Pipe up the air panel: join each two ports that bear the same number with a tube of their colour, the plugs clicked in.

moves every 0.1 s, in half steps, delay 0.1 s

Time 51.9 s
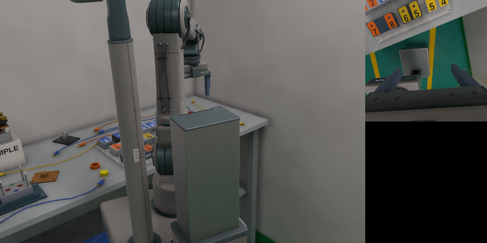C522 R499609568500600500592500539110e485526483

hold
B500500497
B500500491
B500500480
B500500469
R502500501 B500500459
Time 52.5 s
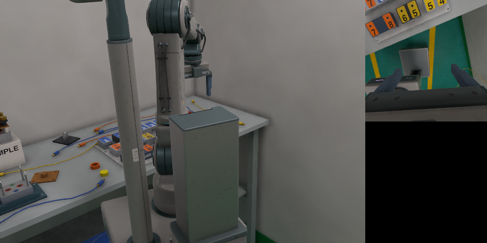C522 R501609567500600500593500537110e485526483

B500500451
B500500443
B500500436
R502500499 B500500429
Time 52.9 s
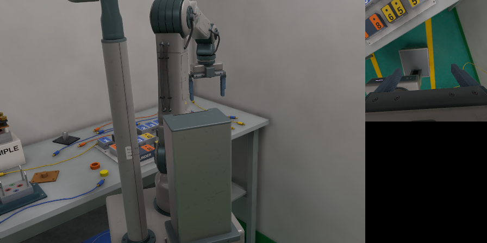C522 R515609565500600500597500525110e488526483

B500500424
B500500419
B500500415
B500500413
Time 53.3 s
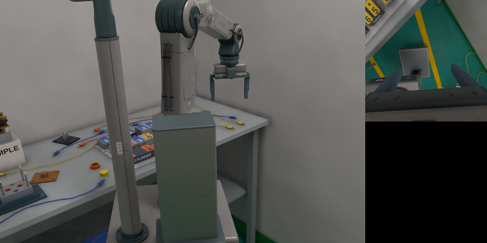C522 R535609557500600500600500504110e492526483

B500500412
B500500412
B500500413
B500500415
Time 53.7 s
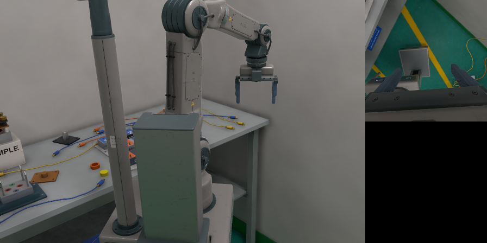C522 R557609543500600500598500480110e496526482

B500500420
B500500425
B500500431
B500500437
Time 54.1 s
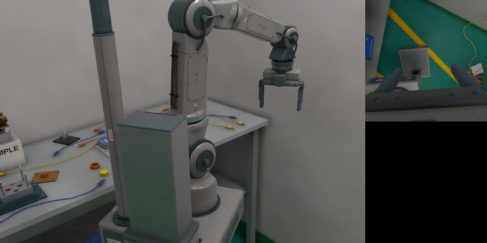C522 R573609526500600500591500458110e500526480

B500500445
R498500501 B500500454
B500500464
B500500474
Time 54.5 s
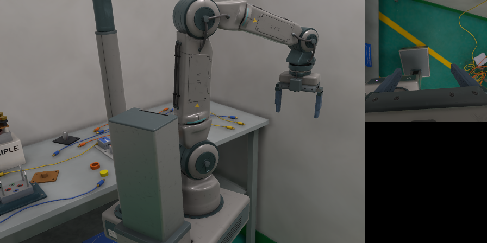C522 R582609511500600500583500444110e503526478

B500500483
R500500503 B501500493
B508500499
B521500501
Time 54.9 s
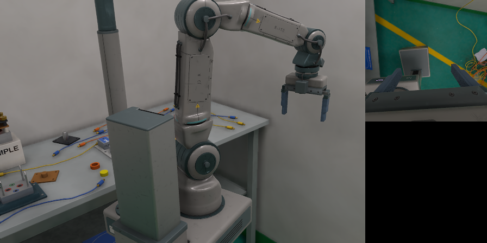C522 R584609506500600500579500439110e503526477

B537500501
B550500500
B559500500
B563500500
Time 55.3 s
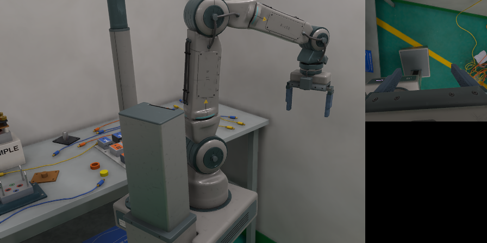C522 R592609517500600501580500439110e511526488

B562500500
B556500500
B546500500
B532500500
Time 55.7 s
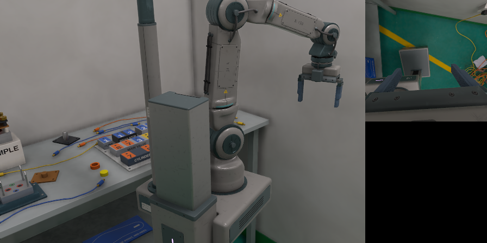C522 R607609537500600500580500439110e526526507

B516500500
B504500502
B501500508
B503500517
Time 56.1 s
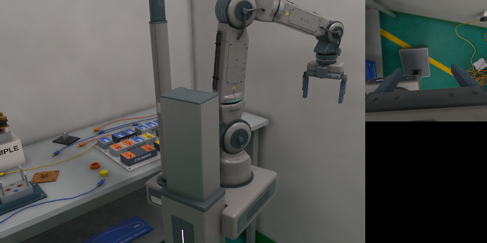C522 R612609544500600500580500439110e532526514

B505500527
B507500535
B509500543
B511500550
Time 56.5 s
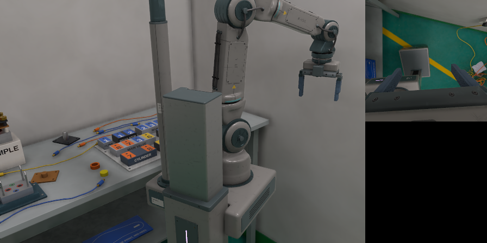C522 R610609551500600500583500445110e532526517

R499500503 B512501557
B513501562
B514501568
B515501573
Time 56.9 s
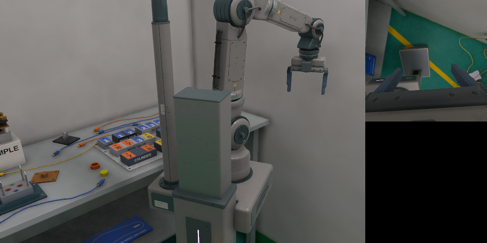C522 R604609569500600500591500458110e531526523

R501500502 B516501578
B517501582
B518502586
B518502589
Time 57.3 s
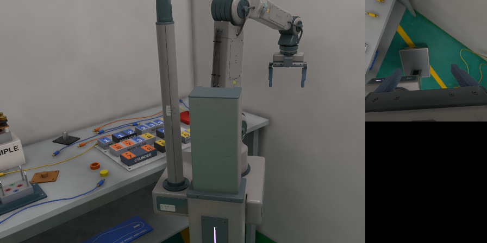C522 R591609591500600500598500478110e530526531

B519502590
B519502588
B519502588
B518502588
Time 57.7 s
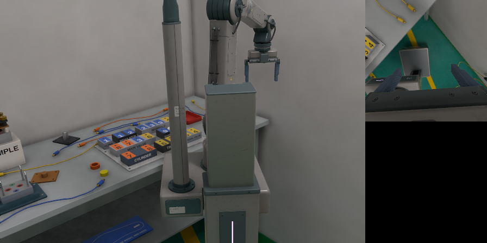C522 R570609614500600500600500503110e526526540

B518502586
B517502584
B517502580
B516502576
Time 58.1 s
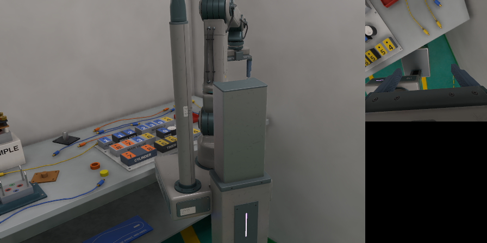C522 R544609630500600500596500528110e520526547

B515502570
B513501565
B512501559
B511501553
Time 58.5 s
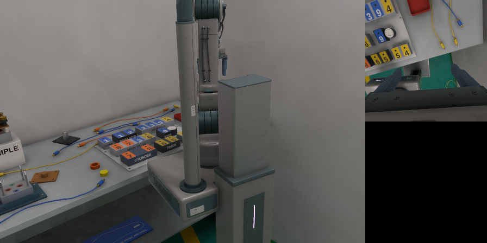C522 R520609638500600500588500547110e514526552

B510501547
B508501539
R501500498 B506501532
R503500499 B505501524
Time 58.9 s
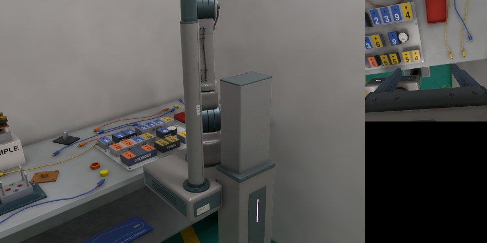C522 R504609640500600500581500559110e509526554

B503501516
R502500501
hold
hold
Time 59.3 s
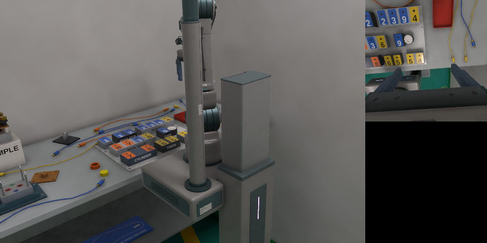C522 R498609641500600500578500563110e507526555

hold
R496506515 B500500500
R492512534500506500500
R486524562497528498500
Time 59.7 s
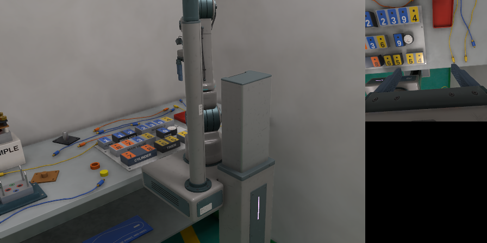C522 R499609641500600500578500562110e507526556

R480530583495550496500
R481534588492566497500
R481530584491572498500
R483528575491574498500
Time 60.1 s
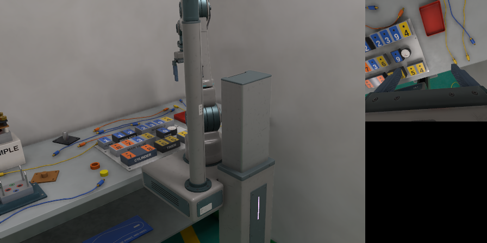C522 R495615656501600497593500536110e503529573

R484526571493574500500
R485526566493574500500
R486524565492576501500
R486522562492576504500
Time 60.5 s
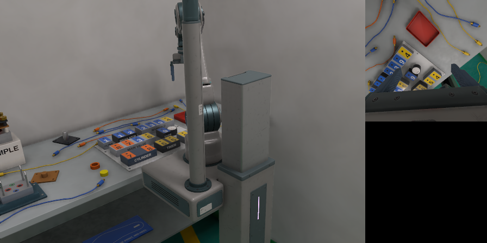C522 R492620671499600490599500485110e498536591

R486522562492576504500
R487522560494576505500
R487524560494576505500
R488522559494576508500
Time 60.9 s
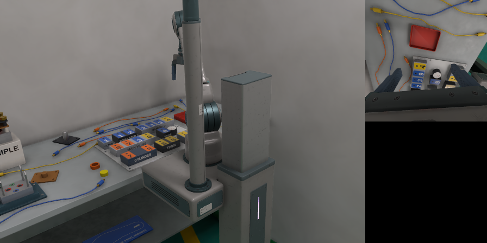C522 R489625683490599487577500436110e495545605

R485522559496576509500
R487522560498578509500
R486524562498578509500
R486524562498576509500
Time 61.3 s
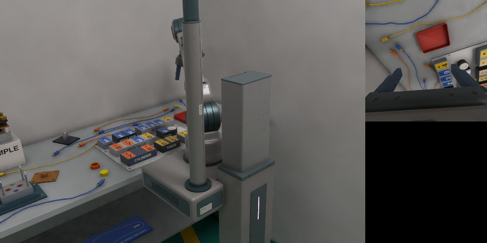C522 R486630696479597493533500406110e494552614

R486524565498576509500
R485524566501576508500
R482526569503574510500
R481530574504574508500
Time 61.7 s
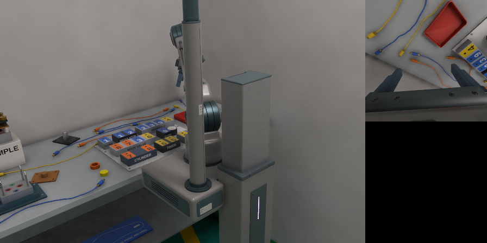C522 R483635709472596505480500402110e492558620

R484528573505568506500
R490518550504544505500
R495506519503518502500
hold
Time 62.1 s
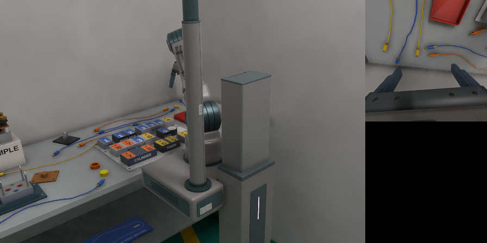C522 R479640722473594520440500420110e489565624

hold
hold
hold
R498514509500500500460
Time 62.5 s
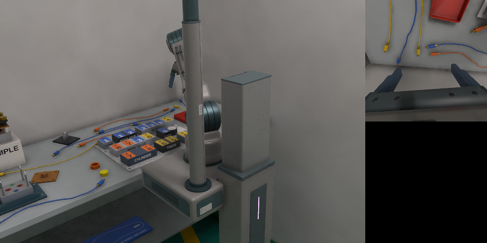C522 R479640722473594521439500421110e488564624

R495532519502500501460
R491562538509504512460
R488584549516508522460
R490592546519510525468
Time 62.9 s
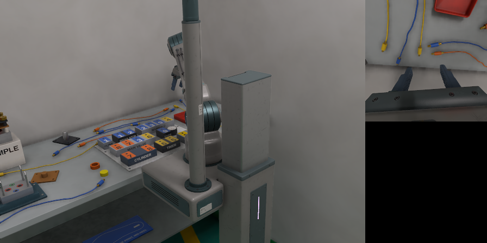C522 R478648727469592525437500422046e489569627

R492584537519510522500
R494560521513508513500
R498540509506504505500
R498518503
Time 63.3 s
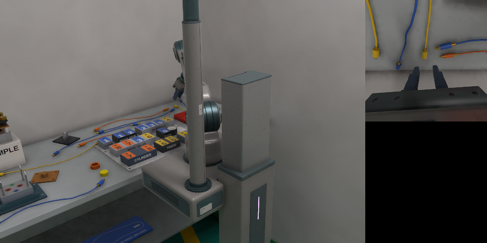C522 R477664734460584536433500426029e494576632

hold
hold
hold
R499510502505506506500
R496522505513512513500
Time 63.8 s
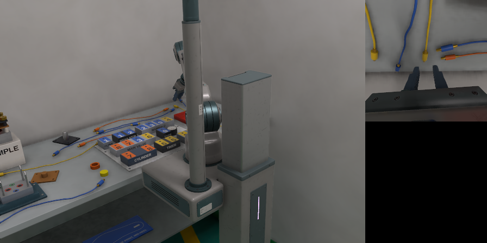C522 R477665734460584537433500426029e495577633

R494530508520518520500
R494532508524520521500
R496532505519518517500
R498530503514514511500
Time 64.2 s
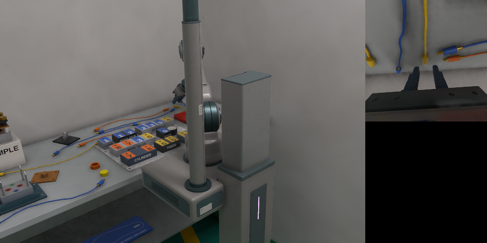C522 R476671735455574551425500434029e502576633

R498524503
R500518500503502502500
hold
hold
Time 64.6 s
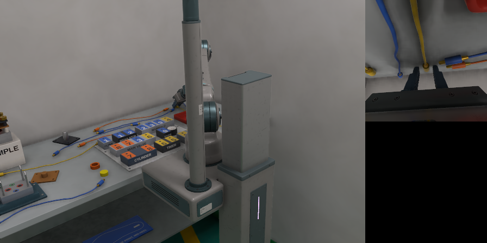C522 R476676735455568558421500439029e508578635

hold
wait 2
R500504500
R500508500
hold
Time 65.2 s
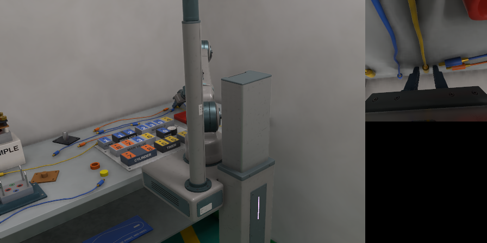C522 R476677735455568558421500439029e509578635

R500504500500500500471
hold
hold
hold
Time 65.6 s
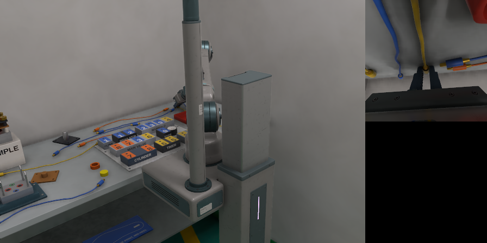C522 R476677735455568558421500439013e509578635

R497502498
R498484496497500500500
R497460488496498499500
R497428465490490493500
R497412438484482485500
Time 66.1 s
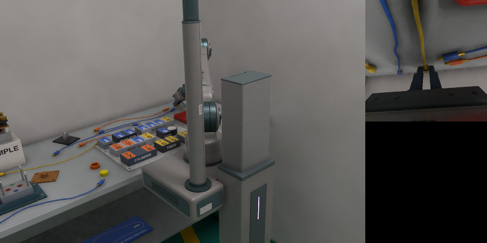C522 R476672734455569557422500438013e508576633

R499408416479478479500
R499414406475474476500
R497422402475470473500
R498430400473468469500
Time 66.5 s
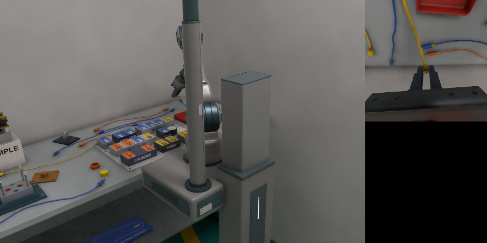C522 R475654718458582539433500426013e498559622

R499440396473468467500
R500446394475466463500
R498458390476466462500
R498468388479464459500
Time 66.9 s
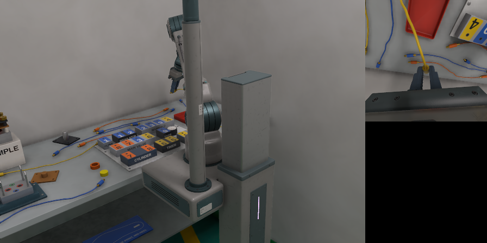C522 R475641697472595516451501413013e490549609

R496480386482464458500
R498488388484462458500
R497496385486464456500
R497500385490464454500
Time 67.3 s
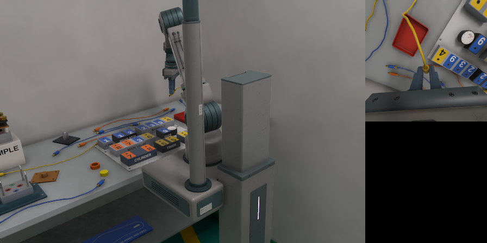C522 R474637675498600501475500403013e484541596

R497504385492464454500
R497506385494464455500
R496512386497464458500
R496516386500466457500
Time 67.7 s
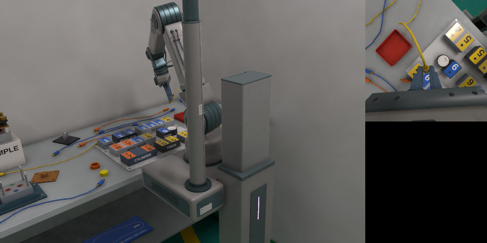C522 R473638651529596500499500400013e479536581

R497520385503468460500
R496524386505470464500
R496530386505472466500
R498536390506474469500
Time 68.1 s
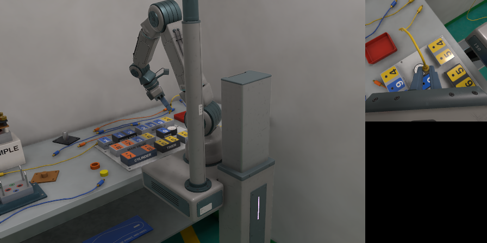C522 R472642628552585512521500402013e478533568

R497544405507480475500
R498548423505484481500
R498546453504492488500
R499536479502496494500
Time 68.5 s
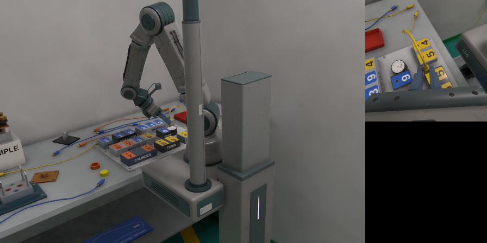C522 R472651610563574523535500406013e472534561

R499520494
hold
hold
hold
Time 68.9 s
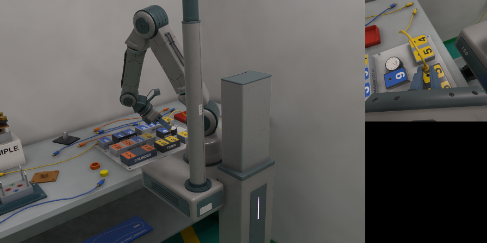C522 R472655608564573524535500406013e466536561

hold
R497512498
R493526492
R495530494
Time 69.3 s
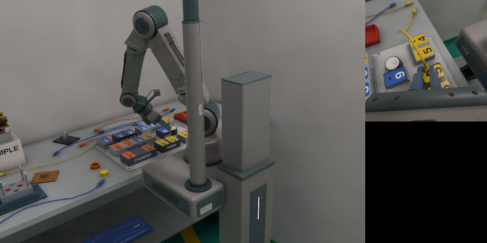C522 R472656608564573524535500406013e466537561

R497526498499500502500
R500524500
R500524500
hold
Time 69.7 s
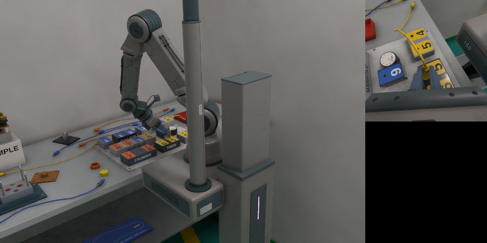C522 R471662607564573524535500406013e460540562

R498508499
hold
hold
R500514500498500506500
R502522501
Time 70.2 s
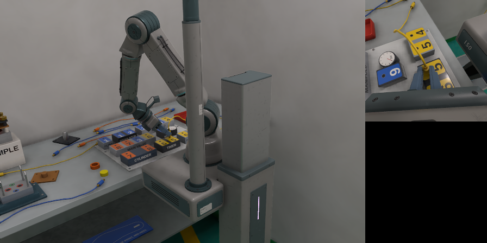C522 R471662607564573524535500406013e459541562

R500524500498500506500
R500526500
R500528500495500506500
R500528500
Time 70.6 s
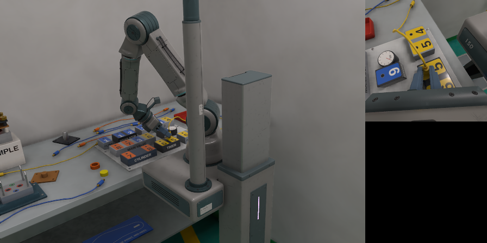C522 R471664607564573524535501406013e457541563

R500522500
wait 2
R500510500499500502500
R502498501500500500500
R502496501501500498500
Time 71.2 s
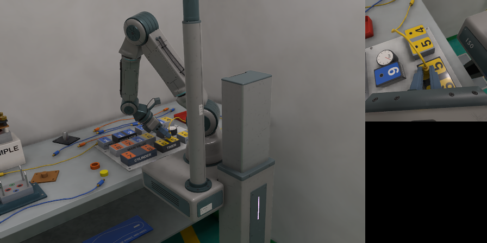C522 R471665607564574524535500406013e457542563

hold
hold
R500500500500500500500
hold
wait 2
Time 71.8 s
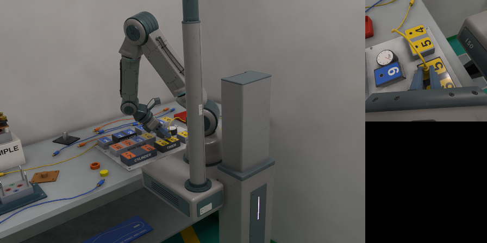C522 R471665607563574524535500406013e457541563

R500500500500500500510
R500500500500500500509
hold
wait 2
R493488500
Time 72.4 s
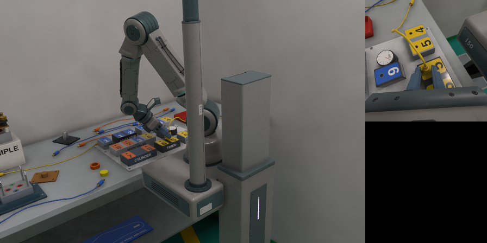C522 R471665607563574524535500406022e457541563

R483470499
R472450527499488504500
R466440562496474509500
R472444592491458516500
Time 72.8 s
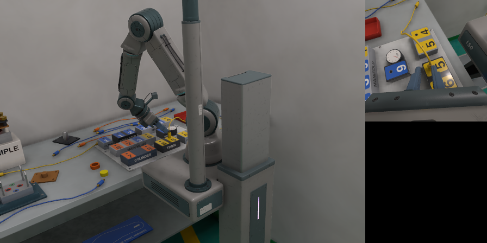C522 R467657611561575527540500408022e462539562

R483458605487448520504
R500472606483442522500
R511480601480438523500
R522484590479440521500
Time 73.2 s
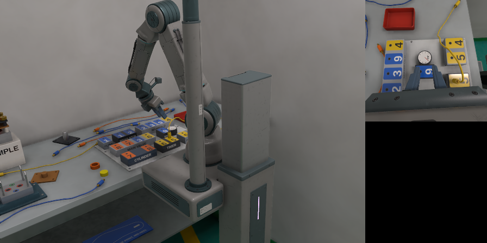C522 R464649631538585536570499429026e476533564

R532488577477442517500
R537490566477444513500
R543494556477446510500
R547494551478448509500
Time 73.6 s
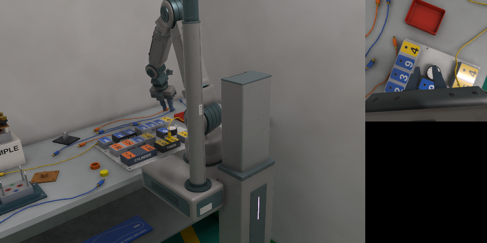C522 R471647647514594532592499462026e489530569

R552496544476446505500
R557498541475442503500
R564498539473440502500
R570498541470436500500
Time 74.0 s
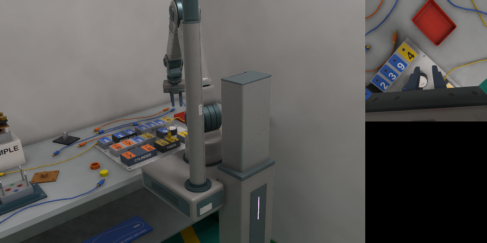C522 R482646656501598518600499499026e495531577

R575500540469432494500
R581504536468430489500
R584504529470430487500e525532567
R588508520472432484500
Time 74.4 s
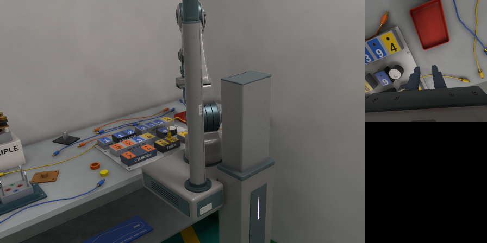C522 R498647664503600496590499544026e500536591

R591512509476432479500
R592516495478432476500
R590520481481432473500
R591524466483434472500
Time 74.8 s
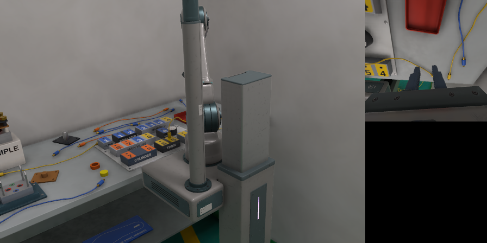C522 R516649664522596485559500581026e504541600

R588528454488436473500
R587534445492440471500
R582542445495446474500
R571550453497454478500
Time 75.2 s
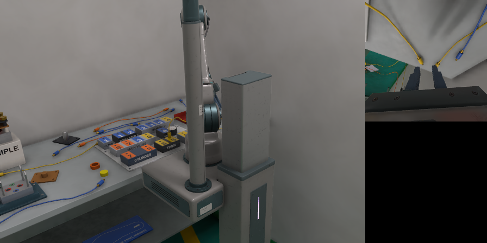C522 R534656655545589492519500598026e504540599

R551550463499466484500
R526542479500480490500
R509528492
hold
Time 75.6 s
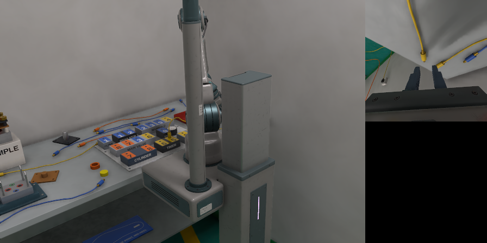C522 R543665649555584501497500600026e502541600

R500504500
hold
hold
R503510500500500493500
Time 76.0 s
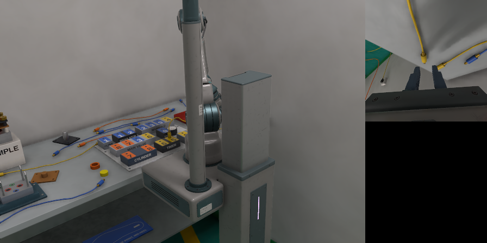C522 R543666648555584501498500600026e501542601

R508522496501500483500
R509534494499500474500
R510536497500502470500
R507536498502500474500
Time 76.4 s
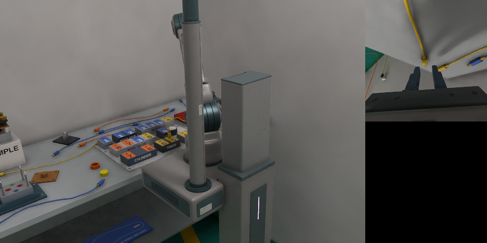C522 R545671648565576501498500600026e495546607

R504532498502500481500
R502524497
R502516501
R502510501500500500500
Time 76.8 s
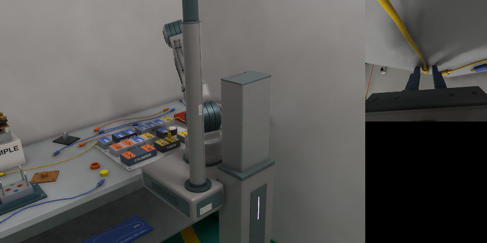C522 R546676647573568502498500600026e486555614

hold
hold
R502510501500500503474
hold
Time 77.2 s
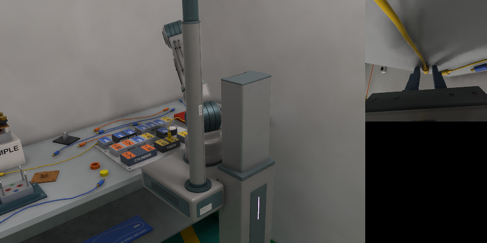C522 R546676647574567501498500600022e485555615

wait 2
R502508504
R499496504
R493478500501498506500
R469454484500496520500
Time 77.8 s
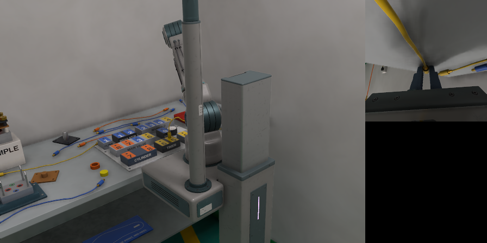C522 R545676647573568501498500600013e486555614

R443440469499492537500
R429444464497490550500
R425458463495488556500
R425468466492486560500
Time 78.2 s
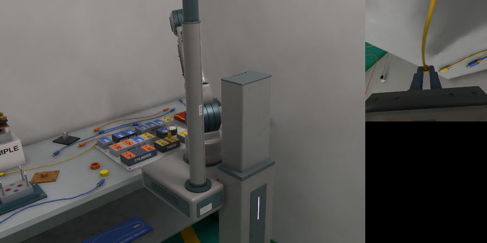C522 R536666642557582504494500600013e496540598

R425472466491486561500
R430476467491486561500
R429478468491486561500
R430478469488486562500
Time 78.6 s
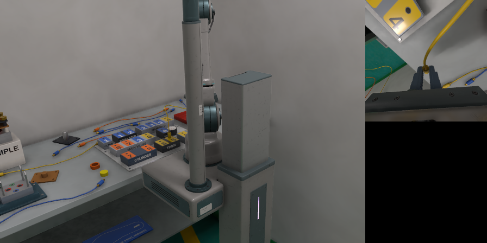C522 R521660636519598503484500599013e509531581

R427476470486486562500
R427474470486486562500
R426474469485486562500
R421476465484488561500
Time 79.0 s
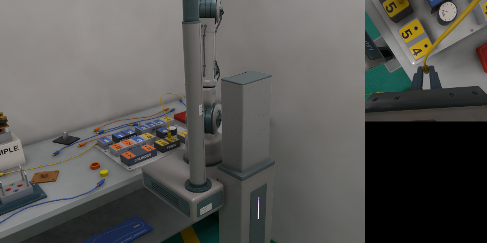C522 R508655629479597494475501597013e515530576

R418478465484488558500
R418488465485490549500
R429502468488492539500e532520540
R451514478492494524500
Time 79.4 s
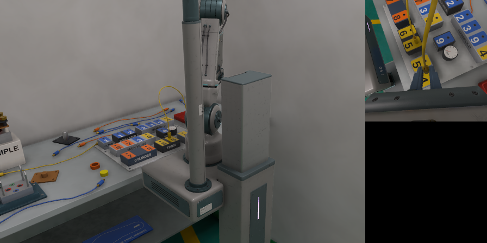C522 R492652622445582481467500594013e520532581

R477520490496498512500
R492516497
hold
hold
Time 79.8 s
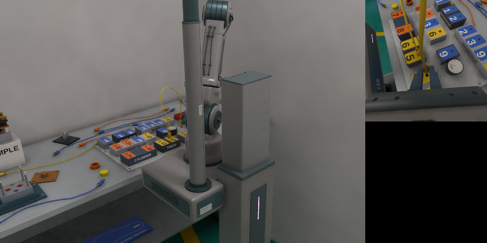C522 R485655619437574477465500594013e525535587

hold
hold
hold
R504512501
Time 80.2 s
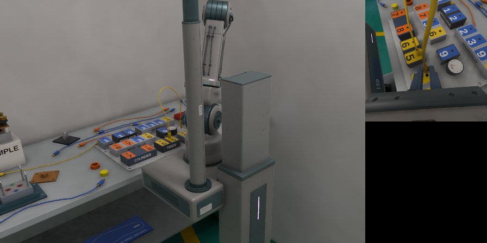C522 R485655619437574477465500594013e525535587

R506524502
R506528502
R502526501
R500524500
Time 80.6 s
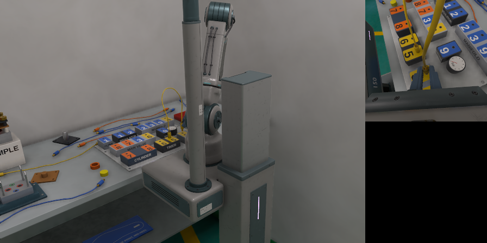C522 R486659619437574477465500594013e527537590

R500522500
R500514500
R500510500501500498500
hold
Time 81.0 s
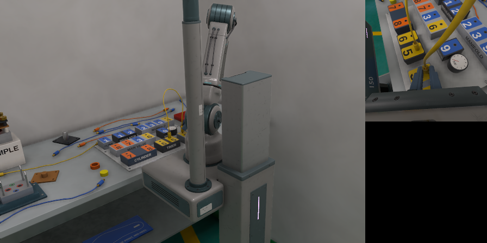C522 R486662619436574476465500594013e529540594

hold
R500512500
R502520501501500496500
R502524501502500494500
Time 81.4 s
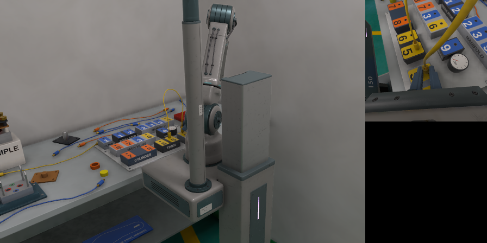C522 R486663619437574477465500594013e529540594

R500526503
R499528502
R500524503
hold
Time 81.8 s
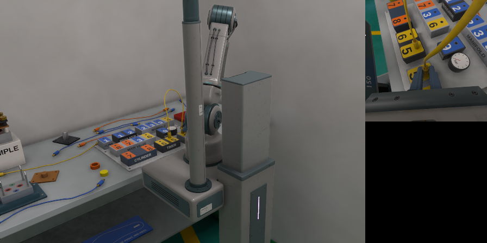C522 R486665619437574476465500594013e530541596

R500522503503500492500
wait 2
R500510500502500497500
R500498500500500500500
R500496500
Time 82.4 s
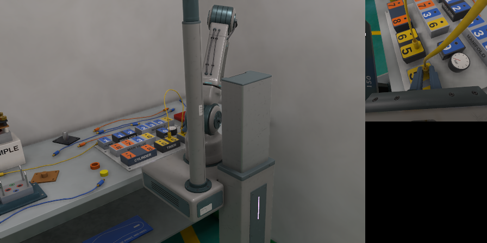C522 R486665619437574476465500594013e530541596

hold
hold
R500500500
hold
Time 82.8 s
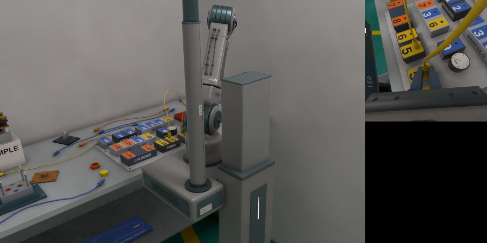C522 R486665619437574476465500594013e529541595

hold
hold
R500500500500500500510
R500500500500500500509
hold
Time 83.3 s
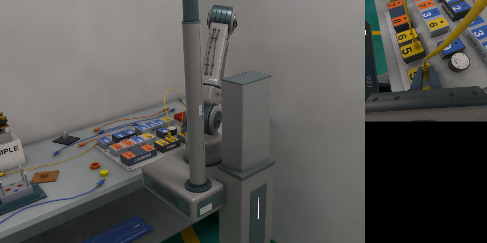C522 R486664619437574476465500594023e530541595

hold
R504494501
R512480504
R520454507501500498500
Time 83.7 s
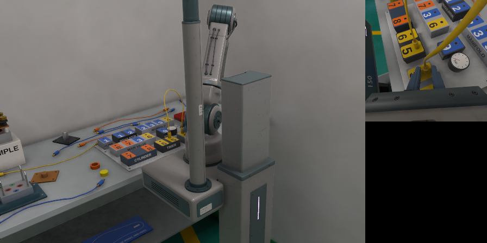C522 R487664619437574476465500594022e529541595

R526420509502498494500
R524392508504496488500
R515378507505494484500
R503376502507492480503
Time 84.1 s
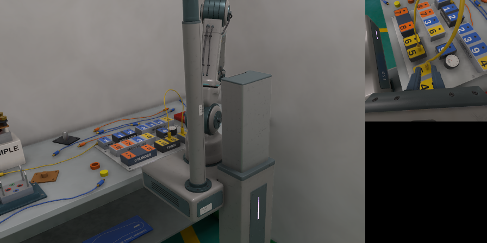C522 R492646621441578477463500593022e523533582

R492378501509492479500
R478382499510490477500
R458390498511490476500
R434406500511490473500
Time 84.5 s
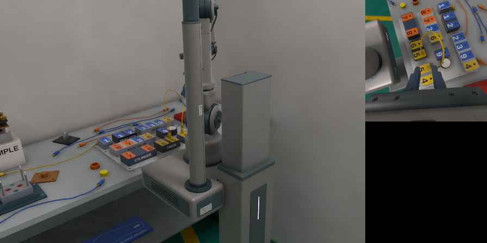C522 R489621622455587480458499591025e509527559

R410430499512490474500
R394456500513488473500
R386478501516488472500
R380492502516490472500
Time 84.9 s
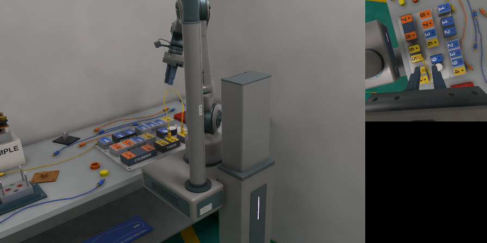C522 R471608621474596485451500587025e502527547

R380498502518490473500
R382500503518488473500
R382502503521488473500
R380506502521490473500
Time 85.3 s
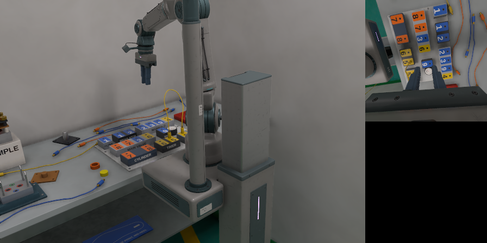C522 R446608622494600496444500583025e502527554

R383516501521490476500
R386532504521490476500
R392550503521490476500
R399566504520490477500
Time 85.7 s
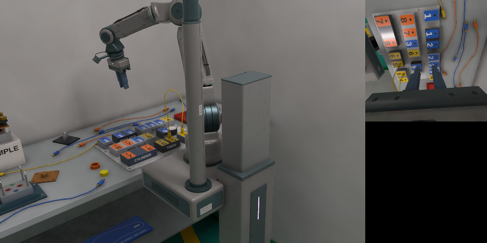C522 R422613622513599510438500578025e496531578

R410580502520490480500
R420590502520490480500
R428598503520490480500e393574542
R430602502519490482500
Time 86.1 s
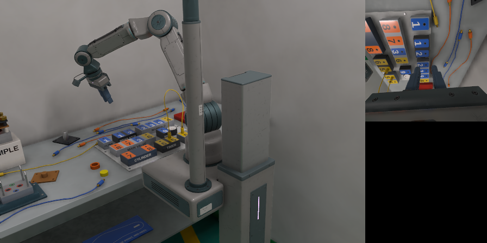C522 R404630621527593525432500574025e474544593

R435604503517492485500
R440600502515494487500
R450596502511494488500
R464582501509494492500
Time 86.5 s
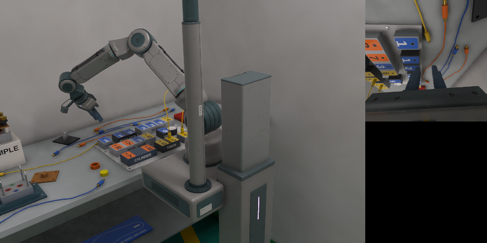C522 R391651622536586537428500570025e453560598

R482558501
R494534501
hold
R500504500500500500500
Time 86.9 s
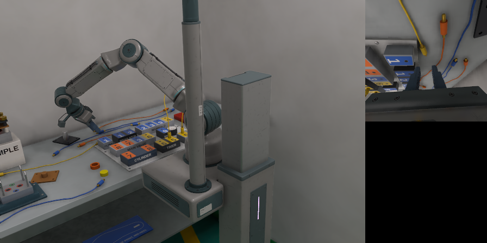C522 R388662622538584540427500568025e444570598

hold
hold
R502512501505504496500
R504526501510510490500
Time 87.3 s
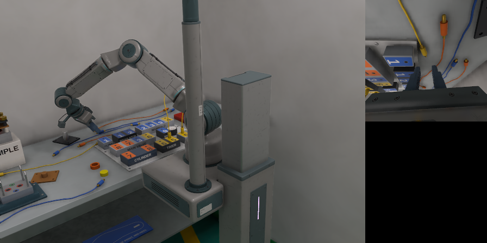C522 R387662622538583540427500569025e444570598

R504540501516516482500e453556492
R506544502520520477500
R506544502517518481500
R503538500514514485500
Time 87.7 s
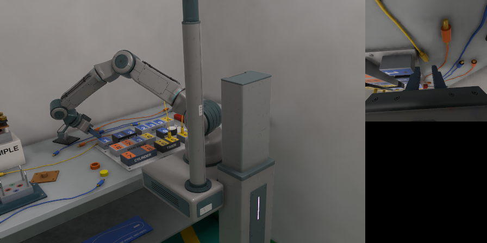C522 R389670622553573544436500576025e436580596

R503528500
R502520501502502497500
R497508508
R492504511
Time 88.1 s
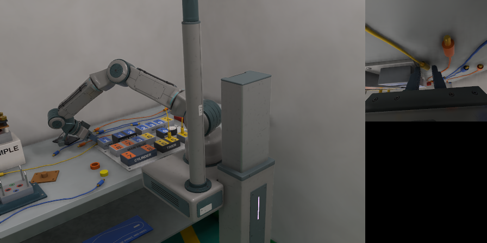C522 R389675622558568545439500579025e430588594

R487504517
R485506519
R492508514
R498508503
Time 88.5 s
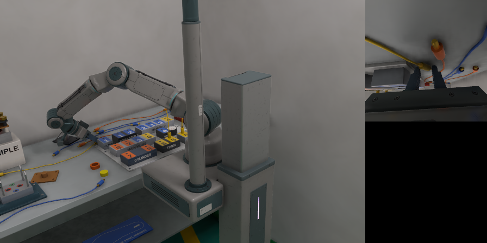C522 R386676625558568545439500579025e429590594

R500506500
hold
hold
hold
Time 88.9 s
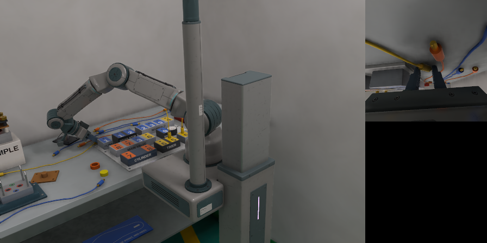C522 R387676625558568545439500579025e429591594

R495504496
R490504493
hold
R494504495499500502475
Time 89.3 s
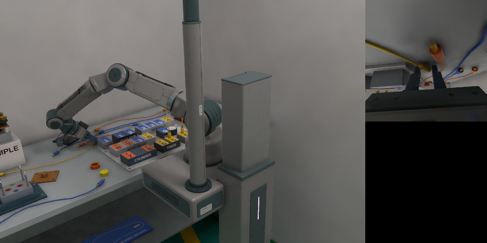C522 R386676625558568545439500579025e428592594

hold
hold
hold
R500502500
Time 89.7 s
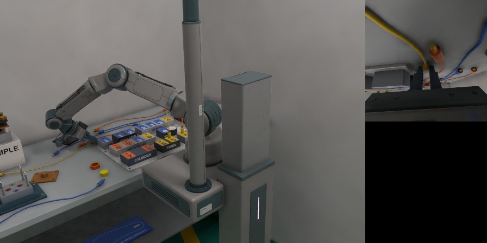C522 R385676624558568545439500579013e428592594

R505488504
R512470504498504503500
R522446504493524512500
R528432499486542522500
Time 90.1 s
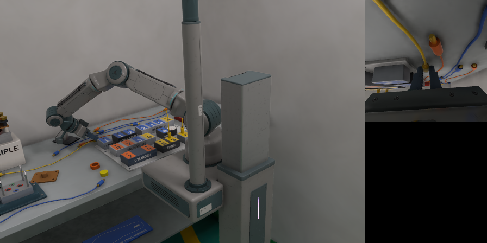C522 R387673625558569543441500580013e430589594

R531434499485554529500e562442545
R535442497487556530500
R535450497490558533500
R534454495492558534500
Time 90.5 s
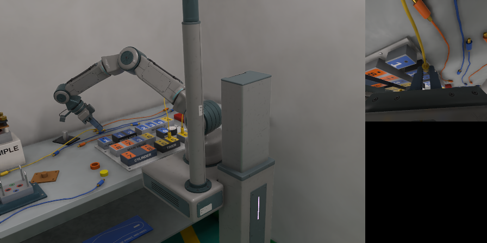C522 R393660624553583515474499597013e441578602

R535460494496558535500
R536466495501556536500
R539470495505556534500
R539472495507556533500
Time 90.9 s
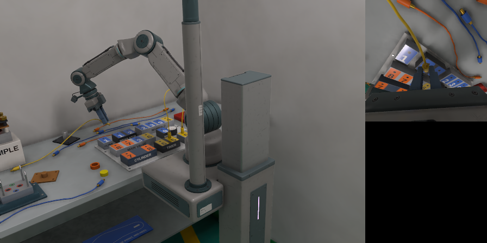C522 R400652624532594496515499599013e458563606

R539476495510556533500
R542480494513556533500e583430460
R544486496517558531500e574434449
R544492496519558527500
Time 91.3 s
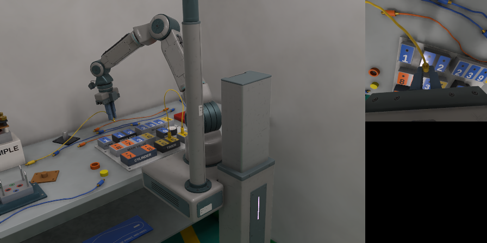C522 R408648623508600495553500585013e475548600

R544496496523556525500
R545498494526556522500
R546500495530556520500
R546500495531558519500
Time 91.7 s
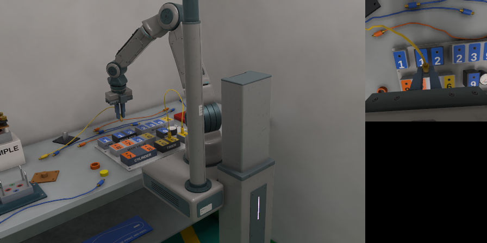C522 R418647622492599513582500557013e486536585

R548500496532558514500
R551500496533558513500
R552504497534558508500
R554504496535558504500
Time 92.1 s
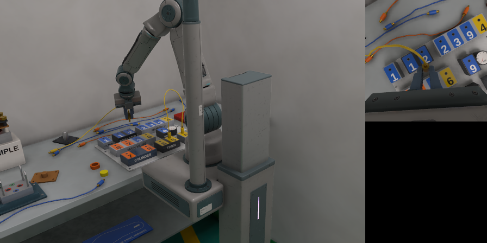C522 R428647621492592538598500520013e488531570

R557506498536560499500
R558510496536558499500
R552524497532552497500
R542536497526544495500
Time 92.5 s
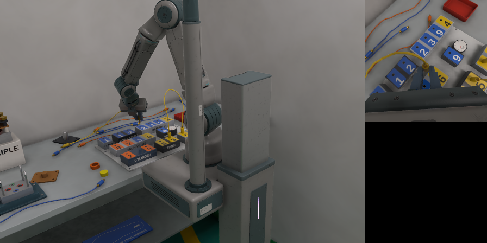C522 R439649620512580558598500480013e484531565

R524538498516528495500
R511530498508514499500
R506516499
hold
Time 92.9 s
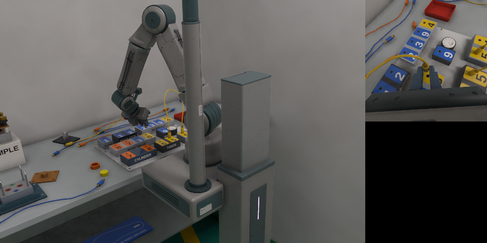C522 R444656620525573563593500463013e473535570

hold
hold
hold
hold
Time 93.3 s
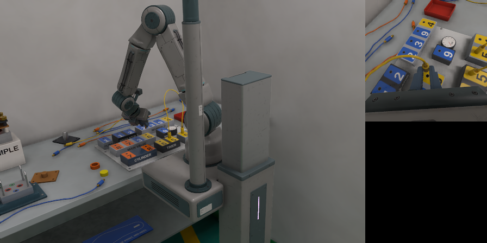C522 R444656620525574563593500463013e472536570

R498516493
R497530488
R497536490
R500528497
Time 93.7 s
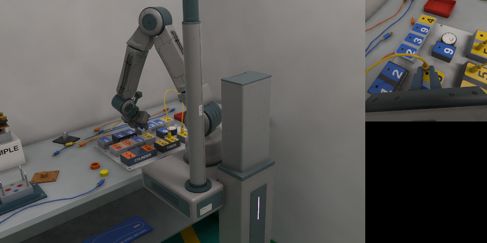C522 R444660618525574563593500463013e469537571

R501526498497500500500
R500524500
R500516500
hold
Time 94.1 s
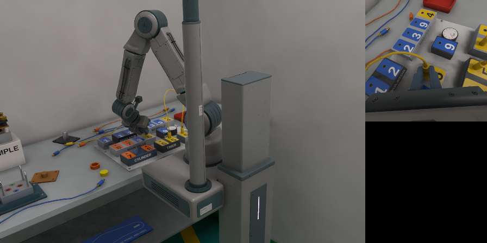C522 R444664618525574563593500463013e465540573

hold
hold
R500514500497500500500
R500522500496500502500
R500528500
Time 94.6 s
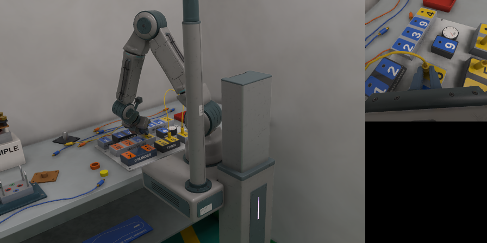C522 R444665618525574563593500463013e464540573

R500530500493500502500
R500532500
R500528500
R500528500490500503500
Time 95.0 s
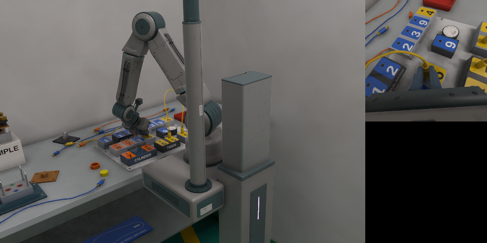C522 R444666618525573563593500463013e463541574

hold
hold
R500512500494500501500
R500500500498500499500
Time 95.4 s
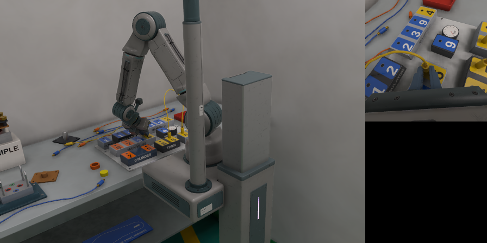C522 R444666618525573563593500463013e463541574

R502496501
hold
hold
R500500500500500500500
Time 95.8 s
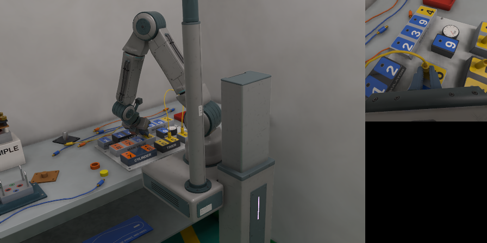C522 R444666618525574562593500463013e464541573

hold
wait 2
R500500500500500500510
R500500500500500500508
hold
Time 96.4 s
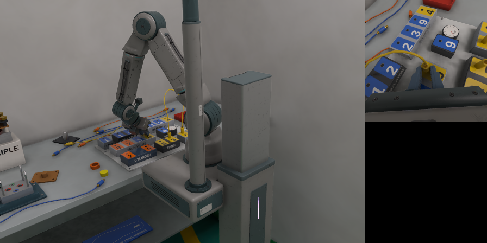C522 R444666618525574562593500463023e463541573

hold
hold
R498486493503500500500
R495468484
R488434473496504502500
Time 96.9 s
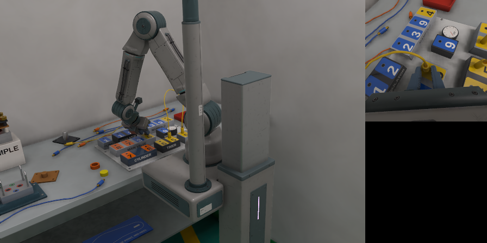C522 R443664617525573563593500463021e464540573

R484402468489510504500
R487384475477516510500
R487384485465520516500
R473396499453522522500
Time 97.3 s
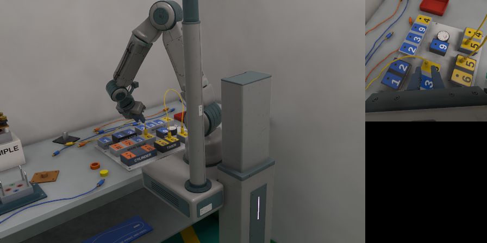C522 R440645611525581553590500456021e479532565

R451410505447522530500
R427434510443524535500
R412456511442524539500
R402478513444524540500
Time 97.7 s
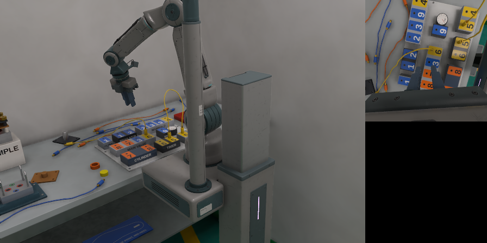C522 R429627612512598516581500442021e491529562

R399490514446526544500
R393498514452528546500
R391502515455530546500
R385508515462532544500
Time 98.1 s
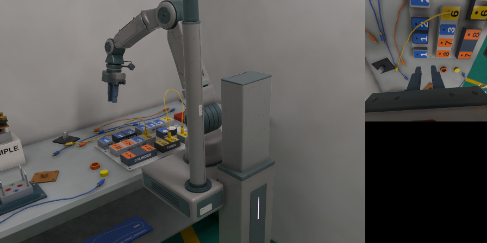C522 R408625616481596482569500428021e485533574

R381516517468534539500e471536568
R378532518481534528500
R381550517491536516500
R387570512495534506500
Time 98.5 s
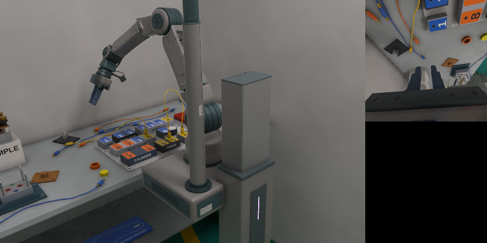C522 R385629620454584473551500414021e478540587

R396586511499532502500
R409600514500530500500
R419608511500528500500
R434606507500524500500
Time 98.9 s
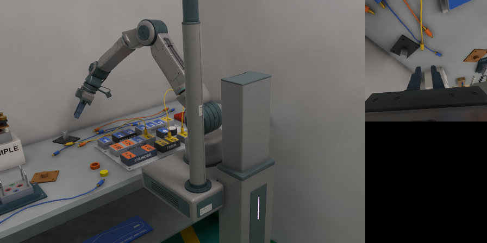C522 R364646622448584482532500405021e463550594

R448600506500520500500
R468578503
R486556499501506498500
R497528498
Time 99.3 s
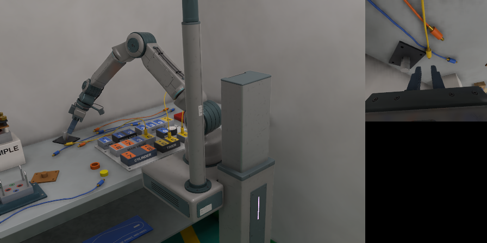C522 R355663624446584488521500402021e452561598

hold
hold
hold
R498510496498504509500
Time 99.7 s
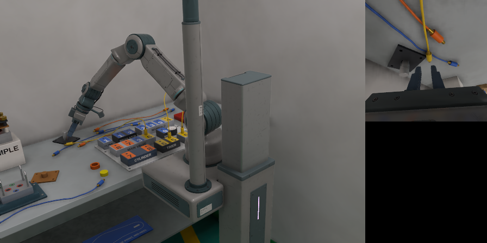C522 R355666623447584489520500402021e450563598

R494518491497510518500
R494528491495514526500
R493528490497516530500
R498528493498516526500
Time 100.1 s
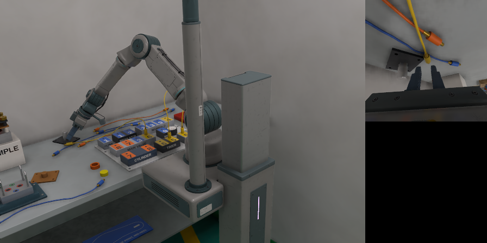C522 R354670621435576491513500401021e455565605

R498524496498512519500
R498518499
R498514499499500504500
hold
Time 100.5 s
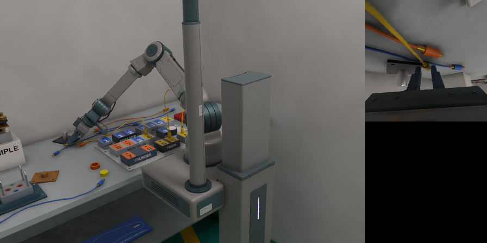C522 R354675621427569496506500400021e465578623

hold
hold
R500506500
R499514502
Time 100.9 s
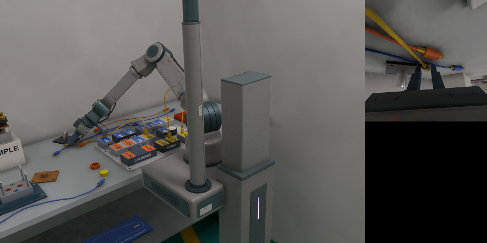C522 R354675621427568495507500400021e466579624

R499514502
R500514500
hold
hold
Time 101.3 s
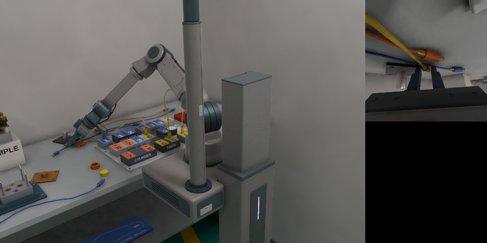C522 R354676621426568495507500400021e466581625

hold
R498506499
R499498494
R501498483
R501500473
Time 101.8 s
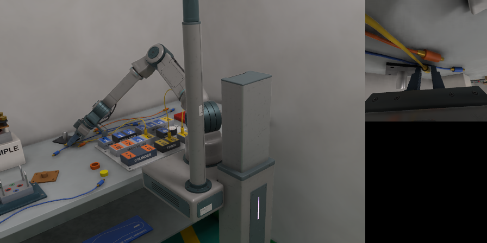C522 R354676620427568495507500400021e466580625

R503510477
R501518488
R501516496500500500500
hold
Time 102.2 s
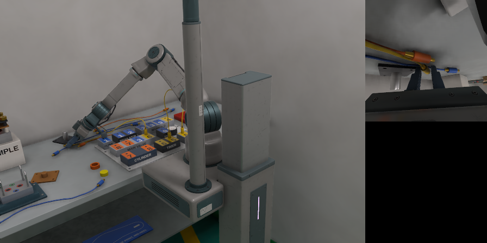C522 R354677617427568496506500400021e467582626

hold
hold
hold
R502512497
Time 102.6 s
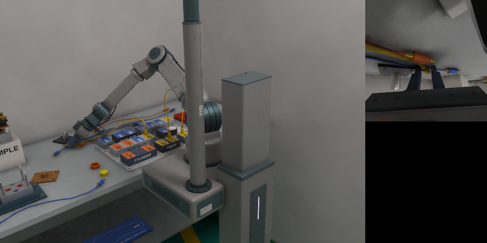C522 R354677617426567496506501400021e467582627

R505510496
R505508496
R505508496497500498479
hold
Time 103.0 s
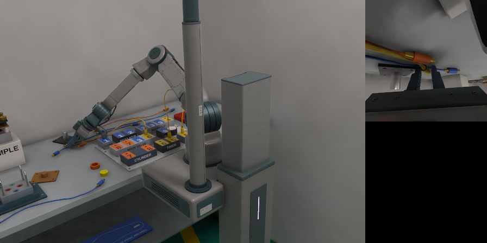C522 R354677617426567496506501400021e467582627

hold
hold
hold
R505498494
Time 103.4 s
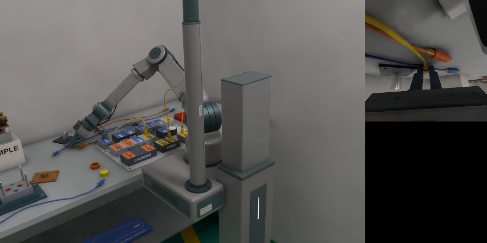C522 R354677617426567496506501400013e468582627

R512484491499498494500
R545466487501494483500
R581452483502490471500
R605452482504488462500e476350343
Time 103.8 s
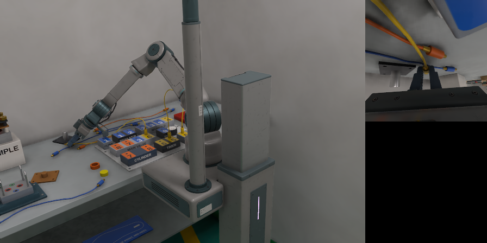C522 R358674615429571494508500400013e467574621

R610462481506488456500e474380339
R613474483506488452500
R613478483509486449500
R612480485511484446500
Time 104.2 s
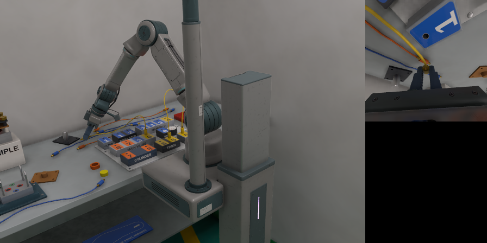C522 R379665612451587492517500401013e463549592

R609480485512484444500
R607480486514484445500
R605480487517484445500
R605482487518484446500
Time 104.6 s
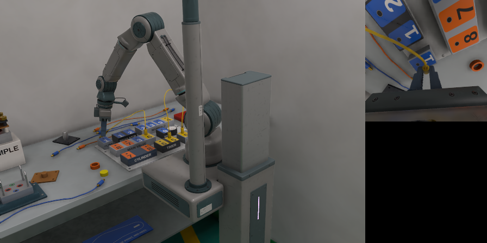C522 R400661609486599496527500404013e462542573

R604482486518484446500
R607482486520484447500
R607480486522482449500
R609478485523484450500
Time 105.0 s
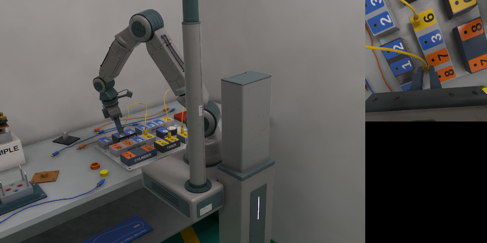C522 R421657606521597509538500407013e462539563

R611478484524484453500
R613480483524486455500
R613486483522486459500
R604498486518488466500
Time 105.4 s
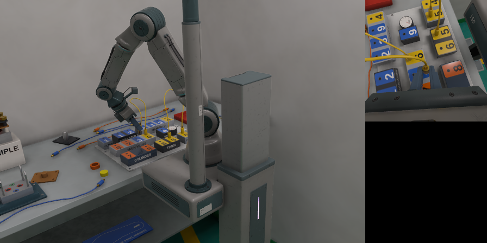C522 R443652602549583527548501412013e464537555

R590510488514490475500
R557520491509494484500
R528524496
R506518499
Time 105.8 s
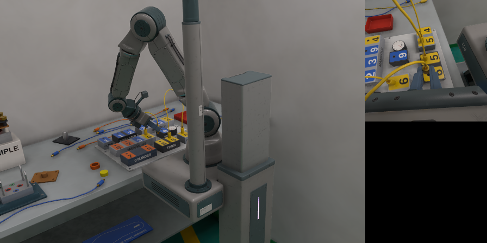C522 R461653599560570539554500416013e464537551

hold
R500500500
hold
hold
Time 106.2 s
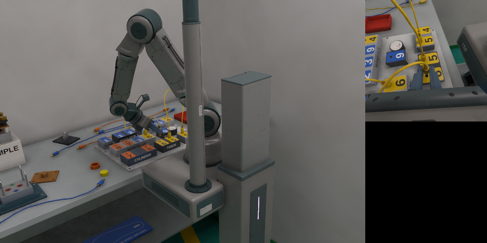C522 R462656599561569539554500416013e462538551

hold
hold
R497512500
R496522499
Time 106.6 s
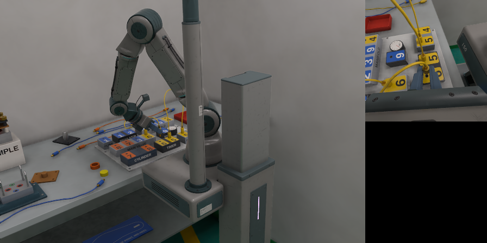C522 R462656599561569539554500416013e462538551

R496528499
R498526499
R500524500
R500522500499500502500
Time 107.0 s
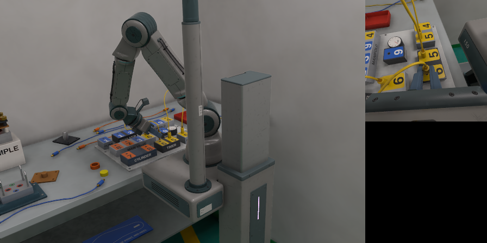C522 R461661599561569539554500416013e457541550

hold
R500508500
hold
hold
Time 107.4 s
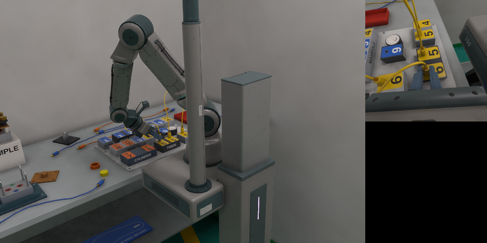C522 R461663599561569539554500416013e454543550

R500514500
R500522500498500503500
R500524500496500505500
R500526500
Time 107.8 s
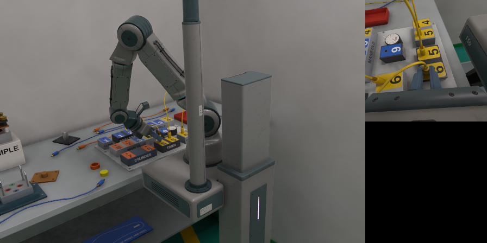C522 R461664599561568539554500416013e453544550

R500526500495500506500
R500524500
hold
R500522500
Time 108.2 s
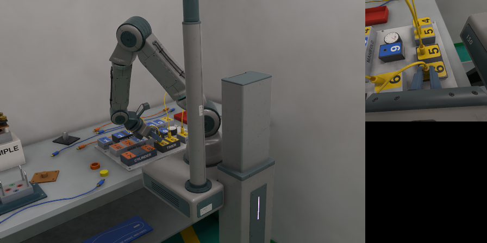C522 R461665599561569539554500416013e452544550

hold
hold
R500510500498500503500
R500500500500500500500
R500496500
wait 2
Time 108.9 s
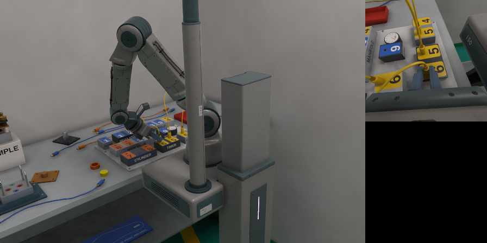C522 R461665599561569539554500416013e453544550

R500500500500500500500
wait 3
R500500500500500500510
R500500500500500500508
R500498500
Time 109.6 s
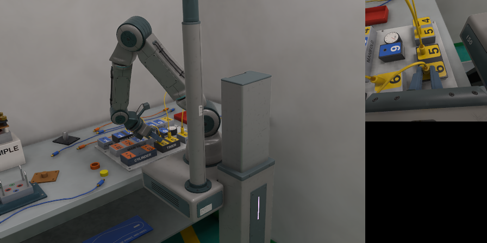C522 R461665599561569539554500416023e453544550

R494488495501500498500
R484472491
R475440486498498503500
R469408484494498508500
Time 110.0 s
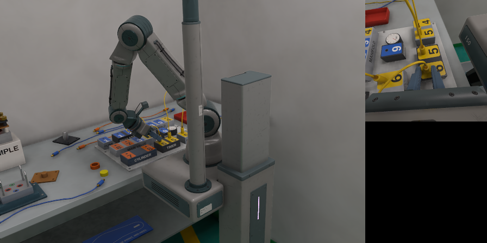C522 R460662598561569539554500416021e455543550

R474386488490496513500
R480380493489494517505
R488378499487494520500
R490378503486494522500
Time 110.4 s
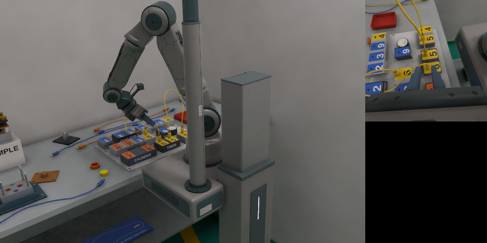C522 R454641596554576537556500417026e478531551

R478384509483494522500
R459390514481492525500
R433410522478490526500
R410432529477490527500
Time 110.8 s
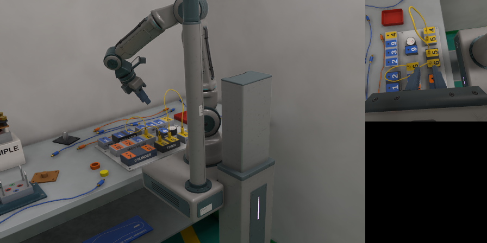C522 R449618597538588529560500420026e502527553

R392462536477490527500
R384482537475490529500
R382496539475490529500
R380502539473490529500
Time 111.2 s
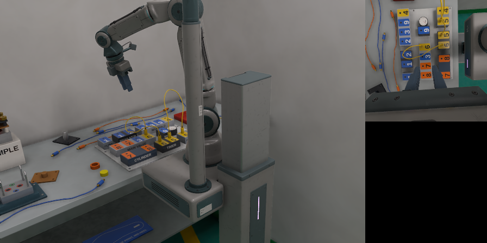C522 R429608603519597516566500425026e494528554

R380516539473490529500
R385530538473490529500
R393550534473490529500
R400566532473490529500
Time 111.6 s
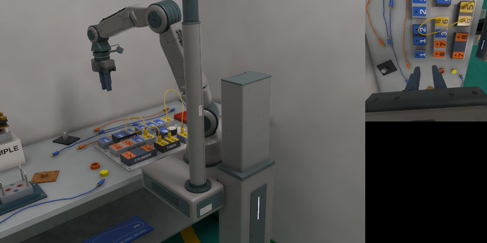C522 R405610611499600498571499430026e475533560

R413586529472490527500
R428598525473492525500
R437608520475492523500
R443610519476492522500
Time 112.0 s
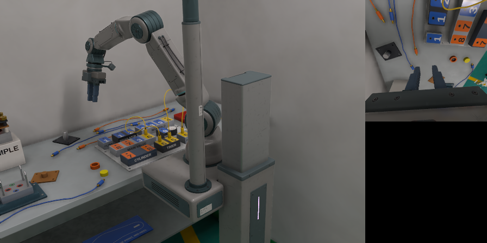C522 R387626617482596478576499435026e460543572

R447612517477494520500
R448614518479494517500
R456608514482496514500
R466598512486496512500e461572551
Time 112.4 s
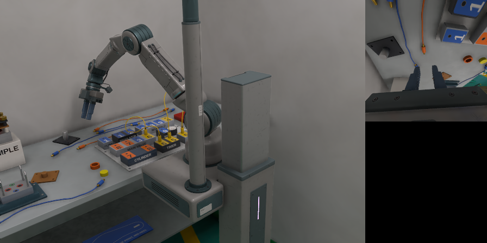C522 R376648620472588463580500439026e449556586

R481572505491498508500
R492548501
R497524500
hold
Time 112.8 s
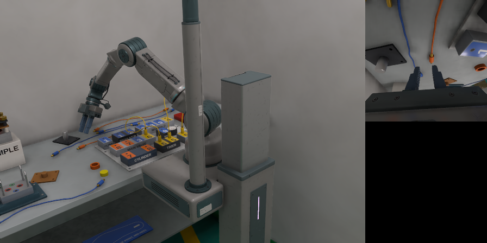C522 R371664622468584456581500441026e443567594

hold
hold
R500504490496498502504
R497510478491494506500
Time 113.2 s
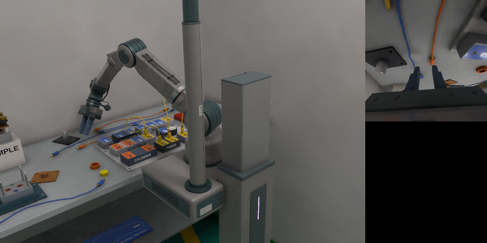C522 R371665622468584456581500441026e443568594

R494518468484492511500
R492520464482490514500
R494526468480488513500
R497532475480488513500
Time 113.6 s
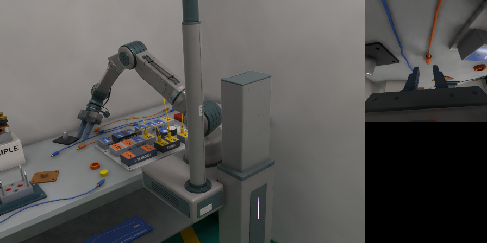C522 R370669615465576445584500446030e443571598

R497534488486490509500
R499532494491494506500
R498524499
R500516500
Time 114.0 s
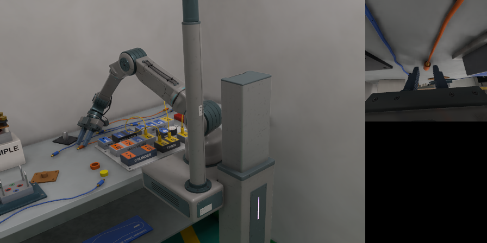C522 R370676612465569436587500451030e442578603

R500506500
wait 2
R500504500
R500506500
hold
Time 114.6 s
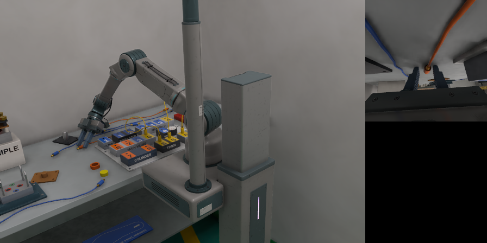C522 R370677613464568436587500451030e441580604

R500508500500500500470
hold
hold
hold
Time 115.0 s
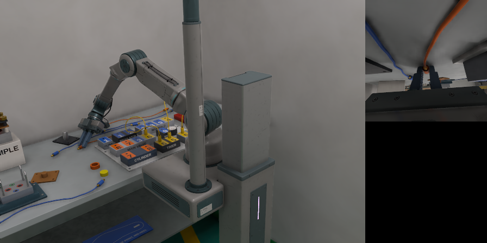C522 R370677613464568436587500451013e441580604

R498504499
R501488498
R502464497504500498500
R509424494513496493500
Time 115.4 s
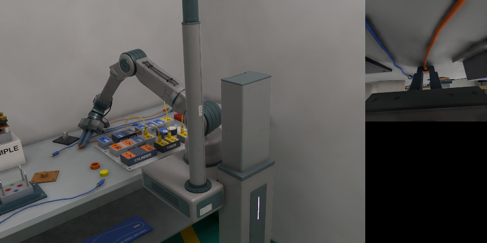C522 R370676613464568436587500451013e442580604

R520398490525492487500
R527388488537490481500
R531390486543490477500
R533396487545490477500
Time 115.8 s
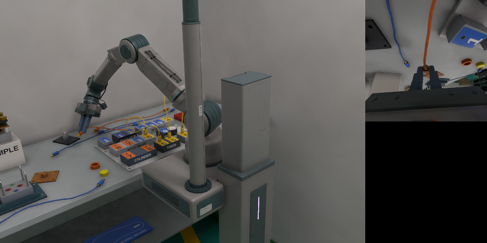C522 R374656611475582449590500456013e445564593

R535400487548488476500
R545408484553488477500
R554414478555488477500
R566430473555488477500
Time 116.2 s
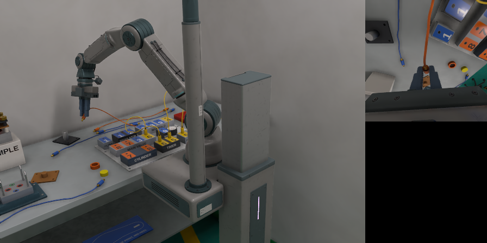C522 R382636608491597479593501463013e452548573

R577446468556486480500
R588470467556486480500
R595492464557488481500e577460425
R591522464556488482500
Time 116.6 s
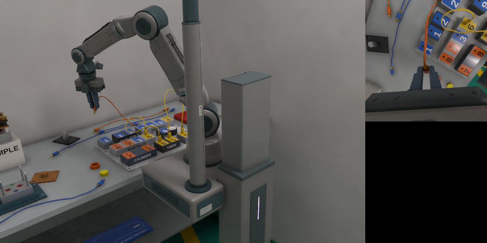C522 R398626601505598517596501472013e467536555

R579548465554488486500
R557576478551488486500
R531598489547490488500
R509604494539492492500
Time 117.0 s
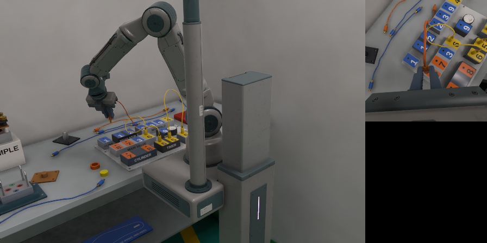C522 R412637595511585552598500480013e474533544

R504592495529494495500
R504566498517496498500
R503544500508498499500
R502520501
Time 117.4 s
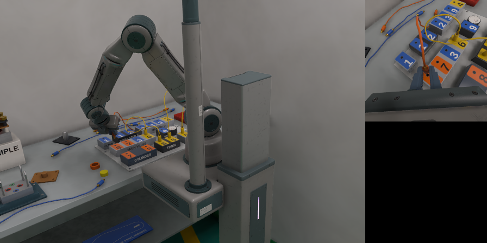C522 R413654594511573567599500483013e459542533

R500506500
R500500500
hold
R500502500
R500510500
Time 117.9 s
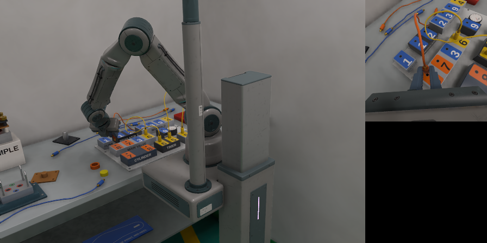C522 R413655594511573567599500483013e457544531

R501518498
R501524498
R500524500
R500524500
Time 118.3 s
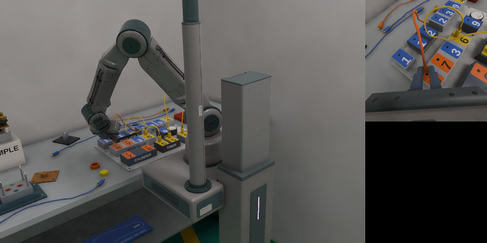C522 R413658594511573568599500483013e454545530

R500522500497500500500
R500516500
hold
hold
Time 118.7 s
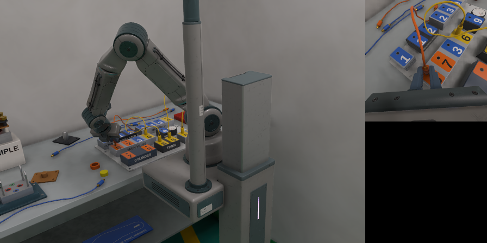C522 R413661594511572568599500483013e452547529

R500508500
R500500500497500500500
R500498500
R500498497
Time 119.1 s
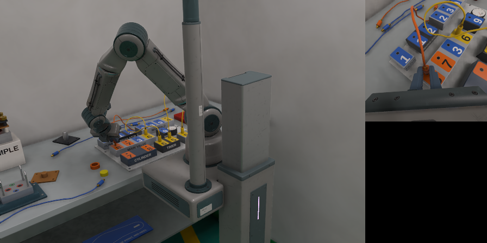C522 R413661594512573568599500483013e453547529

R500506497
R500514497
R500514500
R500510500497498500500
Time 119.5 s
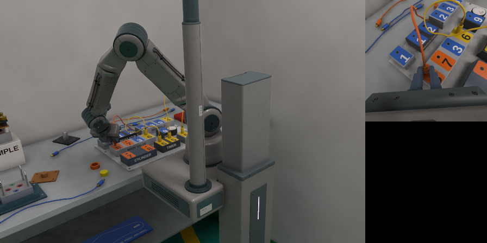C522 R413662594512573568599500483013e452548529

hold
hold
R500516500497500500500
R500524500
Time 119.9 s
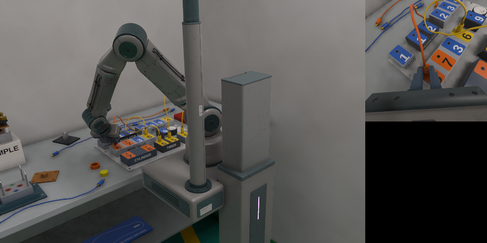C522 R413662594511573567599500484013e452548529

R500526500494500501500
R500530500
R499532502
R499534502
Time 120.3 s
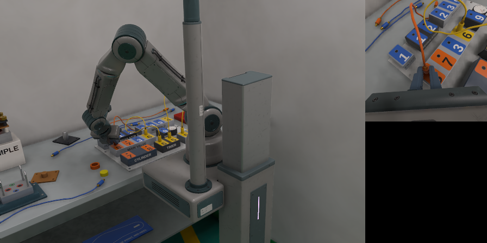C522 R413663594511573568599501483013e451549528

hold
hold
R500512500496500499500
R500500500498500499500
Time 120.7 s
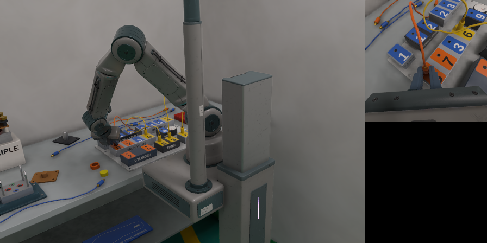C522 R413664594511573568599501483013e450549528

R500496500501500498500
hold
hold
R500500500500500500500
hold
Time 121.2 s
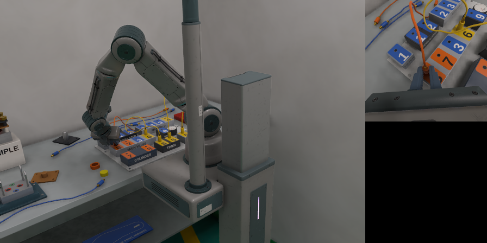C522 R413664594511573568599500483013e451549528

hold
hold
R500500500500500500510
R500500500500500500508
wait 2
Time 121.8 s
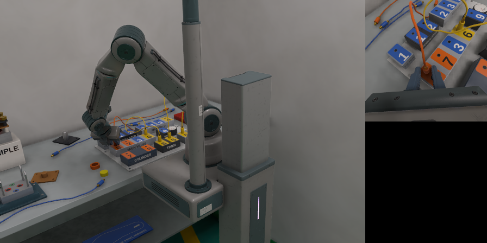C522 R413664594511573568599500483022e450549528

R501498498
R499488492
R498472483500498500500
R495438474497490500500
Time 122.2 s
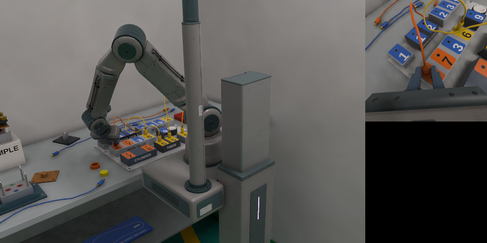C522 R413662593511573568599500483021e451548528

R496406472492478501500
R493398500486466502500
R486410537482456501509
R473440572480450497500
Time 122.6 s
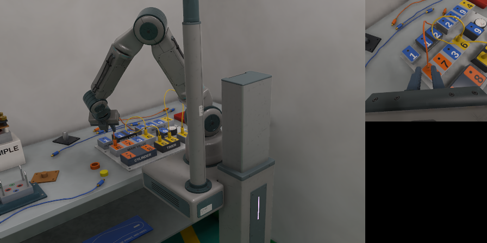C522 R411645590499578563600500501021e468537535

R462464589476446495500
R459484590478448493500
R461494584480450493500
R466498575482450491500
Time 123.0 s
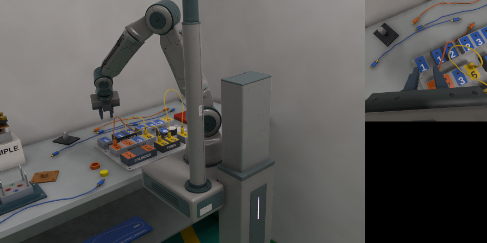C522 R404638607482587547593500536030e478532549

R464498573483448489500
R465498576481446488500
R464498581481442485500
R466498585482438484500
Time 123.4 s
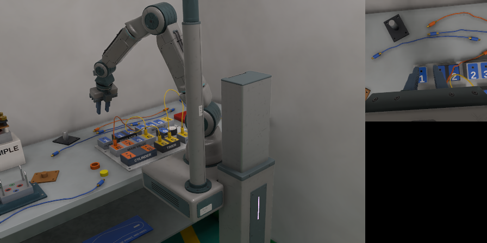C522 R397638623476593527574500567030e474534563

R476500590485436481500
R490500593487434477500
R515500589489434474500
R540500583492434474500
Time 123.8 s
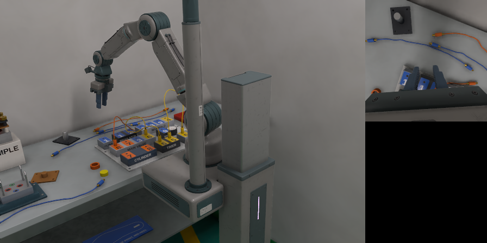C522 R392638641483598507538500593030e467543583

R563498569495434474500
R579498555498434473500
R588500542501436473500
R595500537505436474500
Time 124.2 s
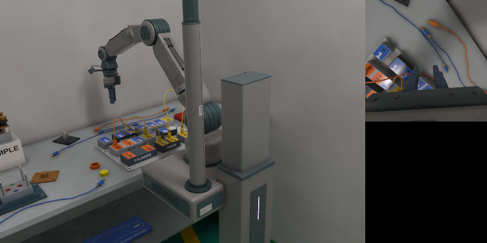C522 R406638654501600500492500600030e466550596

R597500534508436473500
R599502535511438476500
R599510535513440477500
R599522538514442478500
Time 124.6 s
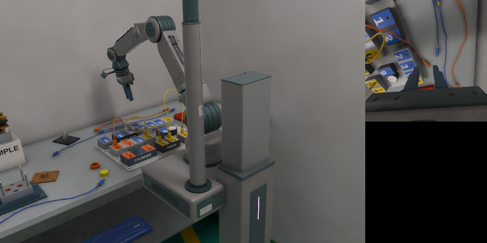C522 R426638661516598510450500587030e471547596

R582548535516444479500
R560576530518448483500
R531592521514456488500
R512590511512464491500
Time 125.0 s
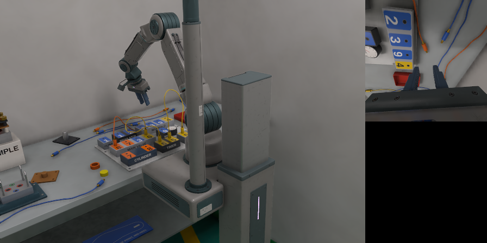C522 R441650668522593528421500562030e476544595

R501570506509478494500
R500546500504490498500
R500522500
R502508501500500500500
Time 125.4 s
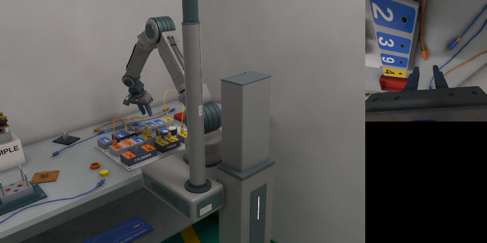C522 R441662669520591535413500550030e471548598

hold
hold
R500514500508504496500
R502530501517508491500
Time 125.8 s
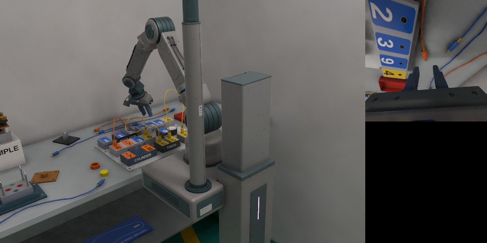C522 R442663669521591535414500550030e471549598

R500546500525512484500
R502548501530514480500
R502546501527514481500
R500540500521510486500
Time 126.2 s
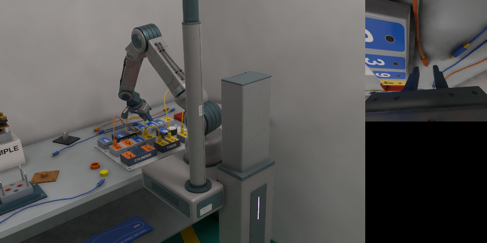C522 R442672670534581548418500557030e458555595

R502530501
R502520501504502498500
hold
R500508500
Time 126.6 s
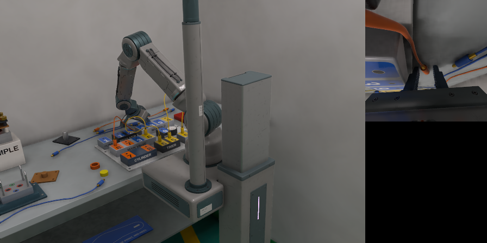C522 R442676669540575553420500560030e448562593

hold
hold
R500508500499500502470
hold
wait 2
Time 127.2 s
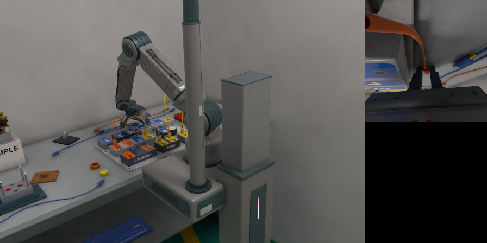C522 R442676669540575553420500560013e448562593

R499500502
R500482500
R500450493495510504500
R503410480488526509500
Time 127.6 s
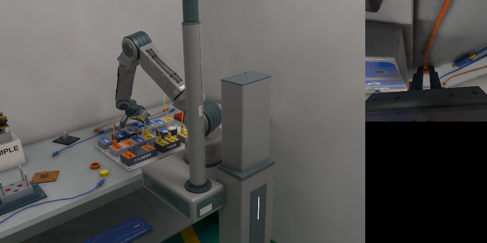C522 R442675669540575553420500560013e449561593

R503390470485540513500
R503388462484548518500
R503394460484552521500
R503398460485554523500
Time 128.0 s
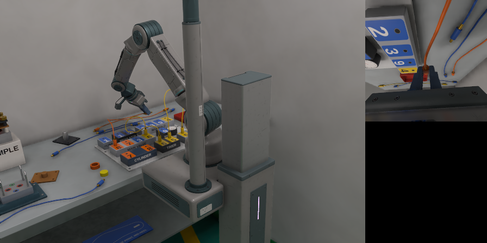C522 R442656664543583536437499578013e461550591

R503404460485556526500
R502408461487556527500
R502410461491558528500
R503414460494558528500
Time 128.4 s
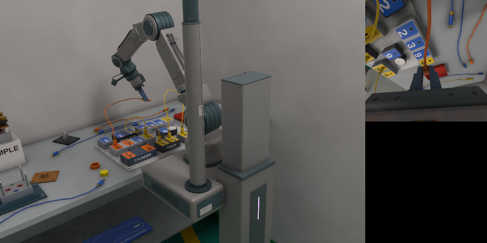C522 R443636656537592512471499596013e472542587

R504420455497560530500
R505426451500560530500
R504434442503558530500
R503444434507558528500
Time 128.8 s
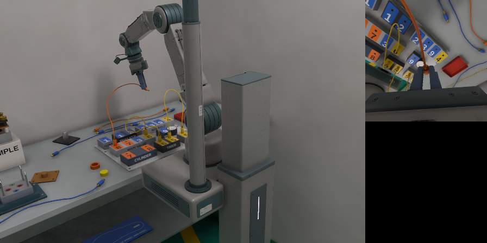C522 R444619648518598498513499599013e482535579

R502456428511558528500
R505466424514558528500
R506478419516558525500
R505488418517558523500
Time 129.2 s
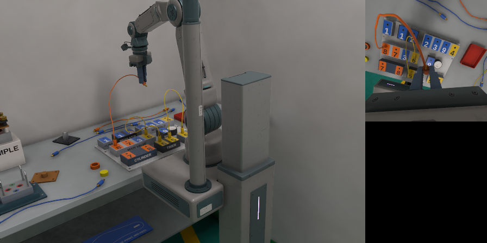C522 R444610634497600502551499586013e497528563

R505496418520558520500
R506498416523558520500
R506502416525560517500
R504506415527560513500
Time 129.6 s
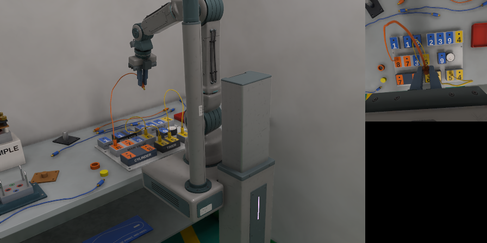C522 R445608617486597520581500558013e514527544

R505516418527558511500
R505528421528558509500
R506546429528558506500
R503564440529558502500
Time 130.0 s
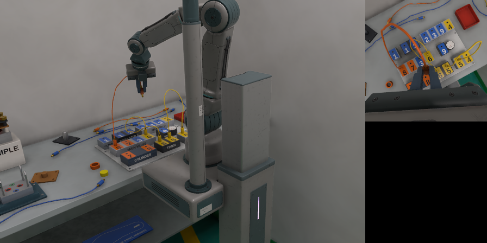C522 R446611599491590543598500521013e522530529

R502576458527554501500
R501580476524550498500
R500580487522544497500
R498570493518536499500
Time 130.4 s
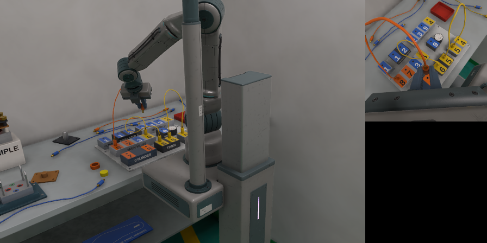C522 R447625590511580559599499483013e510529531

R495562496514530501500e399512679
R496560495513528500500e394532646
R496568495512526497500e379546609
R495578496514528495500e369562589
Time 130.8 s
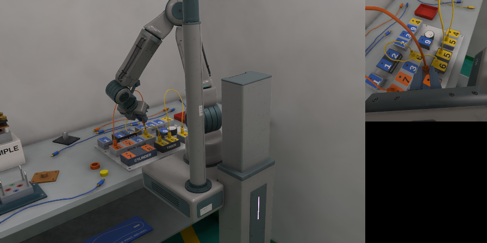C522 R447639588527573563592500460013e488530564

R500574497511526496500
R500558497508516496500e419548534
R501532498503508500500e459520501
R501514498500502500500e486504492
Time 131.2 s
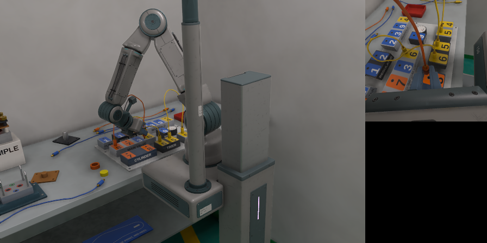C522 R447654588541566563584500446013e466542578

hold
hold
R500498500
hold
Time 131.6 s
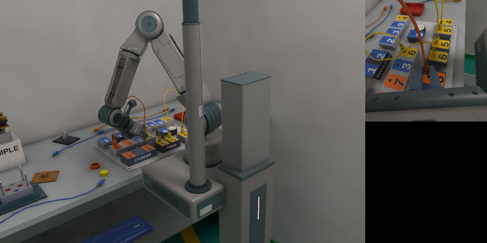C522 R447656588541566562583500445013e464542577

R501506498e494498491
R504518495e485498471
R505526494e476500459
R502528497e476502459
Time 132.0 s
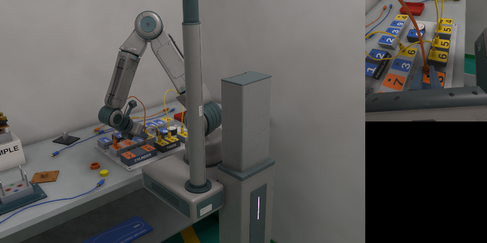C522 R447657587541566562583500445013e462542575

R500526500e477504467
R500524500497500500500e482506474
R500518500e487504480
hold
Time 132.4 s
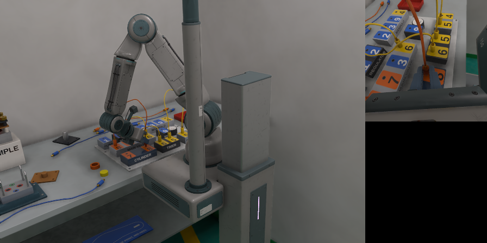C522 R447662587541566562583500445013e458543568

hold
hold
hold
hold
R500512500496500502500e495502496
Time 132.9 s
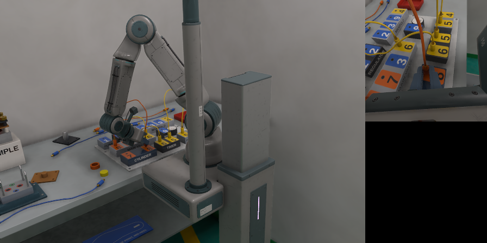C522 R447663587541566563583500445013e457543566

R500520500e489504492
R500524500495500504500e487506490
R500526500e489508494
R500528500e491508498
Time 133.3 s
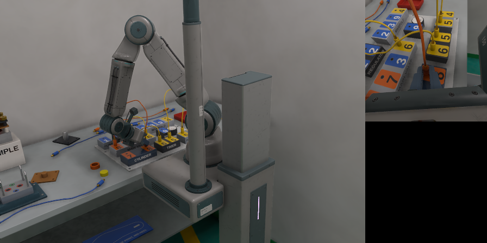C522 R447664587541566563583500445013e456543564

R500526500e493508502
R500522500492500504500e495504504
Re495504506
hold
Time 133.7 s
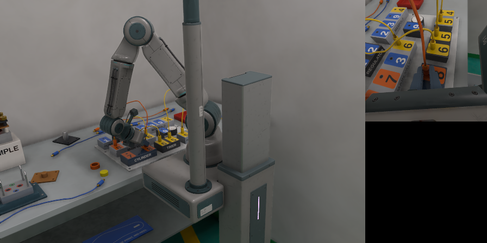C522 R447665587541566563583500445013e455544563

hold
R500510500496500502500
R500498500500500500500
R500496500
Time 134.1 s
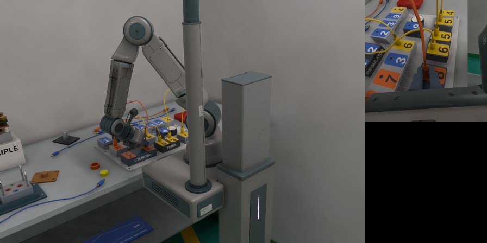C522 R447665587541566563583500445013e455544563

hold
hold
R500500500
hold
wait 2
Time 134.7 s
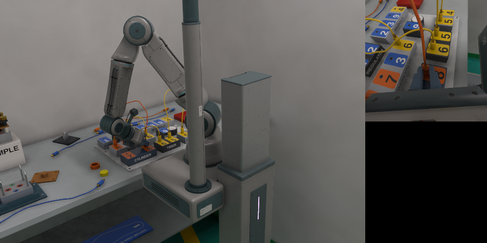C522 R447665587541566563583500445013e455544563

R500500500500500500510
R500500500500500500509
hold
hold
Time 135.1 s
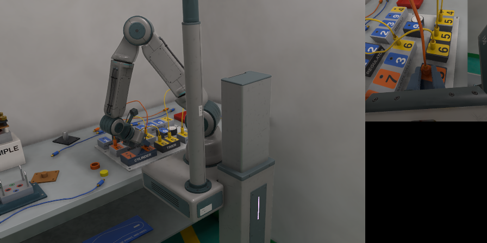C522 R447665587541566563583500445022e455544563

R498494496
R494480488
R487454480499496502500
R481416475495486504500
R483386477488474506500
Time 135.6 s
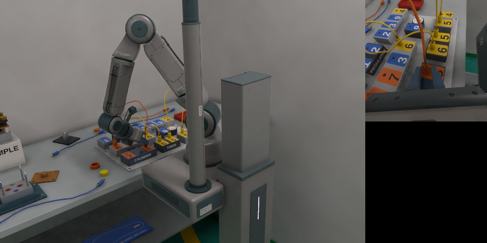C522 R446660585540567563584500446022e459541561

R491374486482464507500
R497376498480458507504
R497378508475454506500
R495384519474450505500
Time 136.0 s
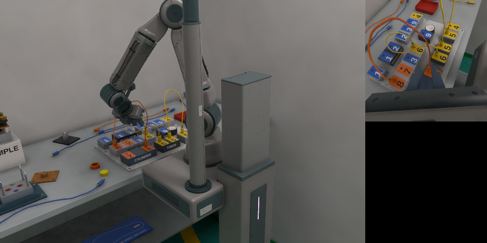C522 R443636582522575562594500466026e492528552

R492394537470446503500
R486410557467444500500
R479432580467442497500
R476456595468440493500
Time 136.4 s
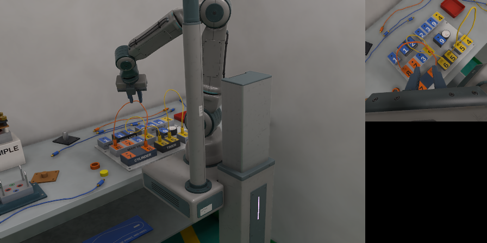C522 R441614589499588548600500502026e521528541

R474478603469440491500
R473492605468438489500
R474500606471438485500
R476502605472438481500
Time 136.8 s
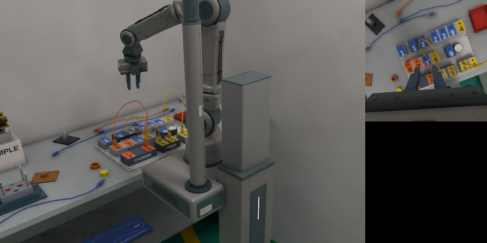C522 R436608609488596524591501542026e515527549

R476504605474438478500
R474512603477438477500
R475524602479438474500
R476538600482438471500
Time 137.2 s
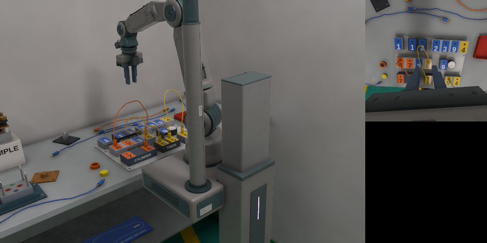C522 R431609631497600503565500576026e489530563

R478556594485438471500
R480572585489440472500
R483586575493442470500
R485596566496442469500
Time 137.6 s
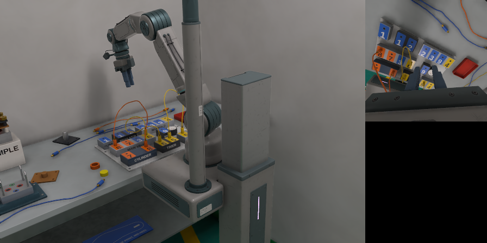C522 R427619650519598494527501596026e466543583

R486604562500444470500
R487608560503448472500
R485610559505450474500
R486610555508454476500
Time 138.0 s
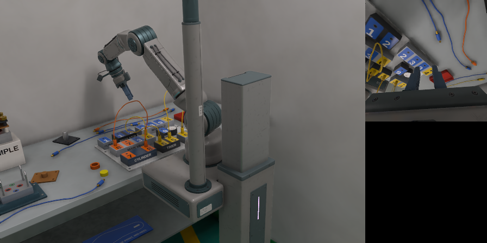C522 R424640663540591504488501599026e452559594

R488604546507462480500
R493588532507472488500
R494562518505484494500
R498536506
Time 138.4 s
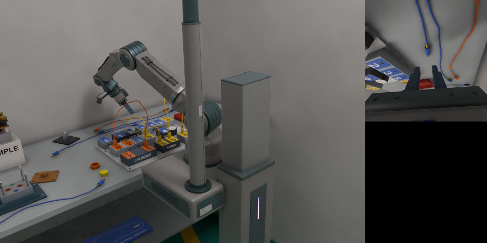C522 R422661672550584519462501593026e443573599

R499514502
hold
R500500500
hold
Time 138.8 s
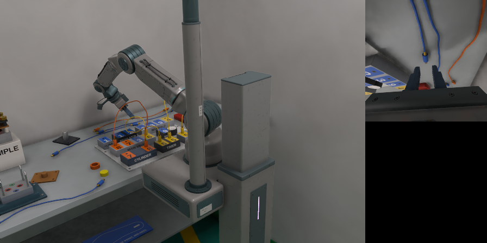C522 R421666673550584522460500592026e441575600

R501504498502500497500
R504514501504500491500
R508526503508500483500
R508532506511500476500
R508536503512500471500
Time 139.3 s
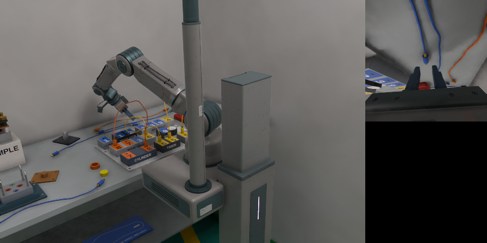C522 R422669674555580524460500592026e439579599

R506536502510500477500
R504532501505500486500
R503522502
R502514501501500498500
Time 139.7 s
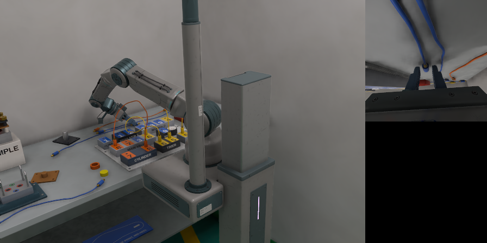C522 R423676674567569529460500592026e432589598

hold
hold
R500508500499498502474
hold
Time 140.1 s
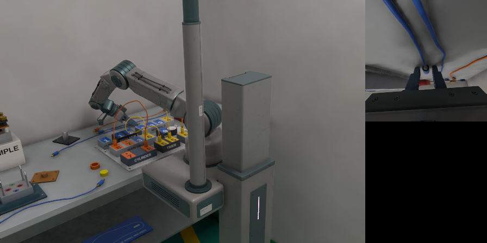C522 R423676674567568530460500592026e432590598

hold
hold
R500502500
R500488500
R500462500494498511500
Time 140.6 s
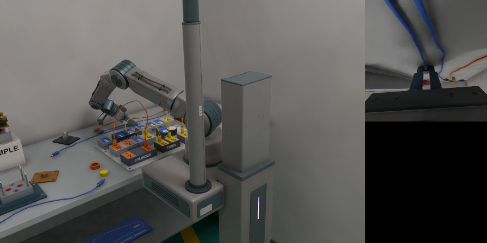C522 R423676674567568530459500591013e432590598

R501428498485494529500e548406494
R504410498478488546500
R505412496473486555500
R505422494469486557500
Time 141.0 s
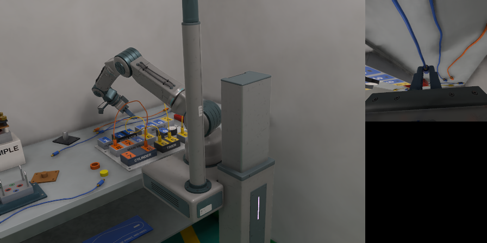C522 R423665674553581526455500589013e440574597

R510430487466486557500
R520440477465484559500
R531456466464484558500
R540472458460484555500
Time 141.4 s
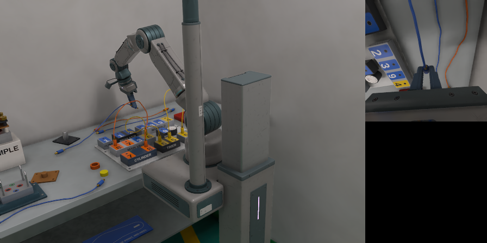C522 R426650672515599509446500584013e464555601

R545488451458484556500
R550498448456484554500
R552504444457484553500
R550512448457486550500
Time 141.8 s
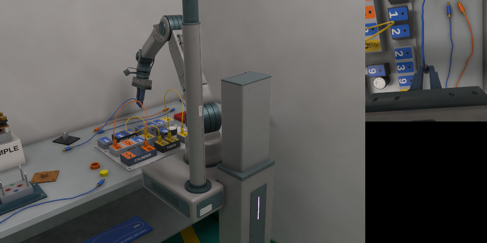C522 R435647662477596481437500578013e486548605

R542528454462488544500
R533542467469490534500
R517542481481494518500
R506532492490496507500
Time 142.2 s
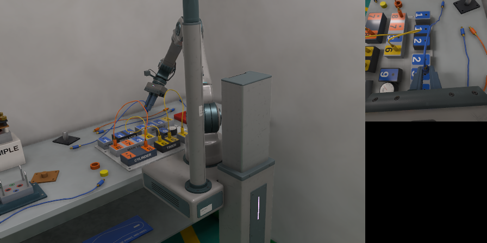C522 R444651653453577456431499572013e500552614

hold
R500506500500500500500
hold
R500500500
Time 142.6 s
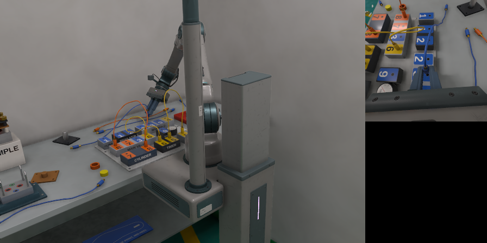C522 R444655652452573452430500571013e501556618

R500504500
R499518502
R499528502
R499530502
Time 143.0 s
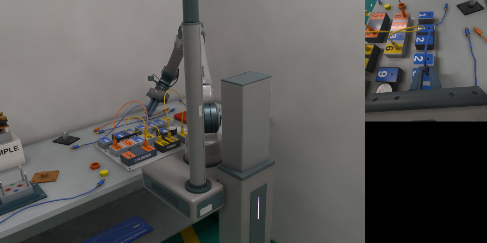C522 R444657652452574453430500571013e501556618

R502526501
R500524500
R500520500
R500512500
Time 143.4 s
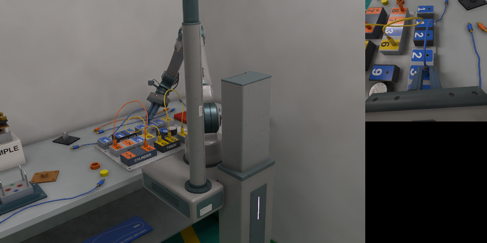C522 R444662653452574452430500571013e501559621

hold
hold
R500520500502500497500
R500530500
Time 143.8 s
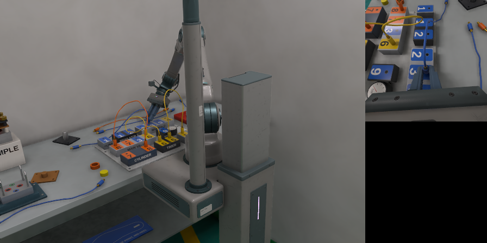C522 R444663653451573452430500571013e501560622

R500532500504500495500e486508505
R500534500
R500536500
R500538500
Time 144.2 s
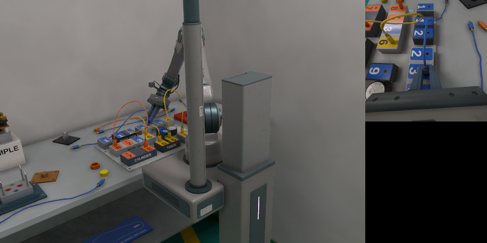C522 R444664653451573453430499571013e500560622

hold
hold
R500514500502500497500
R500498500500500497500
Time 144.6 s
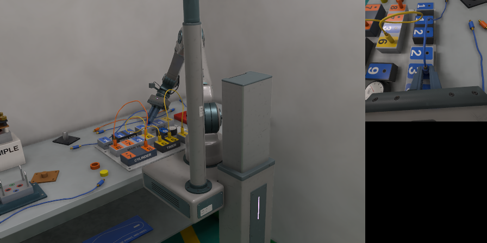C522 R444665653451573452430499571013e500561623

R500496500
R500494500500500500500
hold
hold
R500500500500500500500
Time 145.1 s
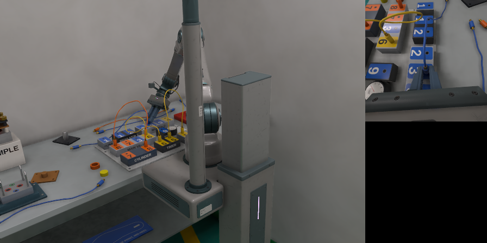C522 R444665653452573452430500571013e500561622

hold
hold
hold
R500500500500500500510
R500500500500500500509
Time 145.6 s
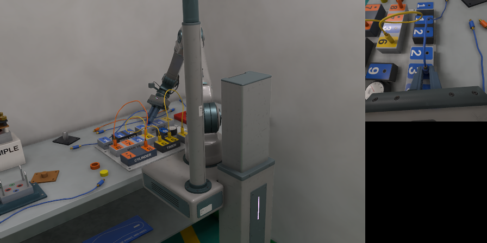C522 R444665653452573452430500571013e500561622

hold
hold
R503498500
R506486505
R513470513500502500500
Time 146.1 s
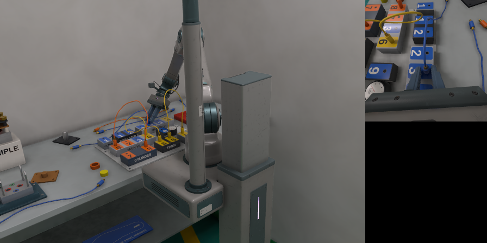C522 R445665653452573452430500571022e500561622

R518440519502514497500
R519410522507532490500
R501400508512548484500
R477410490513558480504
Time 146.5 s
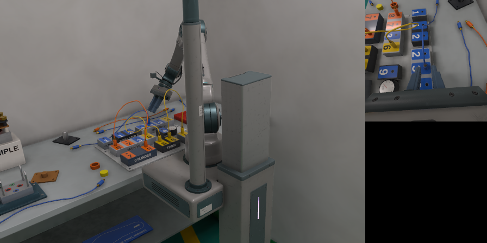C522 R448651657449577462441500581022e503553615

R451438475511566476500
R435460466508568473500
R428480463503570472500
R428490463502570471500
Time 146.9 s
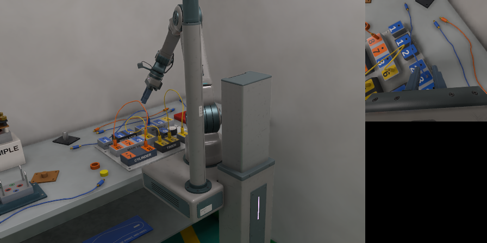C522 R438639652452587491483500599026e498538593

R433496466499570472500
R434498467496570472500
R436500471492572474500
R435500470488574473500
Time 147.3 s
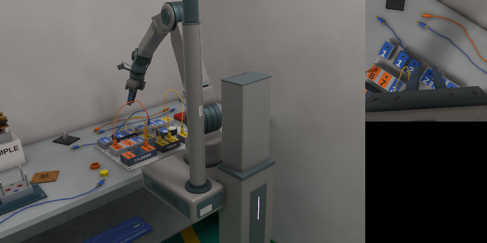C522 R424638645471595510531500595026e488534580

R436500469484576475500
R437500467483576477500e418530493
R437502467479574479500e417536500
R435502466476574482500
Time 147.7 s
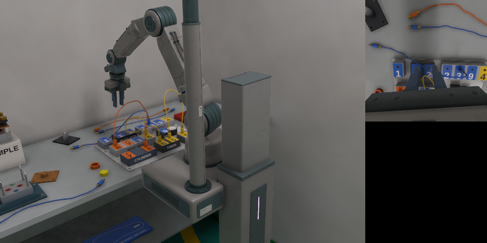C522 R411638638492599508574500567026e473538577

R434506467474574485500
R437508467473574489500
R434512467472574494500
R434516467471574498500
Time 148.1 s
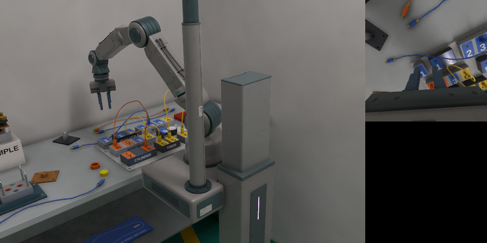C522 R397639631502600491598500521026e458547580

R433522466469574501500
R433526466471574505500
R433532466471572508500
R433540466473572512500
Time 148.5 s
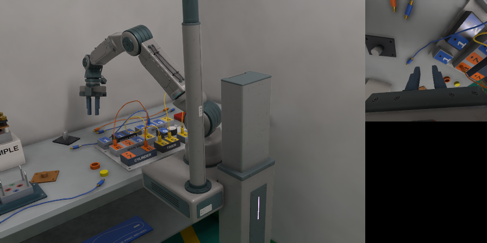C522 R383644624491596472595500469026e450555584

R433550466476570515500
R433558466478570516500
R437564467481562518500
R448568473487552517500
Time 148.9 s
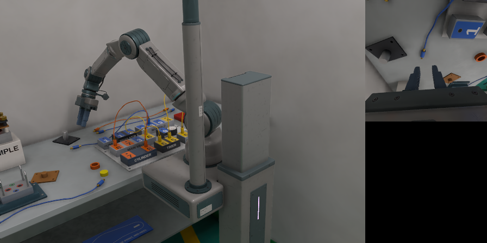C522 R370654617466588467569499428026e447558585

R468560483493536512500
R485544493498520506500
R496524499
hold
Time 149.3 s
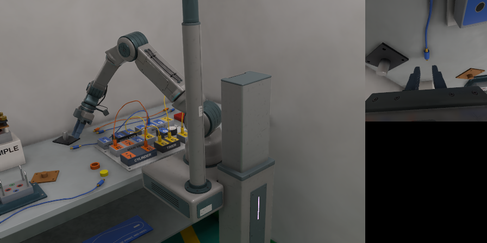C522 R364665614453584472552500414026e445561587

hold
hold
R498510499497502508500
R498522496491502516500
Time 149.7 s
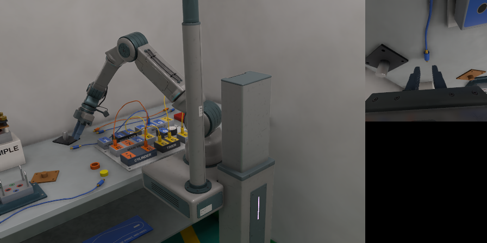C522 R364666614453584472552500414026e445561587

R500534497486502522500
R500534497485504526500
R497534498487504523500
R498530499491504518500
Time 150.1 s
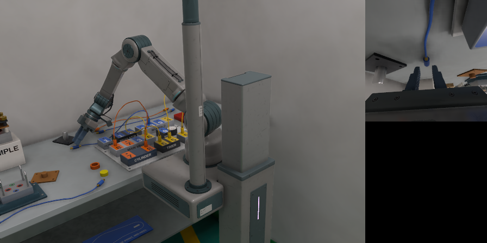C522 R363673613440573466549500413026e447565596

R498524499
R501516498e494512505
hold
R500502500
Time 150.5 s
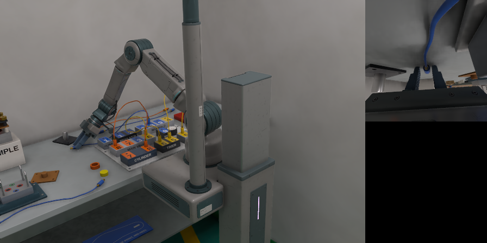C522 R363677613436568465548500413026e448569601

hold
R500502500
hold
R500506500
R500508500
hold
R500510500500500500474
hold
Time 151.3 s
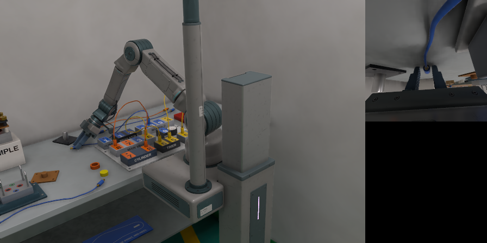C522 R363677613436568464548500413026e448569601

hold
hold
R497506500
R500490500501500496500
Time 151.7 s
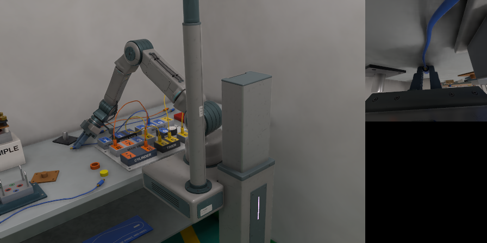C522 R364677613435567464549500413013e448569602

R503466500502498494500
R511426498508490486500
R522398497515484477500
R531388496521478469500
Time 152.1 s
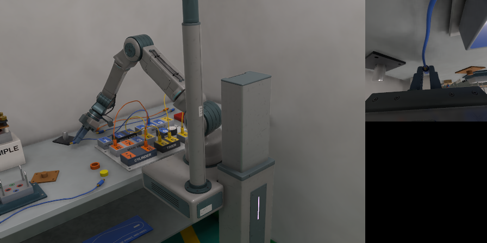C522 R365667613441573464552500415013e449564597

R535392497525476464500
R538396499529474462500
R537398498533472460500
R537400498538470461500
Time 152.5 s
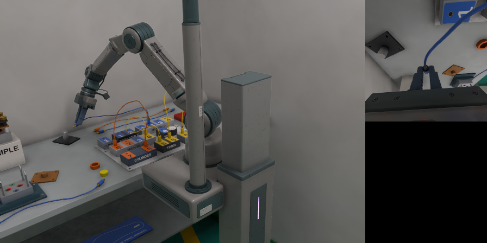C522 R371645612466590471566501425013e452552581

R536402499539470462500
R538406499541470463500
R544410498544470466500
R554416498544470468500
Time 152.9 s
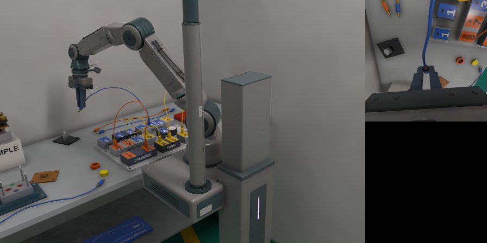C522 R379626612495600493580500440013e453547569

R566422495547470471500
R580438493548470474500
R592450492548470476500
R603468493547470478500
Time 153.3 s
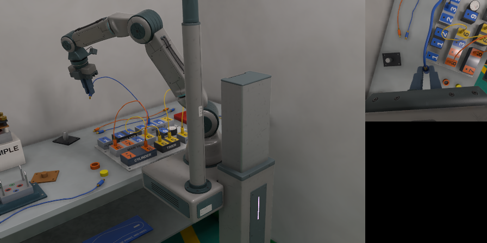C522 R392611611511596526591501459013e462539557

R609484492546472482500
R612502492544474486500
R613518491541476489500
R604546492530482493500
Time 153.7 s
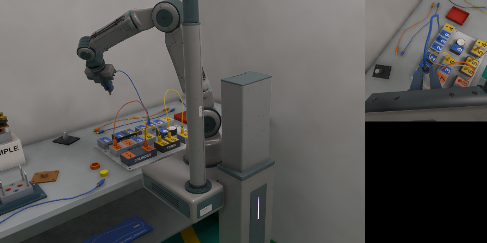C522 R414609609513581557597500477013e483531550

R590572494518490496500
R562600495508496496500
R536618495
R518626496500500500500e415518476
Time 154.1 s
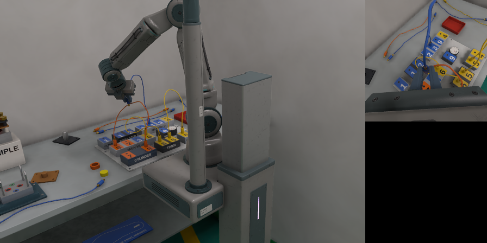C522 R431625608511573567599500484013e494528551

R508626499e399526471
R504614498
R503600500
R501572498
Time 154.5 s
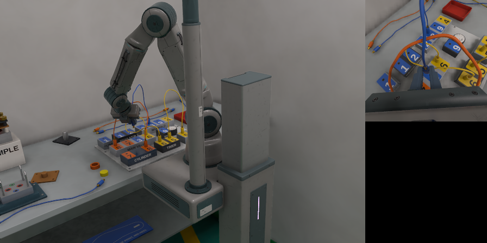C522 R432649607511573567599500483013e475533546

R501544498
R501520498
hold
hold
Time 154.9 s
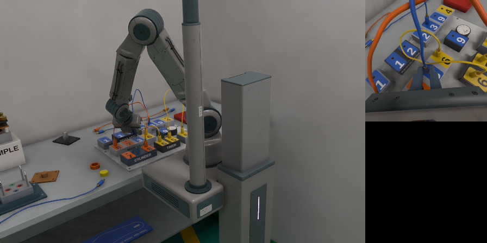C522 R433658607511574567599500483013e464538543

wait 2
R503500512
R506502522
R505510519
R502518507
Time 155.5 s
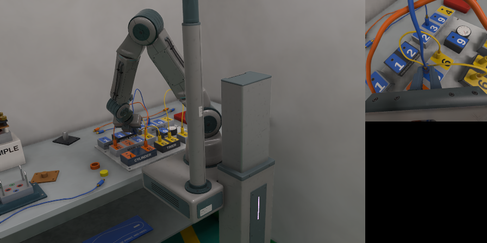C522 R433658609511574567599500484013e464538544

R498522499
R498522499498500499500
R500516500
hold
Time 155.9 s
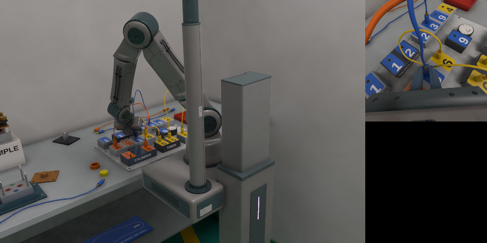C522 R433661610511573567599500483013e459541543

hold
hold
R500514500497500500500
R500522500494500501500
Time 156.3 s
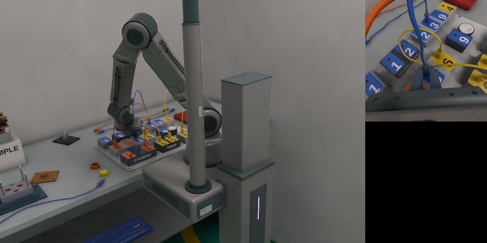C522 R433662610511573567599500484013e459541543

R500526500
R500530500
R500532500
R500530500492500501500
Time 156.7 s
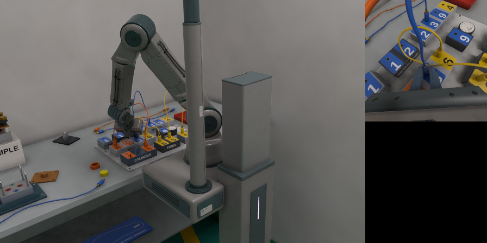C522 R433664610511573567599500483013e457542542

hold
R500526500
hold
hold
R500512500496498499500
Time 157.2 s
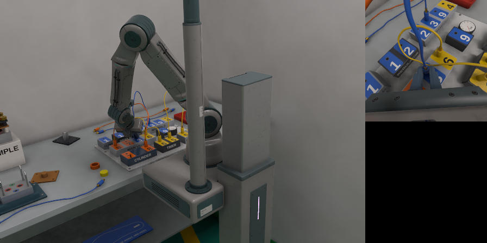C522 R434664610511573567599501483013e456543542

R500500500498498499500
R500496500
R502496501500500500500
hold
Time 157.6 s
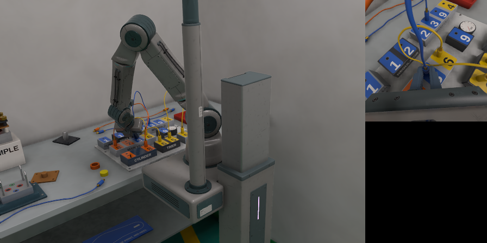C522 R433664610511574567599500484013e457542543

R500496500
R500500500500500500500
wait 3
R500500500500500500510
R500500500500500500509
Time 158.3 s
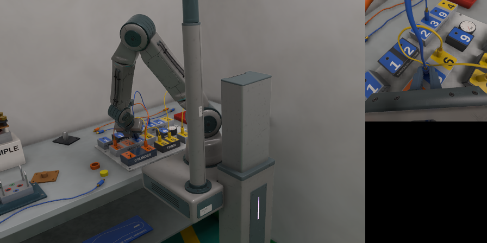C522 R433664610511574567599500484013e457542543

R501498498
R499486492
R498470483
R495436476494504501500
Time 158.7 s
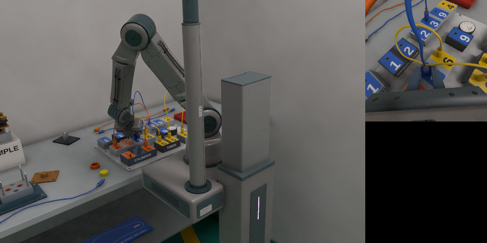C522 R433663610511574567599500484022e458541543

R493402472485510503500
R494380478474518505500
R498378486464522508504
R495382496459526511500
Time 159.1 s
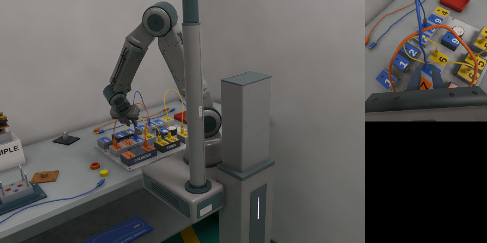C522 R432645605513580559597500478022e479532548

R494384505456528514500
R484390518454528518500
R470400533451528521500
R453420552452530524500
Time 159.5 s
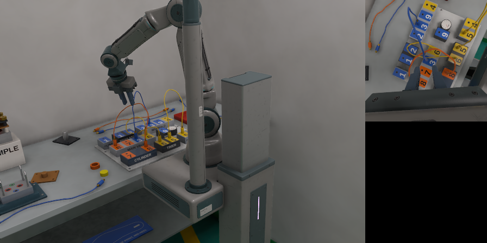C522 R430622605513595529592500460026e496528554

R441440568454532528500
R429466579455532529500
R423484587456532532500
R419504589459530534500
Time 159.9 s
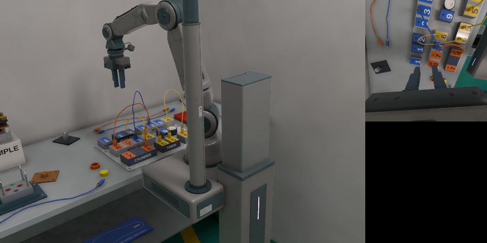C522 R419608618497600496581500441026e483531560

R420516592463530535500
R423538587469528534500
R427560583473526532500
R435584571478520526500
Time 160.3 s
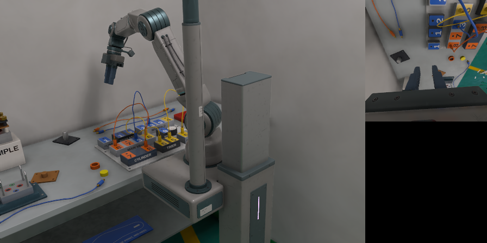C522 R403611636471592474568500426026e466541577

R446600562485516519500
R454614550493510510500
R462622544498504503500e452574554
R465628539e451578551
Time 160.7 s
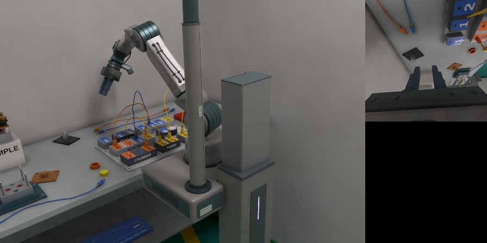C522 R392629649456584467559500420026e457554593

R467626537e458580548
R473614532e467574543
R479604524
R486578515502502501500
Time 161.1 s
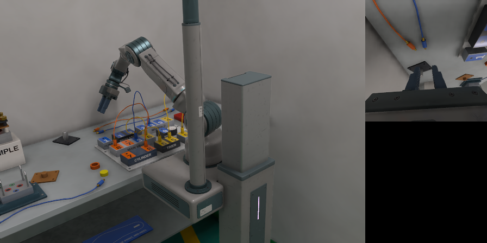C522 R385654656456584467560499420026e448571603

R494550505
R499522502
R502508501
hold
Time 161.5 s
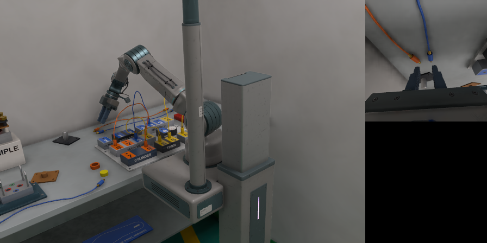C522 R383666658456584468559500419026e446577606

hold
R499510492495498506500
R498520483490496513500
R499532482484492521500
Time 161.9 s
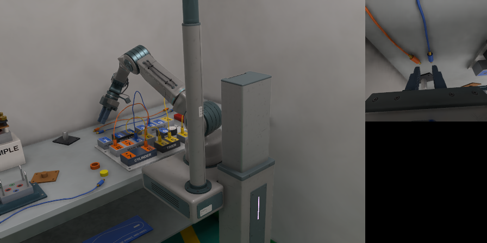C522 R383667658455583467559500420026e446578607

R499534482482490524500
R500536490484492521500
R499532494489496514500
R500524497494498508500
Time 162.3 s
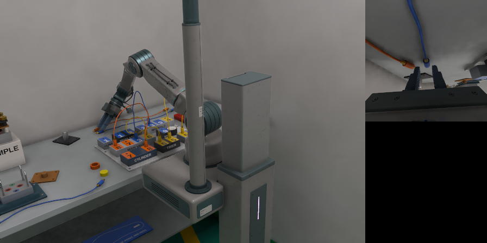C522 R383674654446571455564500423026e449584614

R498516499
R500508500
hold
hold
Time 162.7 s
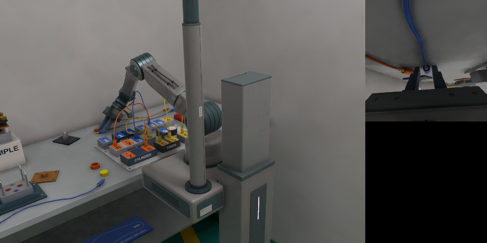C522 R383677654444568453564500424026e449587616

R500506500498500499474
hold
hold
R500506500501500498500
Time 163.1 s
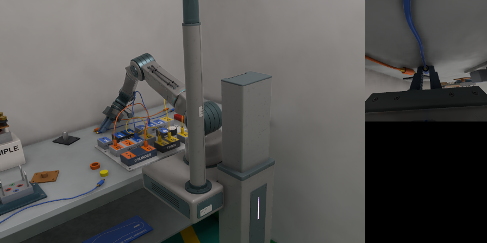C522 R383677654444567452564500424013e449588617

R501496498
R501478498
R501442498
R504402498
R513382493505500494500
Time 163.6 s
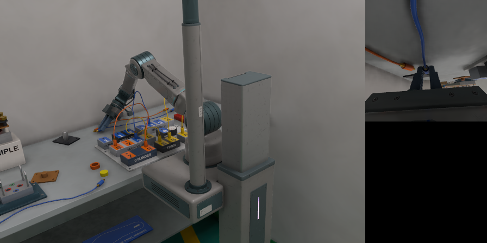C522 R383672654444568453564500424013e450584615

R527388485513500483500
R539416475524502468500
R551448469534504455500e490414394
R557476468540506448500
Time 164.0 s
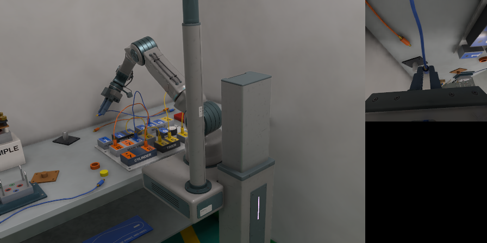C522 R388651652452578460564500423013e453567604

R559490469544506443500
R557498471545506441500
R555502471543504440500
R553504473543504440500
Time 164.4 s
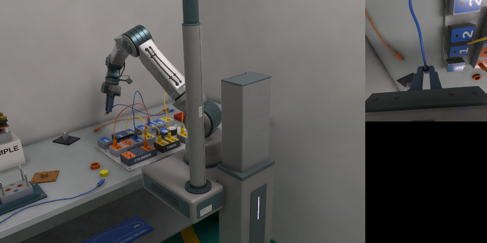C522 R399647645483598487560500420013e449555582

R554506476542506439500e448518397
R556506472542506439500e440534397
R559506469542506439500e440546397
R552516474538504443500e438562410
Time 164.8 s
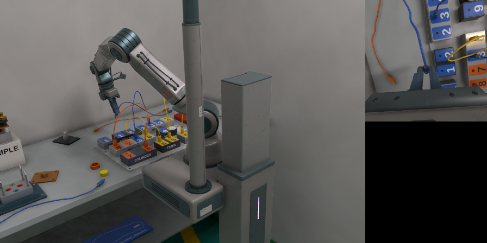C522 R410647640524596516557500418013e440557562

R538534484533504450500
R519546492525504461500
R508542496514502478500
R504528498504502491500
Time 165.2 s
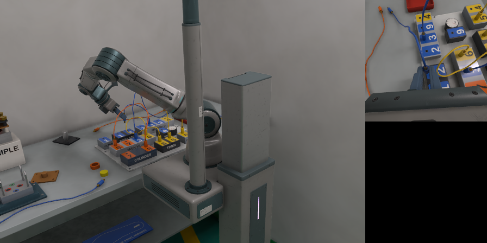C522 R418652636554576535554500416013e428570547

hold
R500504500500500500500
hold
hold
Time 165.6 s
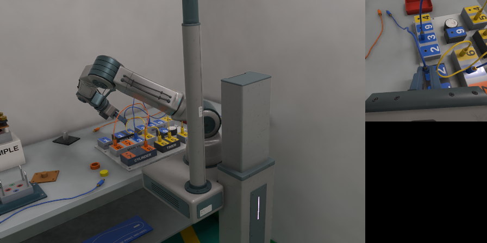C522 R418656636557573536554500416013e426574546

hold
R506506492
R513512487
R511518488
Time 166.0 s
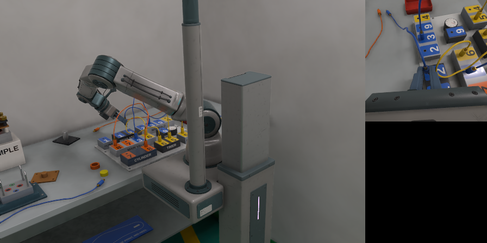C522 R419657635557574536554500416013e426574546

R504522495
R500526500
R500524500499500502500
R500514500
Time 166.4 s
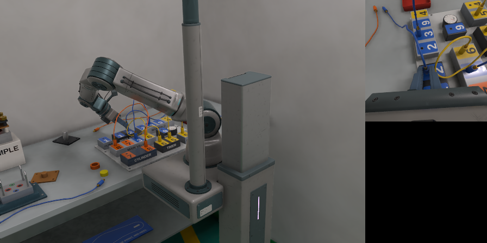C522 R420661634557573537554500416013e425576545

R502512501
hold
hold
R500520500
R500528500498500503500
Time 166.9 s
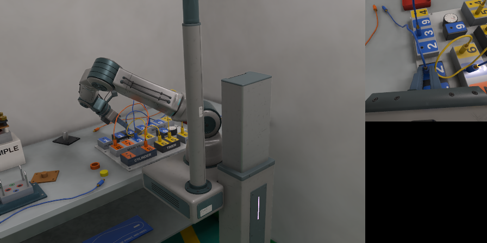C522 R420661634557574537554500416013e425576545

R500530500
R500534500496500505500
R500536500
R500536500
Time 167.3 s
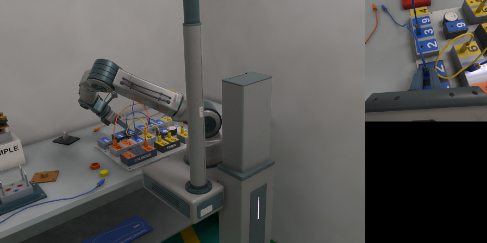C522 R420663634557574537554501416013e424577545

hold
hold
R500512500496500502500
R500498500498500499500
R500496500
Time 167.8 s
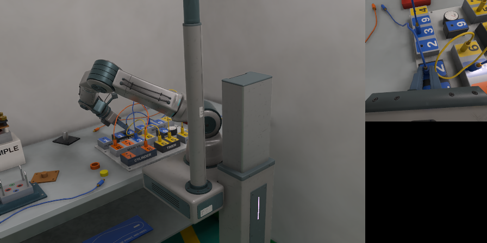C522 R420663634557573537554501416013e424578545

hold
hold
R500500500
hold
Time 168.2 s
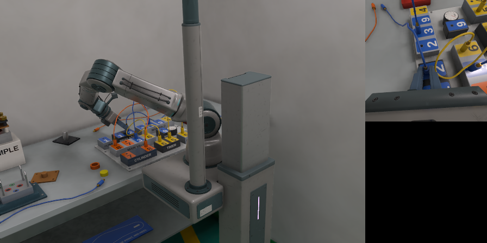C522 R420663634557573537554500416013e424577545

hold
hold
R500500500500500500510
R500500500500500500508
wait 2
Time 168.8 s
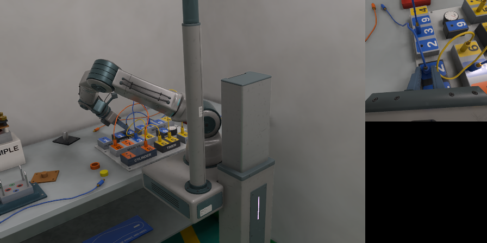C522 R420663634557573537554500416021e424577545

R497494498
R490478493
R481452488499494502500
R477416487496480505500
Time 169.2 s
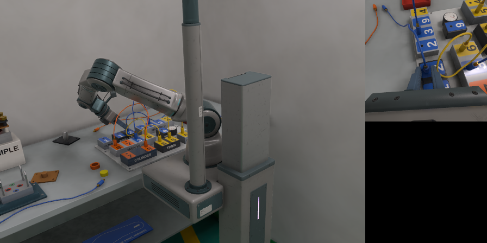C522 R418661633557573537554500416021e424577545

R478388489493464510500
R486378495487452513500
R494382501483442515505
R501388508482438514500
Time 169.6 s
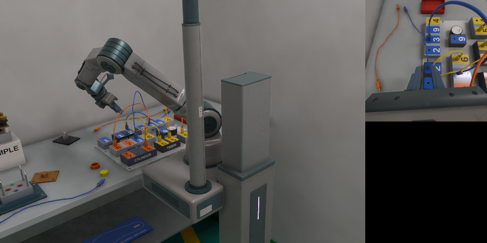C522 R414638631541580545574500433021e437560540

R509394514480434513500
R517402528479432511500
R526414542477432507500
R535430557476432505500
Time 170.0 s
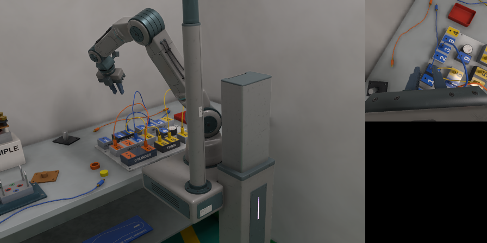C522 R416617635512589545597500474026e464539546

R540450566476430502500
R544468574474428501500
R546482578475426496500
R545492577475426493500
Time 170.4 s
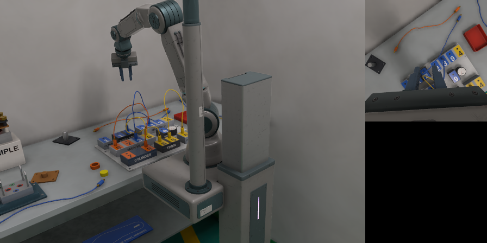C522 R425608649493595530597500522026e479533559

R545498577477426490500
R548500579480426487500
R551502579481426483500
R549504578482426481500
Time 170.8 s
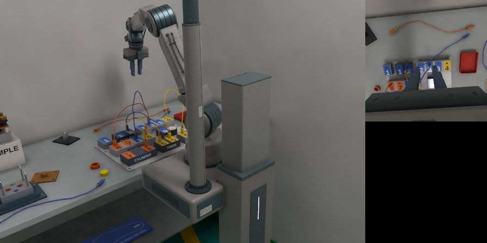C522 R434608664491599510574500568026e474537575

R549508578486424479500
R549516578490424477500
R547526576493426477500
R544538571497426475500
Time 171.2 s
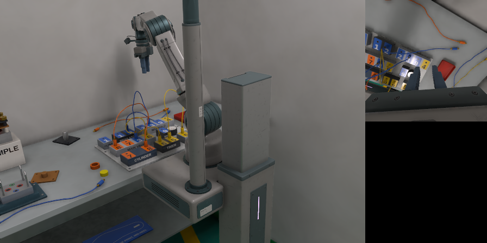C522 R444610680506600498529500596026e469548595

R542550567499426474500
R537562561502426474500e481538531
R533574555507428475500
R531582551509428474500
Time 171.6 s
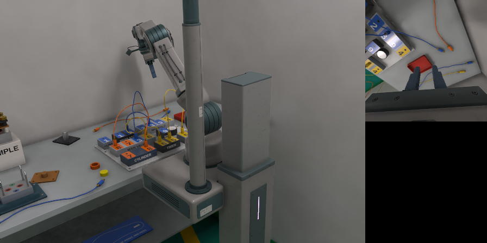C522 R452621694523597505478500598026e467558606

R528586546513428477500
R528594546515430481500
R526598545516432482500
R528602546519436485500
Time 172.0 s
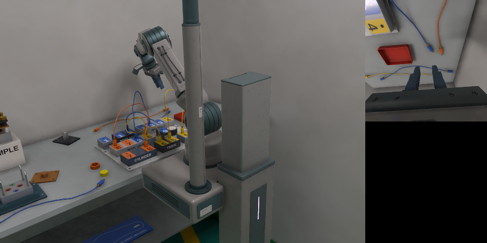C522 R459639703531592526434500575026e465560607

R524602544518440489500
R521600536516450492500
R515586527512462494500
R507562513510478497500
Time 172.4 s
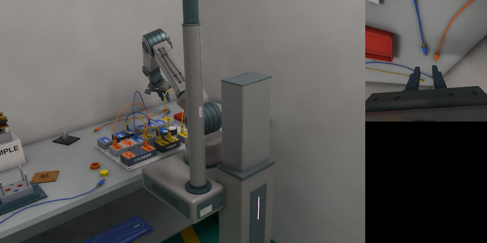C522 R464660712524585547411501545026e465562610

R502536504
R500514500502498501500
hold
hold
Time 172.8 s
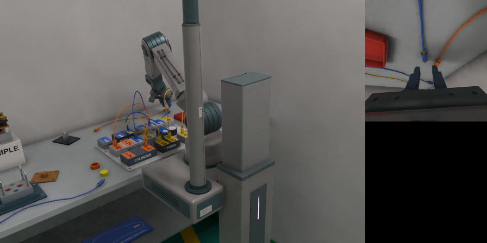C522 R464666713521584551408500539026e464566612

hold
R501512498507500498500e472504497
R503526500515502494500e446520489
R503538500523502490500e413546476
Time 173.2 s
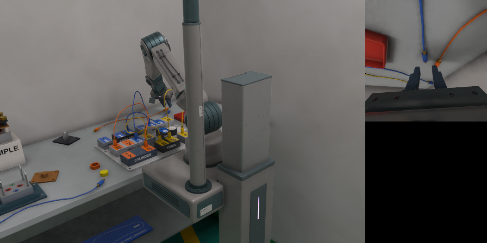C522 R465668713522582553408500539026e463566612

R504540501528504486500e397570464
R502534501524502488500e405574466
R500532500516502492500e433564476
R502524501510500497500
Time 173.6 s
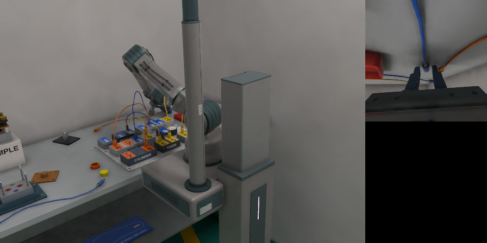C522 R464675713528570565408500540026e445577606

R503518500
hold
hold
R504520501497502500474
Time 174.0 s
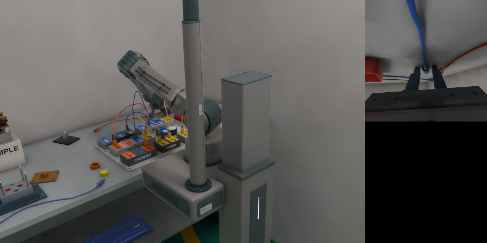C522 R464675713529567568408500539026e439582604

hold
hold
R498518503
R498516503
R496502502
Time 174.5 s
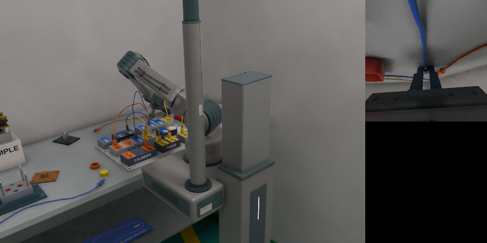C522 R465675713530567568409500540013e439583604

R496482499493502502500
R493440492487512508500
R493400482478522513500
R489386474469530517500
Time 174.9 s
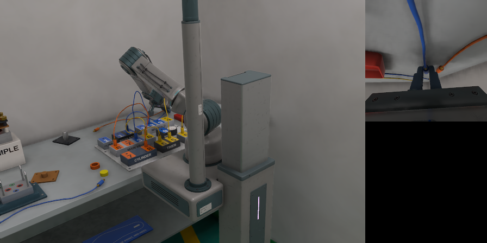C522 R464671712531570564410500544013e444576604

R486392472466536522500
R484398468465538526500
R485402466464540531500
R485406466465542533500
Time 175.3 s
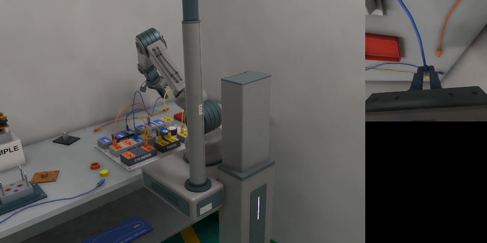C522 R462650707532586539423499564013e461560606

R486410469468542536500
R486412469471542538500
R485414466474542541500
R484418462476542542500
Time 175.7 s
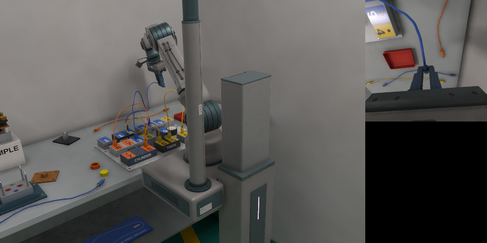C522 R459631701517598512445499583013e472556610

R480422454479542544500e540472488
R476430446483544545500
R471440435486542547500
R467452425489542547500
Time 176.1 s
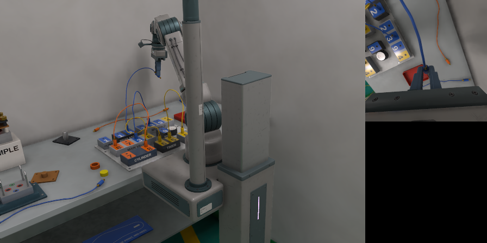C522 R455616692487599497472499596013e480550607

R463464419493540545500
R457478412497540543500
R454490405500538543500
R455502400504536541500
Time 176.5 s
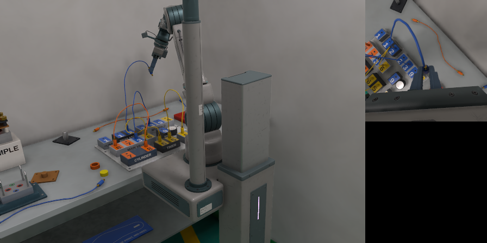C522 R448608676456590501502500600013e490537590

R455514398505532536500
R457540402503522525500
R460564411502512514500
R471594435501506506500
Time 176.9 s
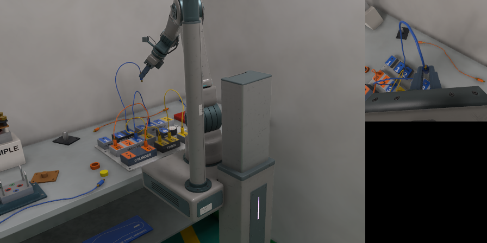C522 R439611656436576516524500597013e499529569

R482612458
R490624480
R493622492
R497612498
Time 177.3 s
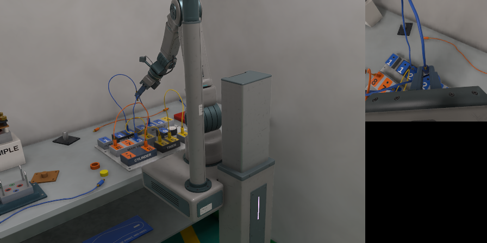C522 R435632646435574518527500596013e496530573

R498598499502500501500
R500570500
R500544500
R501518498
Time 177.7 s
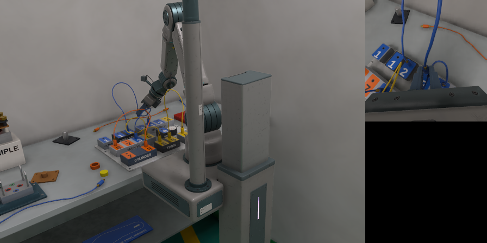C522 R434653645435574518527500596013e489536587

hold
hold
hold
R499500502
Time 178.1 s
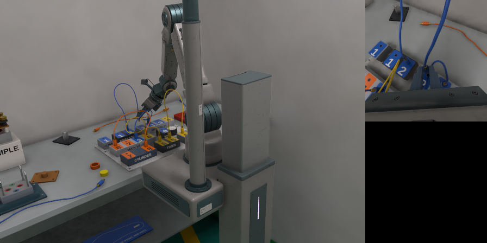C522 R435655645435574518527500596013e488537589

hold
hold
hold
hold
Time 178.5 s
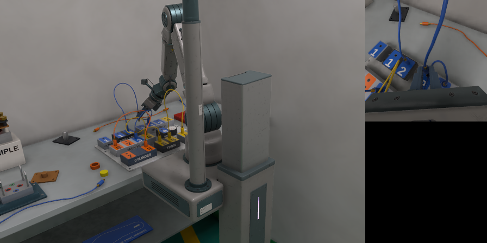C522 R434655645435574518526500596013e488537589

R504514501
R507528500
R506532502
R502528501
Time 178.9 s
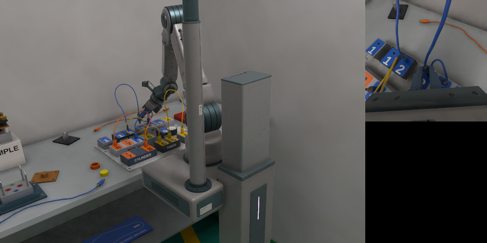C522 R435659645435574518526500596013e487538591

R500524500
R500524500
R500516500
hold
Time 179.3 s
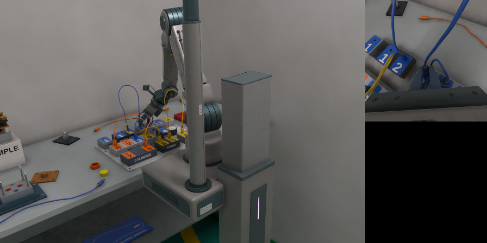C522 R436663645435574518526500596013e485541595

hold
hold
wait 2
R500520500498502496500
R500528500498502493500
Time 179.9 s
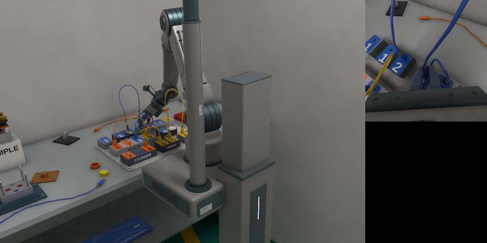C522 R436663645434573518526500597013e485541595

R500532500498500493500
R500534500
R500536500
R499538502
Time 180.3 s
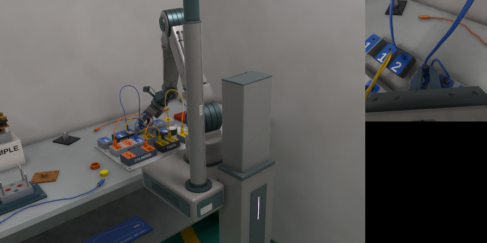C522 R436664645434573518526499597013e484542597

hold
hold
R500512500498500493500
R500498500498500496500
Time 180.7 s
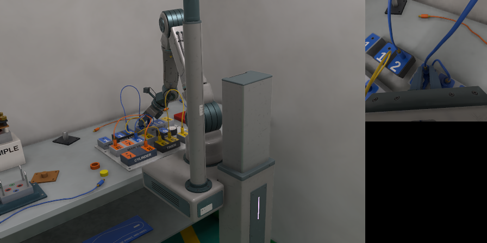C522 R436665645434573518526500596013e484542598

R500496500498500499500
hold
hold
hold
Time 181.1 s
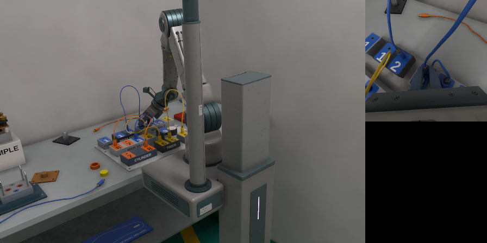C522 R435665645435574518526500596013e484542597

R500500500
hold
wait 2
R500500500500500500510
R500500500500500500509
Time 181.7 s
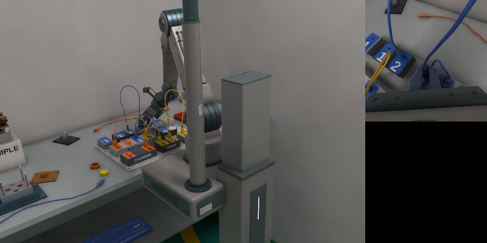C522 R435665645435574518526500596015e484542597

R501498498
R507488498
R516470495500502500500
R526436492500508497500
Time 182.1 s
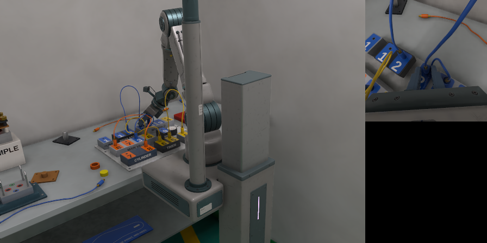C522 R436663645435574518526500597022e485541596

R530406490496516492500
R524402491494520485500
R514416495492522481500
R506430499491522478515
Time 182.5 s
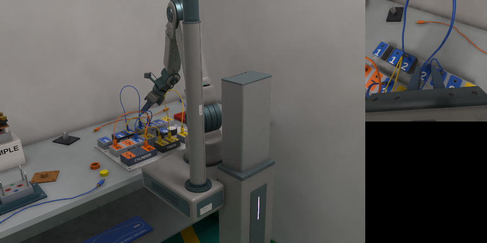C522 R441646643442578522537501593022e493532579

R503434500489522479500
R503438500489522479500
R502442501487524477500
R500440503485524476500
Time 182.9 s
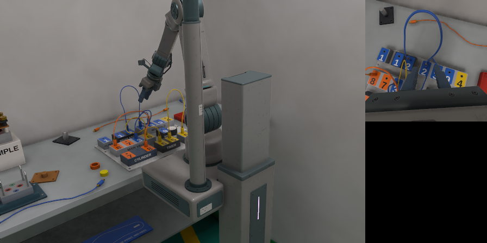C522 R441632643457587525550501586037e498528566

R498426503479530471500
R496414505474540468500
R483408509471546465500e454510518
R465410513470548470500
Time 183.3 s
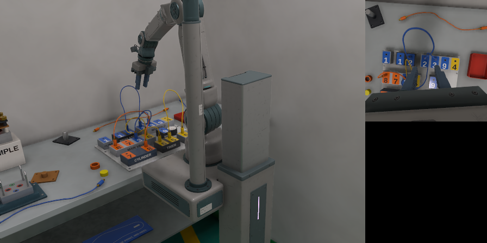C522 R440616644480596518569501572037e497528563

R437424520471550475500
R419442527473554482500
R403468532480556490500
R393488534490558497500
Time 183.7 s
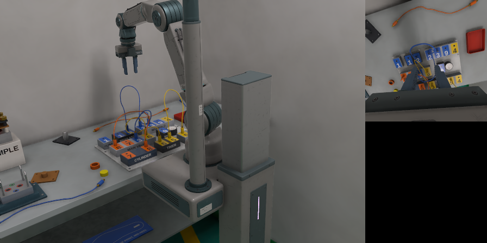C522 R427601648499600503590500544037e481533572

R391508535496558499500
R391524535497558500500
R396546534493558502500
R409562531488558503500
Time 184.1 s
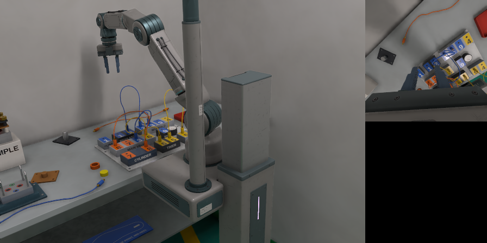C522 R405603655501600499600499505037e461546584

R427578527479556504500
R439592521474554508500
R451600518469552511500
R459602514468550516500
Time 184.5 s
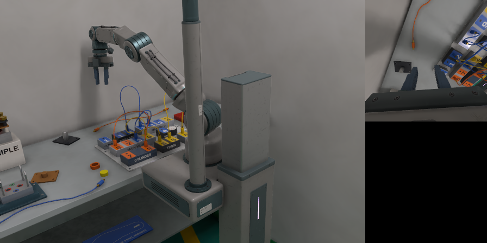C522 R390620659495599485594500466037e449563598

R463606512467548520500
R463608512467546523500
R463610512470542523500
R465612513476538522500
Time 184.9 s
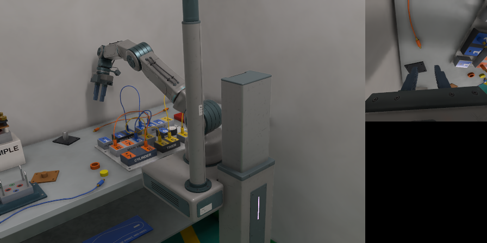C522 R382641662475591468578500437037e448575608

R470606510484532518500e495536519
R477594507490526513500
R485570503497518508500
R493546502
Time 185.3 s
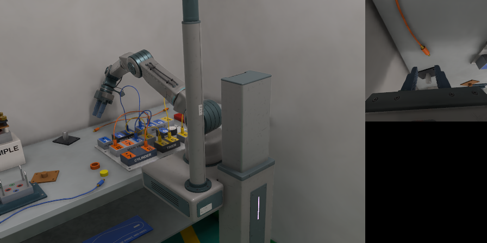C522 R377662663458584466563499422037e448583613

R500520500
R500508500500500500500
hold
hold
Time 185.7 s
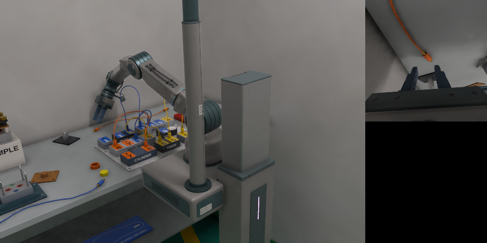C522 R376666664457584467561500421037e447585614

R500510497495496506496
R498520493490492513500
R497532490483486519500
R496532489480484523500
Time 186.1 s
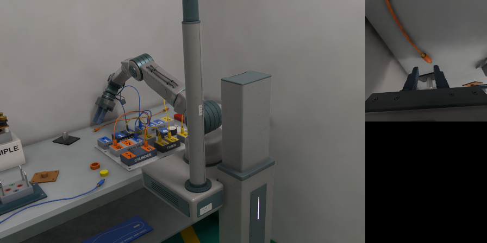C522 R376669663454580461564500423033e448588616

R498534493483486519500
R500530497489490514500
R500524497494494508500
R498516499
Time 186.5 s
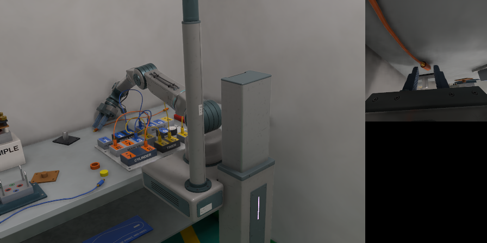C522 R376676661449569449571500429033e451599623

R500508500
R500502500
hold
hold
R500502500500500500467
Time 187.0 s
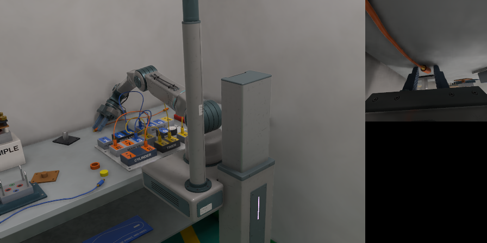C522 R375677661449568448571500430033e451602624

hold
hold
hold
R500494497
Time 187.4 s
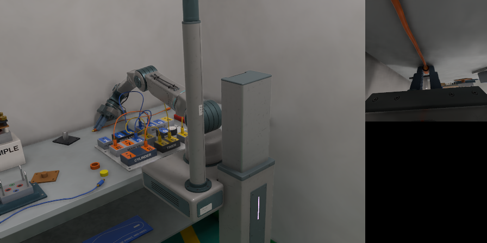C522 R376677661449568448571500430013e451602624

R500476497
R498448483506506492500
R496420462516512482500
R494406438523518473500
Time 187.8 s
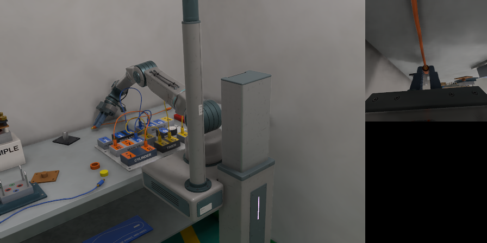C522 R375671659449571451569499428013e451596622

R496410426528522466500
R502428421529526462500
R513440417530526457500e478400357
R528456413528528453500e480424359
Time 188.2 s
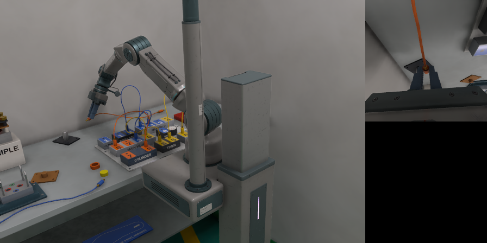C522 R375654645462589474556500417013e447567600

R543468414526530449500e482446365
R553482417523530447500e482466375
R558490421522530444500
R562498422521530443500
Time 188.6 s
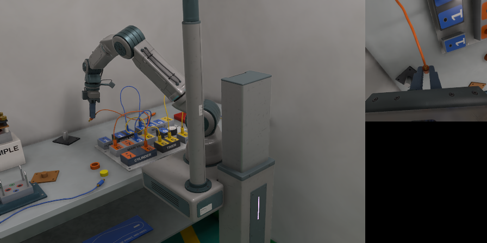C522 R384647628491600496538500408013e444554572

R567500423516530442500
R574502426514530443500
R579504429509530442500
R587506438506528442500
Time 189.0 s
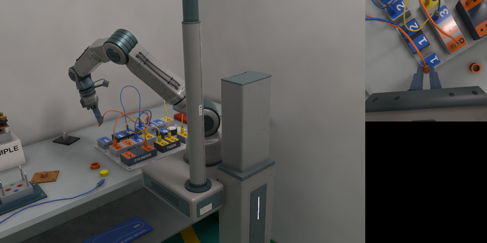C522 R398647612529596506518500402013e440555554

R600506451504528445500
R603516468502526451500
R593530480500520460500
R566540490497514470500
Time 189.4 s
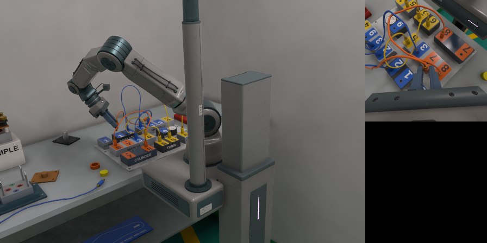C522 R417649603560580500499500400013e435559547

R535540497498508483500
R513528500
hold
hold
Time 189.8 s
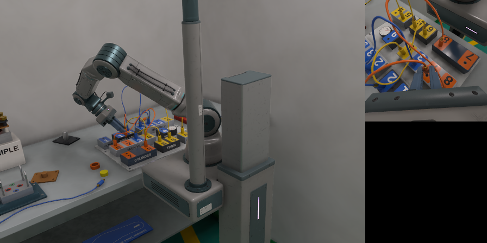C522 R424656602568573496494500400013e431565547

hold
hold
R497510500
R496518502
R496524502
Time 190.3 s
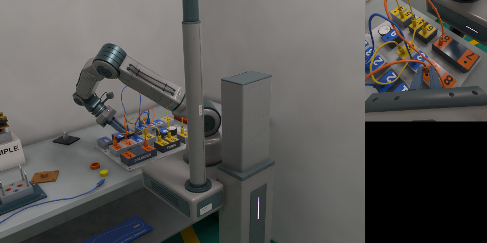C522 R424657602568573496494500400013e431565547

R497524500
R500524500
R500524500502500501500
R502516501
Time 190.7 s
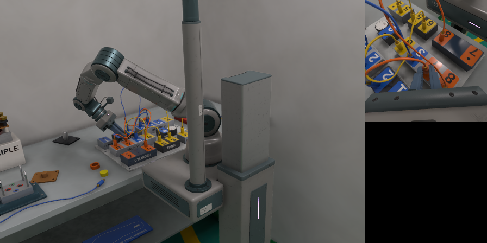C522 R423662603568573496494500400013e428569548

hold
hold
hold
R500514500500500503500
R500522500
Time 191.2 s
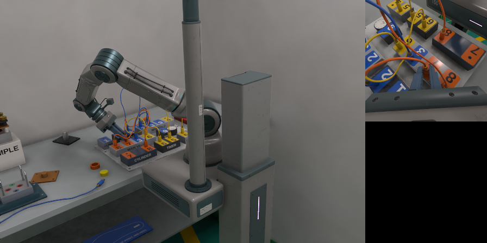C522 R423663603568573496494500400013e428569548

R500526500499500504500
R500530500
R500532500501500506500
R500526500501500506500
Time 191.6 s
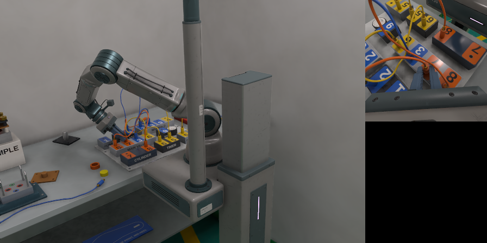C522 R423664603568573496494500400013e427570548

hold
hold
hold
R500512500499498502500
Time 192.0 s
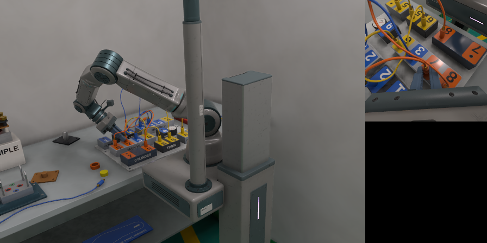C522 R423664603568573496494500400013e427571548

R500498500498498499500
R500496500
R500496500500500500500
hold
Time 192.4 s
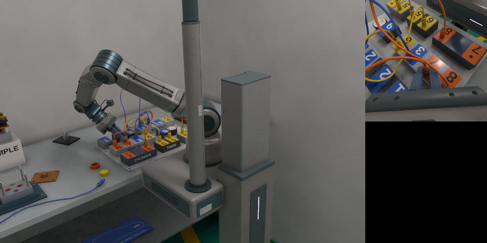C522 R423664603568573496494500400013e427570548

hold
R500500500500500500500
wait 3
R500500500500500500510
R500500500500500500509
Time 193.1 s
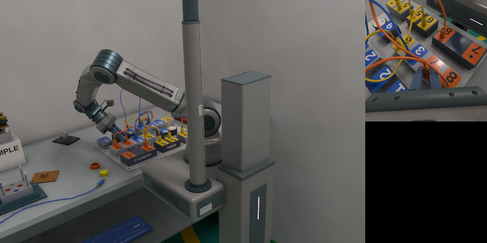C522 R423664603568573496494500400016e427570548

hold
hold
R497494500
R489478502
R479454501500494500500
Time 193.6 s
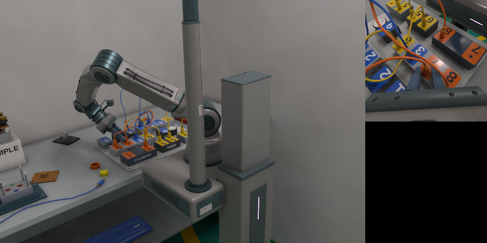C522 R423664603568573496494500400022e427570548

R472420504501482506500
R472392507500466510500
R482380507499452514500
R491384506498444516504
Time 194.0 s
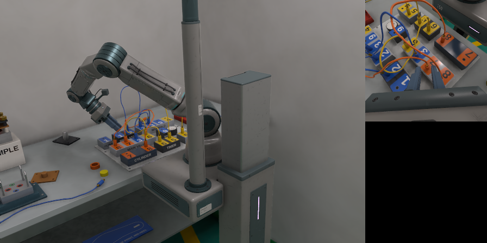C522 R418649603565576504506500400022e433562545

R498390506494440518500
R501394508492436517500
R502396514491434518500
R503402520489434517500
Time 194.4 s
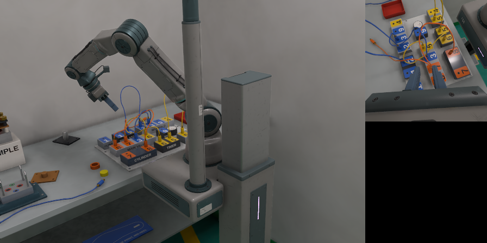C522 R416626604549583525546500411026e453544541

R507410533486432515500
R509422547485430513500
R514438564483430512500
R516456575480430510500
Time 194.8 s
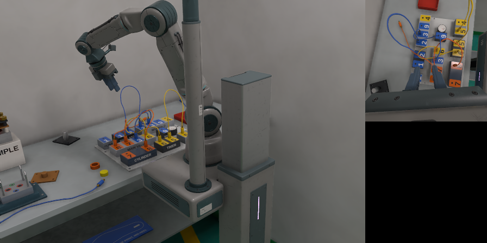C522 R417607610524590536582500443026e477531547

R515472582480428507500
R516484585479428504500
R516494585478428503500
R516500585477428500500
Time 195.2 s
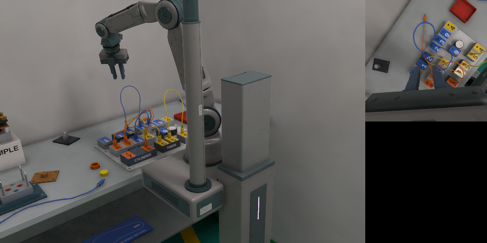C522 R421600627503596529599500489026e486529554

R514500584480426497500
R517498583479426494500
R517498583480426493500
R516500585481426488500
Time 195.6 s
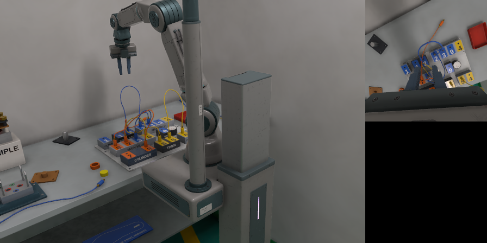C522 R424600644495599513592500539026e477532564

R516500585483426487500
R517500586487426485500
R519502587488426483500
R520506586491426483500
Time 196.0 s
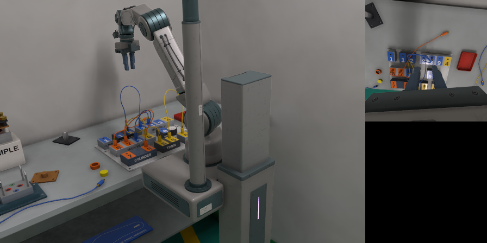C522 R427600661501600499561500579026e467542583

R519518585493428480500
R517532581496428479500
R514548571499428479500
R512564560501428478500
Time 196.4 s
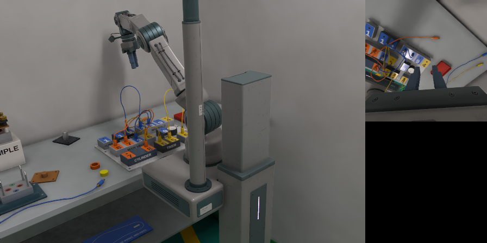C522 R431604678517599497514500599026e461557602

R509580544506428479500e475516493
R504590528507428480500
R500598513509430482500
R501600506511432483500
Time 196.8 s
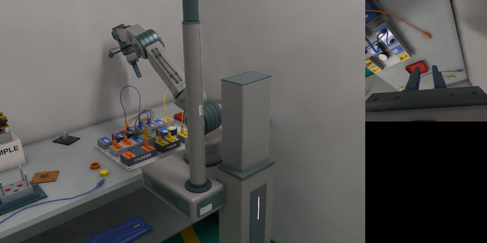C522 R433619688530595511464500593026e457562603

R499606504514432485500
R498610503515434487500
R500612503516438489500
R500612503514444491500
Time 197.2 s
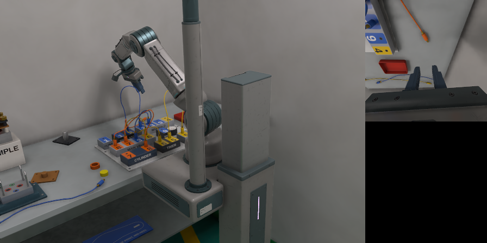C522 R433641690530589533425500567026e454558597

R499604502513452493500e474516491
R497588500511464496500e471522495
R500560500506480499500e478520499
R502536501503490500500e488514503
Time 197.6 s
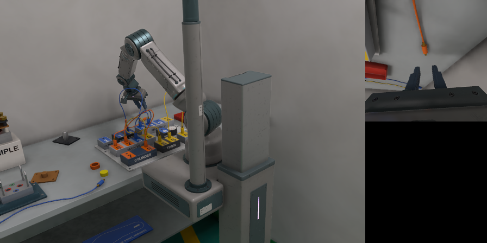C522 R433661690521584550407501538026e450561595

R502516501
hold
hold
hold
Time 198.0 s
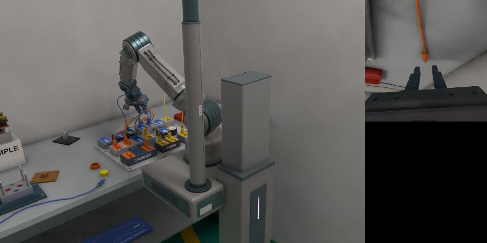C522 R433666690519583552406500533026e448563595

hold
R500512500507502498500
R501524498514502495500
R500536497524504491500
R503538500528504489500
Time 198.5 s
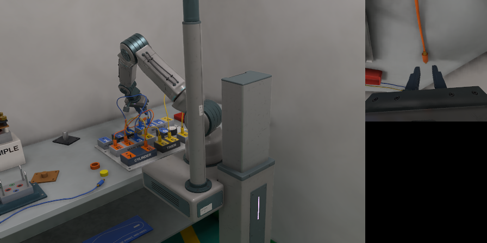C522 R433668690520581555406500534026e444565593

R501536498524502491500
R503532500518502493500
R502524501
R500518500
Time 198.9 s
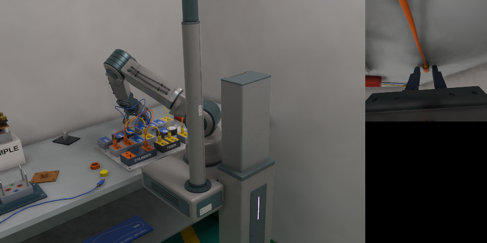C522 R433675690526569567407500536026e430578584

hold
hold
hold
hold
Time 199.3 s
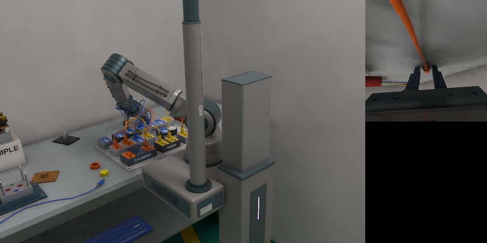C522 R433675690526567569407500536026e428581582

hold
R500518500497500500474
hold
hold
hold
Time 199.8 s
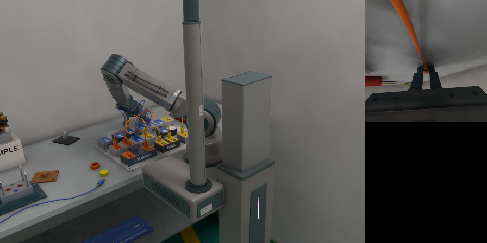C522 R433675690527567569407500536013e427581582

R499514502
R499500502
R498478499496502502500
R496434495492512504500
R494392488488524506500
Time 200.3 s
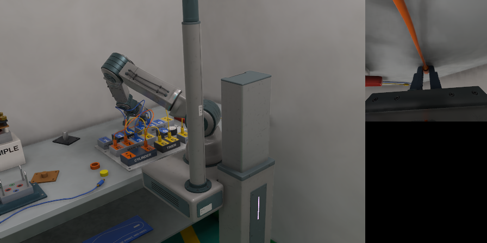C522 R433674690527568568407500536013e429579582

R491374486484534508500e563418513
R489376482483538509500e554438511
R487380477480540513500e546454512
R488384476481542515500
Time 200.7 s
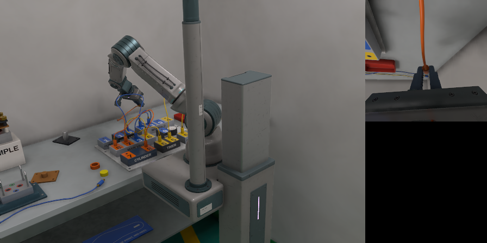C522 R431651687536576555417499555013e441563584

R483390467482546517500
R473398457482548517500
R465410443483550519500
R459422436485550523500
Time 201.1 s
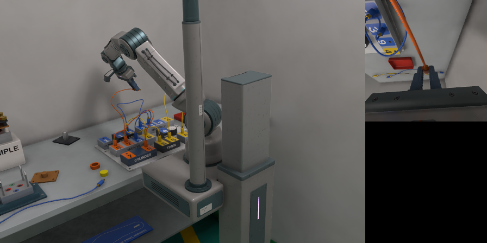C522 R428629681540586533438499578013e447558587

R454438425486552525500
R447452417489552524500
R445466413491554526500
R447472412492554527500
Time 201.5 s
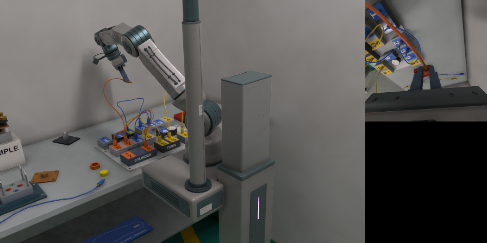C522 R419616666532594511469499595013e450556586

R458478407495554529500e519462449
R467480405498554529500
R484482399502554527500
R501484400505552526500
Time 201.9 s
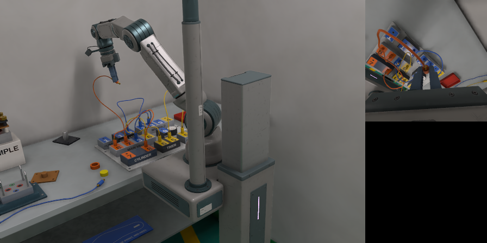C522 R410611647514599499507500600013e454548577

R522488401508552526500
R536492404511552526500
R548496411512552524500
R556500417513552523500
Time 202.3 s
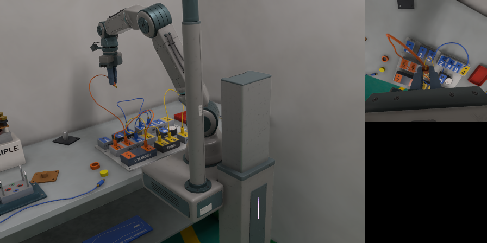C522 R413608627495600503543499590013e473534560

R559504416517552521500
R556506414518552519500
R546508410519552517500
R538510408522552517500
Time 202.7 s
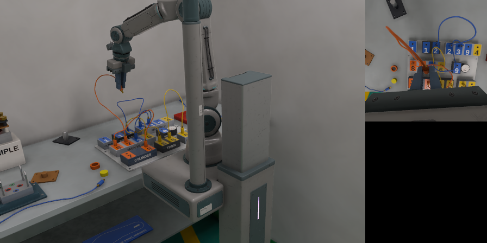C522 R424608610483597518572500569013e507527556

R526516404525550514500
R512524401523550513500e517502488
R500542407523550510500
R493560414522548507500
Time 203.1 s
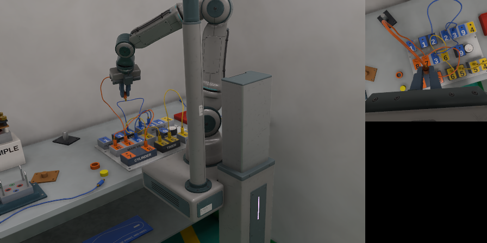C522 R430612590483590539591500541013e522528555

R491582433522546507500
R494598452521544506500
R498612473520540503500
R499616484519538502500
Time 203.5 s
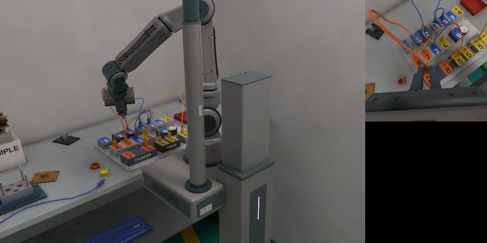C522 R428627575495582557600500510013e503527550

R499610492514532501500
R501596496512526501500e378540462
R501570498507516500500
R501544498
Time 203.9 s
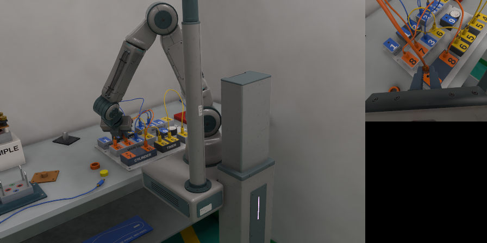C522 R428650573509575566599500487013e474533543

R500518500500502500500
R502506501
hold
hold
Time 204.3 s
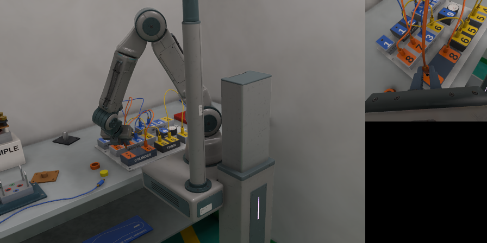C522 R429656573511574567599500484013e467536540

hold
hold
R500510497
R500522497
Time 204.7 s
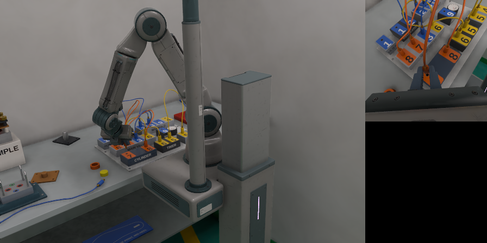C522 R429656573511574567599500484013e467536540

R500528497
R500528500
R500524500
R500522500
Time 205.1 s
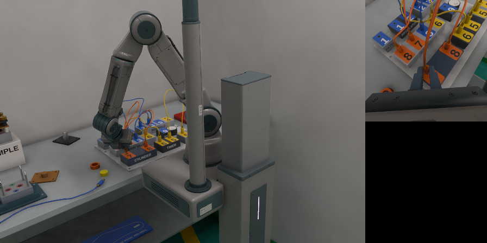C522 R429661573511574567599500483013e463538539

R501514498
R500510500497500500500
hold
hold
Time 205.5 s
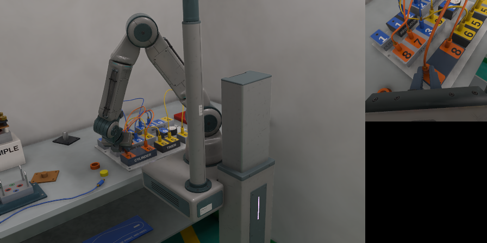C522 R429663573511573567599500483013e461540538

hold
hold
R500516500
R500524500494500501500
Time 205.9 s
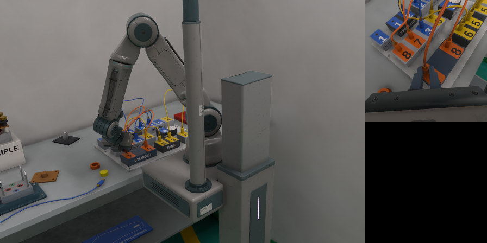C522 R429663573511573567599500483013e461540538

R500524500
R500528500
R500530500493498500500
R500530500
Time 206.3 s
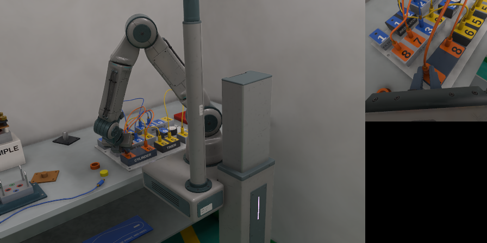C522 R429664573511573567599501483013e459541537

R500524500492500501500
hold
hold
R500510500496500499500
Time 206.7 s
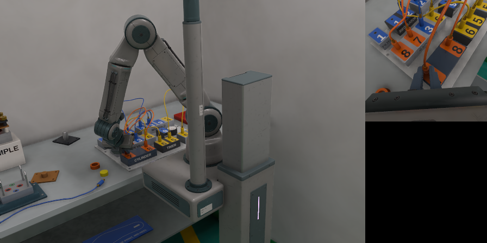C522 R429665573511573567599501483013e459541537

R500498500498500499500
R500496500
hold
hold
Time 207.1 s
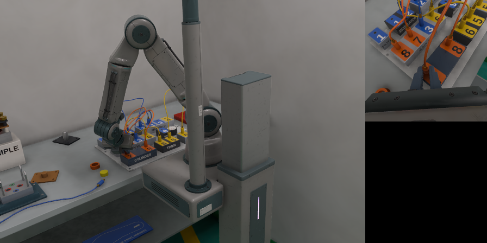C522 R429665573511573567599501483013e459541537

R500500500
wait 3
R500500500500500500510
R500500500500500500509
hold
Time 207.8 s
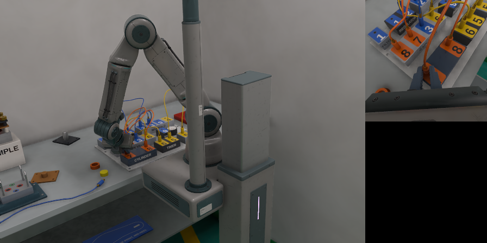C522 R429665573511574567599500483023e459541537

hold
R501494496
R500478487
R497454478498494499500
R495420471492478501500
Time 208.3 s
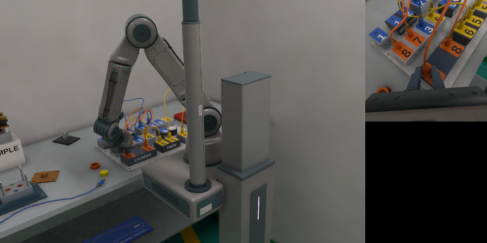C522 R429663572511573567599500483022e461540537

R496396472484462501500
R500386480477448500500
R498392489474440495504
R498400493473434492500
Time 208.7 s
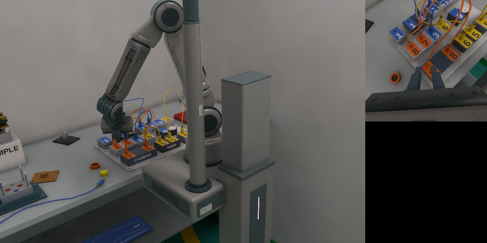C522 R428644566496580560600500507022e486529544

R499406494473432489500
R498410493473430487500
R492414484473428482500
R485420473477426477500e539508535
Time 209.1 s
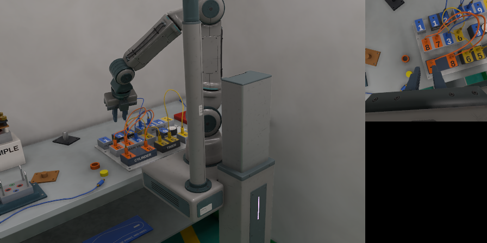C522 R427624564478591536586500552026e517527553

R479432461479426474500
R470450450482426471500
R466472439485426471500
R462498431489426469500
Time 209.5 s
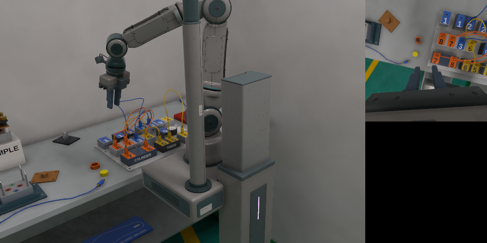C522 R423609557482598511549500587026e519528557

R464520435491426468500
R466542442497426468500
R472558451500426467500
R479568461504428468500
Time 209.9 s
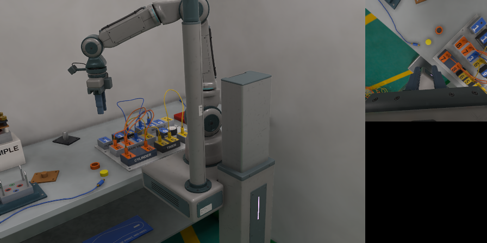C522 R416612544501600500500500600026e500527550

R483576469507428470500
R488582476513428473500
R489586479515430474500
R489588482518430476500
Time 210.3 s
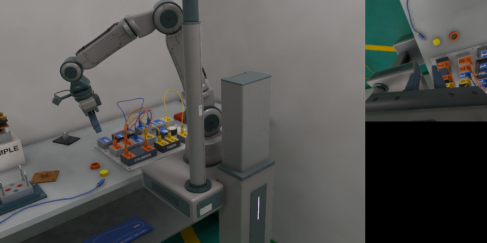C522 R412628537521597512451500587026e479532539

R488592483520432480500e433540439
R489598482522434484500
R489600482523440487500
R491596486520448490500
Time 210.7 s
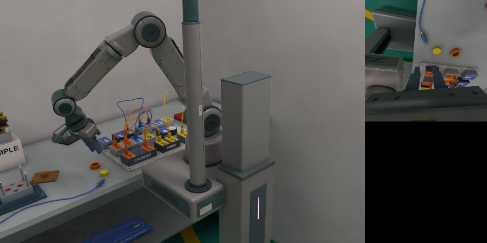C522 R410647534524590537416500554026e465540528

R493582490515460494500
R498560493508478499500
R500536497504490501500
hold
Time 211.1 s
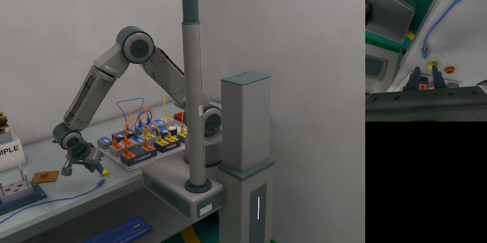C522 R409664531516584552404501528026e456548518

hold
R500500500
hold
R500504500501502498500
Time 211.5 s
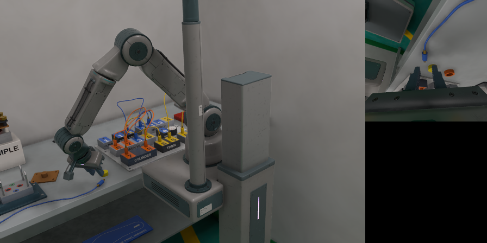C522 R409666531514583553404500526026e456549517

R503514502508504496500
R504526505516506495500
R502534504526508492500
R502536504529510492500
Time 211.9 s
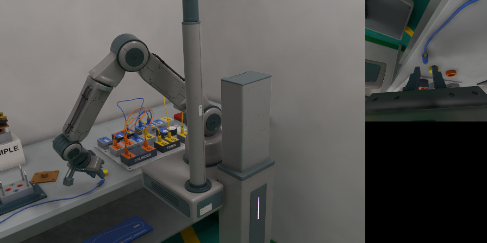C522 R409669532518579559404500529026e453553514

R502536504523508493500e471558453
R503530502514504495500
R502522501507502498500
R500514500
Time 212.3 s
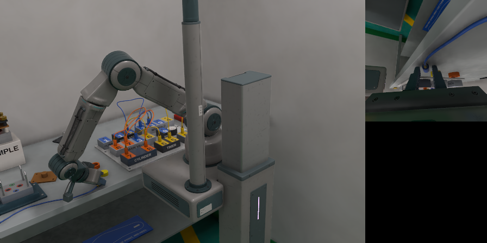C522 R410676532525568569406500534026e447564505

hold
hold
R500508500497500500475
hold
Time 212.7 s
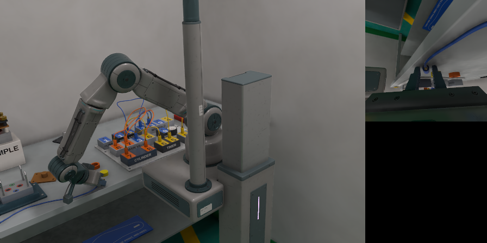C522 R410676532525567570406500534025e446565504

hold
hold
R502502501
R500486503
R501456508493500502500
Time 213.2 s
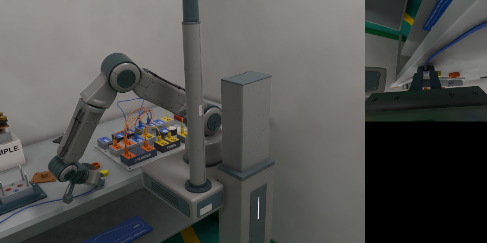C522 R409676532525568569406500534013e446565504

R501414516485498506500
R502388524476496509500
R501380531470496510500
R502382537467496510500
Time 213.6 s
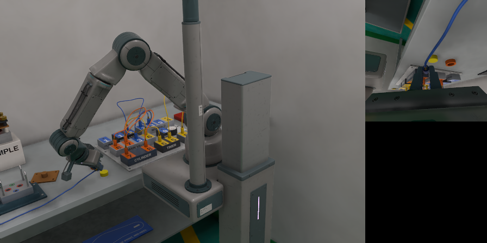C522 R409659535520577560405500532013e454552514

R500386543463496512500
R497394553460496512500
R493408568457496513500
R488428582457494513500
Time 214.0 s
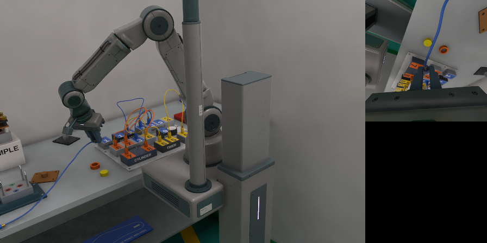C522 R409636545512592538404500530013e473535534

R484450593456494512500
R482468602455494513500
R479486607453494512500
R478496609453494512500
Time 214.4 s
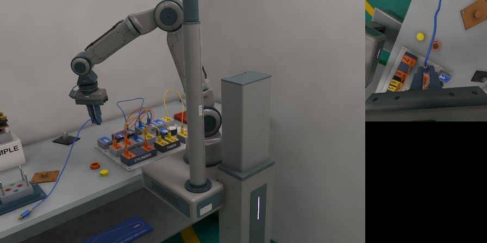C522 R406626564502600508403500526013e484530548

R476504610453494512500
R475506612455494513500e433528552
R475506612455494513500
R475510609456494512500
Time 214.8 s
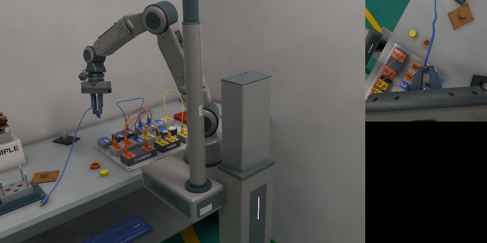C522 R401627588495597476403500522013e475533557

R476520610457494510500
R480540603460496510500
R485572579461496508500
R490594550467496507500
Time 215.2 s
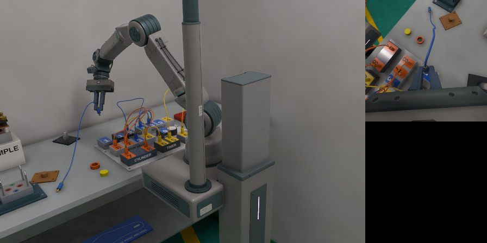C522 R396633609490585448402500519013e458545576

R495600524474498505500
R498586509482498504500
R500562503490500503500e475540529
R500536500496500502500
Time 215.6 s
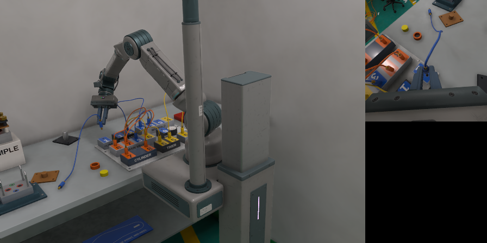C522 R396652614489574434401500516013e449560593

R501516498
hold
hold
hold
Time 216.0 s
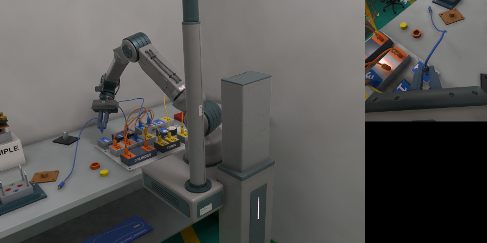C522 R396655614489574433401500517013e447563594

R500512500
R500526500
R500532500
R500526500
R500524500
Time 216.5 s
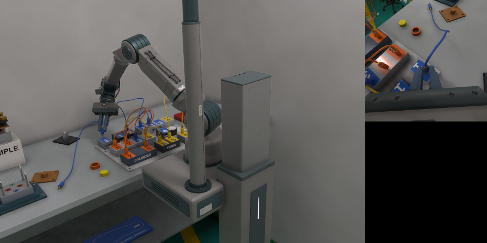C522 R396660614489574433401500516013e446565596

R500524500501500498500
R500516500
hold
hold
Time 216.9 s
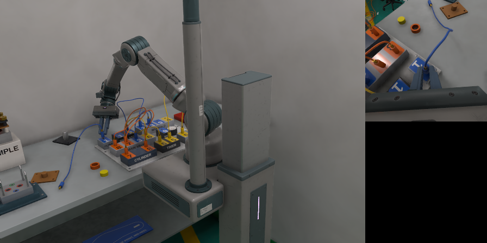C522 R396663614489574433401500516013e445567597

R500520500503500500500
R500530500
R500532500506500499500
R500536500
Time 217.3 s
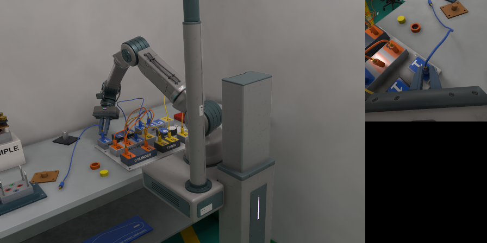C522 R396664614489573433401500516013e445567597

R498538499
R498536499
hold
hold
R500514500502500497500
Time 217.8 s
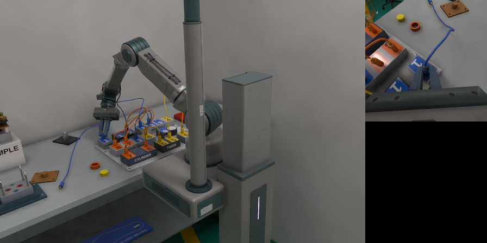C522 R396665614489574433401499516013e445568597

R500498500500500497500
R500496500498500499500
hold
hold
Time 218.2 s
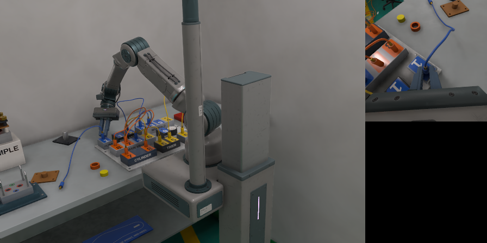C522 R396665614489574433401500516013e446568597

R500500500500500500500
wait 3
R500500500500500500510
R500500500500500500509
hold
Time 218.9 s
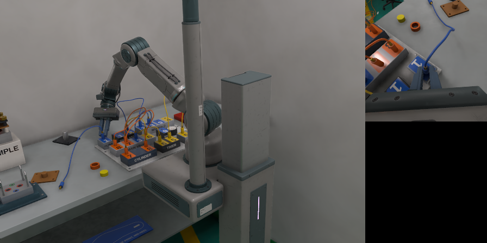C522 R396665614489574433401500516022e445568597

hold
R502498501
R502486507
R504468518
R505432526
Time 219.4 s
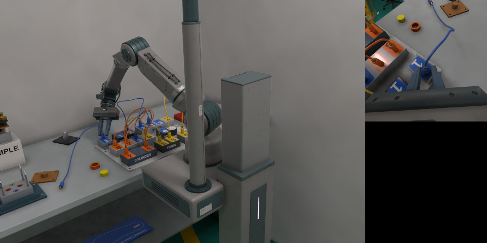C522 R396664614489574433401500516022e446567597

R505398529
R504374521e531458483
R503368510500500500504e528458476
R499368494e529458472
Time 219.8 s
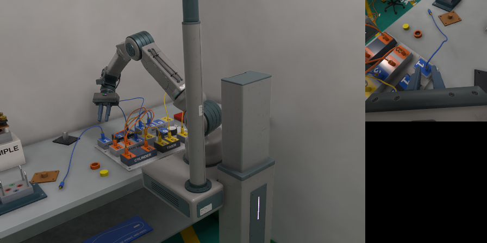C522 R397646619489574433401500516022e451561596

R497370485e529458469
R490380460500502500500
R483396437503508500500
R477424412511524496500
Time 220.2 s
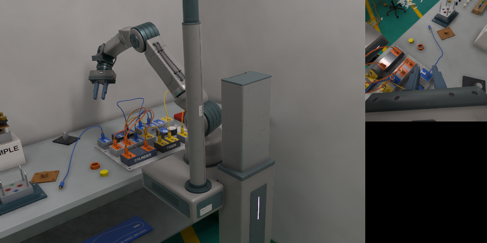C522 R396619616488574434401500517026e457552589

R472454401518542493500
R472478398523556490500
R474494405525562487500
R474500412526566482500
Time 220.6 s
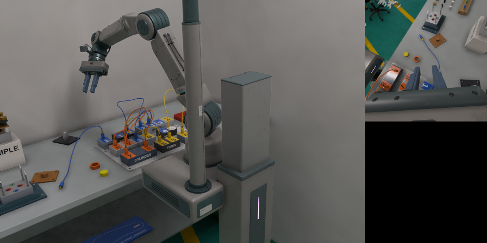C522 R390608597476581447409501542026e468538571

R474502415524568478500
R476504419523570477500
R478508423521570473500
R477514427517572471500e490502454
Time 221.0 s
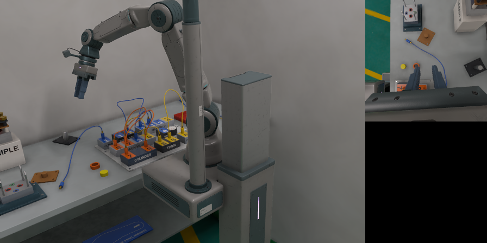C522 R385608580469592475438501579026e480531556

R478520430513572470500e464510455
R479530431507572468500
R483538437503572467500
R482548444499574464500
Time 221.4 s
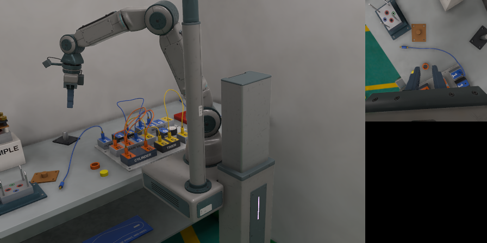C522 R381612565483598497483500599026e475533548

R483552447497574465500
R485558451493572467500
R488564456487572470500
R490570460483572472500e428550485
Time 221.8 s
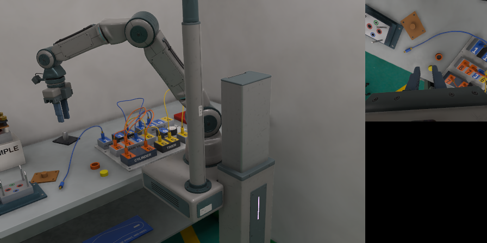C522 R377622553506600498534500594026e459541541

R489572462481572473500
R489574459477570475500
R488578460473570479500
R488584460472568484500
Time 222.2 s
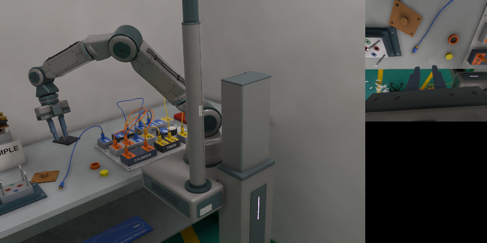C522 R375637545519596478575500566026e445551539

R487588457473566487500
R489588462474558491500
R491584468478550496500e474526508
R495566481486532499500
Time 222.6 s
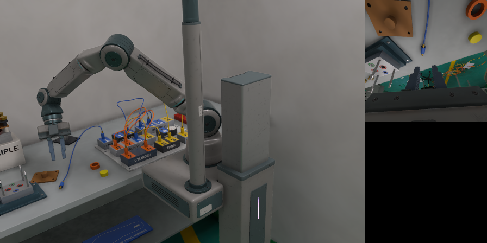C522 R373655537513587453597499525026e438558542

R497546490493516500500
R500524497
hold
hold
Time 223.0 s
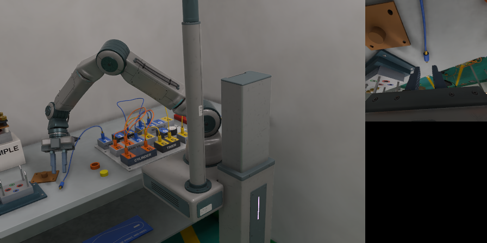C522 R372666534506584446600500510026e434561543

hold
R500510497493500500500
R502522494483502499500
R503532492474502498500
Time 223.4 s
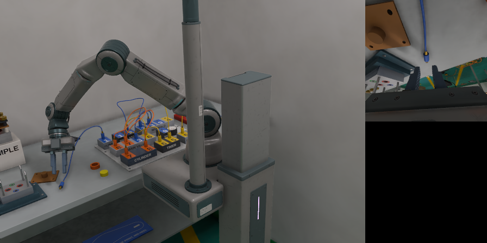C522 R372666534506583445599500510026e434562543

R503534492470500497500
R500534493474500498500
R501532496481500498500
R502524497490500500500
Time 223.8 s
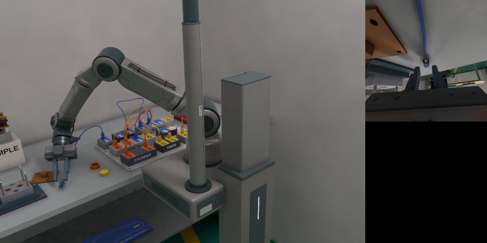C522 R373673532507571430600500509026e428569550

R501516498
hold
R499502502
hold
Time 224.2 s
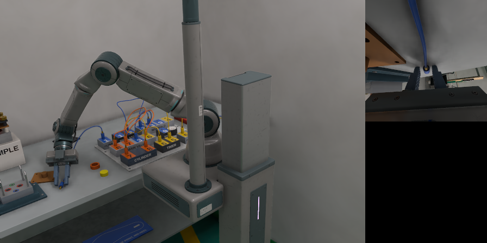C522 R373677532507568427600500510026e426573553

hold
R500502500500500500474
hold
hold
hold
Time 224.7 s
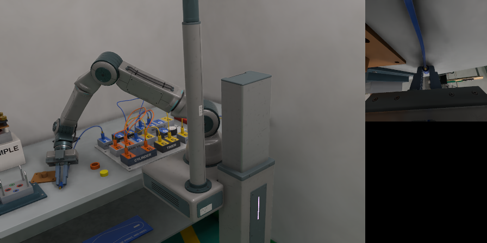C522 R373677532507568427600500510013e426573553

R499494502
R499476504502502501500
R501446518502508501500
R503412542500518500500e542440507
R505396566498528499500
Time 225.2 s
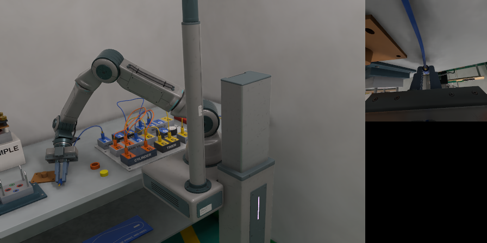C522 R373672533505568427600500507013e428569553

R503394578498534499500
R504400584500540500500
R503404585501542498500
R505410586501546498500
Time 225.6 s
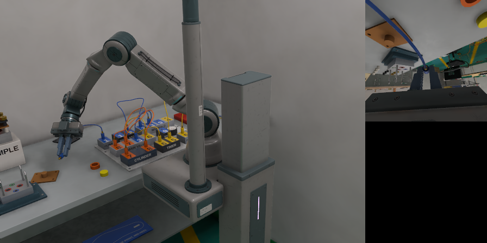C522 R373651548488568428599500484013e440555557

R505414589500548500500e564450509
R510422593501550498500
R513432598506550495500
R516446601514550488500
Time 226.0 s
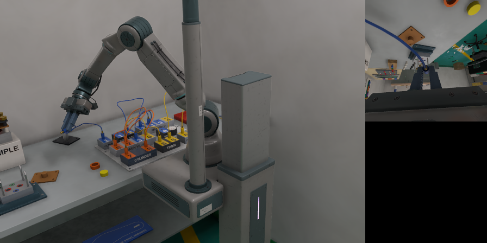C522 R374633566465569436588500452013e454544559

R518456602522548481500
R520468599529546472500
R522478597532544464500
R521486594532542459500e486506472
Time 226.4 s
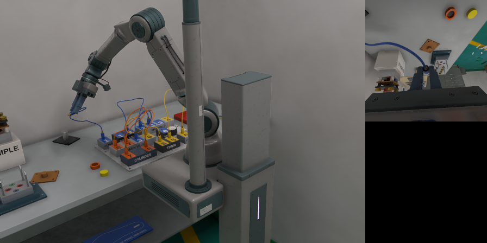C522 R378623587456580460566499425013e464538558

R521490591530540455500e461520472
R523494585526540449500
R527494583524538445500
R534500581521536443500
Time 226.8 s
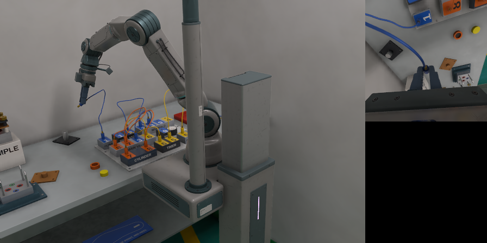C522 R383620606476596488542500409013e458541553

R541506579518536443500
R551516569514536443500
R563524556509534442500
R571540536504534442500
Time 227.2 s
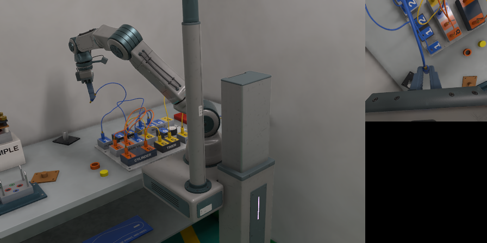C522 R391621621514599503517500401013e442553555

R574556521501534443500
R568574509498532446500
R553592500496532452500
R535600497495530461500
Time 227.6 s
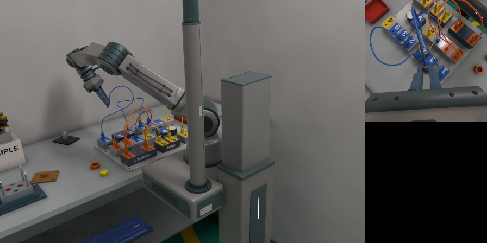C522 R405632626551586496493500400013e430568561

R519600495495526474500e458588528
R511584496495518486500
R504558495498510496500
R501532498
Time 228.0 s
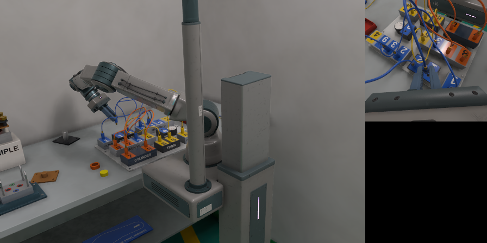C522 R410651626566573483475500403013e421585567

hold
hold
hold
hold
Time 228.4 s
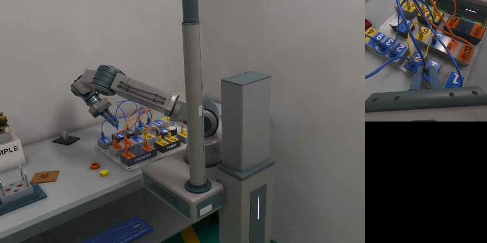C522 R410656625566573482473500404013e421587567

hold
R501510498
R503520500
R501526498
R500526500
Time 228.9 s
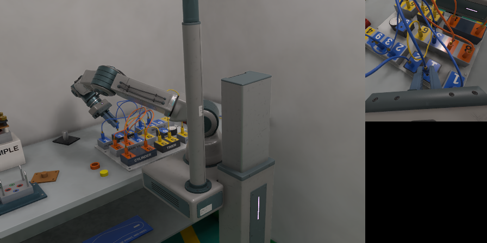C522 R411657625566573482473500404013e420588567

R500526500
R500526500
R500520500
hold
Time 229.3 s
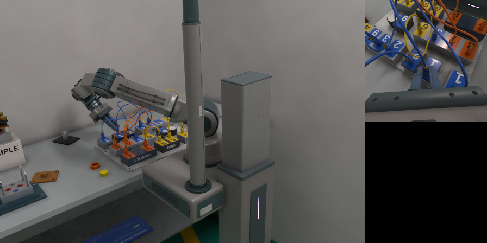C522 R411661625566573482473500404013e419590568

hold
hold
R502510501
R500500500500500503500
R499498502
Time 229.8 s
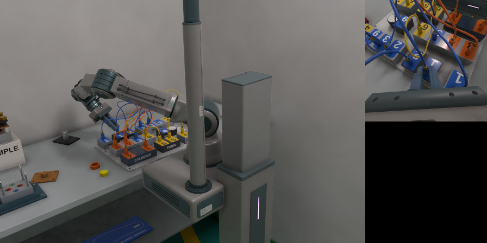C522 R410661625567572482473500404013e419591568

R496498502
R497508500
R497518500
R500516500
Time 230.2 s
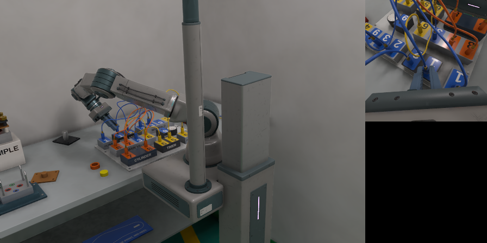C522 R410661625566573482473500404013e420590568

hold
R500512500500500503500
hold
R500510500
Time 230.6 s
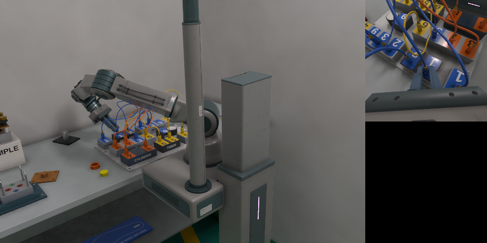C522 R410663625566573482473500404013e419591568

R500518500
R500526500502500504500
R500532500
R500538500501500506500
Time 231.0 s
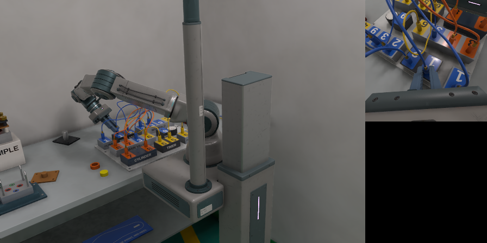C522 R410663625566573482473501404013e419592568

R500540500
R500534500
hold
hold
R500516500500500503500
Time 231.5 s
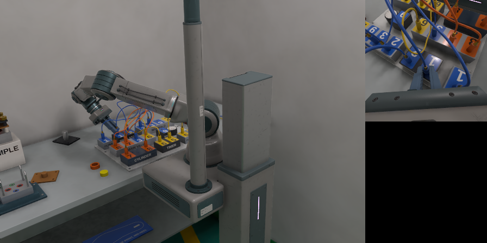C522 R410664625566573482473501404013e419592569

R502500501497498500500
R502496501
hold
R500496500500500500500
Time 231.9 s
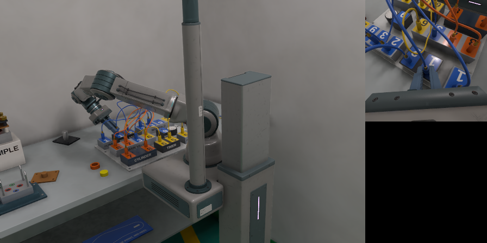C522 R410664625566573482474500404013e419592568

hold
hold
hold
R500500500500500500500
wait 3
R500500500500500500510
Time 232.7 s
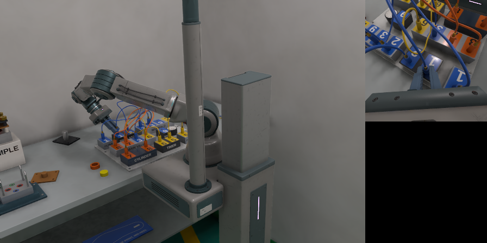C522 R410664625566573482474500404013e419591568

R500500500500500500508
R500498500
R493486502
R485468506
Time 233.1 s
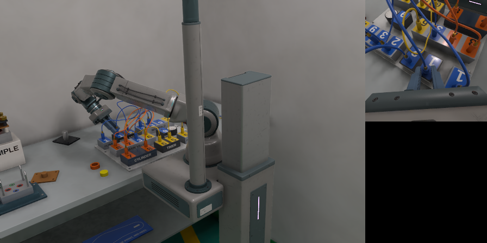C522 R410664625566573482474500404021e419591568

R477434510500494500500
R476402512500486503500
R483380509503478510500
R492376507502472517505
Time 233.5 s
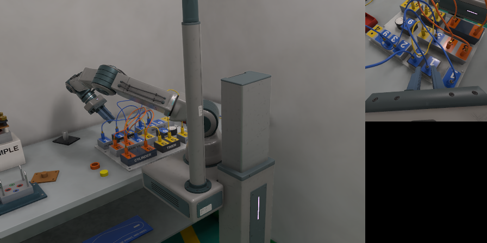C522 R405649627566574486480500402021e421587569

R504376505502468524500
R509380504501464528500
R518384506501462531500
R526388509497462533500
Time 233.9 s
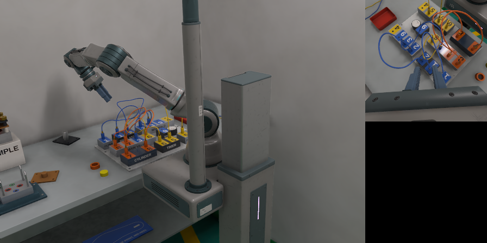C522 R406624628553585501503500400026e430568562

R545400517495460534500e595400474
R565414524493458535500e607404481
R583438530492456534500
R595460534487456533500
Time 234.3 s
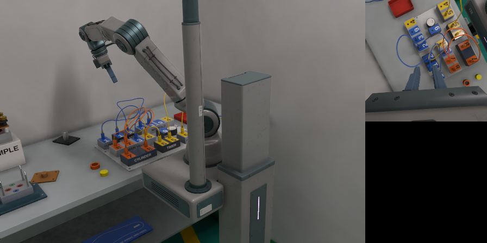C522 R416604632529595510532500405026e449547557

R604482539485454529500
R605494540485454526500
R606498538487452520500
R608500540488450516500
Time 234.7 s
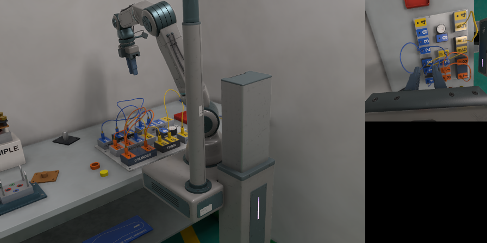C522 R437600640507600506560500420026e473534560

R610500541490446510500
R611500542492446507500
R611500542496444502500
R613498543499444502500
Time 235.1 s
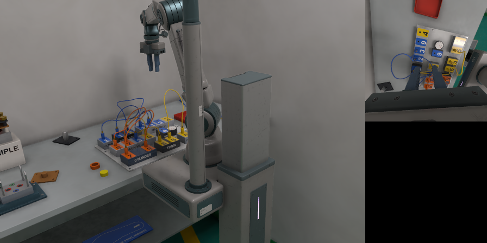C522 R459600649499600500585501447026e486531564

R613500543500444500500
R613500543500444500500
R613504543497446500500
R611510542494446501500
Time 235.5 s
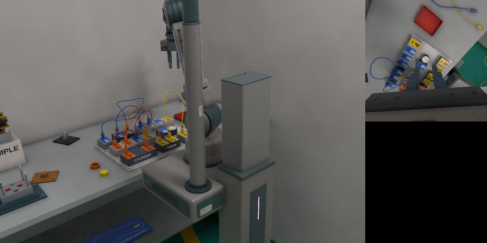C522 R483600658499600499599501484026e490531569

R610522541488446499500
R607536541484446498500
R598552540480448497500
R593566536476450495500
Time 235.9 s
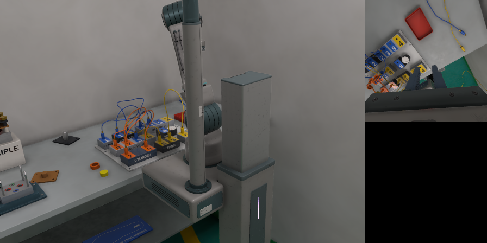C522 R505606666502599490598500521026e488535583

R584580531476450489500
R578588529475452486500
R574594529477454485500e490560583
R572596527478456483500
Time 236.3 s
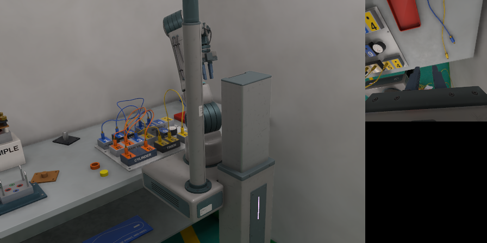C522 R522622672515596475585500553026e488545603

R571596529481458483500
R572596527483460482500
R574600529485462483500
R569602528489464484500
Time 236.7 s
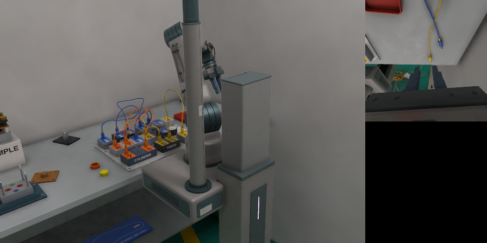C522 R537642678535588469566501575026e487558617

R559598525494470488500
R547590518498476493500
R530570510501484496500e498540526
R514548505
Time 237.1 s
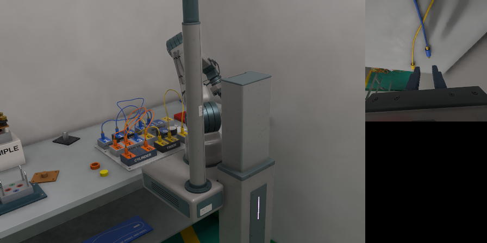C522 R549662682547584472550501587026e488570627

R502522501501498498500
R500506500
hold
hold
R503510500496498495500
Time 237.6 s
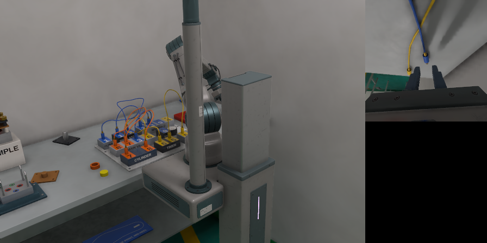C522 R550666683548584473549500587026e488574629

R507522498493496487500
R507532498487494477500
R507534498486494472500
R507536498488496476500
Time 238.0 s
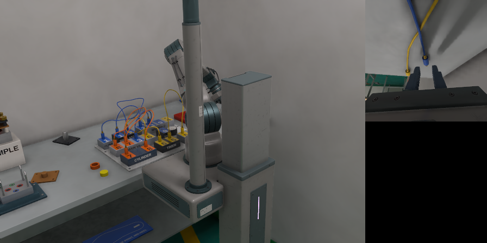C522 R551670683555578471546500589026e484579632

R506534499492496484500
R504524498496498492500
R501514498
R498512499
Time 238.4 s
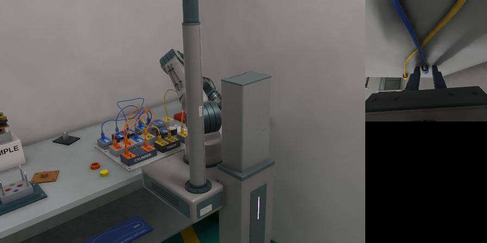C522 R552676682566568468544500590026e480589635

hold
hold
R498514499499500502474
hold
hold
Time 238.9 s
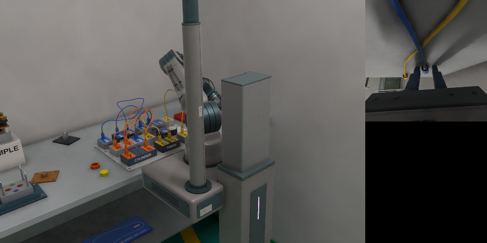C522 R552676682567567468544499590019e479589635

hold
R500504497
R498488499501500506500
R489454502503498510500
R476408509508492516500
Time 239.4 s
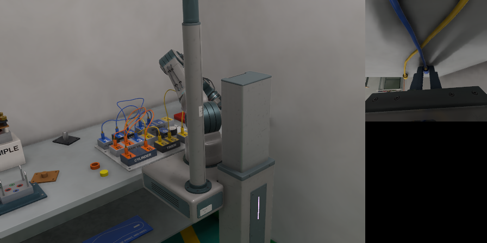C522 R551675682566568468544500590013e479588634

R461384515512486524500
R454380518513482530500e519390439
R447386517512482534500e526400437
R437392517511480538500e533408434
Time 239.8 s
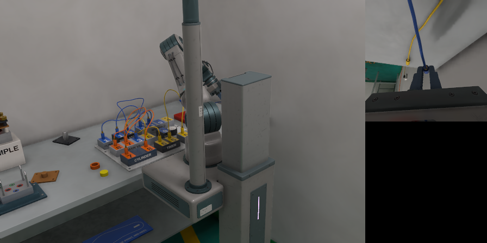C522 R545655685557579478536500593013e482569624

R424404510513478543500
R411420498512476544500
R398442485510476546500
R388466475508476546500
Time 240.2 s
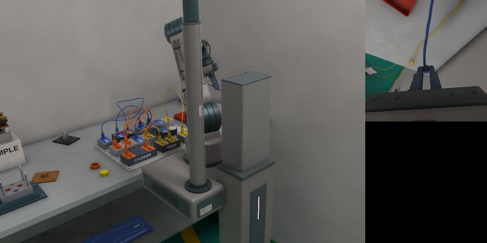C522 R530635687534594492521500598013e489551610

R386486468505476549500
R385500463502476550500
R388506459501476548500
R386508458500474550500
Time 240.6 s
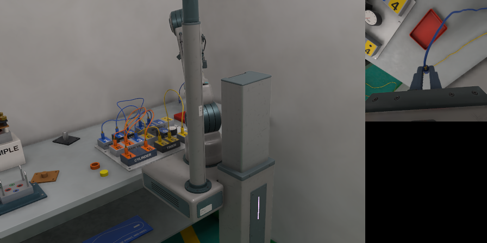C522 R507631681503600500504500600013e494541599

R384508457498474549500
R384508457494476548500
R384512457493478545500
R384518457492478544500e496508515
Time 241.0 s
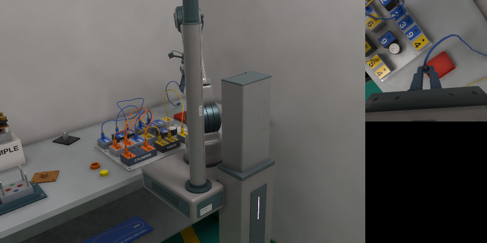C522 R484632672470595496486500599013e498538594

R389534458491478541500e491516526
R396556461488480539500
R420574469490484533500
R451586478492488527500
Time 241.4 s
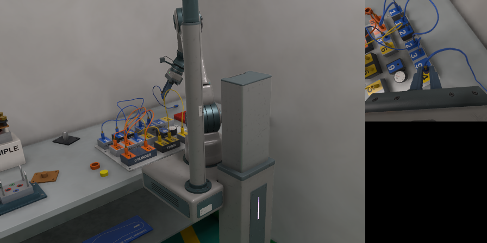C522 R461639664446583484471500596013e497541599

R477580487494492518500
R491560496496496509500
R497532500
R500512500
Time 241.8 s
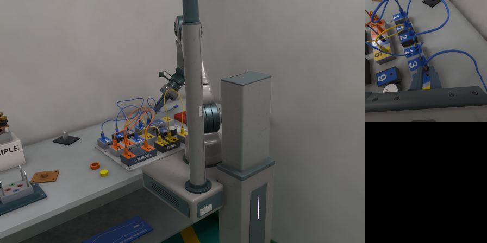C522 R454654660437573476465500594013e497549610

hold
hold
R502514501
R502526501
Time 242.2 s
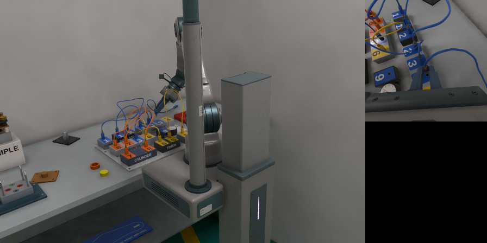C522 R454656660437574476465500594013e497550611

R502530501
R502526501
R500526500
R500524500
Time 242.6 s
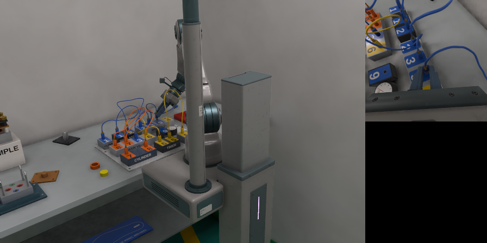C522 R454662661437574476465500594013e497553614

R500516500
R498512499501500498500
hold
hold
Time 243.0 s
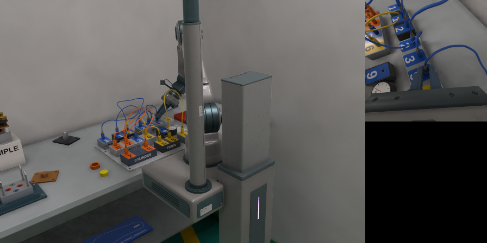C522 R454663661436573476465500594013e497554616

hold
R500516500
R500526500501500496500
R500532500
R500536500502500494500
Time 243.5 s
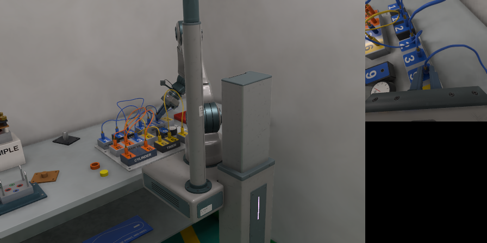C522 R454664661436573476465500594013e497555616

R500538500
R499534502
hold
hold
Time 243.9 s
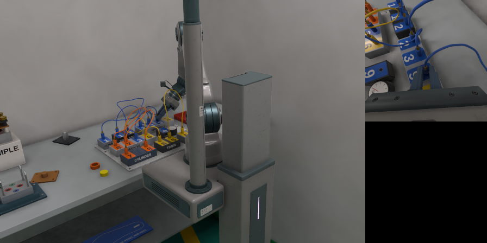C522 R454665661436573476465499594013e498555617

R500514500499500494500
R500500500498500499500
R500496500
hold
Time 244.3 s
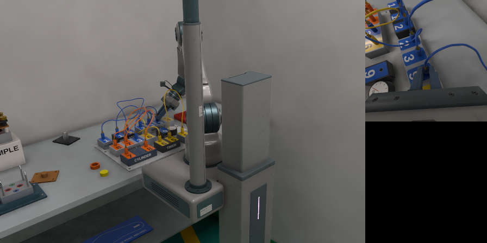C522 R454665661436573476464500593013e498555617

hold
R500500500
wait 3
R500500500500500500510
R500500500500500500509
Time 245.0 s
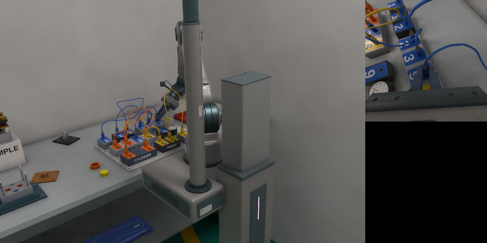C522 R454665661436573476465500593013e498555617

hold
hold
R504494501
R512480504
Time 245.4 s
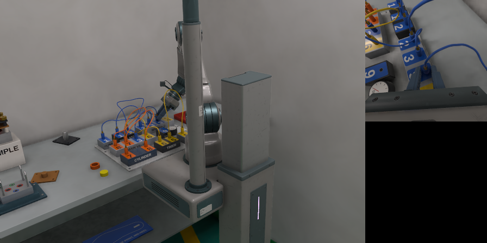C522 R454665661436573476464500593022e498555617

R523458510501498498500
R533428515504494491500
R536406522508486483500
R527400533511478476500
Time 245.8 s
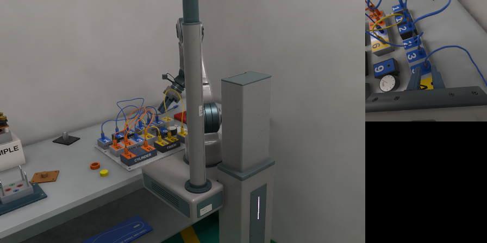C522 R459654663440576476462500592022e499551613

R523416553514472468508
R521444579519468465500
R524468597522466464500
R526488605527466465500
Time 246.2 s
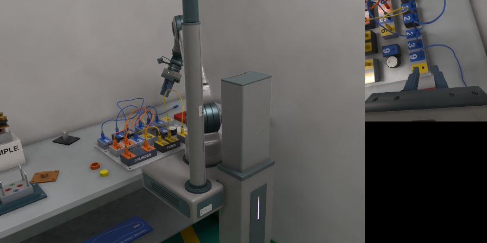C522 R464639675463590475444500583030e495548609

R527498606529464465500e461548541
R527502603533462467500e461546535
R527504603534462468500
R528508605537464471500
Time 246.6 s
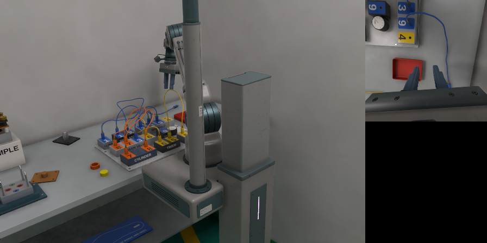C522 R469638697491599489424500566030e488558617

R527512603539464475500
R527518606540464478500
R527526606540464480500
R527536606539466485500
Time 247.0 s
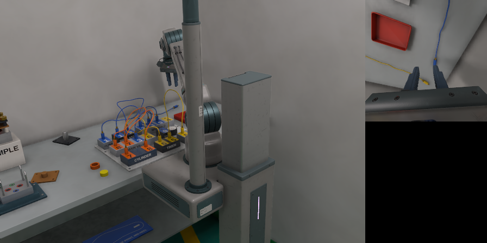C522 R475640718508598516410501544030e484565622

R525546599537470488500
R523558583530476490500
R515562559522484494500
R507550530514490498500
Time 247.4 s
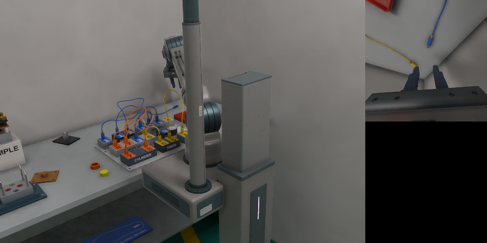C522 R479649736511591539404501526030e484572628

R504534511
R502516501
hold
hold
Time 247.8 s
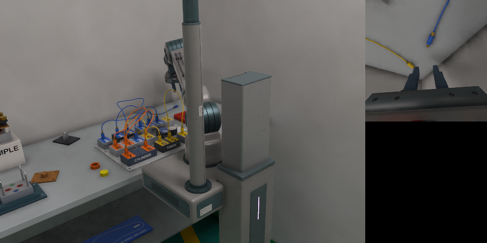C522 R480655739510590543403500523030e485576630

hold
R495518496507504498500
R488538493514510495500
R480558487524518491500
R479564484534526488500e385528466
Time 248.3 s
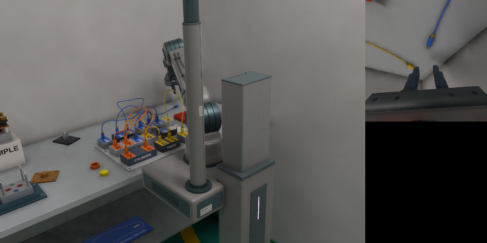C522 R479658738513587547404500526030e482575629

R482564484535526487500e369552463
R486556489530522487500
R494546495523516490500
R500540497513510493500
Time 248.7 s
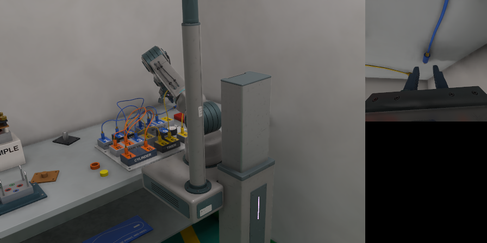C522 R475670736528574562409500541030e459584622

R500530500508506496500
R500520500
R500512500500500500500
hold
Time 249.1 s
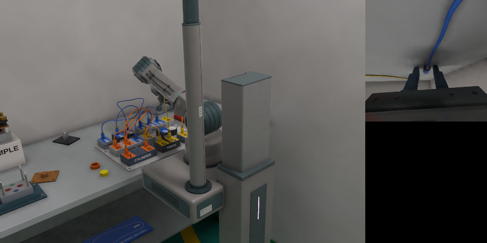C522 R475675735533568566411500546030e451592620

hold
R500514500497500500470
hold
hold
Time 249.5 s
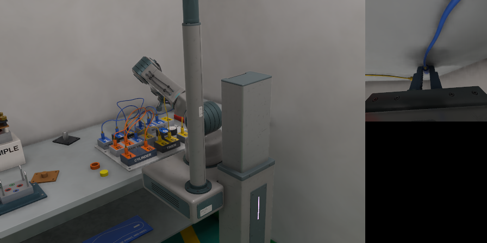C522 R475675735534568565411500546013e451592621

hold
R500510500
R500496500
R499476494496500502500
R497434478491502506500
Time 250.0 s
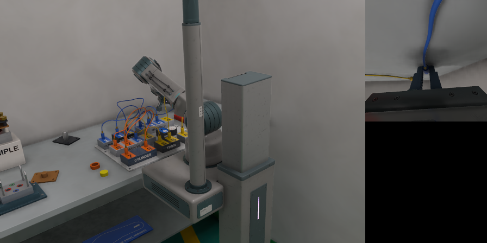C522 R475675735534568565411500546013e451592620

R494400458483506509500
R492388441477510513500
R490392434472510517500e546400462
R489396429468510519500e551412463
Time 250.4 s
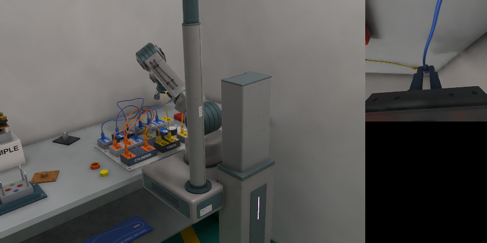C522 R474659728532576557413500549013e458575616

R489398426467512520500
R491406420466514522500
R490414412465514523500
R487428402463514525500
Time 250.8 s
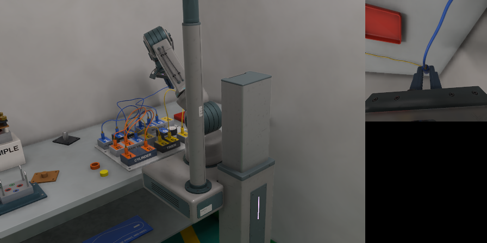C522 R472639713525590537418499557013e468559608

R484442395464514528500
R483460387463514529500
R484474382463514529500
R484488379464514531500
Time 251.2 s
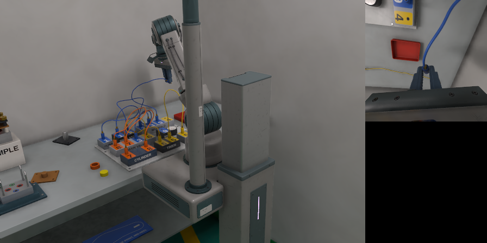C522 R469627693509599512424499565013e477548601

R481496380466514532500
R482498378465516533500
R482500378467516533500e534468455
R483504377470514533500e532470451
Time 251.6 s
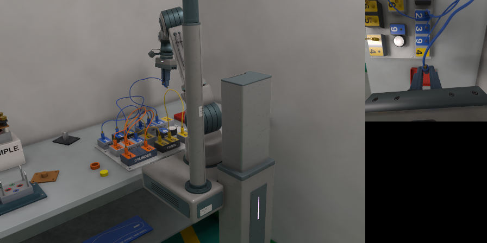C522 R466625669488599489431500572013e485540592

R483510377472512534500
R484526382473512532500
R484548395474512531500
R487580425478512529500
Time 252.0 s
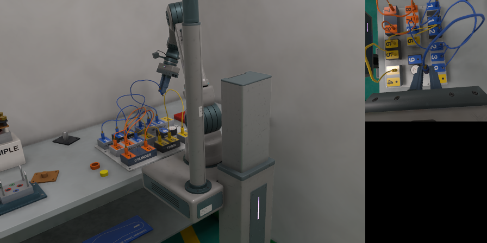C522 R463628645464589473439499579013e492534582

R491600456481510525500
R497604480484508521500
R497594490489506517500
R499568494494506511500
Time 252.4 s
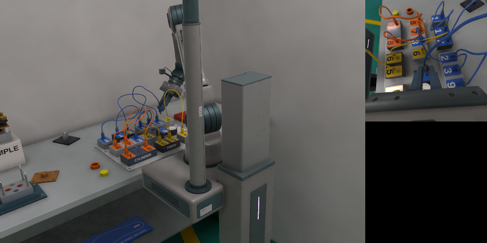C522 R461646634447577464444501583013e492538591

R500542497
R502518501
R500506500
hold
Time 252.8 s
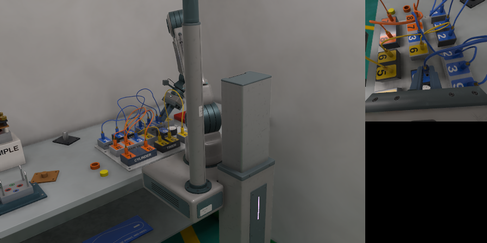C522 R461656633443574464446500584013e491543600

hold
hold
hold
R502512501
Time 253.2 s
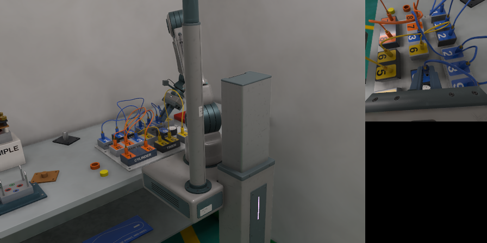C522 R461656633443574464446500584013e491543600

R503524502
R503530502
R502526501
R501524498
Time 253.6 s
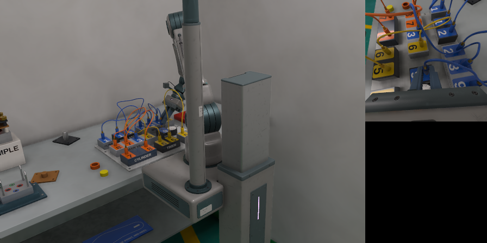C522 R462660633443574464446500584013e490545602

R500522500
R500514500
hold
hold
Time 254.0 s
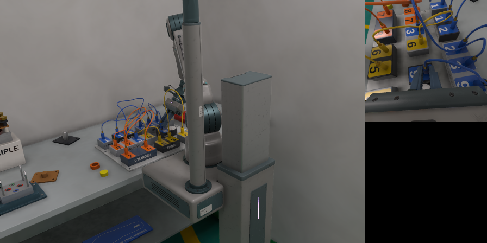C522 R462664633442573463446500584013e490547605

hold
R500516500502500497500
R500524500e486510509
R500528500502500494500
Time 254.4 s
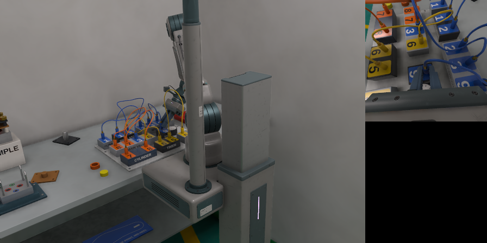C522 R462664633442573463446500584013e490547606

R500532500
R500534500503500492500
R500530500
R500528500
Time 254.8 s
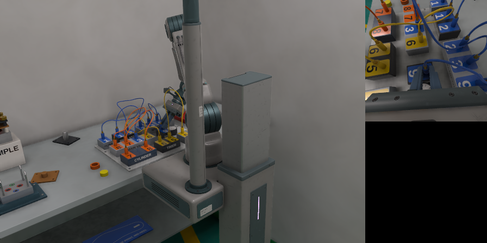C522 R462666633442573463446500584013e488549607

hold
hold
R500512500502500494500
R500500500500500497500
R500496500
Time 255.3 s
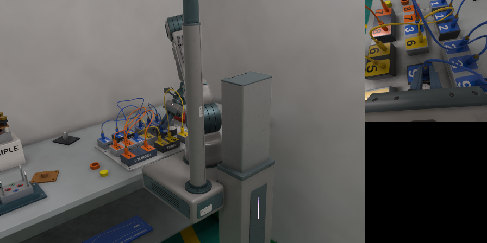C522 R462666633442573463446500584013e489549607

hold
hold
R500500500
hold
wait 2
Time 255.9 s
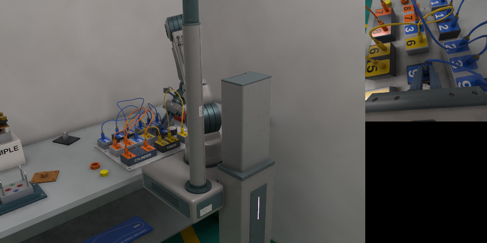C522 R462666633443573463446500584013e488548606

R500500500500500500510
R500500500500500500508
R500498500
R508488503
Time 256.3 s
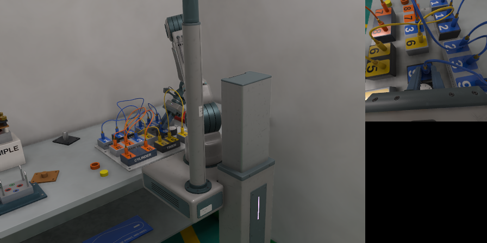C522 R462666633443573463446500584021e488548606

R516470509
R523436515501498498500
R527402521502494497500
R525382519507492490500
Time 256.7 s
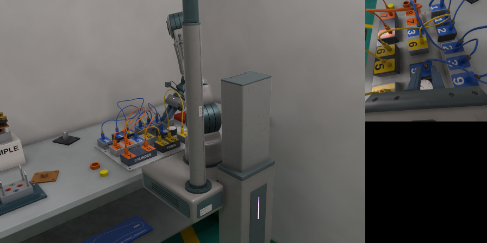C522 R465657635444574463445500584021e490545603

R519378515511490486512
R510378510515488477500
R505380506519486472500
R504382511524486468500
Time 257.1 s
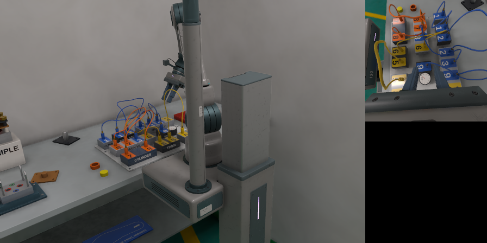C522 R468631638456583466439500580033e495535586

R507384520527484468500
R513394543531484466500
R519408565534484463500
R526432588536484462500
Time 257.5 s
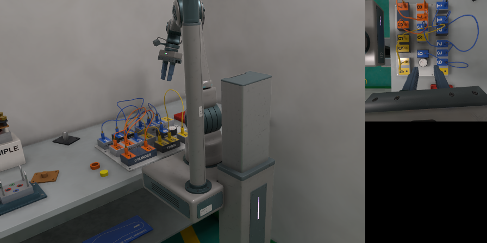C522 R470608644480596481431500573033e498530571

R530458603538482464500
R531482614539482465500
R533496618540482468500e465516533
R536502621539480469500
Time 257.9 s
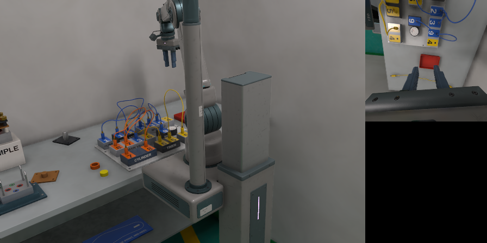C522 R476600665506600507423500564033e495532575

R535504622539480472500
R537504623537480475500
R537506623533480480500
R538512625529480485500
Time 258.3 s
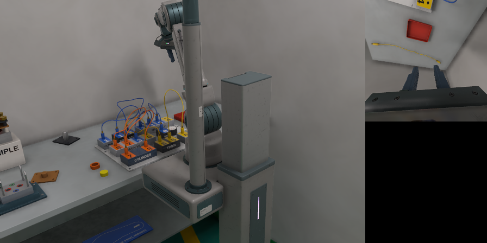C522 R483600690521592534415500552033e489535582

R538522625524478488500
R536540621516478492500
R534558614508480496500
R531578601503480500500
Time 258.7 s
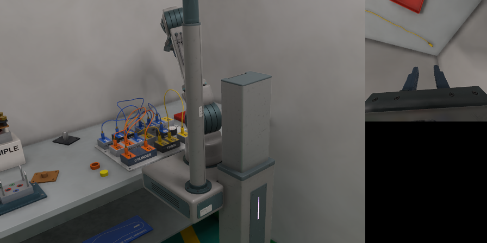C522 R489604714522584549408501539033e486542595

R528594589502480501500
R525606579502482501500
R523614573502482501500
R521616569502482501500
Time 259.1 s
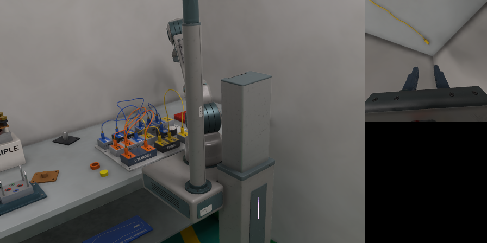C522 R495623732516584552404501527033e490553613

R520616566500484503500
R521618564499486502500e544582571
R521620561500488500500e548590569
R520612553502490501500e546586558
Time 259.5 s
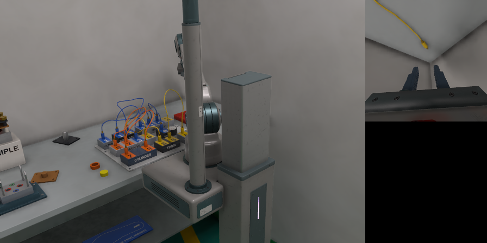C522 R498645745510584553401501517033e496568627

R514600541502490501500e536580545
R509576524
R504554511
R500524503
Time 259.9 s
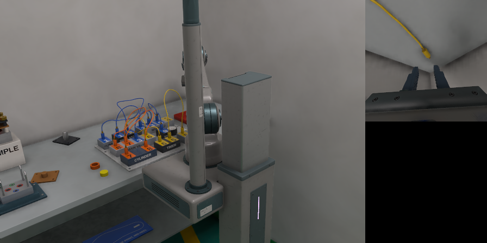C522 R501664753507584554401500511033e503584637

R500510500
hold
hold
R499512502507488500493
R499524504516476499500e541492499
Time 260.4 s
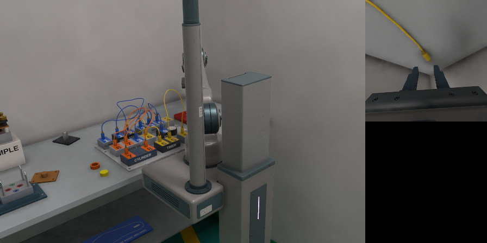C522 R501666753506584555401500511033e503586638

R500532507523464500500e571498499
R498530509529458502500e591508499
R498532506526462502500e594522499
R499528504520472503500e583534503
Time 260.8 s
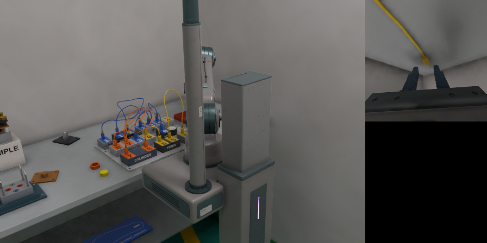C522 R501672754493575566401500489033e515586637

R498524503512484504500
R499516502
R498510499
hold
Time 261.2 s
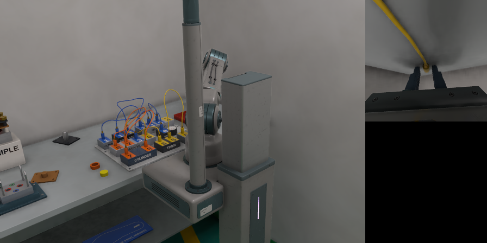C522 R500677754483568571403500476026e526591638

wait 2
R500504500
R500506500
hold
R500508500498500499474
hold
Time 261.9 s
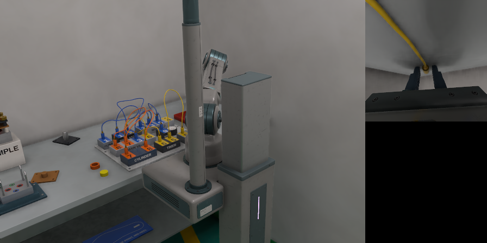C522 R500677754483568571403500476026e526591638

hold
hold
R497504500
R497488498e511494496
R498464493497502500500e514478488
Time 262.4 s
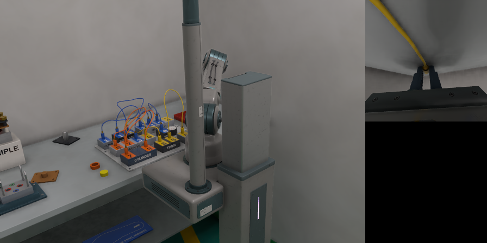C522 R501677754483568571403500477013e526591638

R500426480490508497500e513452477
R499400462478514496500e507432468
R500390447469520494500e497426465
R499396439464522495500
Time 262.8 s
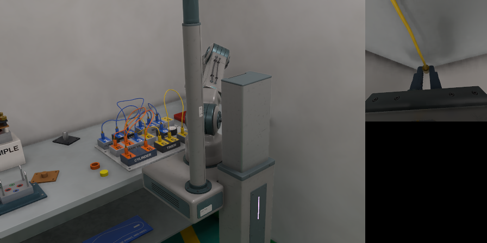C522 R500665751487573567402500481013e528583634

R495404434460526497500
R492410428457528497500
R484422422454528500500
R474436415452530504500
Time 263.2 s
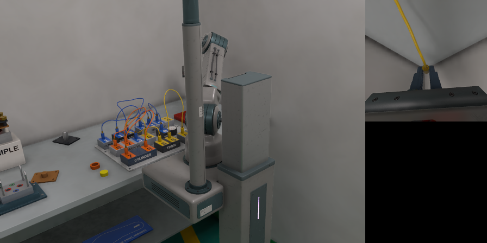C522 R500645738499589546400500499013e524571628

R465454408451530505500
R459470406451530508500
R454486405452530511500
R449498406452532514500
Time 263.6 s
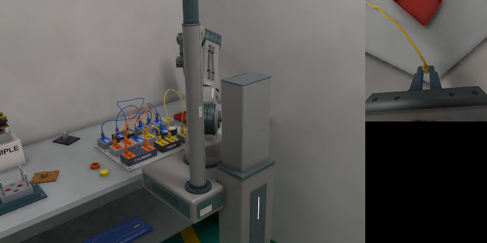C522 R494634720503599515402500520013e518567626

R446508406452530516500
R443512406454530518500
R444512405456530522500
R443512404457530523500
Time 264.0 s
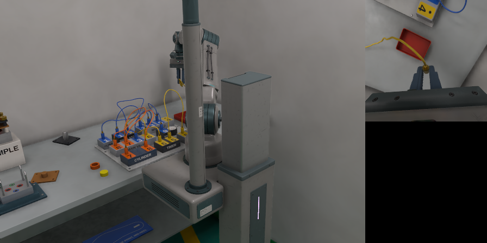C522 R484635701493598484409500541013e516568627

R441516402459528524500
R438522403463528525500
R442536405465526526500
R448550413471524525500
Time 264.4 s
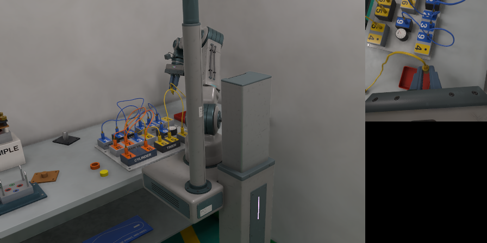C522 R472638682473588462419500558013e521565624

R460570440476520522500
R475576466481516518500
R490564487489510512500
R495544496495506506500
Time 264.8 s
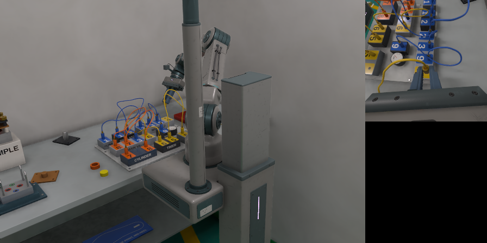C522 R464650669454575452428500569013e528568625

R498520499
hold
hold
R500500500
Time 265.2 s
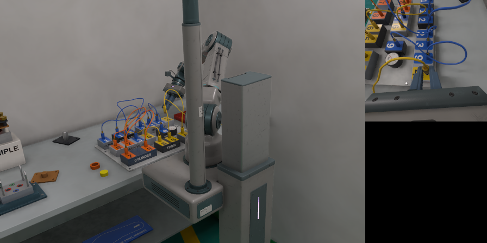C522 R464656668451573452430500571013e529571627

R498502499
R497514498
R494526498
R496530499
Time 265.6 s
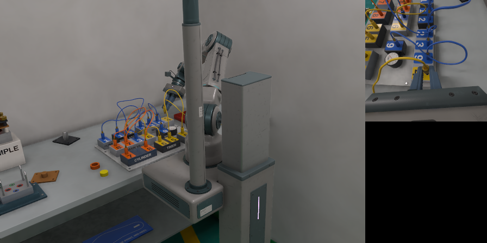C522 R464657668451573452430500571013e529571627

R497528500
R500524500
R500522500501500498500
R500514500
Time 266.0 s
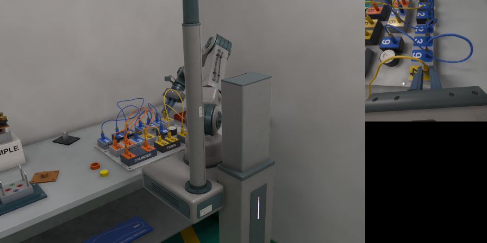C522 R463663668451573452430500571013e529574629

R498512499
hold
hold
R500520500
R500530500502500497500
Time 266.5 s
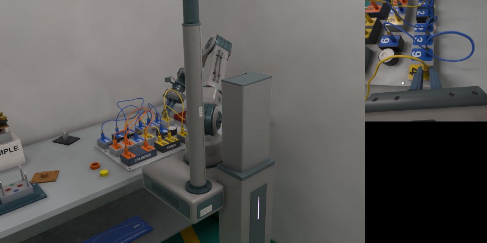C522 R463663668451573452430500571013e529575629

R500532500
R498536499504500495500
R497538500
R497538500
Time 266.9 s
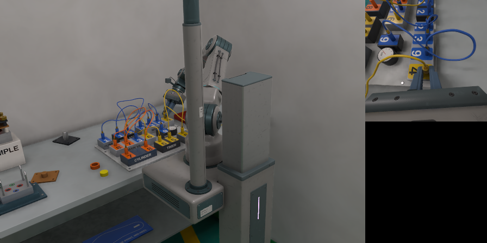C522 R463665668451573452430499571013e529576630

hold
hold
hold
R498514499502502497500
R498500499500502500500
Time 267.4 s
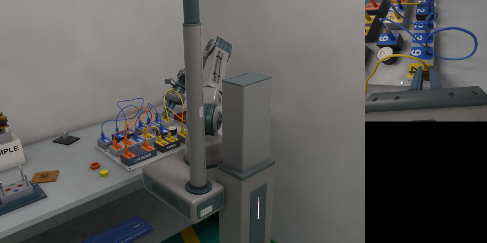C522 R463666668451573452430500571013e529577630

R498496499
R498496499500500500500
hold
hold
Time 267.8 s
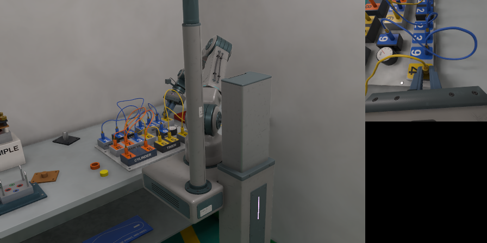C522 R463666668451573452430500571013e529576630

R500500500500500500500
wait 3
R500500500500500500510
R500500500500500500509
hold
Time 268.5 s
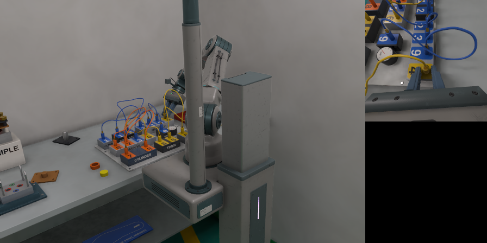C522 R463666668451573452430500571022e529576630

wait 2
R506486505
R512470511
R521436519504504495500
R529406522508508489500
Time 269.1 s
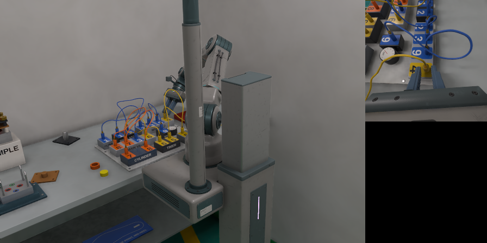C522 R465662669451573452430500571022e530575629

R528382516516514482500
R521380506520520477504
R533390493522524471500
R559406482523526467500
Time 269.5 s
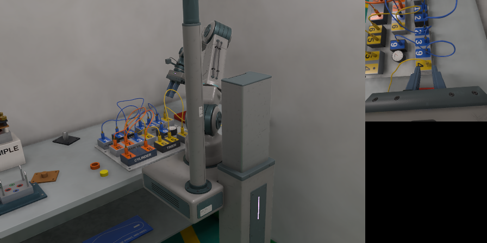C522 R470638673457584467439500579026e528559618

R587434475523528463500
R603460470523530460500
R611484469520530457500
R617496469518530456500
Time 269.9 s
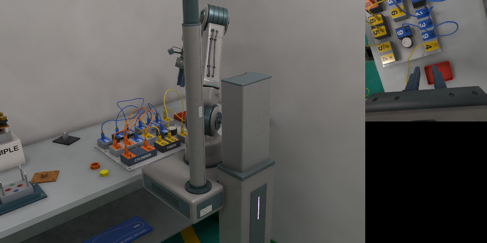C522 R488626668476597489456500590026e523541595

R617510469515530454500
R617518469514532453500
R613534470512530454500
R609548472510528454500
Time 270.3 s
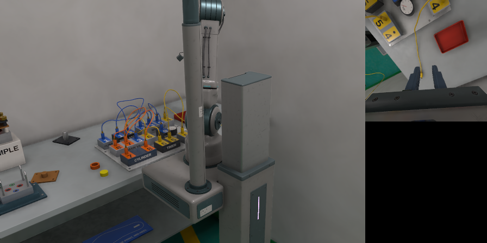C522 R512628661507600502477500597026e517533580

R599568475506526456500
R589582480505526461500
R571590483503522467500
R555588487499516474500
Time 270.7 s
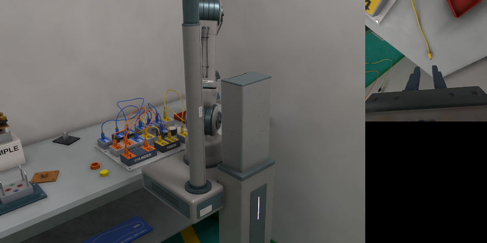C522 R532642656535594502496500600026e516534582

R532570491499508484500
R515548497500504493500
R503524500
hold
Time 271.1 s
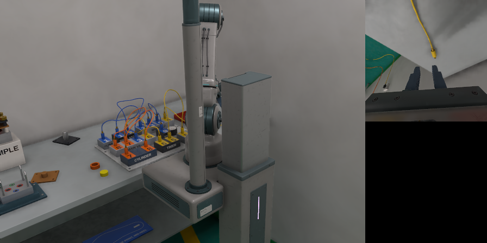C522 R538654654544590499502500600026e517538592

hold
hold
R510514507500496493500
R521530519501490483500
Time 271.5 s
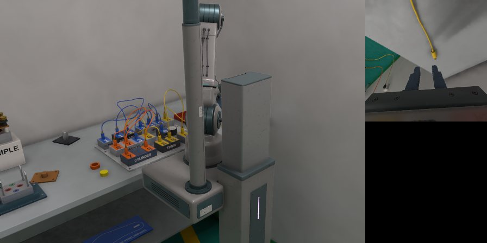C522 R538655655544590500501500600026e517539593

R532550527500484470500
R536558532502478464500e483546572
R528562526503476462500e477550573
R519558517504480468500
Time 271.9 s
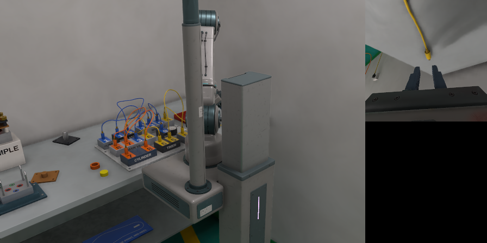C522 R544665660561579506489500599026e515545604

R510550510505486476500
R504544505504490485500
R502532501
R500520500
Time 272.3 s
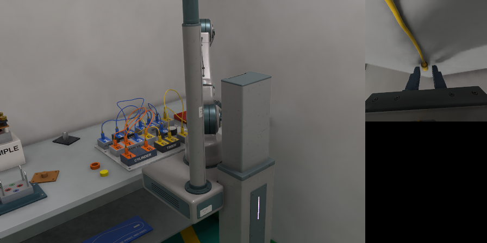C522 R546676661571569514480500598026e510554615

R500508500
hold
hold
R500506500500500500474
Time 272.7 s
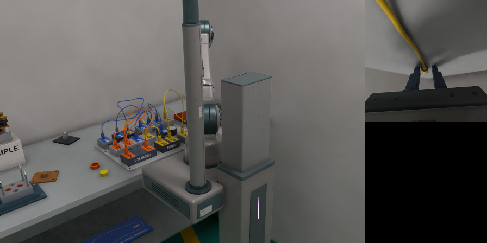C522 R546676661572568515480500598026e509555617

hold
R500506500
R500506500500500503500
R500498500
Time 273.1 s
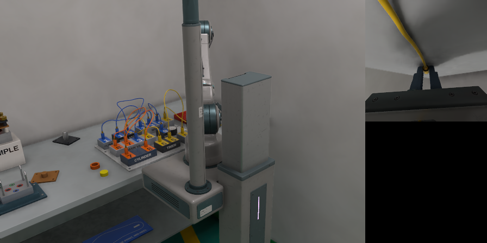C522 R546676661572567515480500598013e509556617

R498482499
R490454493499502512500
R479424481494502528500
R466410472490502543500
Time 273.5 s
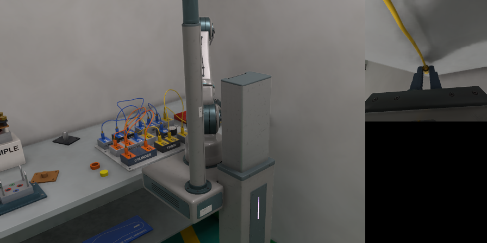C522 R545671660568572514480500598013e510552613

R457414464488502552500
R448426463488502556500
R445438460488502559500
R440450460488502562500
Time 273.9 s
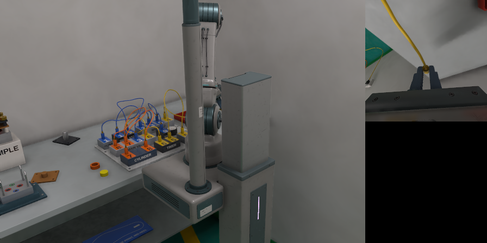C522 R536654654539592507482500598013e516537590

R434462457487502563500
R431476455487500563500
R430488454489500564500e530496470
R426496451489502564500
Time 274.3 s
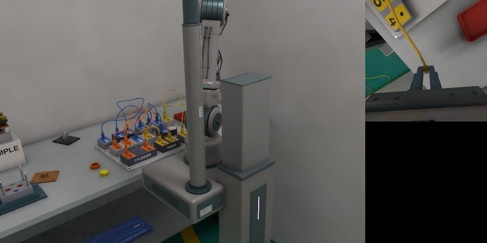C522 R523647645498600499482500598013e520533577

R425500450489502564500
R419504448490502563500
R417508447490502560500
R423518449490502556500
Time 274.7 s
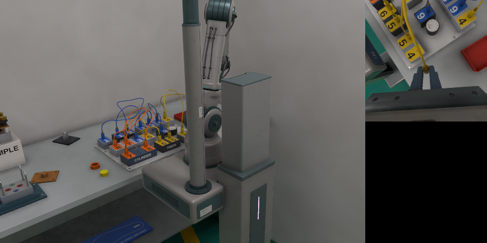C522 R508647635457590493484500599013e526533574

R434532455492502547500
R454538468495502534500
R475536483498500519500e554528528
R491526496e535520519
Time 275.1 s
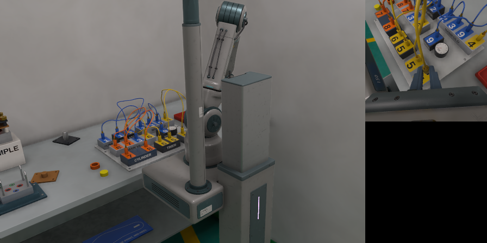C522 R496653627434574490485500599013e537538580

hold
hold
hold
hold
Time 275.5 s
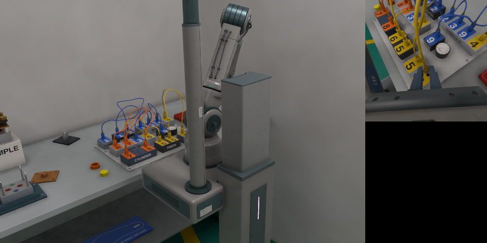C522 R496656627433573490485500599013e541540582

R503508502e518500519
R502518504
R504524505
R500526503
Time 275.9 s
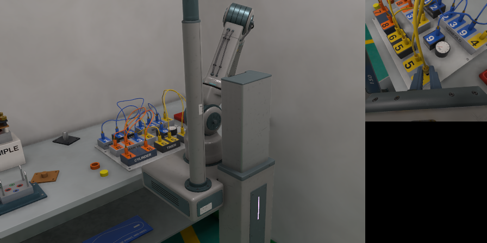C522 R496658627433573490485500599013e544540585

R500522500
R500520500501500498500
R500514500
hold
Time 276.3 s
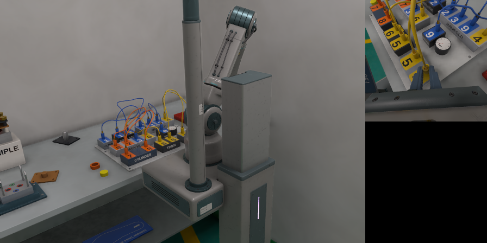C522 R496662627433573490485500599013e547543588

hold
R500516500500500497500
R500524500499500494500
R498524499
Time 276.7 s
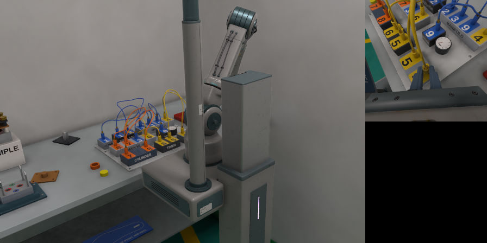C522 R496663627433573490485500599013e548544589

R498526499500500493500
R498528499
R498530499
hold
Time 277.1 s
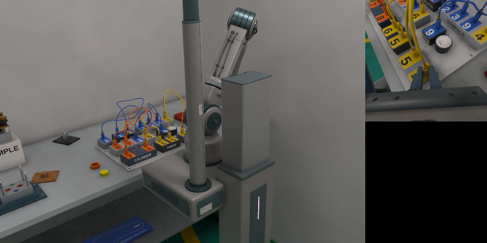C522 R496664627433573490485500599013e548545590

hold
R500510500500500497500
R500498500500500500500
R501496498
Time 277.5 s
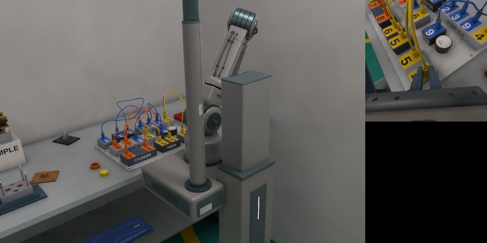C522 R496664627433573490485500599013e549545590

hold
hold
R500500500
hold
hold
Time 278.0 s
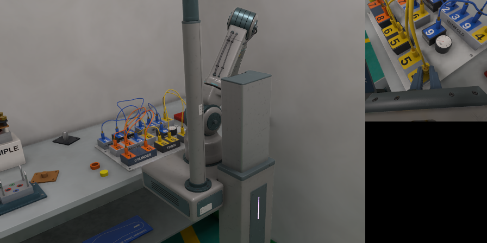C522 R496664627433573490485500599013e548545589

hold
R500500500500500500510
R500500500500500500509
hold
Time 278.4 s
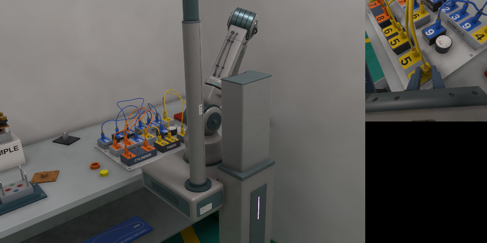C522 R496664627433573490485500599023e548545590

hold
R503494500
R512480501
R522458501
R530426503500500493500
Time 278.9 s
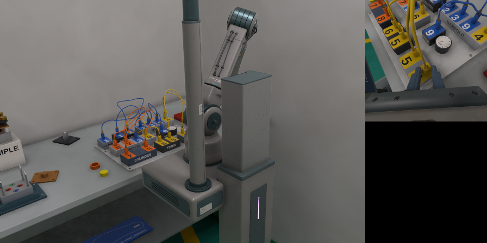C522 R497663627433573490485500599022e548544588

R532402504501500486500
R522388501503500477500
R514388501503500472500
R508386499504500468500
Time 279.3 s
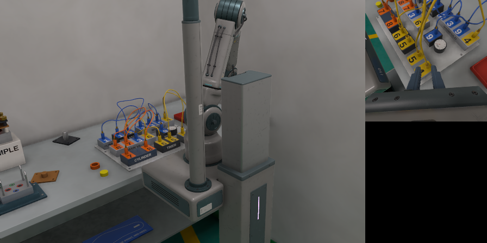C522 R503645628440579491485500599022e532532574

R503386500503500467500
R503386500503500467500
R502390501503500470538
R502398501503500477500
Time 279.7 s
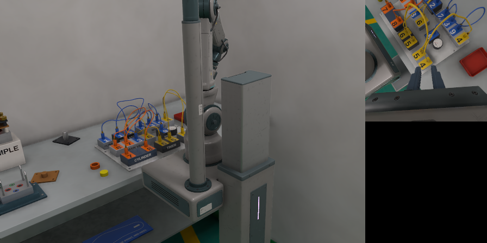C522 R505621628459591494485500599022e507526557

R502416501502500484500e450506467
R502442501
R502466501500500497500
R500484500
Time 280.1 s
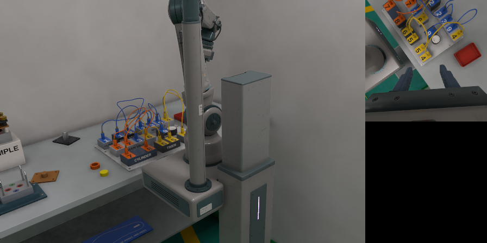C522 R505603628471596496486500599060e496527549

hold
R500500500
hold
hold
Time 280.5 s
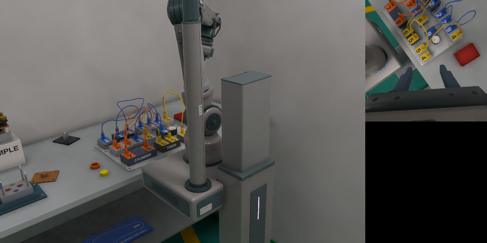C522 R505601628471596496485500599060e495527548

hold
hold
hold
hold
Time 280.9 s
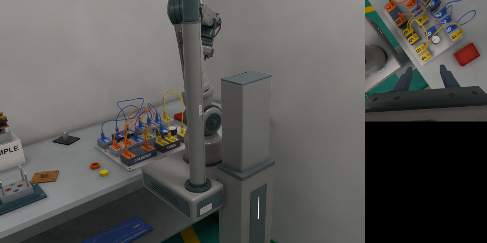C522 R505601628471596496485500599060e495527549

hold
hold
hold
hold
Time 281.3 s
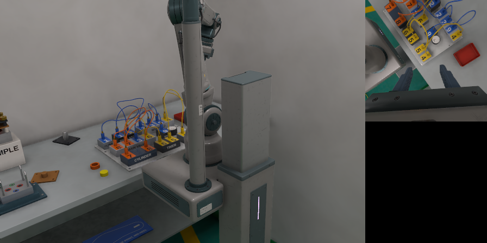C522 R505601628471596496485500599060e495527549

done
